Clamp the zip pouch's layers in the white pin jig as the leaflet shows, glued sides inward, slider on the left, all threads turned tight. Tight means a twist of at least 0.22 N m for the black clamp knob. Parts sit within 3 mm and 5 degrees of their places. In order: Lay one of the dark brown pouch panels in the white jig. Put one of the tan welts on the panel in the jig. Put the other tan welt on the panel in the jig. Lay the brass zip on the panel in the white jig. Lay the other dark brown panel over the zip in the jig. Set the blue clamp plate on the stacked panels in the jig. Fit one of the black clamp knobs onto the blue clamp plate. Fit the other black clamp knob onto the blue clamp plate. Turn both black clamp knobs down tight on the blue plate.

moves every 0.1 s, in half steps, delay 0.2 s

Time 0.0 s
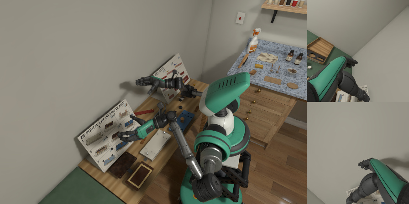C543 R480681480422509438437483576096t515488623i521606624m504606625r487607622l472604602e558745542 L463680403411519541540491591096t515512623i521394624m504394625r487393622l472396602e550702337

hold
R502494499e497504493 L502494499
R504484499e494508474 L504484499e511478500
R506470498e496504461 L506470498501500502500e519458499
R505458496501500502500e501492457 L506458498e523442498
R504452499e503482458 L506452498e524432501
R502444499e501474457 L504444499e525428503
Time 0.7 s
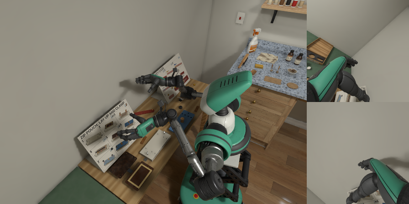C543 R481676479422509438437482576096t515488623i521606624m504606625r487607622l472604602e557745538 L463675403411518541540491591096t515512623i521394624m504394625r487393622l472396602e552697337

R500450500e503472463 L500450500e519434504
R498458501e508472471 L498456501e516440502
R498462501e510470475 L498460501e513442501
R500458500e510468475 L500458500e513442501
R502456499e508466476 L501458502e511442502
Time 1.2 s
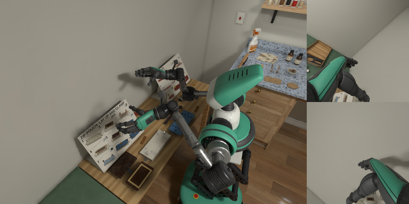C543 R481663479422509438437482576096t515488623i521606624m504606625r487607622l472604602e558738528 L464662402411519541540491591096t515512623i521394624m504394625r487393622l472396602e558680338

R500458500e508466476 L500458500e511444502
R498460501e508468476 L500458500e511444502
R498460501e509466477 L500458500e510444503
R500458500e508464476 L498458501e510444503
R498458501e505464474 L498458501e508444503
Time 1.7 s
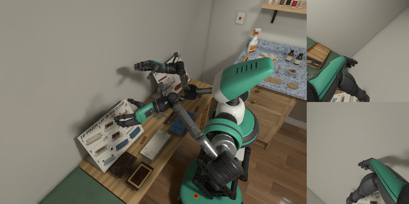C543 R481651479422509438437482576096t515488623i521606624m504606625r487607622l472604602e561727520 L464649402411519541540491591096t515512623i521394624m504394625r487393622l472396602e561661339

R498460501e505466474 L499460503e508446503
R498464501e505468474 L499462503e508448503
R499464503e506470472 L498462501e507450502
R498468501499500498500e508472469 L498468501499500498500e504452500
R498476501e509480469 L500476500e504456500
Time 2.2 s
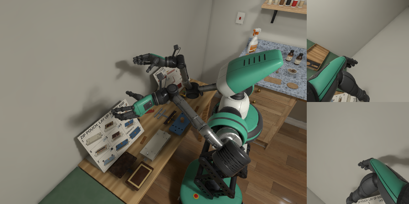C543 R481640480422509438437482576096t515488623i521606624m504606625r487607622l472604602e562719513 L463639403411519541540491591096t515512623i521394624m504394625r487393622l472396602e563647340

Re505494468 L500488500e504472500
hold
hold
hold
R500496500
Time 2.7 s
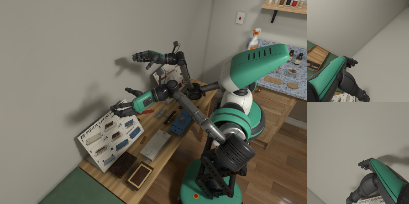C543 R481638480422509438437483576096t515488623i521606624m504606625r487607622l472604602e564717508 L463636403411519541540491591096t515512623i521394624m504394625r487393622l472396602e564641340

hold
B500503498
B499511493
B498521486
B498530480
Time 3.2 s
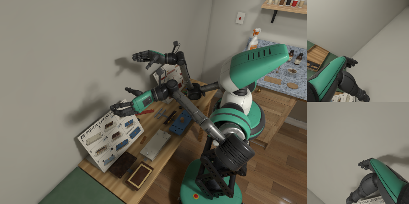C543 R481637480422509438438483577096t515488623i521606624m504606625r487607622l472604602e563716506 L463635404411519542541491591096t515512623i521394624m504394625r487393622l472396602e562641338

B498538475
B498543471
B497544469
B497543470
B498540473
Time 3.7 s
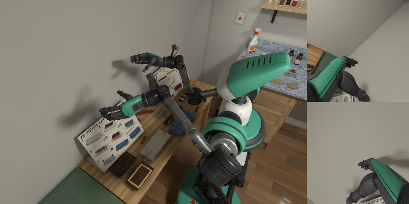C543 R476637472416509446445483582096t515488623i521606624m504606625r487607622l472604602e562716492 L451636397415519550549490587096t515512623i521394624m504394625r487393622l472396602e545641325

B498533478
L500498504 B498525484
B499515490
hold
hold
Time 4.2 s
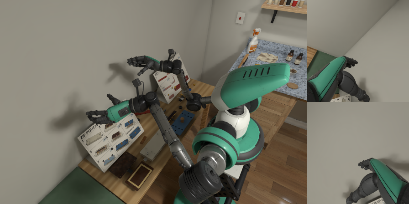C543 R472637467413509452451483585096t515488623i521606624m504606625r487607622l472604602e560716482 L442636394419519556555490583096t515512623i521394624m504394625r487393622l472396602e532641316

hold
hold
hold
hold
hold
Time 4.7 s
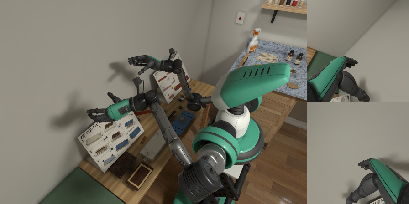C543 R473637468413509452452483586096t515488623i521606624m504606625r487607622l472604602e560716481 L443636396419519556555491583096t515512623i521394624m504394625r487393622l472396602e531641315

hold
hold
hold
Li501500500r500507501l500501501
Li502500500m501500500r500533498l502518507
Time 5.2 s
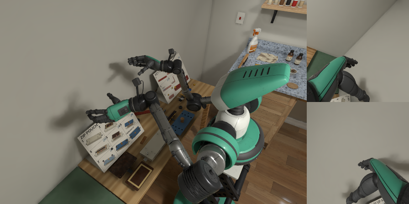C543 R473637468413509452452483586096t515488623i521606624m504606625r487607622l472604602e560716481 L443636395419519556555491583096t515512623i521394624m504394625r487393622l472396602e531641315

Lm502500500r502561474l505549500
Li502500500r502555453l507563474
Lr504531452l505544454
Lr502506471l503515461
Lr500501488l501501482
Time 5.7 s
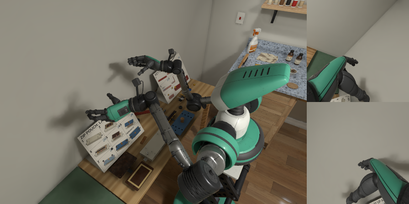C543 R473637468413509452451483586096t515488623i521606624m504606625r487607622l472604602e560716481 L442636395419519556555491583096t515512623i524395624m506394625r490459579l478461581e531641315

Lr500500494l501500493
L500502500l501500496
L500508507502504496500
L500522519508510490500
L501538532516518484500e486514497
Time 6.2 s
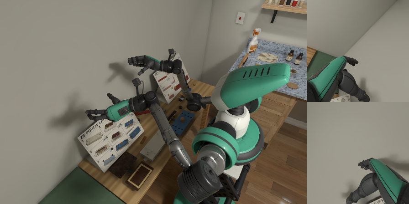C543 R473637468413509452451483586096t515488623i521606624m504606625r487607622l472604602e560716481 L442637396420520557556490582096t515512623i524395624m506394625r490460566l479461560e531641315

L506552548521524476500e483520494
L511562561528532469500e477528493
L521570574537538461500e472538491
L534568584548542455500e469546491
L548562592558544449500e466554490
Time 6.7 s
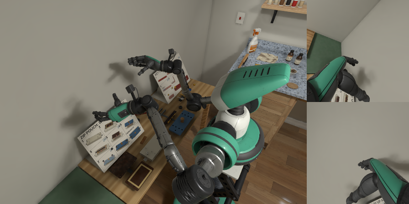C543 R473637468413509452452483586096t515488623i521606624m504606625r487607622l472604602e560716481 L446651410441521578567458561096t515512623i524395624m506394625r490460566l479461560e525647314

L561546594568546443500e465564488
L569522587578544439500e465574488
L569498575588540433500e466584490
L559472556596534426500e470590492
L539450530601528420500e473596498
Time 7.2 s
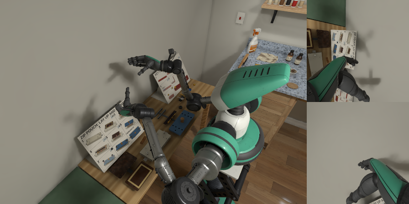C543 R473637468413509452451483586096t515488623i521606624m504606625r487607622l472604602e560716481 L461660432475488596547412501096t515512623i524395624m506394625r490460566l479461560e518659312

L510440501606518416500
L474442469610508411500
L441462440608498405500
L412494415605490399500e506610506
L393538399598480395500e516612507
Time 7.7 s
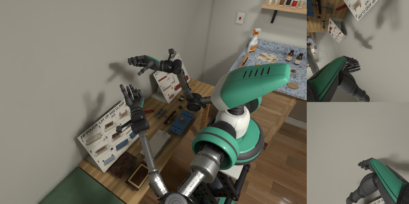C543 R473637468413509452451483586096t515488623i521606624m504606625r487607622l472604602e560716481 L460644431447432551476455414096t515512623i524395624m506394625r490460566l479461560e512688311

L387586393590474390500e523608512
L396636397581470386500e530598515
L418676407571468385500e537592515
L452704424560468387500e541584517
L490714441550470389500e544576518
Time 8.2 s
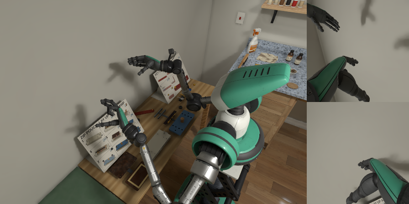C543 R473637468413509452451483586096t515488623i521606624m504606625r487607622l472604602e560716481 L432672402400498495503547412096t515512623i524395624m506394625r490460566l479461560e519714314

L526712458541474394500e546568519
L556698476533478399500e545558520
L577676489525482406500e542550519
L590648498520488413500e539542519
L594622502517492424500e537536515
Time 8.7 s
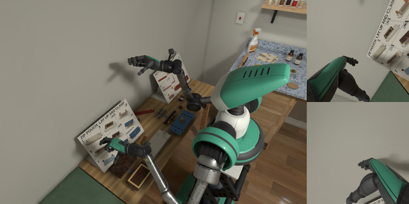C543 R473637468413509452451483586096t515488623i521606624m504606625r487607622l472604602e560716481 L441728392442581490567541438096t515512623i524395624m506394625r490460566l479461560e531732319

L589592505513496436500e532528514
L580570505508498446500e524522513
L564546506506500459500e519516512
L547530504504500472500
L527516502502500485500
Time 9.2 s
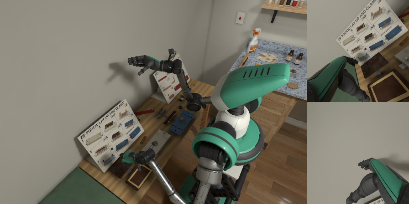C543 R473637468413509452451483586096t515488623i521606624m504606625r487607622l472604602e560716481 L464751393490599498582508444096t515512623i524395624m506394625r490460566l479461560e539738322

L510506501500500493500
hold
hold
hold
hold
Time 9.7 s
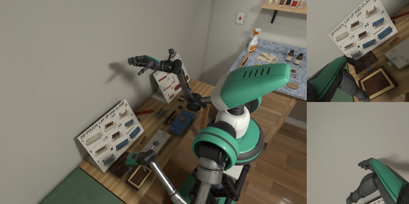C543 R473637468413509452451483586096t515488623i521606624m504606625r487607622l472604602e560716481 L469755394500600500583500444096t515512623i524395624m506394625r490460566l479461560e541740323

R513520511507500496500e519508535 L500510500
R527544521513502490500e542514573 L502522499
R539568535518502487500e562518596 L503532501
R546580542521502485500e573528582 L501538502
R550588545524502481500e573538559 L501542502
R551586542524502481500e573538545 L500542500
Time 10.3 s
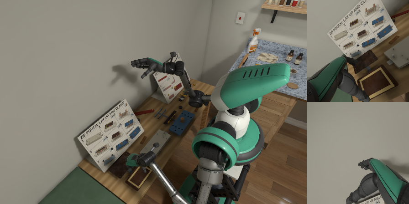C543 R479648473413520455452477585096t515488623i521606624m504606625r487607622l472604602e571721497 L469760394500600500583500444096t515512623i524395624m506394625r490460566l479461560e544741323

R550588540524502481500 L501544497
R548586541524500481500 L501542497
R548588541525500480500 L500542500
R549588543524502481500 L501540502
R548588541524502481500 L501532502
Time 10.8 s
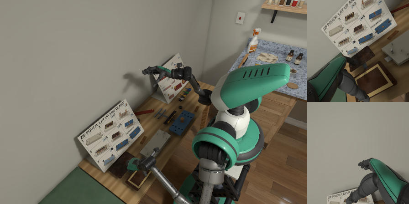C543 R492672485417542464449468580096t515488623i521606624m504606625r487607622l472604602e592731507 L469771394500600500583500444096t515512623i524395624m506394625r490460566l479461560e549742323

R548588541525502483500e598512523 L501522497
R547588539525502483500e603506520 L500512500
R548588541524502481500e602500514 L500506500
R548586541524504481500e598494509
R548588541524504481500
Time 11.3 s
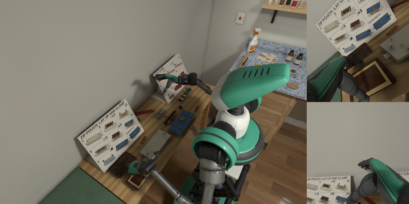C543 R505697496425562478445459572096t515488623i521606624m504606625r487607622l472604602e618734512 L469778394500600500583500444096t515512623i524395624m506394625r490460566l479461560e550743324

R547588539524502481500
R547590539524502481500
R547590539525502483500
R547588539525502483500
R548590541524504481500
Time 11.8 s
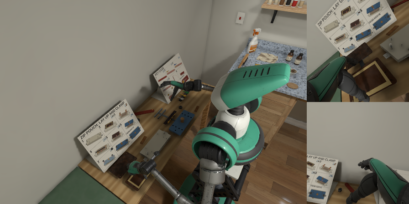C543 R518721508436576495439453564096t515488623i521606624m504606625r487607622l472604602e643730512 L469778394500600500583500444096t515512623i524395624m506394625r490460566l479461560e550742324

R548590541524504481500e558470491
R547590539524504481500e550474491
R547590539524502481500
R547592539524502481500
R547588539523504484500
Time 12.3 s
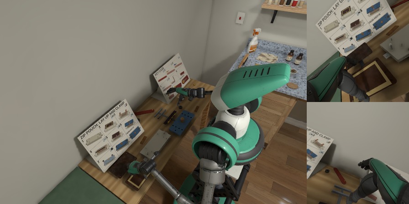C543 R530743518447584513434450556096t515488623i521606624m504606625r487607622l472604602e656724510 L469778394500600500583500444096t515512623i524395624m506394625r490460566l479461560e550742324

R537572531518504487500
R528552523514502489500
R514528512
L500500500
hold
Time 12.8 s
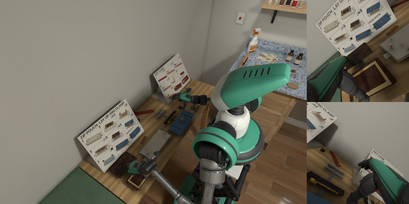C543 R540763528459586529428450548096t515488623i521606624m504606625r487607622l472604602e663724505 L469778394500600500583500444096t515512623i524395624m506394625r490460566l479461560e550743324

hold
hold
hold
R499498498
hold
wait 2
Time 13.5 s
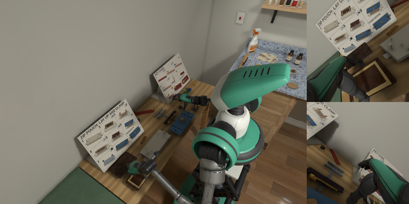C543 R541765528460587530428450548096t515488623i521606624m504606625r487607622l472604602e663724504 L469778394500600500583500444096t515512623i524395624m506394625r490460566l479461560e550743324

L503506501
L505512501
L507518500500502500500
L509522499
L507526500
L503526501
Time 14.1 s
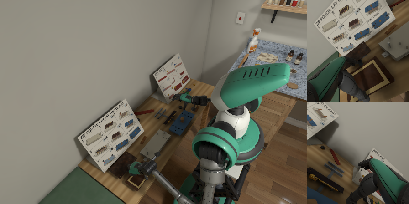C543 R541764528460587530428450548096t515488623i521606624m504606625r487607622l472604602e663724504 L470781394500600500582500443096t515512623i524395624m506394625r490460566l479461560e552743324

L500522500
L500516500t500498501i500506501m500503500
L500508500t500495501i500508501m500505500
L500504500t500496501i500507501m500505500
Lt500501500i500501501m500505500
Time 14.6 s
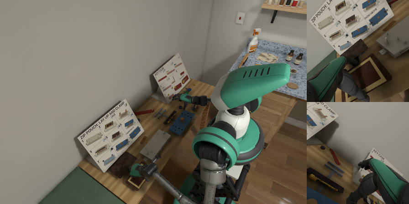C543 R541765528460587530428450548096t515488623i521606624m504606625r487607622l472604602e663724504 L471786394500600500582500443096t515512623i524398625m506395625r490460566l479461560e553743324

Lm500505500
Lt500490502i499505501m500501500l500500499
Lt500488503r500500498l500500497
Lt500489503r500500497
Lr500500497
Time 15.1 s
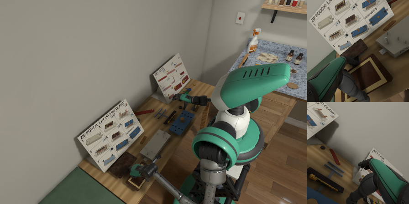C543 R541765528460587530428450548096t515488623i521606624m504606625r487607622l472604602e663724504 L471787394500600500582500443096t515511623i524399626m506400625r490460566l479461559e554743324

Lt500493502i500505501m500502501r500499497l500499498
Ri499500500m500493500r500499500
Ri497500500m500467494r500480501l501492504
Ri495500500m501444473r501448487l503463506
Ri495500500m502449457r502437457l507439486
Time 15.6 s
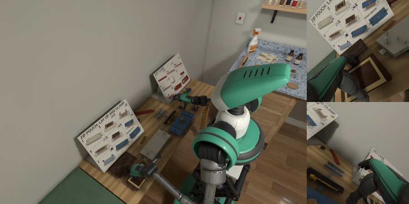C543 R541764528460587530428450548096t515488623i521606624m504602625r487606622l472604602e663724504 L471787394500600500582500443096t515510624i524399625m506400626r490459561l478460556e554743324

Rm501472460r502458447l506445457
Rr502485460l504473453
Rm501497492r501499487l500496472
Rm501499495r500500498l500501493
Rr500500497l501501497
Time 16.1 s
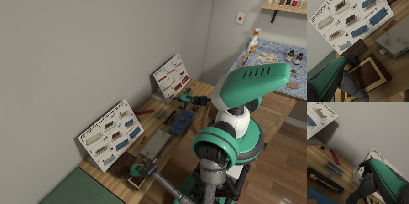C543 R541764528460587530428450548072t515488623i515605624m506544579r490540569l478538565e663724504 L471787394500600500582500443096t515510624i524399625m506400626r490459561l478460556e554743324

hold
Rr500500498
R501498502499500498500t500502501i500492502r500500499
R510500505496500493500t500507502i500487502 L499494498
R521500511492498486500t500512501i500484497 L500482500
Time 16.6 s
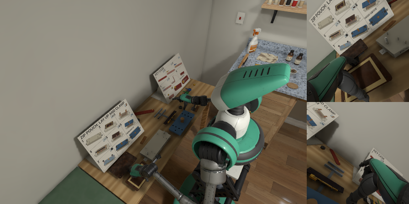C543 R541764528460587530428450548071t515488623i515604624m507543575r490540567l479539560e663724504 L471787394500600500582500443096t515510624i524399625m506400626r490459561l478460556e554743324

R534502517485498479500t500513501i500488494e505418551 L500454500
R542504524480498475500t500510500i500489487e500392558 L500428504
R548504525479498473500i501489485e494382552 L511428531
R547502523480498470500t500501497i501490489e496402535 L524442560
R551504523480496470500t500505493i501491495e512454504 L534464580
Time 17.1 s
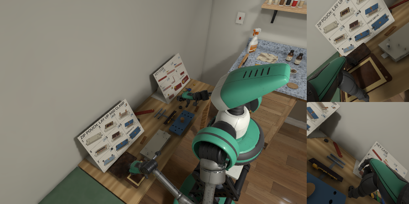C543 R551766533477596517420471552043t515504625i515580613m507543575r490540566l479539559e664702516 L472774396500600500582500443095t515510624i524399625m506400626r490459561l478460556e550743324

R561506528479494473500t500510485i500497499e529504475 L538484591500498500500
R577508535482494478500t501511484i501497500e545540450 L542496596
R587508536487494482500t501510488e550560432 L542496596501500502500t502493502l501500499
R591518534493494488500t501507496i500499500e546570421 L540498595
R581528530497494495500t499500501i500497499m500500498r500500499l500500499e536560425 L541498595
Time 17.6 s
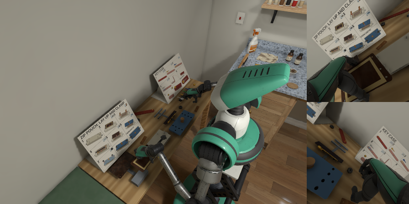C543 R567767540497600502414496551028t516515610i517572608m507543575r490540566l479539559e670701512 L480770417500600500583500444095t515510624i524399625m506400626r490459561l478460556e544748334

R560546522499494498500t500500499i500499500m500500499r500501500l500499500 L540500595
R539560514t500501499 L541500595501500502500t499493501
R521568508502496499500t501503498i500499500m500500499r500500499l500500499 L538506591
R508568505t501501499i500501500m500500501r500499500l500501500 L534514584
R500554500500498500500t500501500i500500499 L526532563
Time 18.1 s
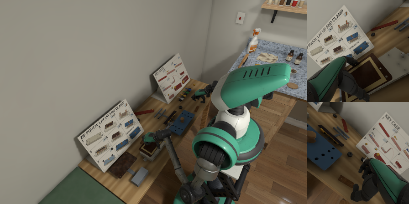C543 R584780546500600500412500547022t516520607i517570608m507543573r490541566l479539559e678713497 L492770445498600500583501444095t515509624i524399625m506400626r490459561l479460555e541754357

R499538498t500502500i500501500r500500501l500500501 L516548539
R499520498 L508550516
R499508498 L502538503
L502522499
hold
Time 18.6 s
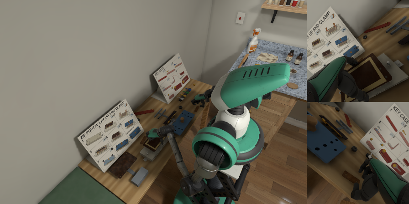C543 R583790546500600500411500546020t517522606i517571607m507543574r490540566l478539560e676714498 L495780454499600500583501444095t515509623i524399625m506400626r490459561l479460555e543756363

L500502500
L500500500500498500500
hold
hold
hold
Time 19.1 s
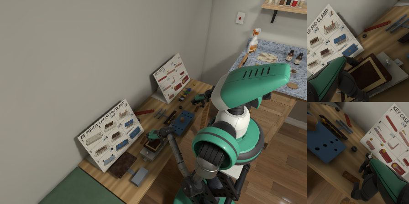C543 R583790546500600500411500546019t517523606i517571607m507543574r490540567l478539560e676714498 L496782454499600500583501445095t515509623i524399625m506400626r490459561l479460555e544756363

R500506500 L502504499
R499514503 L501508497499500498500
R499518503 L502512496
R499522503 L504514495499500498500
R498524501 L504516495
R500524500 L501516497501500502500
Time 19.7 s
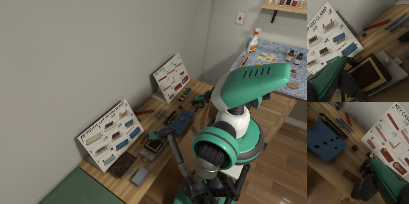C543 R583793546500600500411500546019t517523606i517571607m507543574r490540567l478539560e675716499 L496784454500600500583500445095t515509623i524399625m506400626r490459561l479460555e545756362

R500520500 L502512499505500509500
R500516500t500503500i500497500 L502508499508500514500t501495502i500504501m500501500
R500508500t501508500i501492500 L502504499506500510500t500498501i500501501m500501500
Rt501512500i501489501 L500504500t500501500i500499500m500499500
R502508499i501494501 Li500499500m500498500
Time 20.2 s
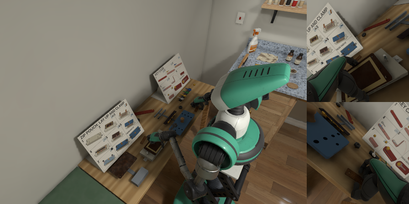C543 R583797547500600500411500546017t516524606i517569607m507543574r490540567l478539560e673717499 L496787453493600503583507445096t515510624i524399625m506400626r490459561l479460555e547756359

Ri500496501 Lt500501500i500498500m500498500
Rt500497499i500499499m500500499r500500499 Lt500502500i500498500m500497500
Rm500500497r500500497l501500498 Lt500504499i500496499m500497500r500500501l500500501
Lt500502499i500498499r500500502l500500502
Rt500501500i500498501m500500497r500500497l501500497 Lm500498500l500501503
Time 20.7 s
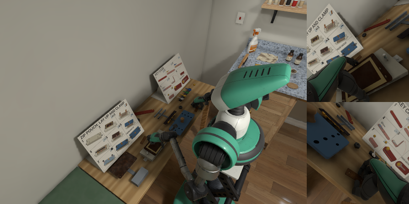C543 R583797547500600500411500546009t517529606i518562607m507543574r490540566l478539560e673717499 L496787453493600504583508445096t515512623i524395625m506396626r490459561l479460555e547756358

Rt500502500i500498501m500500497r500500497 L500496500t501498501m500499499r500500502
R505500497t500503500i500497501m500500497r500500497l500500498 L502486499i499500500r500500502l500500502
R503492498i500496500m500500497r500500497l500500498 L500472500r500500502l500500502
R502466499500498500500t501503499i501495499m500500497l500500498 L500456500r500500502
R499434498i501494498m500500497r500501498l500501498 L499444498501500502500
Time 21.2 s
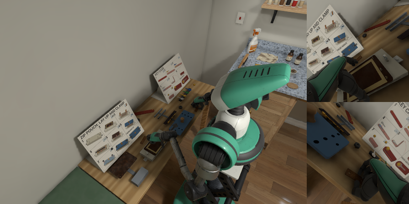C543 R583797547500600500411500546009t517529606i518562608m507543569r490540561l479539556e673717499 L497786453493600504583508445096t515512623i524394624m506394625r490459564l478461558e547756358

R498410497500496500500t500503498 L493436488508500509500r500501501
R492400491499494498500m500501498r500501498l500501499e514484492 L483436475514500520500
R473408474499490498500e502502496 L471454459519500524500
R452426454500484500500 L460476445521500527500
R432456441500480500500i501494497r499501499l500501499 L451488434521502527500
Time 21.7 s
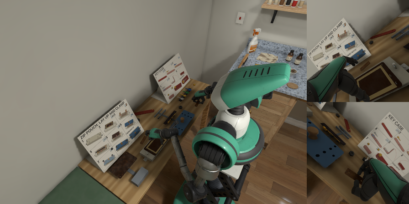C543 R581775544500600500409500542008t518530607i518562609m507544565r491541558l479540553e677713497 L493770449481597513581523446096t515512623i523394624m506394625r490460566l478461560e546755352

R422480432500478500500 L445490428521502527500e510460396
R419494427498478501500 L440492424516502523500e506454405
R419498427498478501500 L437492421511500519500e504454421
R424500431500480500500e441470566 L437492426504498514500e494456436
R433502440500482500500e446518535 L441492433498498508500e485458448
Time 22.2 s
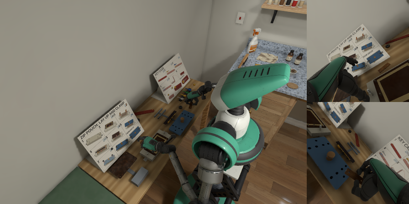C543 R561769526500600500403500523008t518530607i518562609m507544565r490542557l478541552e668708511 L478766431461588528573548451096t515512623i523394624m506394625r490460566l478461560e549745328

R432500438498480501500e446570504 L449492442496498505500
R424500429497474502500e436592494 L459494452
R421498426499468503500 L473494467498500501500
R423500430501464502500 L487498487498500501500
R429498436501462502500t498502498i501493496r500501500 L496498498
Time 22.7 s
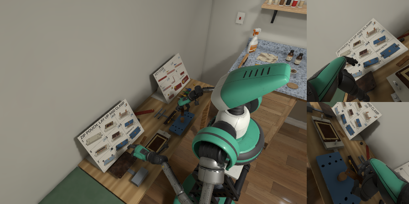C543 R543770508500600500400500501008t518530607i518562609m507544565r490542557l478541552e651723514 L466765417457587526571550451096t515512623i523394624m506394625r490460566l478461560e545736317

R434500441498462501500
R439500445498464501500
R442498446498464501500
R444498445498464501500
R442500446500462500500
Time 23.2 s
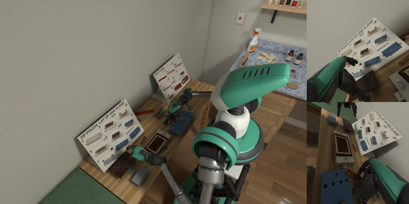C543 R525770492500600500405500468009t517529607i518561608m507544565r490542557l478541552e630733513 L465764416457586526571550451096t515512623i523394624m506394625r490460566l478461560e545736317

R442500446501462502500
R443500448499464503500
R444502450498464501500
R447508450500464500500
R455522457500464500500
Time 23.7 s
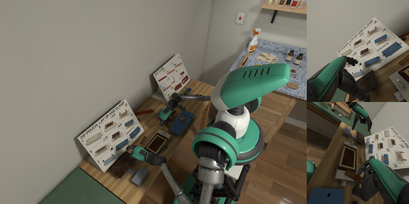C543 R512770479500600500420500440009t517529607i518561608m507544565r490542557l478541552e613736510 L465764416457586526571550451096t515512623i523394624m506394625r490460566l478461560e545736317

R467538468498466501500
R480544482498472501500
R491540493499482503500
R500526500501490502500
R503512501
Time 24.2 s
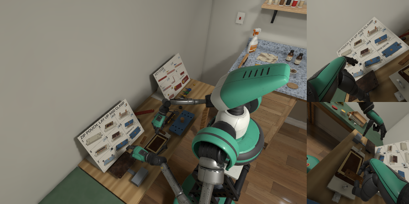C543 R502779471500600500442500419009t517529607i518561608m507544565r490542557l478541552e596737503 L465764416457586526571550451096t515512623i523394624m506394625r490460566l478461560e545736317

R500504500
hold
hold
hold
R498504501500502500500
R496512500
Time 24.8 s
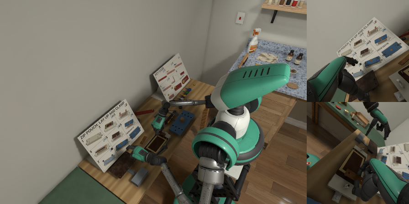C543 R502781471500600500443500418009t517529607i518561608m507544565r490542557l478541552e596737503 L465764416457586526571550451096t515512623i523394624m506394625r490460566l478461560e545736317

R497520499499502498500
R500522500
R500522500
R500520500
R500518500
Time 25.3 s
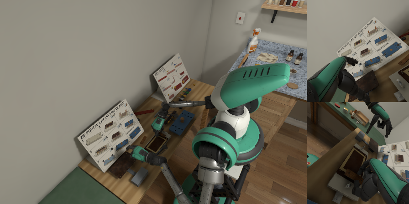C543 R502785471500600500442500418009t517529607i518561608m507544565r490542557l478541552e596738502 L465764416457586526571550451096t515512623i523394624m506394625r490460566l478461560e545736317

R500514500
R500512500
R500510500t500502499i501495497
R500506500t500501499i500498499
R500502500t500499500i500501500
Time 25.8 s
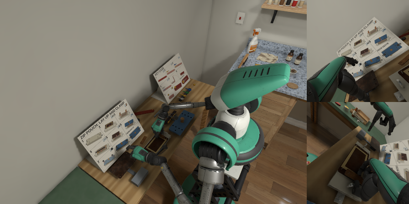C543 R502789471500600500442500419009t517529607i518561608m507544565r490542557l478541552e596739501 L465764416457586526571550451096t515512623i523394624m506394625r490460566l478461560e545736317

Ri500502500
Rt500497500i500503500
Rt500497500
Rt499495500i499507500m500500502r500499501l500499501
Rt500498500i499507500m500499505r500500503l501498503
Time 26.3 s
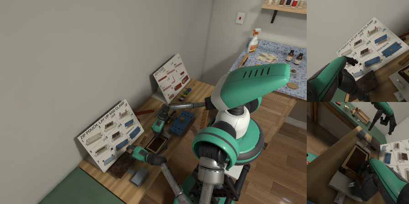C543 R502790471500600500442500418012t517527607i518564608m507544565r490542557l478541552e596739500 L465764416457586526571550451096t515512623i523394624m506394625r490460566l478461560e545736317

Ri499506500m500499507r500500504l500499502
Ri499504500r500499504l500500502
Rt500501499i499502500m500500504r500500503l500500502 Li499500500m500506501
Rm500500503r500500502 Li497500500m499533495
Ri500499500r500500502 Li494500500m499555473
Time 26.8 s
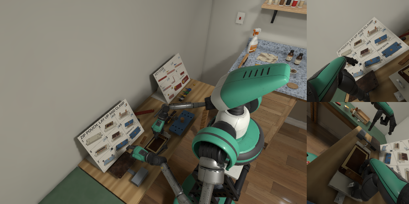C543 R502790471500600500442500418018t517525607i517571608m507543572r490541562l478540555e596739500 L465764416457586526571550451096t515512623i523394624m506395625r490460566l478461560e545736317

Rr500500502l500500502 Li493501500m500552456
Ri500498500 Lm501528460
Rr500499501
Ri500498500r500499501l501500501 Lm501503492
Lm500501494
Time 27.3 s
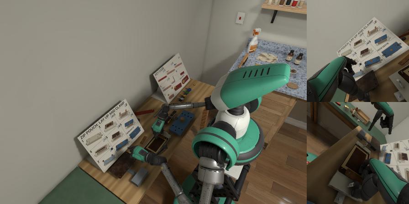C543 R502790471500600500442500418016t517525606i517570608m507543574r490542565l478540558e596739500 L465764416457586526571550451072t515512623i516394624m506456582r490460566l478461560e545736317

R500498500
R500486500l500499501
R500470500
R500452500501502502500
R501440502501508502500 L500500504t500497501i500502501
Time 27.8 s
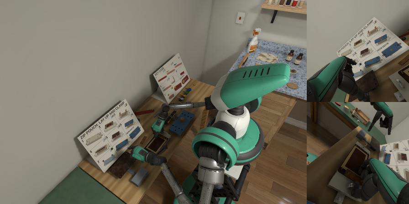C543 R502788471500600500442500418015t517525606i517568608m507543574r490540566l479539559e596739501 L465764416457586526571550451072t515513623i515395624m506457574r490460566l478461560e545736317

R504436502503518505500 L507502526502498499500t500492502i500508502
R506440506503528510500 L510506552504496495500t500489501i500511501
R514454515504534514500 L515508580505494492500t500489501i500512501
R521468527503534517500 L518510596504494491500t500491498i500511494
R528480535502532520500 L519508605499494487500t500491493i500512487
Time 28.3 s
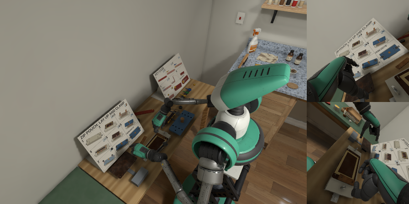C543 R502773472495600503430498428015t517525606i517568608m507543574r490540566l478539560e600737505 L466765424458587527573550453057t516503625i515405626m506457574r490460566l478461560e544740322

R531488540502532522500 L517508606492492479500t500489486i501512483
R535492542502532522500 L516506600486492473500t500489484i501510488
R536494544502530522500 L514508590482494471500t500490488i501509494
R536496544502530522500 L511514577481494469500t500494494i500503498
R534498545502532522500 L511526568480494470500i500504500
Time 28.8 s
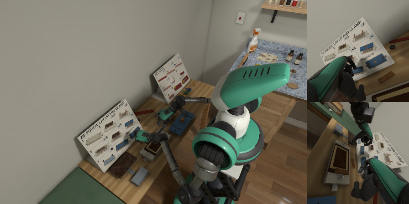C543 R510768483476597509413482455015t517525606i517568608m507543574r490540566l478539560e624739508 L471769452475595517585530456029t516485608i516425608m506457574r490460566l478461560e536753357

R535498547502532522500 L509544553482494474500t500495499e471486576
R538498547501532521500 L506562536488496479500e466482541
R539498549500532519500 L499570517491496485500t500498500i500502499e478488518
R537498550499534517500 L498570504494496490500t501497499i501505498m500500498r500499498l501500498e484494505
R537498550496536516500 L500556500497496495500t501499501i500500499m500499500r500499500l501500500e484494496
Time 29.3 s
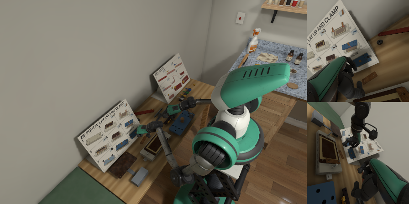C543 R519767496461590518408464481015t517525606i517568608m507543574r490540566l478539560e644739503 L474782464496600502591504458020t516478606i517429608m506457574r490460566l478461560e529750375

R539498553495536515500e544522434 L499540498498498497500t501499500i500498500m500500501e488494496
R538496556493536511500e536522432 L500520500r500500501l500500501
R539496558492536510500 L499508498i500499501
R539496558489536509500 L500502500
R539498558488538507500 L500502500
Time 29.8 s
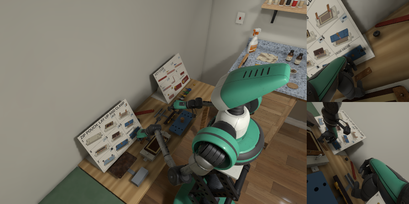C543 R529766511457586526413453513015t517525606i517568608m507543574r490540566l478539560e655743487 L474791464500600500591500459019t517477606i517429607m506457574r490459566l479461560e527750374

R539498558488538507500
R538498556488536507500
R532498546490530506500
R522498533493522504500
R510500517
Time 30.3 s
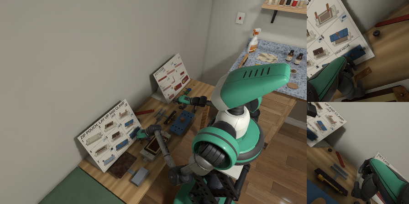C543 R539765525459586529424450541015t517525606i517568608m507543574r490540566l478539560e657746476 L474792464500600500591500459019t517477606i517429608m506457574r490459566l479461560e527750374

R503500505499504498500
hold
hold
R500500500 L496502500
L492508502
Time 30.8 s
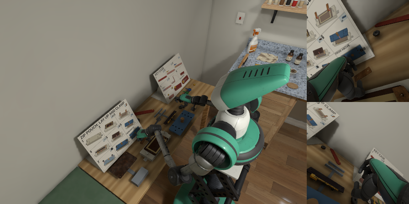C543 R541765528461587530428451548015t517525606i517568608m507543574r490540566l478539560e656748472 L474792464500600500591500459019t517477606i517429608m506457574r490459566l479461560e527750374

R500500500 L490514503502502499500
L490518503
L494526501
L500528500t499501501
L502520499500500500500t499502501
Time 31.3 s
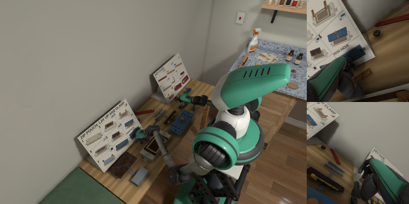C543 R541765528461587530428450548015t517525606i517568608m507543574r490540566l478539560e656748472 L471794465500600500591500458018t517476606i517429608m506457574r490459566l479461560e526749375

L502514499t500499501i500503500
L502508499t501493500i501508500
L502508499t500489500i501511501
Lt500496500i500501500
Lt500499499i500501499m500500498r500500498l500500498
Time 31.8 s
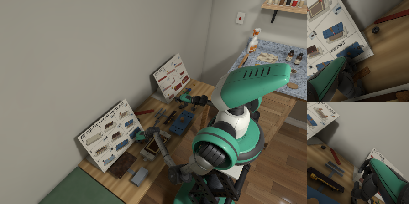C543 R541765528461587530428450548015t517525606i517568608m507543574r490540566l478539560e656748472 L472798465500600500591500458009t517471606i518436607m506457574r490459566l479461560e527749376

Lt500499499m500500497r500500497
Ll501500497
Lt500498500i500502500m500500497r500500497
Lt500497499i500503500m500500497r500500497l501499498
Lm500500497l500500498
Rt501498504i500504506m499500504 Lm500500497r500500497l500500498
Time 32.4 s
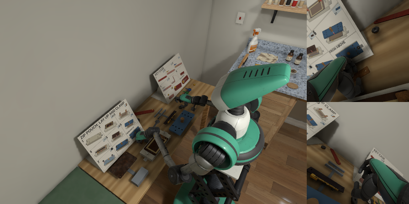C543 R541765528461587530428450548015t517525606i517568608m507543574r490540566l478539560e656748472 L472798465500600500591500458008t517469605i518436606m506457571r490459563l479461557e527749376

Rt501488514i500515515m498505523
Rt501475518i502528517m498528544 Lt501497499m500500497r499499498l500499498
Rt498470513i504531509m501552544
Rt499474503i504516502m503553527
Rt498486499i504505500m501537508 Lm500499499r500499499l500499499
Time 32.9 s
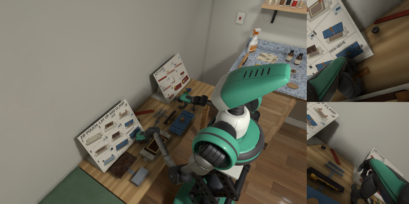C543 R541765528461587530428450548038t518514620i518587623m505547598r490540566l478539560e656748472 L472798465500600501591500458008t517469606i518436607m506457567r490459559l479460554e527750376

Ri503503499m500518500
hold
Rt499499500
R496500498t499502500i501499500m500497500
R482504490494500494500t500507501i501494500m500490500 L500502500
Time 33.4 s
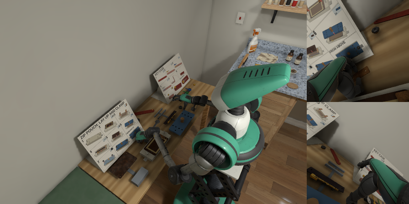C543 R541765528461587530428450548096t516488623i523602625m506606625r490540566l478539560e656748472 L472798465500600501591500458008t517469606i518436607m506456565r490458558l478459552e527749376

R466508478487500487500t500513501i501491499m500487500 L500492500
R448512468483500480500t500514501i500493499m500488500 L500474500500510500500
R439516460480500475500i500492499m500488500 L499456498500520500500
R440526459479500473500t500504499i500489500m500488500 L499450498500530500500i501504499
R448538464479500473500t500502498i500488500m500488500 L497452499500536500500
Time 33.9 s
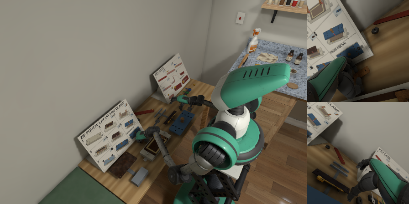C543 R535767524468592523424461551078t515499626i524592625m506593625r490540566l478539560e648751474 L472796465500600500590500456008t518469606i518436607m506456565r490458558l478459552e526749375

R466554478482500478500t500507499i500488500m500488500 L497454499500538500500
R483562491487500482500t500511500i500494500m500495500 L500454500499538498500
R496554498491500489500t500512500i500495500m500495500 L502454499501538497500
R501538502494500494500t500501500i500499500m500499500 L502456499502538499500
R501520502t500503500i500496500m500496500r500500499l501501499 L501458495500538500500
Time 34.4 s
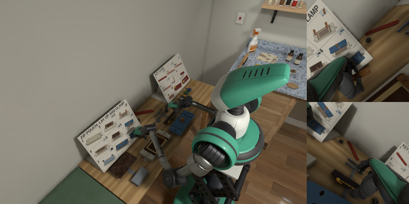C543 R524780516491599507418489556049t515512624i524576625m506576625r490540566l478539560e629755478 L471782465500600500569500428008t518469606i518437608m506456565r490458558l478459552e518745368

R500506500i500498500m500498500r500500501l501500500 L502460492500540500500
R500502500500500500500t500505500i500498500m500499500 L504466488501540497500
Rt500505500r500500501 L505472485501538497500
Ri500498500m500498500r500500499 L508478479500538500500
Rt500502500i500499500m501500500r500500499 L511484472500538500500
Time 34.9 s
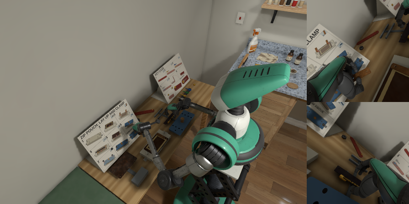C543 R524784516492600505418491556040t515517624i524573625m506573625r490540566l479539560e629755478 L472772463501600500539500408008t518469606i518437608m506456565r490458558l478459552e512740364

Rt500501500i500501500r500499500 L514492466500538500500
Ri500501500m500501500r500500501 L516498460499538498500
L516500457499538498500
L516500457501538497500
L517500459501540497500
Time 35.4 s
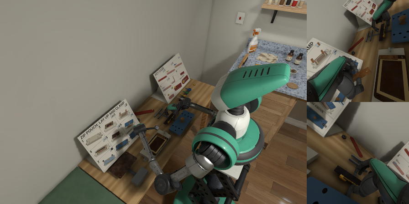C543 R524784516492600505418491556037t515520624i524573625m507573625r490540566l479539560e629755478 L475769456500600500509500400008t518469606i518437608m506456565r490458558l478459552e509737357

L517502459499540498500
L516508460500538500500
L514516466500538500500t499497499i500504497
L511534475499538498500
L507548484499536498500
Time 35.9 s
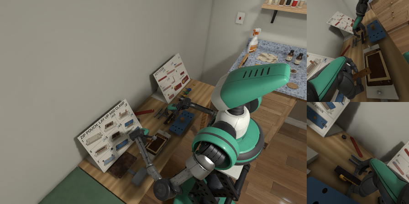C543 R524784516492600505418491556037t515520624i524573625m506573625r490540567l479539560e629755477 L480770445500600500473500404008t518469606i518437608m506456565r490458558l478459552e509734350

L505550492499528498500
L501538497500520500500
L500522500500510500500
hold
hold
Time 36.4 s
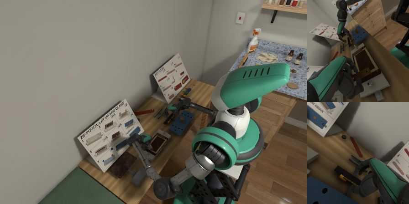C543 R524784516492600505418491556037t515520624i524573625m506573625r490540567l479539560e629755477 L482780441501600500447501415008t517470607i518437607m506456565r490458558l478459552e509735351

L500500500
hold
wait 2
R496510505 L502506499498502501500i501503499
R492520507499502498500 L503512501498504501500t500497499
R494528506 L503518501m500500501l500500501
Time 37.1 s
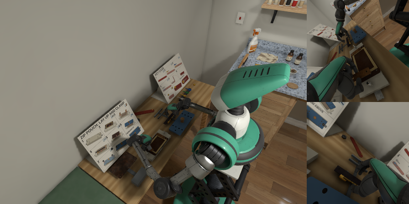C543 R524784516492600505418491556037t515520624i524573625m506573625r490540567l479539560e628755478 L482782441501600500446501416008t517470607i518437607m506456565r490458558l478459552e509735352

R499528503t500503500i500497500m500498500 L502522499r500500501
R500520500t500509500i500491500m500492500 L502522499i500502500m500500502l501501501
Rt500512500i500488500m500488500 L500518500r500500501l501501501
Rt500503500i500498500m500499500r500500499 L500516500r500500501
R500500500t500504499i499500499m500500499r500500497l500501498 L500514500t500498499l500500501
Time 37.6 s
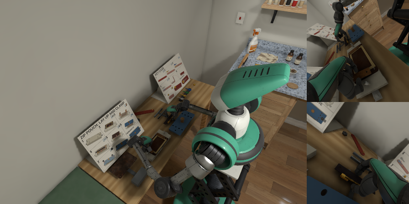C543 R523790517493600504418492557031t515523625i524570626m506570625r490540567l479539560e628755477 L482786441501600499445500417008t517470607i518437607m506456566r490458559l478459553e510736353

Rm500501499l500500498 L500512500m500500501
Rt500507498i500495499m500496499r500500497l500500497 L500510500
Rt500505499r500500497l500500498 L500506500t500499500i500501500
Rm500495499l500501498 Lt500501500i500499500m500500499l500500499
Rt500505499r500501498 L500502500i500498500m500500499
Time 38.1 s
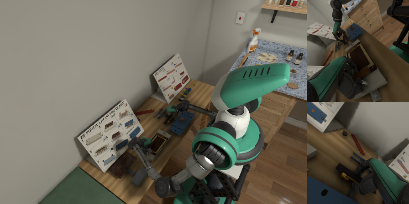C543 R523791517493600504418492557023t515528624i524566625m506567625r490540563l479539557e628755477 L482790441501600499445500417008t517469607i518437608m506456567r490458560l478459554e510737354

Rm500497500 Lt500503500i500497500
Lt500505500i499496500m500500503r500500502l500500502
Li499496500l500500502
Li499496500
Lr500501501
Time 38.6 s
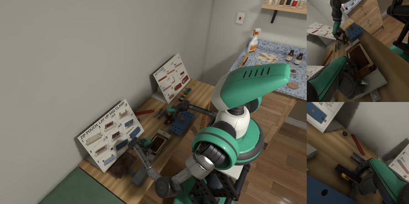C543 R523791517493600504418492557022t515528624i524564625m506565625r490541561l478540555e628755477 L482791441501600499445500417012t517472607i518434607m506456567r490458560l478460554e510737354

L500496500l501501501
L500488500
L500476500m500501502r500500501
L500464500i500501500m500501503r500500502l500500502
Rt501506499i499498500 L502452499m500500503
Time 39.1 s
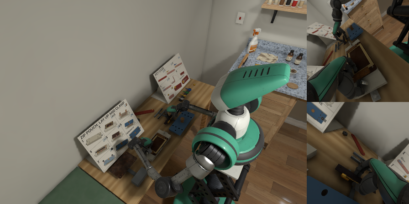C543 R523791517493600504418492557022t515528624i524564625m506565625r490541561l478540555e628755477 L482789441501600499445500417017t517475607i517430607m506456570r490459562l479460556e510737353

L502438499m500500502r500500502
L500430500m500500502r500500502l500500501
L501436502l500500501
L501452502r500501501
L500472500
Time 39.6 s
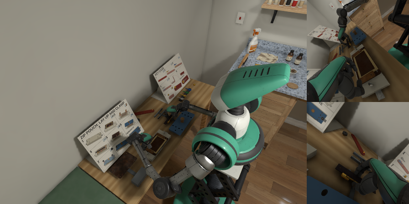C543 R523791517493600504418492557021t515528624i524565626m506565626r490541561l478540555e628755477 L482776441500600499445500417016t517475607i517431607m506457573r490459565l478460558e508734352

Ll501501501
hold
hold
Lt500500501i500499503m500500501
Lt501506509i499492511m500499512
Lt500519516i501478517m499487533
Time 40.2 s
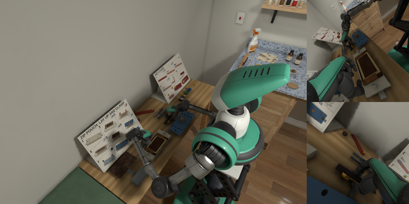C543 R523791517493600504418492557021t515528624i524565626m506565626r490541561l478540555e628755477 L482769441501600499445500417016t517475607i517431607m506457574r490460566l479461560e506732352

Lt500530515i505469513m499456547
Lt500529508i504475506m501442538
Lt499519501i505489501m501453517
Lt498509499i504495499m501474502
hold
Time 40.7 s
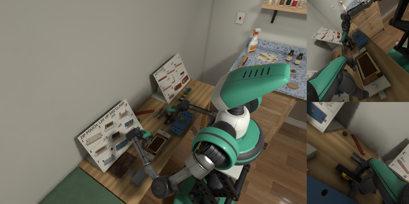C543 R523791517493600504418492557021t515528624i524565626m506565626r490541561l478540555e628755477 L482770441501600499445500417094t517509624i521397625m506403627r490460566l479461560e506732352

hold
hold
R502490499 L491500493501492502500i500499500
R502476499 L482500485505482504500
R500442500501500502500 L472498477508472505500
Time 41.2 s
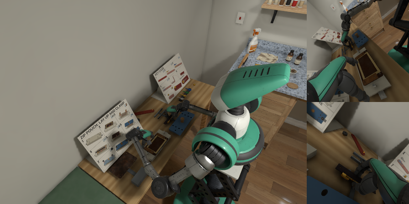C543 R523790517493600504418492557021t515528624i524565626m506565626r490541561l478540555e628755477 L482770440500600499446500416096t515512623i524394624m506394626r490460566l479461560e506732351

R499416494 L467498473509464507500
R491412466502500503500 L465500472510462508500
R481428437502500503500 L466500474510462508500
R474456410502500503500e476508475 L465500472509462507500
R470482396e483504487 L465500472508462505500
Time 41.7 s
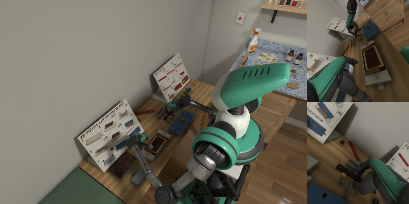C543 R522773512491599506418489557021t515529624i524565626m506565626r490541561l478540555e626755478 L474769435494600505471504404096t515512623i524394624m506394626r490460566l479461560e510732341

R468498389501500502500e483502487 L465500472508462505500
R466500390502500503500e478500495 L465498472505462504500
R468500389e471498501 L465500472504462502500e511490472
R469500390501500502500e462496514 L463500473503462501500
R469500390500500504500e451492520 L461500474502462496500
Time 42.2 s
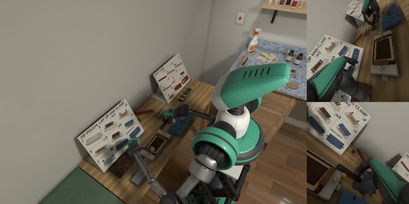C543 R514770484488599508419486557021t515529624i524565626m506565626r490541561l478540555e620756474 L464769428488599508506509401096t515512623i524394624m506394626r490460566l479461560e515731331

R467502391e442488521 L461500474501462495500
R469504395501500502500e439490499 L463500473499462494500
R473508400502500503500e449496473 L463498473499462494500
R478526417 L464500475498462492500
R483544440499498503500 L464502475497462490500
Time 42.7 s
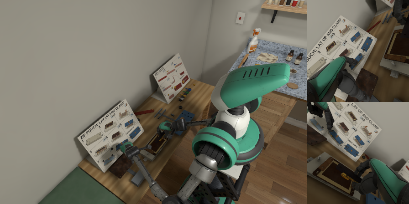C543 R506771453485598510420482557021t515529624i524565626m506565626r490541561l478540555e604754474 L453769420490599505543508410096t515512623i524394624m506394626r490460566l479461560e517730328

R491548470 L466504478498462489500
R499538491 L467510480499462491500
R500522500 L474524483499462494500
R501510502 L480534486497464495500
L488538491498472497500
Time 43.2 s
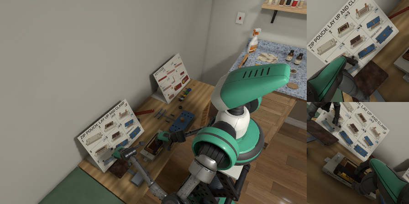C543 R503780445484598509419482556021t515529624i524565626m506565626r490541561l478540555e604755470 L445771414497600501570503428096t515512623i524394624m506394626r490460566l479461560e517732331

L496534498500480500500
L500524500
L503510501498496501500
hold
L500500500500500500500
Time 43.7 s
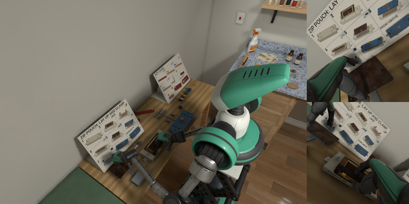C543 R503781445484598509419482556021t515529624i524565626m506565626r490541561l478540555e604755470 L443779412499600500582501443096t515512623i524394624m506394626r490460566l479461560e519736335

hold
hold
hold
R500504500504502502500 L499510503499502505500
R500506500507500503500 L499522503498502508500
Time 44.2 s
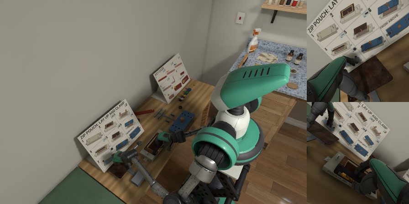C543 R503781445484598509419482556021t515529624i524565626m506565626r490541561l478540555e604755470 L443780412499600500582501443096t515512623i524394624m506394626r490460566l479461560e519736335

R500510500507500503500 L501530502
R501512502507500503500 L501528502499500503500t500493502i500503501m500502500
R503514501 L501520502t500491501i500505501m500505499
R502512499 Lm500504500
R500508500 Lt500498501i500502501m501500500
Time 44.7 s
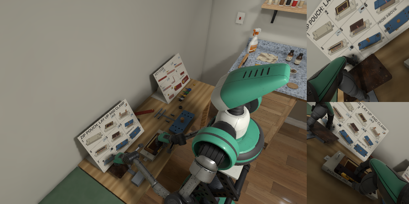C543 R503783446482597514420477556021t515529624i524565626m506565626r490541561l478540555e605755470 L443786413495600499582503443096t515509624i524395625m506395626r490460566l479461560e521738336

R500506500t500503500 Lt500494502i499503502m500501501r500499499l500499499
R500504500t500501500i500499500m500499500 Lr500500497l500500498
R500504500t500499500i500501500m500501500 Lm500502500l500500497
Ri500502500m500502500 Li500503501m500502500r500500497l500500497
Rt500498500i500502500m500502500
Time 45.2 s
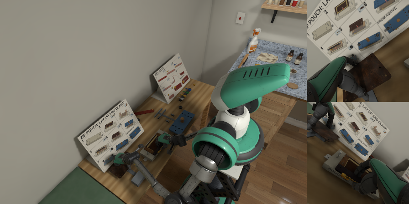C543 R503785446481597514420477556023t515527625i524565626m507565626r490541561l478540555e605755470 L443786413495600499582504443096t515508624i523397625m506396626r490460564l479461558e521738336

Rt500498500i500503500m500503500 Lr500499498l500499498
Rt500495500i500506500m500505500r500500501l500500501
Rt500496500i500505500r500500502l500500502
Ri500503500l500499503
R500496500r500500502 Lt500496501i500502501
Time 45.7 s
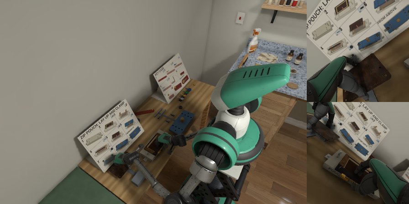C543 R503786445481597514420477556033t515523625i524571626m507571626r490541562l478540556e605755470 L443786413495600499582504443096t515507624i524397625m506396625r490459561l479460555e521738336

R500486500r500500502 Lt500499500i500501500m500501500
R500472500t500499500i500501500m500501500r500500502l501500501 L500502500t501501500i500499500m500499500
R500456500t500494500i500505500m500506500r500500502 L500504500501500497500t502501500m500498500
R502444503501498502500e490494511 L497506499500500493500t500501500i500498499
R518440522504494507500r500499501l500500501 L497504499502500492500m500498500
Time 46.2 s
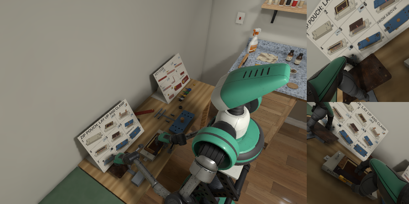C543 R503780445481597514420477556038t515521625i524573626m507573626r490541565l479539559e604755469 L443786413495600499582503443096t516510624i524396625m506395625r490459561l479460555e521738336

R536444544505488513500 L498504501500500493500m500503500r500501505l500501505
R554464566509486518500 L500506500500500496500t499500500m500505500
R565482580510486520500 Li500499500
R569492584510486520500e613464595 L500504500m500505500
R568492583509486518500e613446595 Lt500498501i500501500m500501500
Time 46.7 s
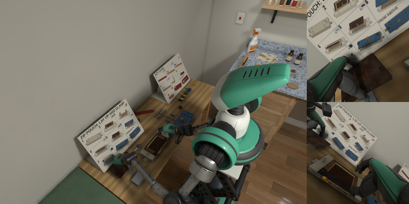C543 R511769456470594517419466547046t515516625i524577626m507578626r490540566l479539560e613754480 L443787413500600500582500443096t515512623i523397625m506398625r491460565l478461559e520738337

R567494584507486515500e609430588 Lt500495502i500503501m500501500r500499498l501500498
R567494584504486511500e603414583 Li500502501r500500497
R567492584503488505500e593398577 Ll501500497
R565492585503488501500e580380571 Lm500501500r500500497
R562492584502488499500 Ll500499498
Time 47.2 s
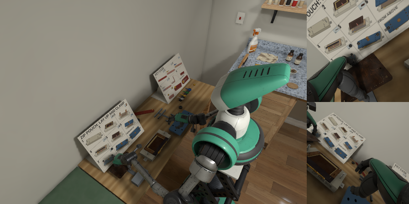C543 R531766481455588517419452533046t515516625i524577626m507578626r490540566l479539560e646733508 L443787413501600500582500443096t515511623i523397625m506399625r491460563l479461558e520738337

R561494582501488497500
R558502577501488497500 Lr499499499l500499499
R550510568501488497500
R532522541501492497500
R512526516502496499500
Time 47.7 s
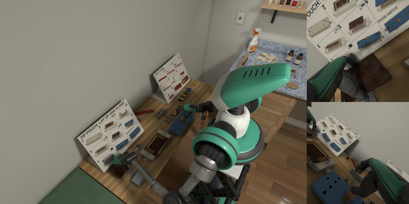C543 R546766501454588512415453523046t515516625i524577626m507578626r490540566l479539560e659698520 L443787413500600500582500443096t515511623i523397625m506399625r490459561l479460556e520738337

R502520503
R500508500
hold
R500502500
hold
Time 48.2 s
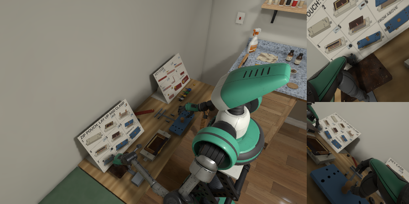C543 R548770503454588512414453521046t515516625i524577626m507578626r490540566l479539560e659698520 L443787413500600500582500443096t515511623i524397625m506399625r490459561l479460556e520738337

hold
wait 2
Re506508494
Re513516487
R499500498e521524480
Re524532474
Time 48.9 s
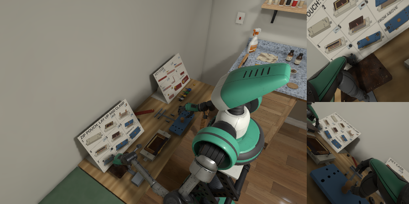C543 R548770503455588512414453521046t515516625i524577626m507578626r490540566l479539560e661699519 L443787413500600500582500443096t515511623i524397625m506399625r490459561l479460556e520738337

Re531538465
Re533546457
Re535550449
Re529550448
R500500500e525546448
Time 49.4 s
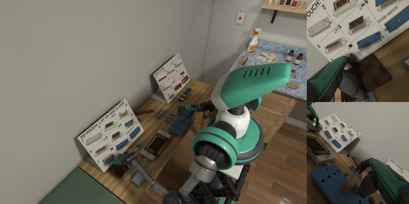C543 R547770503455588512414453521046t515516625i524577626m507578626r490540566l479539560e667707512 L443787413500600500582500443096t515511623i524397625m506399625r490459561l479460556e520738337

Re519544446
Re516544446
Re512542446
Re510540447
Re506536448 Lt501496501l500500499
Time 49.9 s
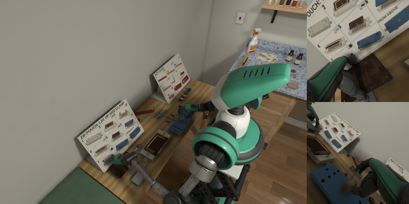C543 R548770503454588512415453522046t515516625i524577626m507578626r490540566l479539560e673722495 L443787413500600500582500443096t515511623i524397625m506399625r490459561l479460556e520738337

Re502536445
R500500500e499536444
Re500526461
hold
hold
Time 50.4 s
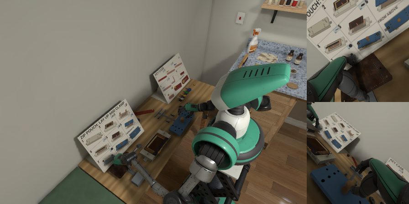C543 R547770503454588512415453522046t515516625i524577626m507578626r490540566l479539560e674729484 L443787413500600500582500443096t516511623i524397625m506399625r490459561l478460555e520738337

R500500500 L500500500
L500492500
L500478500
L500448500
L505424504
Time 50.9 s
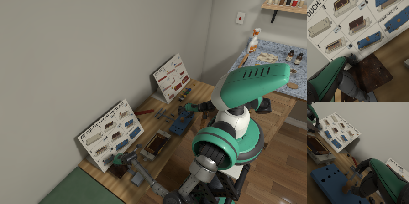C543 R547770503454588513415453522046t515516625i524577626m507578626r490540566l479539560e674731482 L443786413501600500582500443096t516511623i524397625m506399625r490459561l478460555e520738337

L530424522
L556442543
L576468557
L584486562498500501500
L588498564
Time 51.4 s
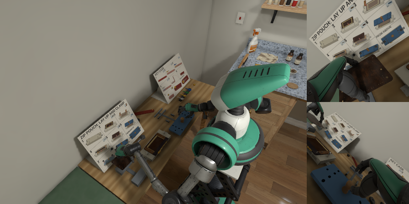C543 R547770503454588513415453522046t515516625i524577626m507578626r490540566l479539560e674731482 L453770421500600500582500443096t516511623i524397625m506399625r490459561l478460555e519737337

L588500564500500500500
L585500563
L585500563500500500500
L585500563
L586500562
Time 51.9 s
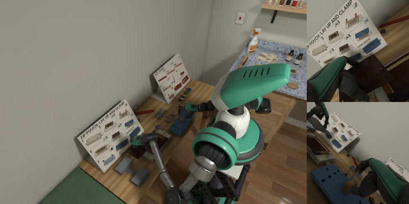C543 R547770503454588513415453522046t515516625i524577626m507578626r490540566l479539560e674731482 L473770436499600500582500443096t516511623i524397625m506399625r490459561l478460555e522743344

L583508560500500500500
L574518553t499496501
L553538538
L531554524
L512554509500500500500
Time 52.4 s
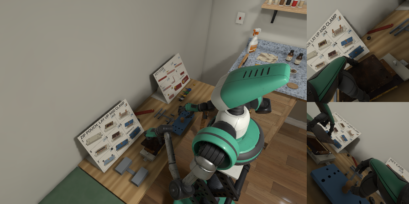C543 R548770503454588513415453522046t515516625i524577626m507578626r490540566l479539560e674731482 L494772451499600500582501443096t515511623i524397625m506399625r490459561l478460555e528749356

L504540502
L500520500
L502508499
L500502500501500502500
hold
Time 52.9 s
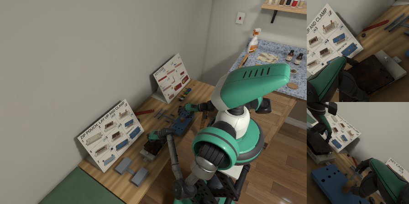C543 R547770503454588513415453522046t515516625i524577626m507578626r490540566l479539560e674731482 L497783453499600500582501443096t515511623i524397625m506399625r490459561l478460555e532751357

hold
Lt501496501
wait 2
L499506498508498493500
L496514498515498486500
L495516499510498485500
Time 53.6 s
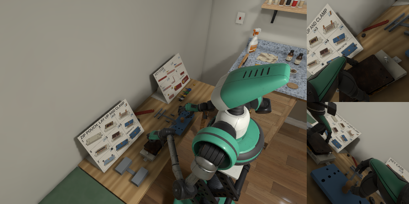C543 R547770503454588513415453522046t515516625i524577626m507578626r490540566l479539560e674731482 L497783453499600501582501443096t515511623i524397625m506399625r490459561l478460555e532751356

L498514501500498488500t500497501i499500500
L499508503498500492500t500499500i499500500
Lt500501500i500499500m500499500
Lt500501500i501499500
L502506499t500502500m500497501
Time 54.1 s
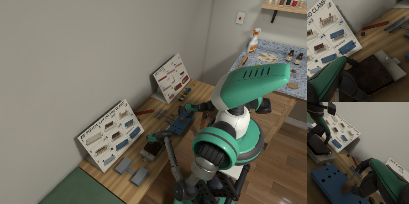C543 R548770503454588513415453522046t515516625i524577626m507578626r490540566l479539560e674731482 L496786454509599506583496444096t515512623i523397625m506400625r490459561l478460555e532751355

Lt500502499m500496500
Lt500503499i500499500m500494500
L500506500m501494500
hold
Lm500498500
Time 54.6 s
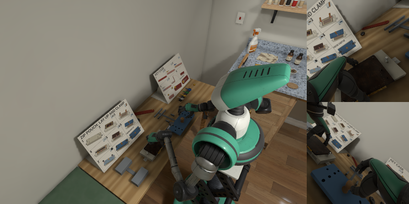C543 R548770503454588513415453522046t515516625i524577626m507578626r490540566l479539560e674731482 L496786453509599505583496444096t515515622i524395625m506396625r490459561l478460555e533752355

L500496500
R500506500497498499500 L500484500e491496501
R499514498 L500470500l500500501e488494503
R499520498 L500454500t500499500i500498499m500501500r500500502l500500502
R500524500 L499442498502500503500t500498501r500501503
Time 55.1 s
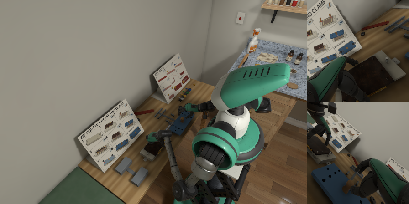C543 R548771503455588511414453521046t515516625i524577626m507578626r490540566l479539560e674730483 L496784453509599505583495444096t515516622i524397625m506393625r490459561l478460555e532751355

R500528500 L493436488507500515500t500497501l500500502
R499528498 L484442473511498526500r500500502
R500522500 L473460458515498533500r500500502l500500501
R502516499t500505500i500496500m500496500 L465478449518498534500r500500502l501500501
R500510500t500507500i500493500m500494500 L458490441518498534500t500499500
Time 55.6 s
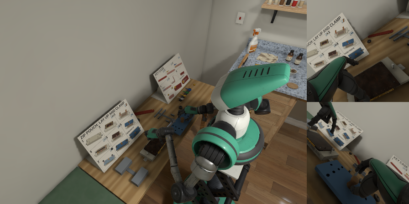C543 R547779503454588511414453521046t515516625i524577626m507578626r490540566l479539560e672732481 L492769449492599513583513445096t515513623i523399626m506394625r490460564l478460558e530749348

Rm500494500 L452494436518500534500
Rt500505500i500493500m500494500 L445494428515500533500l500501501e514450403
R500500500t500505500i500493500m500494500 L438492420510498529500e509442410
Rt500505500i500493500m500494500 L433490416506498522500
Rt500505499i500493499m500494499 L433490419501500513500
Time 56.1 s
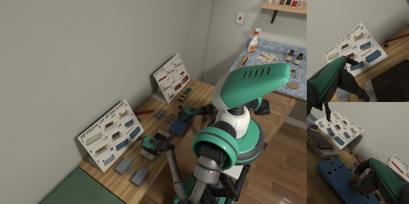C543 R547780503454588511414453521028t515524625i524567626m507569626r490540566l479539560e672733481 L478766431465590526575544450096t515512623i523399626m506394625r490460566l478461559e535738324

Rt500503499i500498499m500496499 L444492433498500508500
Rt500507498i499495498m500496498r500500499l500500499 L458494453497498507500
Rt501514497i499493498m499494498r500500497l500500497 L478496476
Rt502519495i498490497m499492497l501500497 L493498492
Rt502518495r500500497
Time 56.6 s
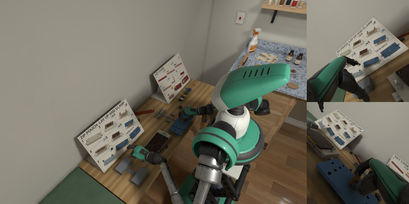C543 R547780503454588511414453521023t515527624i524564625m506565625r490540565l479539559e672733481 L465765416457587525571549450096t515512623i523399626m506394625r490460566l478461559e534726313

Ri498489497m500492497r500500497l501501497
R500498500
R500490500t501517495r500500497
R500478500r500500497l500500498
R500448500
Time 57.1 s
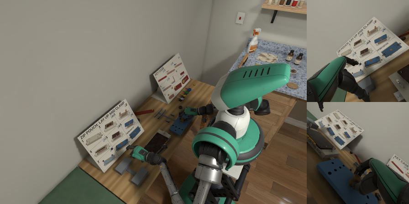C543 R547780503455588511414453521021t515528624i524564626m506565625r491540561l479540555e672733481 L465764416457587525571549450096t515512623i523399626m506394625r490460566l478461559e534726313

R495422496i499491497r500501498l500500498
R478418478499500498500
R457430460
R440456443r499501499l500501499 L499500498
R429480433498500501500
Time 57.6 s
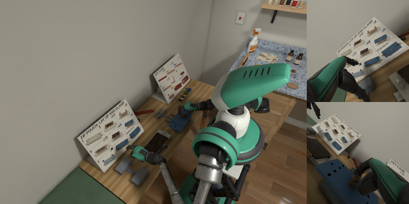C543 R544765500455589511414454522021t514528624i524563625m506565625r491541558l479540552e672731484 L465764416457587525571550450096t515512623i523399626m506394625r490460566l478461559e534726313

R423492427
R423496427t503518495r500501499l500501499
R425498426
R425498426
R425496426
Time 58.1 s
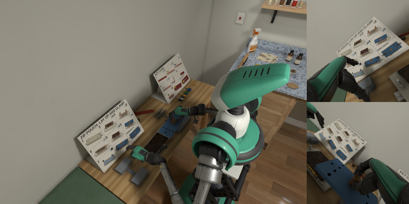C543 R525761482455589510414454522021t514528624i524563625m506565625r490542557l478542551e653749475 L465764416457587525571549450096t515512623i523399626m506394625r490460566l478461559e534726313

R423496427e415524463
R426498428e416514497
R428500431e417506522
R435510439e423500527
R445518447e434496526
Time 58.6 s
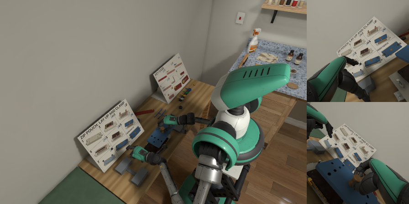C543 R505761462455589510414454522021t515528624i524563625m506564625r490542556l478542551e630757465 L465764416457587525571549451096t515512623i523399626m506394625r490460566l478461559e534726313

R469526467e462494530
R489526490e487494533
R501520502e497494530
Re497496523
R503500501
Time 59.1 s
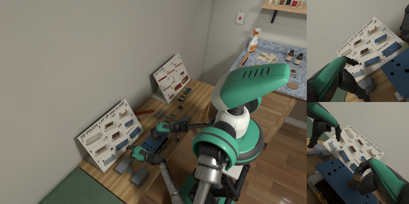C543 R496767453455589511414454522021t515527624i524563625m506564625r490542556l478542551e616756472 L465765416457587525571549451096t515512623i523398626m506394625r490460566l478461559e534726313

R502498499499500498500
hold
R500498500
hold
hold
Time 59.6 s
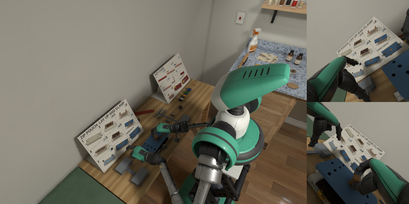C543 R496767453456589510414455522021t515527624i524563625m506564625r490542556l478542551e616756475 L465764416457587525571549450096t515512623i523398626m506394625r490460566l478461559e534726313

R502502499
R502506499500502500500
R502510499501504497500
R501510497
R501514497
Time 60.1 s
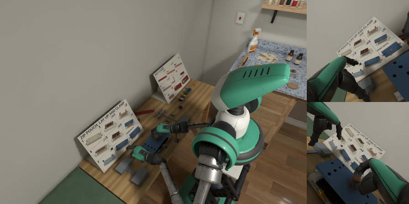C543 R496769453457589511414455523021t515527624i524563625m506564625r490542556l478542551e616756474 L465764416457587525571549450096t515512623i523398626m506394625r490460566l478461559e534726313

R502518499500502500500
R501522502
R500524500
R500522500
R502516499
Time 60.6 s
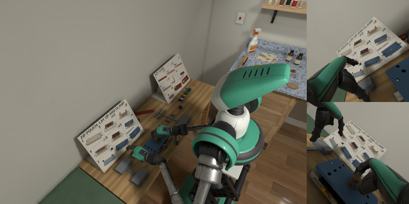C543 R496774453457590511414456524021t515528624i524563625m506564625r490542556l478542551e617756473 L465764416457587525571549450096t515512623i523398626m506394625r490460566l478461559e534726313

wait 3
R500500500
R500502500t502514496i499493498m500495498r500501500
R500500500t501505499i500498499m500498499
Rt500499500i500501500m500501500r500499500
R500498500i500501500m500501500r500499500
R500496500t500498500i500502500m500502500
R500486500t500498500i500502500m500502500
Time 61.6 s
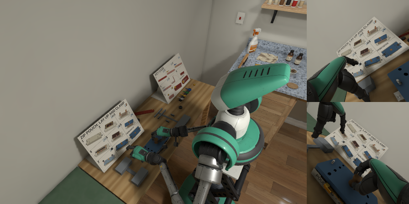C543 R496777453457590511414456524024t515526625i524564625m506566625r490542556l478542551e617756472 L465764416457587525571549450096t515512623i523398625m506394625r490460566l478461559e534726313

R502472503t500495500i500507500m500505500r500500501l500499501
R509456515502498499500t500490500i499511500m500510500r500498503
R518448534503496498500t500489499i499511500m500510500r500499506l501498505e505490539
R534464561506496499500t500494500l501499504e529484560
R549484585509494499500t500499500i500503500r500500503l500499503
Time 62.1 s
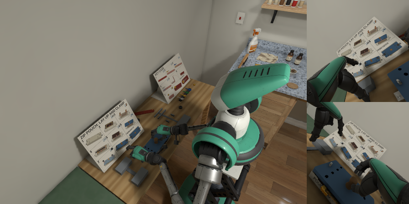C543 R497771454457590511414456524036t515520625i524571626m506572625r490541557l478541552e617756474 L465764416457587525571549451096t515512623i523398625m506394625r490460566l478461559e534726313

R557498594512494500500r500500502l501498503
R558500596512494500500r500500502l501499503
R558502596512496500500
R556500597511496498500r500500502
R556500597508494498500r500500502l500500501e568430571
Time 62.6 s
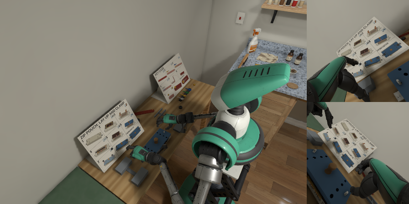C543 R509767475457589517412454516048t515515625i524578626m506578625r490540563l479538557e631749491 L465764416457587525571549450096t515512623i523398625m506394625r490460566l478461559e534726313

R554500598506494494500l500500501e562418572
R554500598501494490500e552408571
R554500598498494485500e543396568
R553500599493492481500e530382566
R551496600490492476500
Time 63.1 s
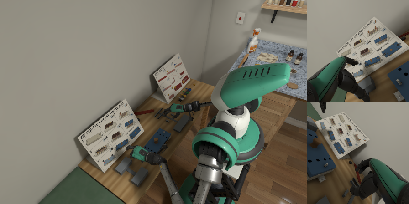C543 R525767504460590520409458508048t515515625i524578626m506578625r490540566l479539559e650724513 L465764416457587525571549450096t515512623i523397625m506394625r490460566l478461559e534726313

R551498597489494474500
R551498597487494475500
R553500596486494473500
R550502596486494473500
R545516583487492475500
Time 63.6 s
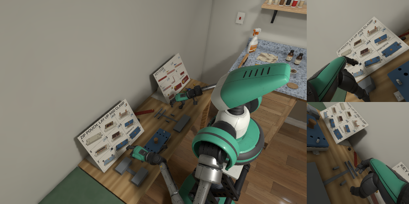C543 R538767527478597511403477504048t515515625i524578626m506578625r490540566l479539559e653701523 L465764416457587525571549450096t515512623i523397625m506394625r490460566l478461559e534726313

R538534568488492479500
R524554544492494486500
R510566520497496490500
R502562503499496494500 Li500497499
R502544499
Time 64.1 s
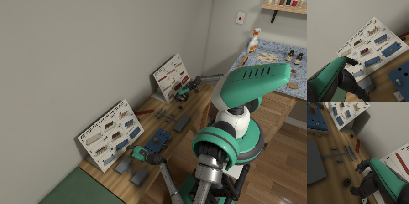C543 R549774547496600500400496500048t515515625i524578626m506578625r490540566l479539559e651701524 L465764416457587525571549450096t515512623i523397625m506394625r490460566l478461559e534726313

R500524500
R500510500
hold
hold
hold
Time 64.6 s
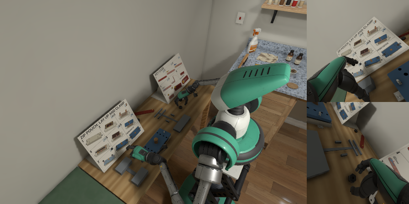C543 R549784548499600500400499498048t515515625i524578626m506578625r490540566l479539559e648707523 L465764416457587525571549450096t515512623i524395624m506394625r490460566l478461559e534726313

R496506498501502497500
R492514498501504497500
R492522498
R495528499500502500500
R497526499
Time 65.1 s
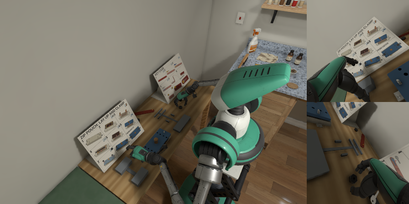C543 R548787548500600500400500500048t515515625i524578626m506578625r490540566l479539559e646709523 L465764416457587525571549450096t515512623i524395624m506394625r490460566l478461559e534726313

R500518500t500503500i500497500m500497500
R500510500t500509500i500491500m500491500
R500506500t500512500i500488500m500488500
Rt500505500i500495500m500495500
Rt500505499i500497499m500497499r500500499
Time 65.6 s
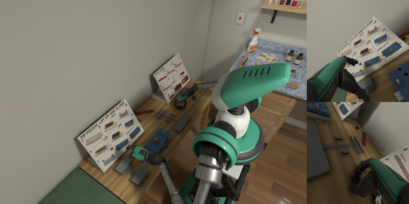C543 R548792547500600500400500500033t515522625i524570626m506571626r490540566l479539559e645712522 L465764416457587525571549450096t515512623i524395624m506394625r490460566l478461559e534726313

Rt501507498i500497499m500497498r500500497l500500498
Rl501500497
Ri499496499m500497499r500500497
Rr500500497l501501497
hold
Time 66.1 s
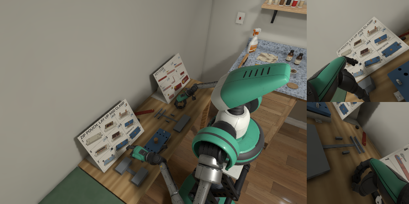C543 R548792547500600500400500500028t515525624i524568625m506568625r490540563l479539557e645712522 L465764416457587525571549450096t515512623i524395624m506394625r490460566l478461559e534726313

Rr500500497l500500498
R500498500t500506499l500501498
R500490500
R500478500r499501498l500501499
R500452500
R500428500
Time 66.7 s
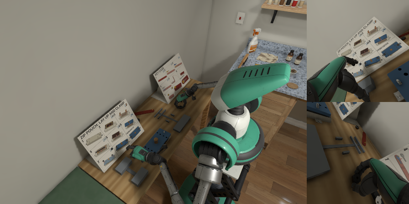C543 R548791547500600500400500500028t515525624i523568625m506568625r491540559l479540553e645712523 L465764416457587525571549450096t515512623i524395624m506394625r490460566l478461559e534726313

R500408500r500501499l500501499
R499404498
R499420498
R498442501
R500470500
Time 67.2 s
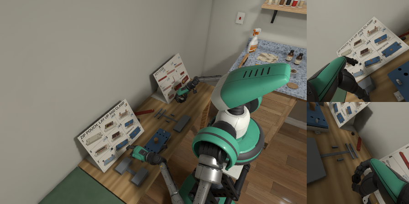C543 R548772547500600500400500501028t515525624i523568625m506568625r490542558l478541552e649702524 L465764416457587525571549450096t515512623i524395624m506394625r490460566l478461559e534726313

hold
R500498500
hold
hold
Re501512497
Re503522493
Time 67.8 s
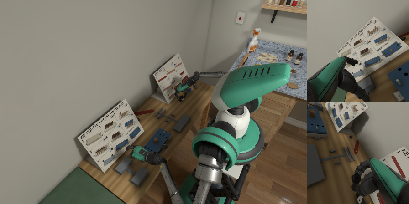C543 R548764547500600500400500500028t515525624i523568625m506568625r490542557l478541552e650699525 L465764416457587525571549450096t515512623i524395624m506394625r490460566l478461559e534726313

Re501536490
Re499544487
Re497550483
Re495554480
R499500498e490562476
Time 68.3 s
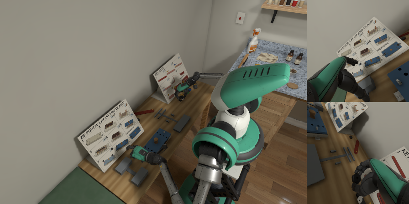C543 R548764547500600500400500500028t515525624i523568625m506568625r490542557l478541552e650706523 L465764416457587525571549450096t515512623i524395624m506394625r490460566l478461559e534726313

Re485568472
Re480568467
R500500500e474568464
Re478550471
hold
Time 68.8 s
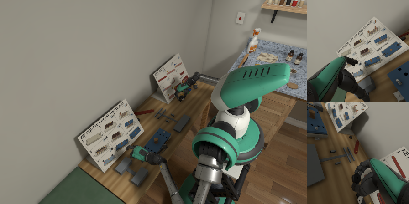C543 R548764547500600500400500501028t515525624i523568625m506568625r490542557l478541552e646726514 L465764416457587525571549450096t515512623i524395624m506394625r490460566l478461559e534726313

hold
hold
B501503500
B505513500
B512527500
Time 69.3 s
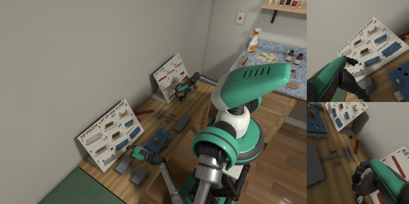C543 R548764547500600500400500501028t515525624i523568625m506568625r490542557l478541552e645729512 L465764416457587525571549450096t515512623i524395624m506394625r490460566l478461559e534726313

L491504493502500499500 B517538500
B518541500
B516536500
B511524500
R514502508
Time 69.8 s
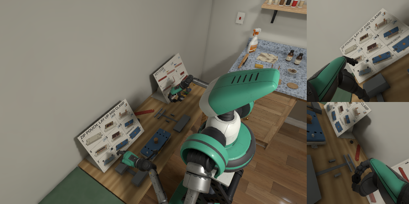C543 R529764536501600500400501500028t515525624i523568625m506568625r490542557l478541552e628729502 L447765405458587526572549451096t515512623i524395624m506394625r490460566l478461559e518726302

hold
hold
hold
hold
hold
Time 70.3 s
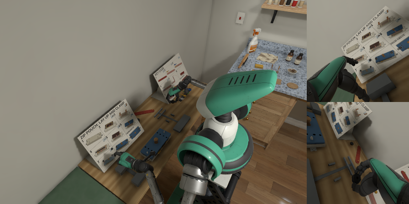C543 R530765536500600500400500501028t515525624i523568625m506568625r490542557l478541552e626729500 L447764405457587525571550451096t515512623i524395624m506394625r490460566l478461559e516726301

hold
R504500502500500500500
hold
hold
R487498475500496500500
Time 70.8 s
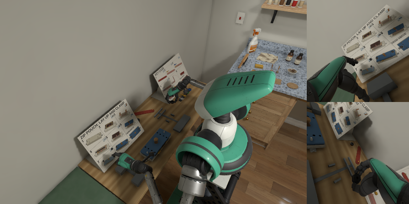C543 R529764536500600500400500501028t515525624i523568625m506568625r490542557l478541552e626729500 L447764405457587525571550451096t515512623i524395624m506394625r490460566l478461559e516726301

R474498448500492500500
R464500424500486500500
R459500413500484500500
R457500405500484500500
R456500403500484500500
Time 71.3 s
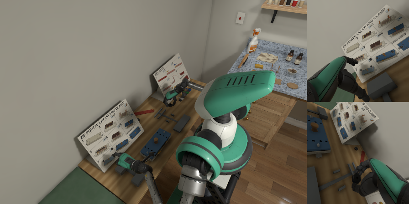C543 R522764521501600500400501492028t515525624i523568625m506568625r490542557l478541552e624731499 L446764404457587525571550451096t515512623i524395624m506394625r490460566l478461559e516726301

R454498404498482501500
R454498404498482501500
R454500404500482500500
R456500403501484502500
R456498403499484503500
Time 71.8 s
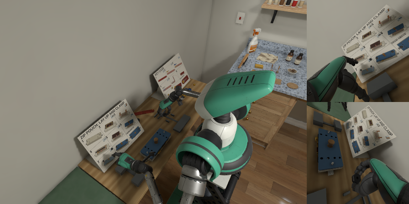C543 R512764498501600500403501478028t515525624i523568625m506568625r490542557l478541552e616735498 L446764404457587525571550451096t515512623i524395624m506394625r490460566l478461559e516726301

R454498404498484501500
R454500404500482500500e440524473
R456500403500482500500
R456500403498482501500
R455498406498484501500
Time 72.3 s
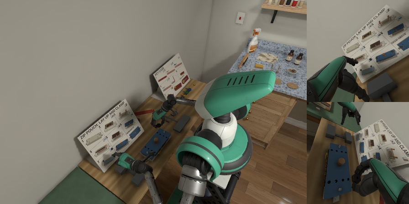C543 R500765472500600501407501463028t515525624i523568625m506568625r490542557l478541552e602741493 L446764404457587525571550451096t515512623i524395624m506394625r490460566l478461559e516726301

R455498406498484501500
R456500403501484502500
R457502405501484502500
R458506411498484501500
R465520426498484501500
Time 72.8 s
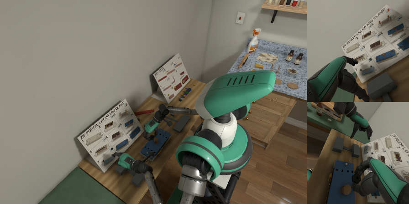C543 R487765444500600501415500448028t515525624i523568625m506568625r490542557l478541552e582744482 L446764404457587525571550451096t515512623i524395624m506394625r490460566l478461559e516726301

R475534443499486503500e469492491
R486538469501492502500e486494504
R495532491498496501500e499500503
R500520500498498501500
hold
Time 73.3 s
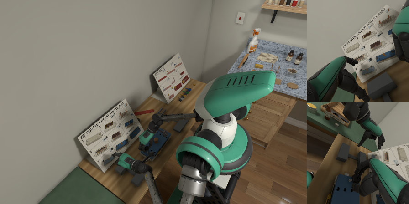C543 R481772432500600501420501440028t515525624i523568625m506568625r490542557l478541552e574743479 L446764404457587525571550451096t515512623i524395624m506394625r490460566l478461559e516726301

R503502501
hold
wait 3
R500500500
R501502502
hold
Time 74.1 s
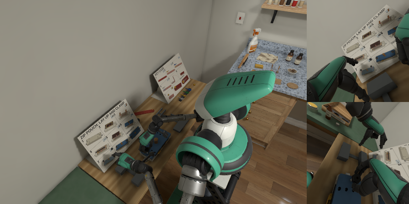C543 R481774432499600500421500439028t515525624i523568625m506568625r490542557l478541552e575744479 L446764404457587525571550451096t515512623i524395624m506394625r490460566l478461559e516726301

hold
R500498500
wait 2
R500502500
R500508500499500498500
R500512500
R499512498
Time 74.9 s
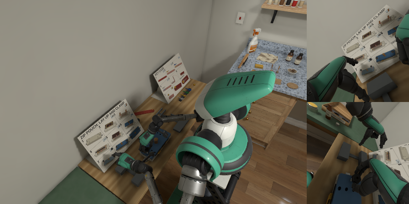C543 R481774432500600500421500439028t515525624i523568625m506568625r490542557l478541552e575744479 L446764404457587525571550451096t515512623i524395624m506394625r490460566l478461559e516726301

R499514498
R500514500
R500512500
R501510502
R501506502
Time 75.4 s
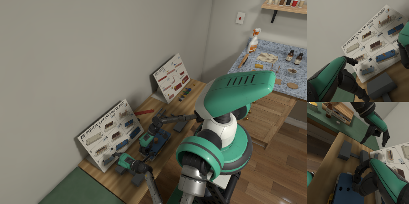C543 R481777432500600500421500439028t515525624i523568625m506568625r490542557l478541552e576745478 L446764404457587525571550451096t515512623i524395624m506394625r490460566l478461559e516726301

hold
hold
hold
Rt500502500i500498500m500498500
R500496500t500499500i500499500m500499500
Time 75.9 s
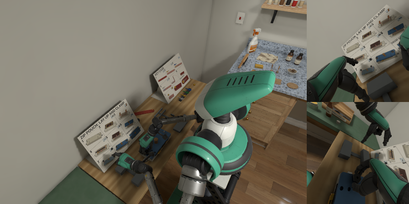C543 R481779432500600500421500439028t515526624i523569625m506569625r490542557l478541552e576745478 L446764404457587525571550451096t515512623i524395624m506394625r490460566l478461559e516726301

Ri500501500m500501500
R500494500t500498500i500501500m500501500
R503480501t500498500i500502500m500502500
R502466503500504500500t500497500i500503500m500503500
R504450514502516503500t500492500i500507500m500508500r500499502l500499502
R507442531502528508500r500499504l500500503
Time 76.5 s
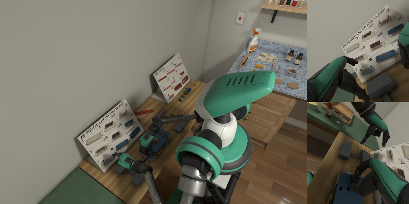C543 R481775432500600500420500440034t514523624i524572625m506571625r490542557l478541552e576744478 L446764404457587525571550451096t515512623i524395624m506394625r490460566l478461559e516726301

R513458553503534512500l500499503
R517478571503534517500
R521494585502534520500i500501500r500500502l501498504
R521500593503534517500r500500502
R519502598502536511500r500500502
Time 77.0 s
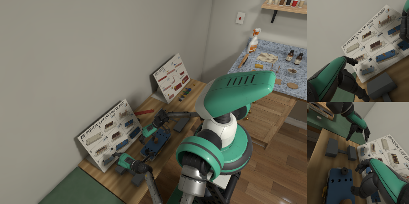C543 R484766447488599503407490465047t514516624i524578625m507579625r490541562l478540556e587746484 L446764404457587526571550451096t515512623i524395624m506394625r490460566l478461559e516726301

R519500601500536504500r500500502l500500502
R519500601496536498500r500500502
R515500598494536490500r500500502
R507500594491536485500
R498500590491534485500
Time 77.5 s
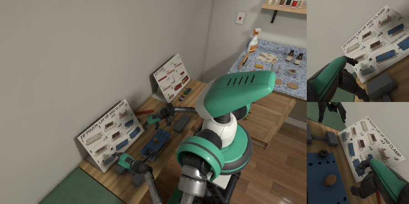C543 R488766471486599506401486494048t514516624i524578625m507579625r490541565l479539559e598745487 L446764404457587525571550451096t515512623i524395624m506394625r490460566l478461559e516726301

R482498583492536486500
R465498577493536488500
R444500573498538492500
R427500569500538496500
R416500562502538499500
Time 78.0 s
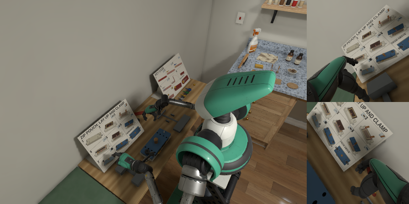C543 R484766494500600500404500527048t514516624i524578625m507579625r490541566l479539560e591743490 L446764404457587525571550451096t515512623i524395624m506394625r490460566l478461559e516726301

R414504559503540501500
R421520552503538501500
R434538542503534501500e433462489
R460558526504528502500e460474491
R482568513504522502500e480494486
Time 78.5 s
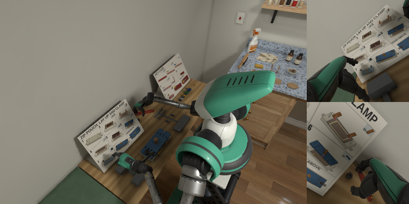C543 R463770509502600499419502559048t514516624i524578625m507579625r490541566l479539560e568736486 L446764404457587525571550451096t515512623i524395624m506394625r490460566l478461559e516726301

R495562503502514503500
R500544500501508502500
R499522498
R499510498
hold
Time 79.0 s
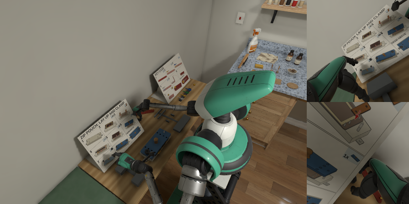C543 R459784512501600499429501570048t514516624i524578625m507579625r490541566l479539560e561733482 L446764404457587525571550451096t515512623i524395624m506394625r490460566l478461559e516726301

hold
hold
R500512507501502502500
R498522513
R499530510
R499528503t501502500i500497500m500497500
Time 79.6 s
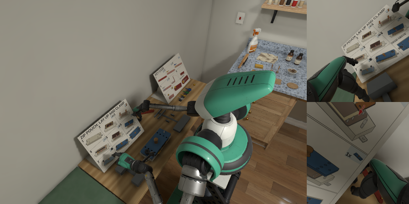C543 R459786513500600500429500571048t514516624i524578625m507579625r490541566l479539560e561733482 L446764404457587525571550451096t515512623i524395624m506394625r490460566l478461559e516726301

R500522500t501508500i500491500m500491500
Rt500512500i500488500m500488500
R500502500t500511500i500492500m500490500
Rt500503499i500498499m500498499l500500499
Rt501505499i499498499m500499499r500500497l501500497
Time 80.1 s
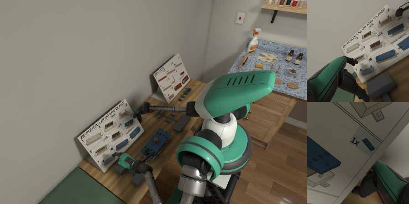C543 R459791514500600500429500571033t515522624i524571626m507571626r490541566l479539560e560733481 L446764404457587525571550451096t515512623i524395624m506394625r490460566l478461559e516726301

hold
Rt501507499i499496499m500496499r500500497
Rr500500497l500500498
Rt500506499l500500498
Rr500500497l500500498
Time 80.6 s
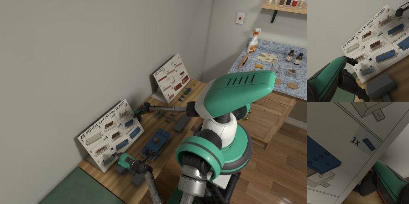C543 R459791514500600500429500571029t515525624i523569625m507569625r490541563l479539557e560733481 L446764404457587525571550451096t515512623i524395624m506394625r490460566l478461559e516726301

R500498500i500496500r500500497l500501498 L504500502500502500500t500494502i500503501m500504500
R500490500 L516500511496508500500t500488502i500509501m500509500
R500476500500498500500 L532500525494518501500t500486501i500512500m500513500
R500450500500486500500t500505499i500497499m500498499r499501499l500501499 L546500538489526502500i500510499m500513500
R500428500500474500500 L557504545487532501500t500494500i500510499m500513500
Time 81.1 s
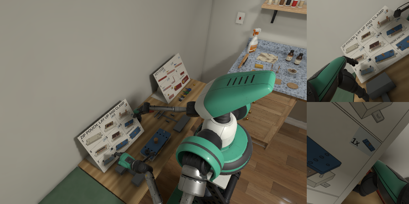C543 R459790513500600500429500571028t515525624i524569625m507568625r490541559l479540554e560733481 L448765405458587525570549448094t515507624i523399626m506398625r490460566l478461559e515726301

R503418498500466500500 L559502548485534498500i500512500m500512500
R507420496499462498500t501506499r500501500 L557502548483534494500t499510498i500508500
R516432488499462498500t501507499i499496500m500497500 L552502544482532490500t499500500i500506500m500504500r500500499l501500500
R527448479500460500500r500501499 L550500540480530486500r500500501
R543464470500460500500i499496499 L543500537478528483500t500490499i500504500m500504500
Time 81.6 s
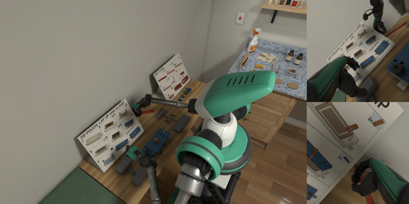C543 R460771513500600501413500549028t515525624i524568625m507568625r490542558l478541553e566731489 L463766418467591524551539423068t515501625i523417625m506418625r490460566l478461559e504721304

R553476464499460498500 L540500536479528480500t500491499l500500501
R562488456497460499500e561512524 L540502536479526480500t500491499
R566496451497460499500e567512523 L539504535479524480500t500498500i500502500m500502500r500500499
R570500449499462498500 L536510532479526480500t501494500i500504500m500504499r500500497l500500498
R570502446498462497500 L532518530479526480500t500496500i500500501m501500500r500500499l501500500
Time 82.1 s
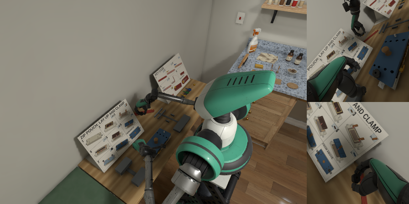C543 R473764503500600501401499515028t515525624i524568625m507568626r490542557l478541553e581735495 L475767427487598511534515407052t515489624i523422625m506422625r490460567l478461560e494724316

R570502446496460498500 L519524519486520485500t500495500i500501500m500501500l501500500
R571500448497460499500 L507528508494512490500t500499500i500498500m500497501r500500501
R571500448499460498500 L503520501
R570500446499460498500 L502508499
R570504449496460498500 L500502500500500500500
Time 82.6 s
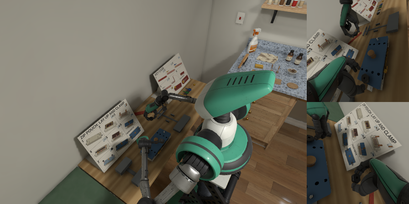C543 R491764490500600501402500480028t515525624i524568625m507568626r490542557l478541553e598736498 L481773432501600500518499402047t515484624i523423625m506422625r490460566l479461559e490727324

R566508451496462498500
R559522458499462498500
R548536464499464498500
R529540478499476498500
R509536492499486498500
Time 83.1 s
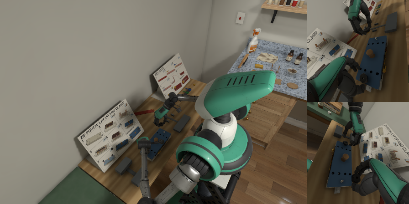C543 R508767477500600501415501447028t515525624i524568625m507568626r490542557l478541553e610734500 L481773432501600500518499402048t515485624i523422625m506421625r490460566l479461559e490727324

R500524500
hold
hold
R500500500
hold
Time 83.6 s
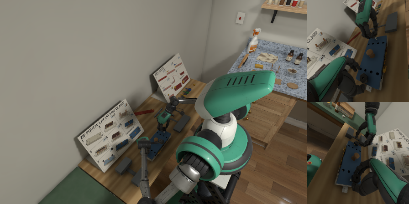C543 R511774475501600501421501439028t515525624i524568625m507568626r490542557l478541553e610735499 L481773432501600500518500402048t515485624i523422625m506421625r490460566l479461559e490727324

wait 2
R500504500498500501500 L502512499
R500508500 L505524497
R501512502 L506530499
R500514500 L503530501499500503500t500497500i500502500m500503500
R500516500 L500520500t500492500i500508500m500509500
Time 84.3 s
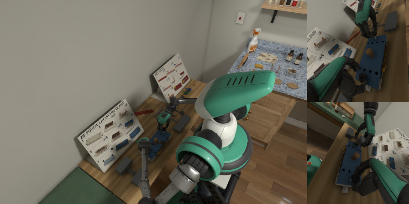C543 R511775475500600500421500439028t515525624i524568625m507568626r490542557l478541553e611736499 L482776432501600500518499402048t515485624i523422625m506421625r490460566l479461559e492728324

R500516500 L500508500500500500500t500488500i500511500m500512500
R502514499 L499502498t500489500i500511500m500511500
R502510499 Lt500497500i500501500m500502499
R500506500t499507499i500496500m499497499 Lt500495499i500499500m500500499r500500497l500500497
hold
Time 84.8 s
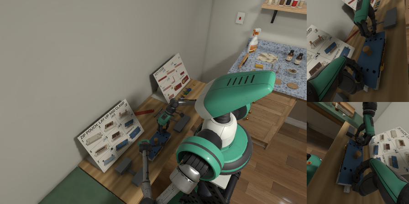C543 R511779475501600500421500439028t515525624i524569625m507568626r490542557l478541553e611736498 L482780432500600499518499402029t515476624i523432625m506432626r490460566l479461559e492729324

Lt500493499i500504499m500505499r500500497
Lr500500497l501500498
Ll501499498
Lr500500497l500499498
R500502500500504500500t500511497i499495498m500496498 L500500500500506500500t501489497i499505499m500505498r500499497l500500498
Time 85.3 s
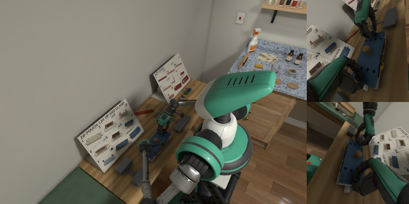C543 R511779475500600500421500439028t515525625i524568626m506568625r490542557l478541553e611736498 L482780432500600500518499402028t515475624i524432625m506432625r490460562l479461556e492729324

R500502500500514500500t501514496i499493498m500494498l500501499 L500500500500516500500t501486497i499506499m500507498l500500498
R499502498500524500500r500501499 L499500498500524500500r500499498l500499498
R499500498500532500500t502515496i499492498m500493498 L497498499500532500500t501486497i499507499m500507498r500499498l500499498
R500500500500546500500 L498500501500544500500
R500500500500562500500r500500499 L500500500500562500500i499508498r500499499l500499499
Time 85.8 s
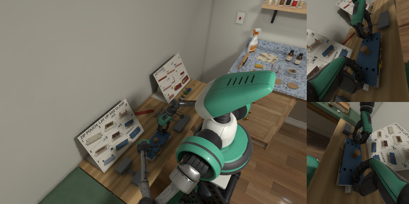C543 R511779475500600500412500452027t514525624i524567625m506567625r490543557l478542552e613737496 L482780431500600499502499400027t516474624i524432625m506433625r490459558l478459552e490727324

R499500498500564500500 L500500500500564500500
R499500498500552500500 L498500501499552498500
R499500498500542500500t501508498i500496499m500497499 L498500501499542498500t500493498i500504499m500504499
R499500498502540499500t501500500i500501500m500501500 L500500500500540500500t500499500i500500501m500499500l500501500
R499500498502534499500t500499500 L499500498500534500500t500501500i500499500
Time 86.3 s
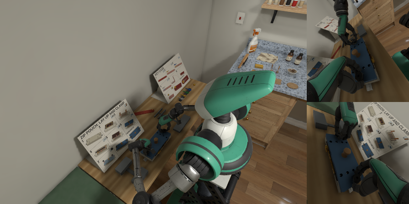C543 R511779475500600499400500499027t513525624i524567625m506567625r490543556l478542551e618742489 L482780432500600499455499411027t516474624i524432625m506433625r490458557l478458551e486726331

R499500498502526499500t501499500i500502500m500502500 L499500498500526500500t500501500i500498500m500498500
R500500500500516500500t501499500i500503500m500502500 L500500500500516500500t500502500i500498500m500498500
R502500499500504500500t501498500i500503500m500503500 L500500500500504500500t500503500i500497500m500497500
R500500500500492500500t501494500i500506500m500506500r500498503l501498502 L500500500500492500500t499506500i500494500m500492500r500501502l500500502
R500500500500478500500t501495500r500498506l500499503 L500498500500478500500m500494500r500501506l501501503
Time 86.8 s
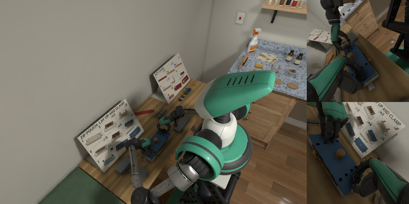C543 R510779475500600499402500519032t514522624i524570625m506570625r490543556l478542551e617745485 L481780432500600500438500421032t516476625i524429626m506430626r490458557l478459551e484726334

R500500500500460500500t501497500m500504500r500498506l501498506 L500498500500466500500t499504500i500497500l501502504
R500500500500442500500r500500502 L500500500500454500500l501501505
R501498502500440500500r500500502l500500503 L502500499500450500500r500500502
R499498503498452501500r500500502l500500502 L500500500500448500500r500500502l500500504
R500498500498468501500 L500498500500452500500r500500502l500500502
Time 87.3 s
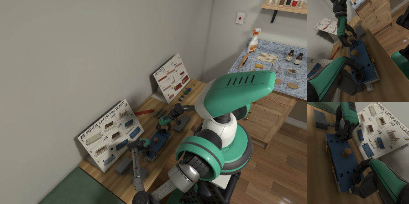C543 R510779475501600500401501486043t515518624i524575625m506576625r490541562l479539557e617741491 L481780432500600499463499407043t515482625i524424626m506424626r490459563l479461557e486726330

R500500500498482501500r500500502 L502498499501460502500r500500502
R500500500500492500500r500500502l501500501 L502498499503472501500
R500500500500496500500 L502500499500482500500r500500501
hold
Rr500500501 L500500500500496500500
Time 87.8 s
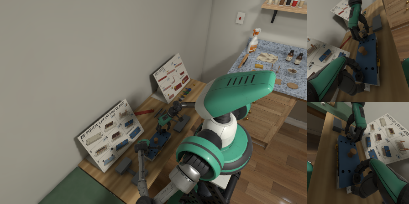C543 R510779475500600500406500465043t515518624i524575625m506576625r490541565l479539559e615737496 L482780431500600500497500400043t515482625i524424626m506424626r490459565l479461559e489726325

hold
L500500500
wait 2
R489500497 L501502513
R478502490 L499502526
R481502481 L489502525
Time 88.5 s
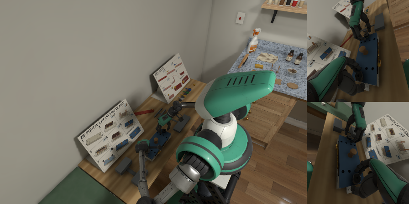C543 R510779475500600499407500464043t515518624i524575625m506576625r490540566l479540560e614738496 L482780432500600500500500400043t515482625i524424626m506424626r490459566l479461559e489727325

R491500473 L478500518
R487500471t502506500 L477500521t498493500
R478502476t503509500 L484500528t498491500
R469502488t503512500 L496502533t499488499
R467500499t500514500 L508500533t502487499
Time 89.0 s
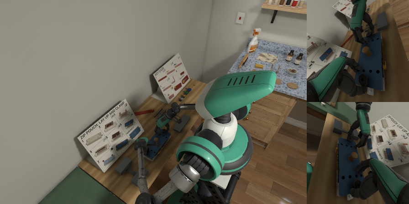C543 R507779470501600500407500464051t514510624i524575625m506576625r490540566l479540560e611740494 L479780436500600499500499400051t515490625i524424626m506424626r490459566l479461559e488729330

R468500512t496514499 L521500527t505487499
R475500524t494509499 L530500519t508489499
R489500532t493504499 L536500506t510493500
R502500534t493499500 L537502492t510499501
R514500531500500500500t494495500 L529504478t509504501
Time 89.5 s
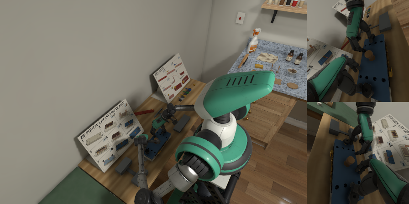C543 R499780470501600499406500465035t520525624i524575625m506576625r490540566l479540560e604741493 L480780443500600500500500400037t509476623i524424626m506424626r490459566l479461559e488731336

R522500524t495491501 L519504470t506508501
R529502513t498489501 L504504467t503511501
R533502501t500487502 L490502468t499512502
R531502489t503488501 L479502473t496512502
R524502478t505490501 L473502482t493511501
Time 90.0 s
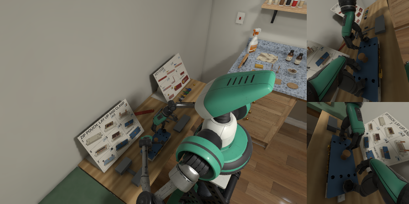C543 R502780476500600499406500465035t510526623i524575625m506576625r490540566l479540560e607739495 L486780439500600500500500400034t522473623i524424626m506424626r490459566l479461559e490731331

R513502471t507494501 L465502493
R502502468t508499501 L464500506t490505500
R489500469t507502500 L471500518t489499500
R478500476t507506500e478516483 L481500527t490494500
R471500487t505509500 L495500531t493491499
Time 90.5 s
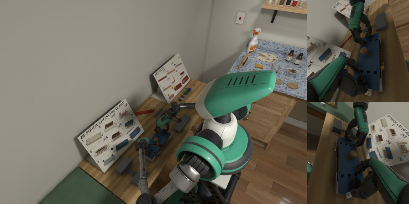C543 R507780471501600499407500464051t513509625i524575625m506576625r490540566l479540560e611740494 L479781436500600499501499400053t519492625i524424626m506424626r490459566l479461559e489729330

R468498498t502511500 L507498531t497489499
R469498511t498512500 L519498524t502488499
R474500523t494511499 L527498519t506489500
R487502533t492508499 L535500507t509491501
R499502538t490502500 L539502495t512495501
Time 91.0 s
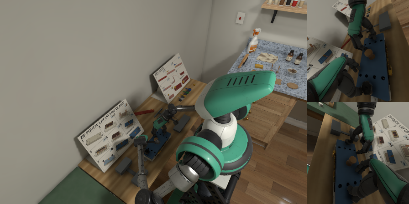C543 R500780469501600499406500465042t525518625i524575625m506576625r490540566l479540560e604742492 L479781442500600500500500400045t504484623i524424626m506424626r490459566l479461559e488731336

R513502534t489497500 L533504480t513501501
R524502525t491492501 L521504469t512507502
R532502514t494489501 L506504464t508511502
R533502501t498487501 L493504465t504513502
R528500488t501488501 L478504471t499514502
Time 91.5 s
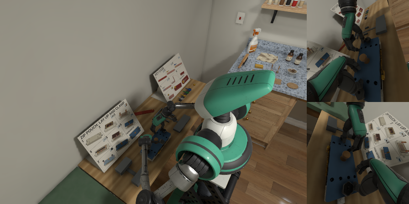C543 R502780476500600499406500465033t511527623i524575625m506576625r490540566l479540560e607740494 L486780440500600500500500400032t520471623i524424626m506424626r490459566l479461559e490731331

R523500479t504491501 L470502481t496512501
R513500471t507494501 L466500495t494509501
R502500468t508498501 L466500506t492505500
R489500469t509502501 L474500518t491500500
R480500475t508506501 L481500527t490495500
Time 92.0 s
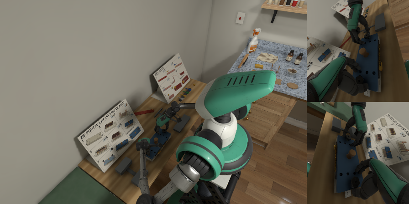C543 R507780473500600499407500464049t508512624i524575625m506576625r490540566l479540560e612739494 L482781435501600499501499400049t524488625i524424626m506424626r490459566l479461559e489729328

R472500484t506510500 L493500532t491490499
R468500498t502512500 L507500531t495486499
R469500511t499513499 L520498525t500485499
R474498523t495511499 L528498520t505486500e500504512
R486500534t493507499 L535500507t509489500
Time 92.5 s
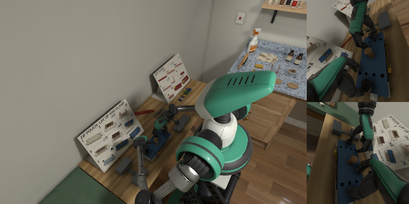C543 R502780468501600499406501465047t523513625i524575625m506576625r490540566l479540560e605742492 L478781441500600499500499400050t506489624i524424626m506424626r490459566l479461559e488731335

R499500538t491502500 L536502495t513493501
R513502534t490497500 L532504479t513500501
R523502526t491492501 L522504470t511506502
R530502515t493488501 L505504466t507511502
R533502501t497486502 L491504466t503513502
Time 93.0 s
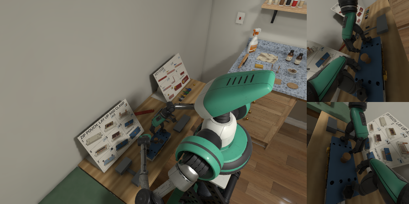C543 R500780475500600499406500465031t515530622i524575625m506576625r490540566l479540560e606740494 L485781441500600500500500400030t516469622i524424626m506424626r490459566l479461559e489731333

R531502489t501487502 L478502471t499515502
R523502479t504490501 L470502481t495513501
R511500472t507494501 L466502495t493511501
R502500468t508498501 L465500504t492506500
R489500469t508502501 L471500518t490500500
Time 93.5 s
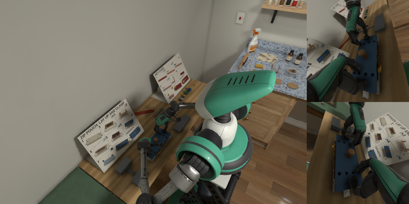C543 R507780475500600499406500465046t507514624i524575625m506576625r490540566l479540560e612739494 L483781436501600500500500400044t525483624i524424626m506424626r490459566l479461559e489728328

R480500475t507505500 L481500527t490495500
R470500485t506509500 L495500531t491491500
R468500498t503512499 L507500531t495487500
R469498511t499513499 L520500525t500486499
R474498523t495512499 L529500517t505487499
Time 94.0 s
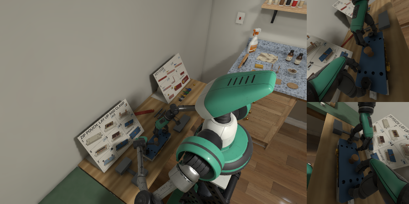C543 R505781468501600499407501465052t519508625i524575625m506576625r490540566l479540560e608741492 L478781439500600499500499400055t511493624i524424626m506424626r490459566l479461559e488729333

R485500533t493508499 L535500507t509489500
R498502539t491502500 L537500496t513493501
R512502535t490497500 L533502480t514500502
R524502528t490493501 L522504470t512506502
R532502514t493489501 L504504465t508511502
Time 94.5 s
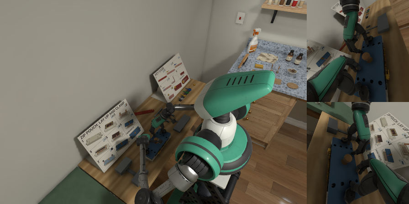C543 R499780474501600499406500465032t519529623i524575625m506576625r490540566l479540560e604741493 L484781443500600500500500400032t510470622i524424626m506424626r490459566l479461559e489731334

R533502501t497487502 L491504466t504513502
R529502487t501488502 L478504471t499514502
R525500483500498500500t504490501 L473502479500502500500t495512501
R526498489500492500500t507494501 L478500476500508500500t494510500
R525498499500484500500t508497501 L486498473500516500500t492506500
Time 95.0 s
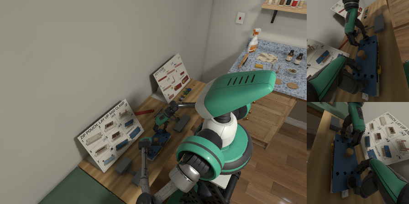C543 R506781476500600499406500465042t507519624i524575625m506576625r490540566l479540560e611739495 L485781436500600500500500400040t525479624i524424626m506424626r490459566l479461559e489729329

R516498507500474500500t504502500 L496498481500526500500t492501500
R506498506498468501500t502505500 L499500494500532500500t495496500
R501500502497470499500 L500500500500530500500t498494500
R500500500499478498500t500503500 L500500500500522500500
R500498500500488500500 L499498498500512500500
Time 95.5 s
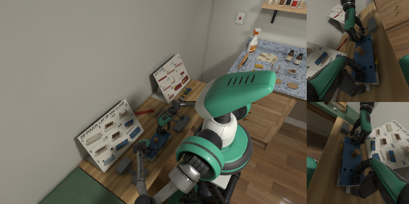C543 R511780475500600499414500449046t515515625i524575625m506576625r490540566l479540560e613736497 L482781431500600500483500401048t515487625i524424626m506424626r490459566l479461559e488725326

hold
R500500500
hold
R500500500500504500500
R500500500500516500500
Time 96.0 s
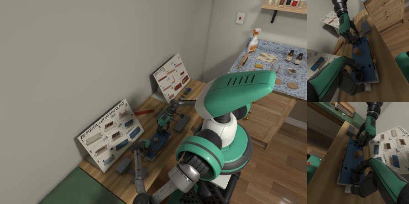C543 R511780475500600499420500440043t515517625i524575625m506576625r490540566l479540560e611736498 L482781431500600500473500404044t515482625i524424626m506424626r490459566l479461559e487725327

R500498500500530500500
R502498499500536500500
R499498498500536500500
R488502496502522499500
R478504490502508499500
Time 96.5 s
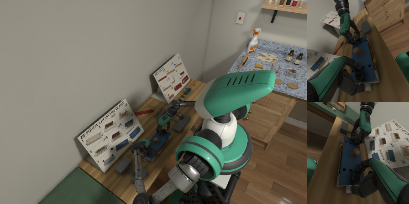C543 R511780475500600499409500458043t515517625i524575625m506576625r490540566l479540560e615737496 L482781431500600500473500404044t515482625i524424626m506424626r490459566l479461559e487725327

R481502481
R491500473
R489500469t502507499 L500500500
R480500470t505510500
R470500481t506514500
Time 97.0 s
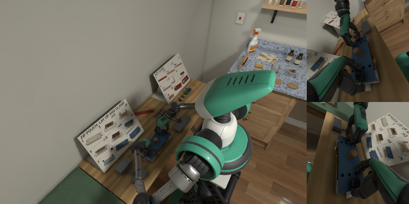C543 R507781472501600500406501465051t511509624i524575625m506576625r490540566l479540560e611740494 L482781432500600500473500404044t515482625i524424626m506424626r490459566l479461559e487725327

R464498491t505519499
R457500502t502524499
R452500513t498528498
R458498530t494533498
R469498549t489538497i499501500
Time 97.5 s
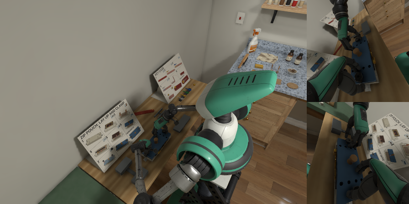C543 R503781469502600499406502465061t523500624i524575625m506576625r490540566l479540560e605741492 L482781431500600500473500404044t515482625i524424626m506424626r490459566l479461559e487725327

R486498558t484542497
R506496560t475545496m500501501
R523496549t473543495m500501501
R532498537t469538494
R532496518501488502500t467529493
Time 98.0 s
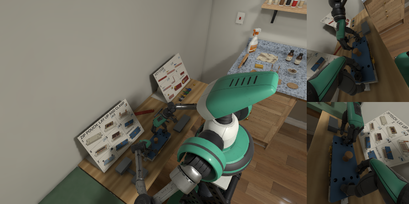C543 R502781474502600498406501466051t545510622i523576625m506576625r490540566l479540560e606740494 L482781430500600500473500404044t515482625i524424626m506424626r490459566l479461559e487725327

R527494502501480502500t469519494
R516494500500470500500t470511496m502491498e503492510
R507494503499462498500t471505497m506486497
R501494506499464498500t471499499m509481496
R501492506499470498500t468495500m511479496
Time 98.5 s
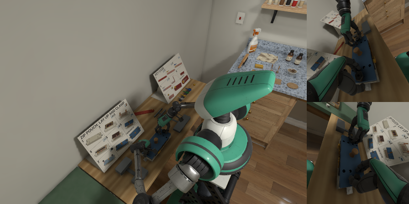C543 R510781475500600499411499454029t534538619i523576625m497589627r490540566l479540560e614737497 L481781432500600500473500404044t515482625i524424626m506424626r490459566l479461559e487725327

R503492505499478498500t467490501m513477495
Rt466486502m515475494
R504494507t465482502m516473493
Rt464478502m516472491
R507494508497490499500t463478500m516471490
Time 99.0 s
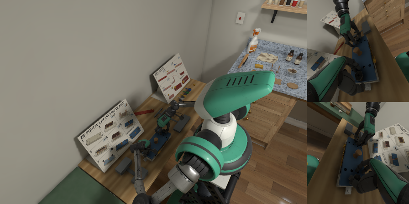C543 R510781474500600500417500445030t534536620i523576625m493586627r490540566l479540560e612737497 L481781431500600500473500404044t515482625i524424626m506424626r490459566l479461559e487725327

R510494508497502499500t463478500m515470489
R510496501497518499500t474490497m508481493
R506500499499530498500t507502502m501500501
R503500498499532498500t517507503m500502501
R492502495500520500500t518508502m500503502
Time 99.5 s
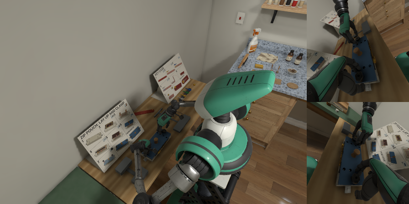C543 R510780475500600500413500451046t497510621i524576625m510566621r490540566l479540560e613737497 L482781432500600500473500404044t515482625i524424626m506424626r490459566l479461559e487725327

R482502490t509505501m499504502
R482502483m499507502
R489500474i500499500m499507502
R487500471t502506500
R478498471t503509500m497502501
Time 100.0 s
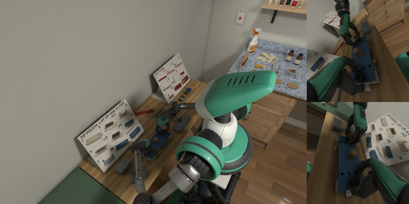C543 R508781473501600499407500465046t513513625i524577625m509571624r490540566l479540560e612739494 L482781432500600500473500404044t515482625i524424626m506424626r490459566l479461559e487725327

R470498481t505513499
R465498488498500501500t507519499
R458498497t507527499
R452498506t506533498m500501500
R451498520t502539497
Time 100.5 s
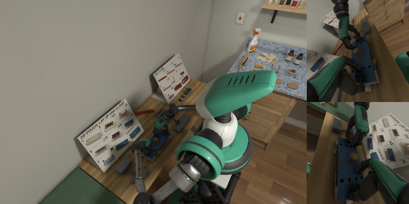C543 R504781470502600500407501464063t513498624i524576625m506575625r490540566l479540560e607741493 L482781432500600500473500404044t515482625i524424626m506424626r490459566l479461559e487725327

R458496535t498546496m500502501
R475496541t495550495m500502501
R497496542t489553494
R515496533t485552493
R528496520t481549492
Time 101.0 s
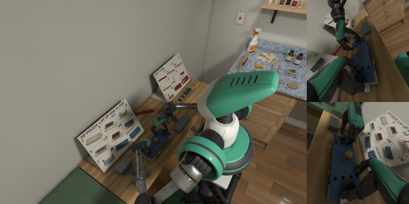C543 R502781476501600499407501464063t536497623i524575625m506576625r490540566l479540560e606740494 L483781431499600500473500404044t515482625i524424626m506424626r490459566l479461559e487725327

R529496499501492502500t479541491
R525494483501482502500t480533491
R511494487500472500500t483525491
R497494495500466500500t483520491
R489492502500470500500t485516493
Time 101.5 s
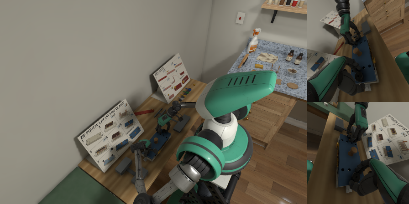C543 R511781476500600499409500459032t523529623i524575625m506577625r490540566l479540560e615737496 L482781431500600500473500404044t515482625i524424626m506424626r490459566l479461559e487725327

R489492504500478500500t485513494m501501501
R488492507501486502500t486510495
R486492508501494502500t485508496
Rt485505497
Rt485503497
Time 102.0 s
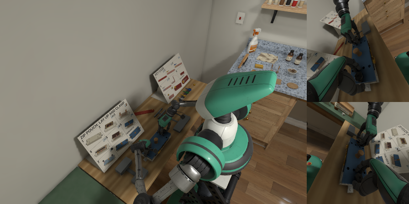C543 R512781474501600499420500440030t516531622i524576625m506575625r490540566l479540560e612736498 L482781431500600500473500404044t515482625i524424626m506424626r490459566l479461559e487725327

Rt485502497
Rt487501498
R497500499500500500500t495499499
R501498497500514500500t499496501
R503498498500528500500t511491503m500500499
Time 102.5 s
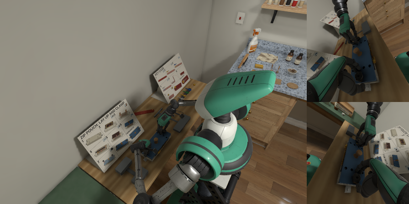C543 R510780475500600499420500440032t501529620i524576625m507576626r490540566l479540560e611736498 L482781432500600500473500404044t515482625i524424626m506424626r490459566l479461559e487725327

R502498499500536500500t514490504
R498500501500536500500t513493503
R489502497502524499500
R479502489t502499500
R481502481
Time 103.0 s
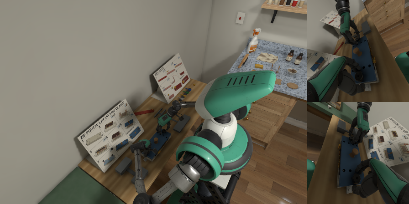C543 R510780475500600499408500461042t513519624i524576625m507576625r490540566l479540560e615737496 L482781431500600500473500404044t515482625i524424626m506424626r490459566l479461559e487725327

R489500474
R487500471
R481498472t503509499
R472498480498500501500t505513499
R465498488t506519500
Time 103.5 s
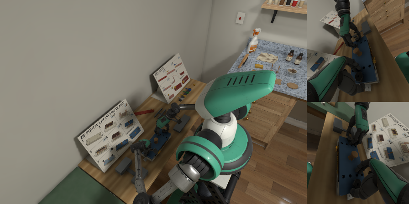C543 R507781471501600500407501464052t512509624i524576625m507576625r490540566l479540560e611740494 L482781432500600500473500404044t515482625i524424626m506424626r490459566l479461559e487725327

R464496498t507525499
R462496507t506531499
R465498516t503538497
R471498525t499543496
R480498533t496547495
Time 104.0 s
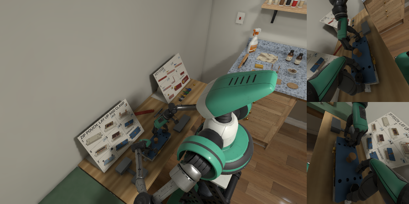C543 R503781472502600499406502465066t521495624i524576625m507576625r490540566l479540560e605741493 L483781432499600500473500404044t515482625i524424626m506424626r490459566l479461559e487725327

R490498541t491550493m499500501
R507498535t487550492
R523496526t483547492
R528496504502492503500t482541491
R524494486501484502500t479533490m500499500
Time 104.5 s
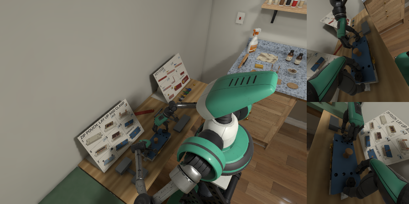C543 R506781477502600499406501465049t533512624i524576625m506577625r490540566l479540560e611738496 L482781431500600500473500404044t515482625i524424626m506424626r490459566l479461559e487725327

R511494487501472502500t482525491
R497494495498466501500t484520492
R490492503500468500500t487516493m501500501
R489492504500476500500t487513494
R487492505501486502500t487511495m501501501
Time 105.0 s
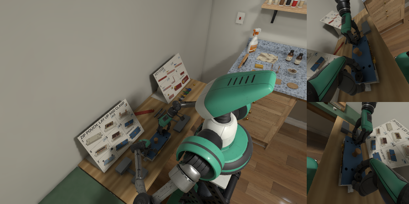C543 R512781475501600499414500450029t518531622i524576625m506575625r490540566l479540560e614736498 L482781432500600500473500404044t515482625i524424626m506424626r490459566l479461559e487725327

Rt486508496
Rt485506497m501502501
Rt485505497m501502501
Rt485503497
Rt486502497m500502500
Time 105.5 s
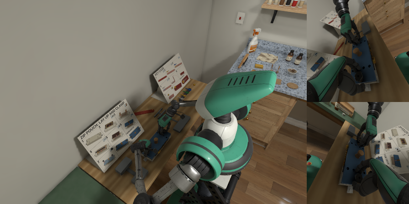C543 R512781474501600499419500441032t515528623i524576625m507575626r490540566l479540560e612735498 L482781431500600500473500404044t515482625i524424626m506424626r490459566l479461559e487725327

Rt487501498m499501499
Rt496499499m499500499
R505498497t500497501
R512498493t510492503
R514500492t513491503
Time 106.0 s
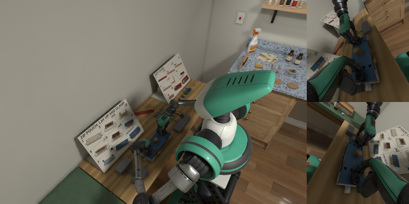C543 R510781475500600499420500441033t501528621i524576625m506577625r490540566l479540560e611735499 L481781432500600500473500404044t515482625i524424626m506424626r490459566l479461559e487725327

R509500492t512493502
R507500496
hold
R498500504
R494498506
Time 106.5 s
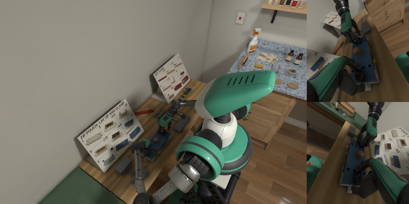C543 R513780474500600499420500440043t515518624i524576625m506576625r490540566l479540560e614735499 L482781432500600500473500404044t515482625i524424626m506424626r490459566l479461559e487725327

R490498506
R490500506
R493500504
R497500502
hold
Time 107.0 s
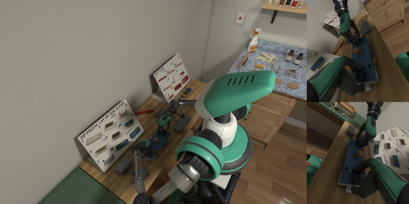C543 R511780475500600499420500440043t515518624i524576625m506576625r490540566l479540560e612735499 L482781432500600500473500404044t515482625i524424626m506424626r490459566l479461559e487725327

hold
R498498501
hold
hold
hold
R501500497500490500500 L502500499500484500500
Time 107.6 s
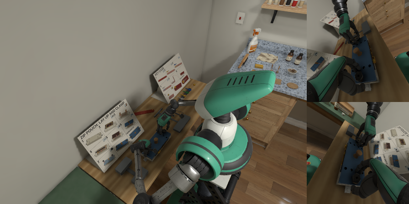C543 R510780475500600499420500440043t515518624i524576625m506576625r490540566l479540560e611735499 L482781431500600500473500404044t515482625i524424626m506424626r490459566l479461559e487725327

R501500497500482500500 L502502499500468500500
R499500498500478500500 L502500499500458500500
R500500500500478500500 L500498500500454500500
L500500500500456500500
L500500500500464500500
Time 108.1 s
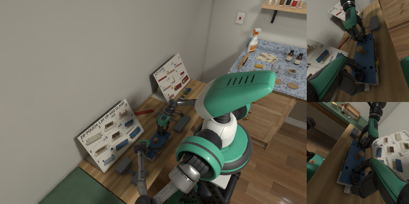C543 R510780475500600500428500431043t515518624i524576625m506576625r490540566l479540560e609735499 L482781431500600500496500400044t515482625i524424626m506424626r490459566l479461559e488725325

L501498502501480502500
hold
L502500499
Rt500503500i500498500m500497500 Lt500497500i500504500m500503500
Rt500508500i500492500m500492500 Lt500491500i500510500m500509500
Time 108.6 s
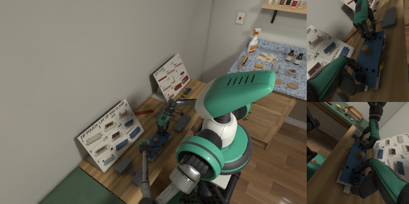C543 R510780475500600500430500428043t515518624i524576625m506576625r490540566l479540560e608735500 L482781432500600500517500401044t515482625i524424626m506424626r490459566l479461559e491728324

Rt500512500i500489500m500488500 L500500500t500488500i500512500m500512500
Rt500502500i500499500m500499500 Lt500495499i500504499m500503499
Rt501510498i499497499m500497498r500500498l500500499 Lt501487496i499507497m500506497r500500498l500500498
R500500500500498500500t502521493i498491497m500493496r500500497l500500497 Lt502475492i498512496m500510495r500500497
R499500498500500500500t503529490i498486496m499487495 L500500500500502500500t503470489i498516495m500514494l501500497
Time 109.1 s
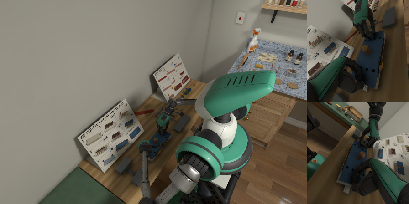C543 R510780475500600499430500428030t515524624i524570625m506569625r490540566l479540560e608735500 L482781432500600500517500401029t515476625i524432626m506431625r490459566l479461559e491728324

R499498498500514500500r500500497 L500498500500514500500r500500497
R499498498500530500500t503528490i499485496m500488496r500500497l501501498 L500498500499528498500t503471489i498516495m499513495r500500497l501499498
R499498498500550500500l501501498 L500498500499550498500l501499498
R499498498500564500500i498487496r500500497l501501498 L501498502500566500500r500500497l500500498
R499498498500560500500t508529490l500500498 L500498500500574500500l500500498
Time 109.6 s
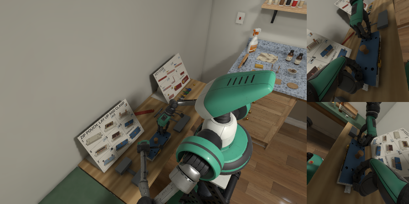C543 R511781475501600499418500443024t511527623i525566625m507567624r490540561l479540555e612735499 L482782431500600499497499400025t515473624i524432625m506433624r491459561l479460555e488725325

R498498501501548502500t512529490i497489497m499488496r500501497l500500498e519518477 L502498499500576500500r499499497l500500498
R497498502501540502500 L503498501499578498500
R498498501503538501500t516529489m498487495r500501498l500500498 L503498501499576498500i498517495l500499498
R498498501502538499500 L500498500502562499500
R498498501500540500500t517529489r499501498l500501498 L500498500500548500500t501471489m501512496r500499499
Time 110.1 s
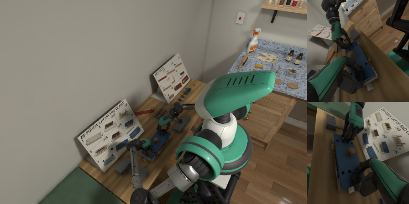C543 R511781475500600499402500480023t507528623i524565625m507567624r490541558l479541553e617738494 L482782431500600499440499420025t516473624i524432625m505434624r490459558l479460553e484725333

R498498501500540500500 L502498499500540500500
R498498501502540499500t519529489r499501499 L502498499500538500500
R497498499502540499500 L502498499497538499500t499471489r500499499l500499499
R497498499502540499500 L502498499497538499500
R499498498502540499500t521530488i497489496r500501500 L502498499500538500500
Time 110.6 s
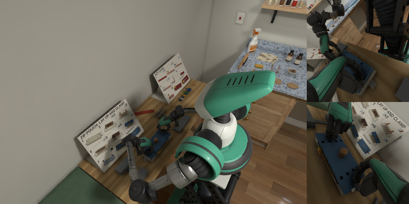C543 R511781475501600499401501513023t507528623i524565625m506567624r490542556l478542551e618743488 L482782432500600500412500452025t518473624i524432625m506434625r490458557l478459551e481725343

R499498498502540499500 L501498497500540500500t497471489
R499498498502540499500t523530488i497488496 L501498497498540501500
R499498498502540499500 L501498497498540501500
R499498498502540499500 L501498497498538501500t495471489m500510496
R499498498500538500500 L501498497500538500500
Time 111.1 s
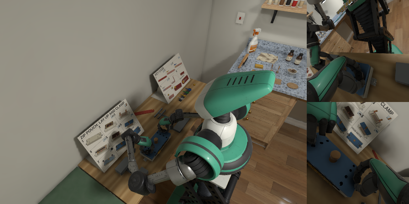C543 R510781475501600499412501547023t506528623i525565624m506567624r490543556l478542551e615750478 L482782432501600500401500488025t520473624i524432625m506435625r490457556l478458551e479725355

R499498498500528500500 L501498497500540500500
L501498497498538501500t493471489
L499498498498524501500
Lt490471489i498515496m501511496
Ri496487496m499486495
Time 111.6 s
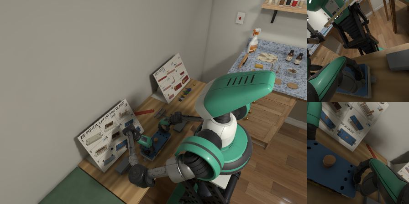C543 R510781475500600499421501561023t505528623i525565624m506567624r490543556l478542551e612752473 L482782432501600499402501517024t521472624i524433625m505434625r490457556l478458551e479724362

hold
Lt488472489i498515495
Lt487473489
Rt513515497i498493498m500493498 Lt494486496i499507498m501506498
Rt499500500i500499500m501500500 Lt501500500i500500501m500501500
Rt500499500i500501500m500501500 Lt500501500i500499500m500499500
Rt501498500i500502500m500502500 L500500500t499501500i500499500m500498500
Rt503498500i500503500m500502500 Lt499502500i500498500m500498500
Rt502498500i500503500m500503500 Lt499502500i500498500m500497500
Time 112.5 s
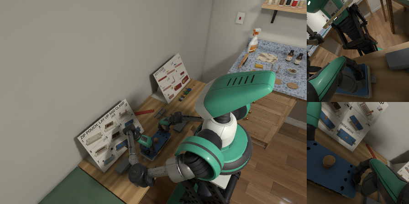C543 R510780475500600499422501562026t503526623i526566625m505568625r490543556l478542551e612752473 L482781432501600499402501518027t523474624i524431626m505433625r490457556l478458551e479724362

Rt506491501i499509500m501509500r500498503l500499503 Lt496509500i500492500m500492500r500500503l500502503
Rt510490501i499507500m501508500r500497504 Lt495507500i500494499m501494500r500501504
Rt509493501i498505500m501504500r500498506l501498506 Lt495505500r500502507l501502506
Rt505499501m501499501l500499504 Lm501499500
Rt502502501l500500502 Lt498500500r500500504
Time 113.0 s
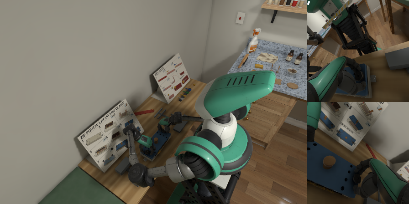C543 R510780475500600499422501563042t509519623i525574625m505576625r490541558l478541553e612752472 L482782432500600499402501518041t519481624i524425626m506425625r490458558l478460553e479724362

Rr500500502l500500502 Lr500500502l500500502
Rt501501500r500500502 Lt499500500r500500502l500500502
Ri500501501r500500502
Rr500500502l501500501 Lr500500502
Rr500500502l501500501 L500498500500492500500r500501501l500500501e496494493
L500498500500478500500
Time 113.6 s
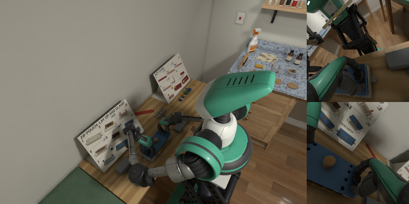C543 R510780475500600499422501563043t515518624i524576625m506575626r490540564l478539558e612752472 L482782432500600499402501519043t516482624i524424625m507425625r490459565l478461559e479724362

Rl500500501 L501500497501456502500
L501500497501434502500
L499500498500420500500
L499500498502416499500
L499500498502414499500
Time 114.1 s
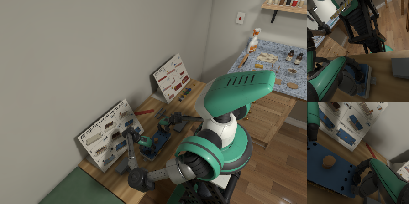C543 R510780475500600499422501563043t515518624i524576626m506575626r490540566l479539559e612752472 L482781432500600499401499488043t515482624i524424625m507425625r490460566l478461559e479724355

L499498498503414501500
L500498500501414502500e514490426
L500500500501414502500
L502500499503426501500
L502498499503446501500
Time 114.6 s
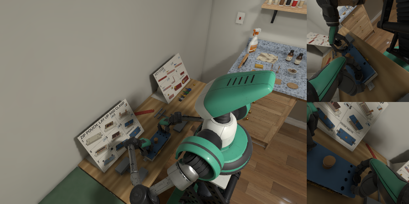C543 R510780475500600499422501563043t515518624i524576626m506575626r490540566l478539560e612752472 L481781432500600499438499422043t515482624i524424625m507425625r490460566l478461559e483725335

L503498501502470499500
L503500501502488499500
R500500500
hold
Lt500494500i499505500m500506500
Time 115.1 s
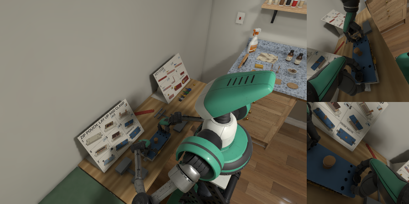C543 R510780475500600499422501563043t515518624i524576626m506575626r490540566l478539560e612752472 L482781432501600500475500403043t515482624i524424625m507425625r490460566l478461559e486724327

Lt500489500i499511500m500511500
Lt500488500i500511500m500511500
Lt500497499i500501500m500501499
Lt501487496i499502499m499504497r500499498l501500498
Lt502475492i498508497m499510495r500500497
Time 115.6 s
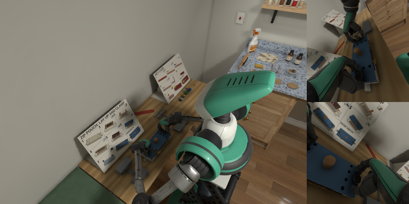C543 R510780475500600499422501563043t515518624i524576626m506575626r490540566l478539560e612752472 L482781431500600500475500403029t515476625i524432625m507432626r490460566l478461559e486724327

Lt502471490i498512496m499513495r500500497l501500497
Lr500500497
L499498503500506500500t502471490i499514496m500515495r500500497l500500498
L499498503500520500500r500500497l500500498
L499498503500530500500r500500497l500499498
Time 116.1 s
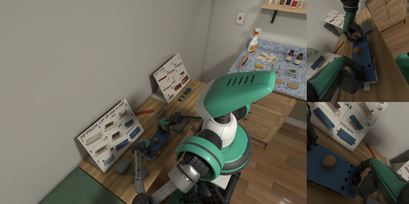C543 R510780474500600499422501563043t515518624i524576626m506575626r490540566l478539560e612752472 L482782431500600500475500403026t516473624i523432625m506433624r490460562l479461556e486724327

L501498502500536500500
L503498501500538500500m500513495r500499497l500499498
L503498501500538500500
L504498500500538500500t496471489m500511495l500499498
L505498497499538498500
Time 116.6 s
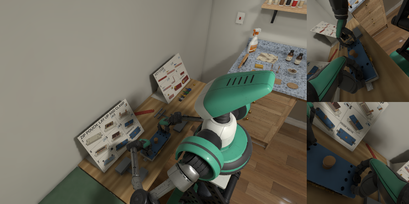C543 R510781475500600499422501563043t515518624i524576626m506575626r490540566l478539560e612752472 L481782432500600500446500416025t522473624i523432625m506436624r490459558l479459553e484724332

L505498497499540498500t491472489i499515496m500510496r499499499l500499498
L505498497499540498500
L507498496498540501500t489472489i499516495
L507498496498540501500t488473489r500498499
L507498496499532498500
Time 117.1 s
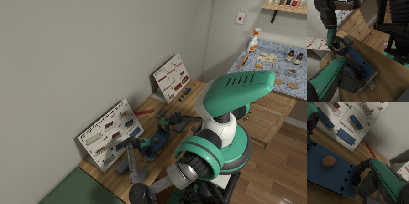C543 R510781475500600499422501563043t515518624i524576626m506575626r490540566l478539560e612752472 L481782432500600500424500435024t523472624i523431625m505436624r490458556l478458551e482725339

L506498494499518498500t487473489m501509496
L506498494
Lt486473489
hold
Lt494486496i500508498m501504498
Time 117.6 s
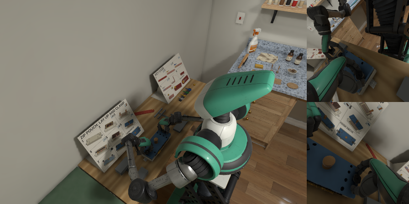C543 R510781475500600499422501563043t515518624i524576626m506575626r490540566l478539560e612752472 L481782432500600500414500449023t522472624i522431625m505437624r490457556l478458550e481725344

Lt502500500i500501500m500501500
Lt502501500i500499500m500499500
Lt501501500i500498500m500498500
Lt500501500i500498500m500497500
Lt500502500i500497500m500497500
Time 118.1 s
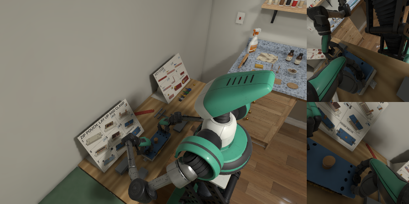C543 R510781475500600499422501563043t515518624i524576626m506575626r490540566l478539560e612752472 L481781432500600500414500449027t522475624i522429625m505435625r490457556l478458550e481725344

Lt497508500i500493500m501490500r500502504l500501503
Lt495508500i501495500m501489500r500501503
Lt495505500i501498500m501492500r500502507l501502506
Lt496501500i501501500m501498500r500500504l500501503
Lr500500504
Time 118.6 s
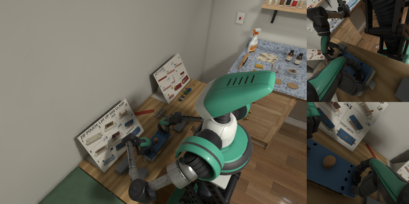C543 R510780474500600499422501563043t515518624i524576626m506575626r490540566l478539560e612752472 L482781431500600500413500450044t519482624i523423625m506424625r490458559l478459553e481725344

Lr500500502l501501503
Lt499500500r500500502
hold
L500500500r500501501l500500502
R500490500 L500492500r500501501l500500501
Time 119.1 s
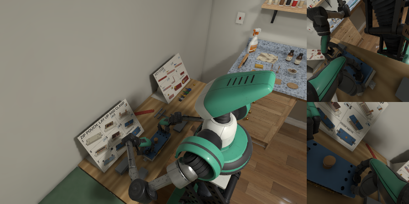C543 R510780475500600499422501563043t515518624i524576626m506575626r490540566l478539560e612752472 L482781431500600500413500450044t515482624i523424625m507424625r490459565l479461559e481725344

R500476500 L500478500
R502454508506498506500 L500458500502494503500r500500501
R508430521511496514500 L501440497506484510500r500500501
R518428545514496520500 L494438490511476514500e496468446
R527452577515494521500 L484452481516472516500
R532476600515494521500 L474470476521472515500
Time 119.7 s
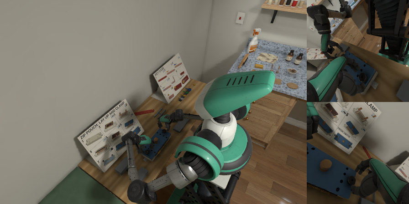C543 R511771477496600503422495562043t515518624i524576626m506575626r490540566l478539560e613752474 L481773431497600501416498446044t515482624i523424625m507424625r490460566l479461560e480723340

R533488606519494524500 L468484470522472517500
R531488603523496526500 L461488465523474519500
R533490597525496527500 L457492463525474518500
R529492583524496525500 L456494461524474516500
R521494562519498519500 L452494459523472514500
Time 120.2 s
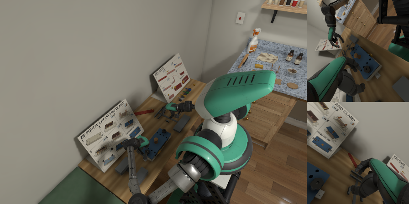C543 R518763504472594520423466554043t515518624i524576626m506575626r490540566l478539560e638737483 L473765425477596518435499424044t515482624i523424625m507424625r490460566l479461560e485712317

R514496538512500512500 L446494457522470513500
R506500517506500506500 L443494455521468508500
L439492453518466503500
L435490450515464498500
L438492455512468497500
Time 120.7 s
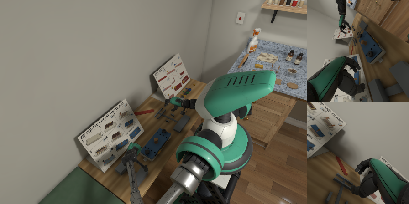C543 R522762516460587530427451548043t515518624i524576626m506575626r490540566l478539560e644734481 L460763415462588527455508411044t515482624i523424625m507424625r490460566l479461560e490700305

L452494466511474498500
L470496478506484499500
L489498490
L496498498500498500500
hold
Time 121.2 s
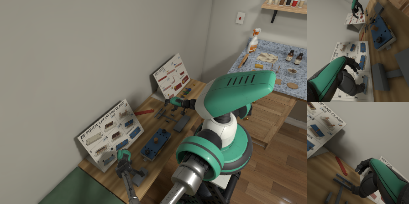C543 R522762516460587530427450548043t515518624i524576626m506575626r490540566l478539560e644735481 L446761404457586526480519404044t515482624i523424625m507424625r490460566l479461560e493690300

hold
hold
hold
hold
hold
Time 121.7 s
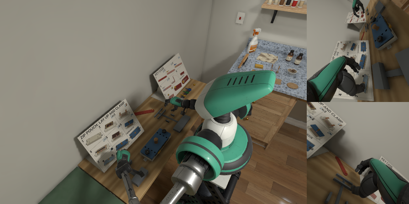C543 R522762516460587530427450548043t515518624i524576626m506575626r490540566l478539560e644735481 L446761404457586526480518404044t515482624i523424625m507424625r490460566l479461560e493690300

hold
hold
hold
hold
hold
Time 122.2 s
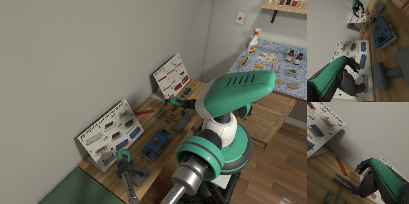C543 R522762516460587530428450548043t515518624i524576626m506575626r490540566l478539560e644735481 L446761404457586526480518404044t515482624i523424625m507424625r490460566l479461560e493690300

done
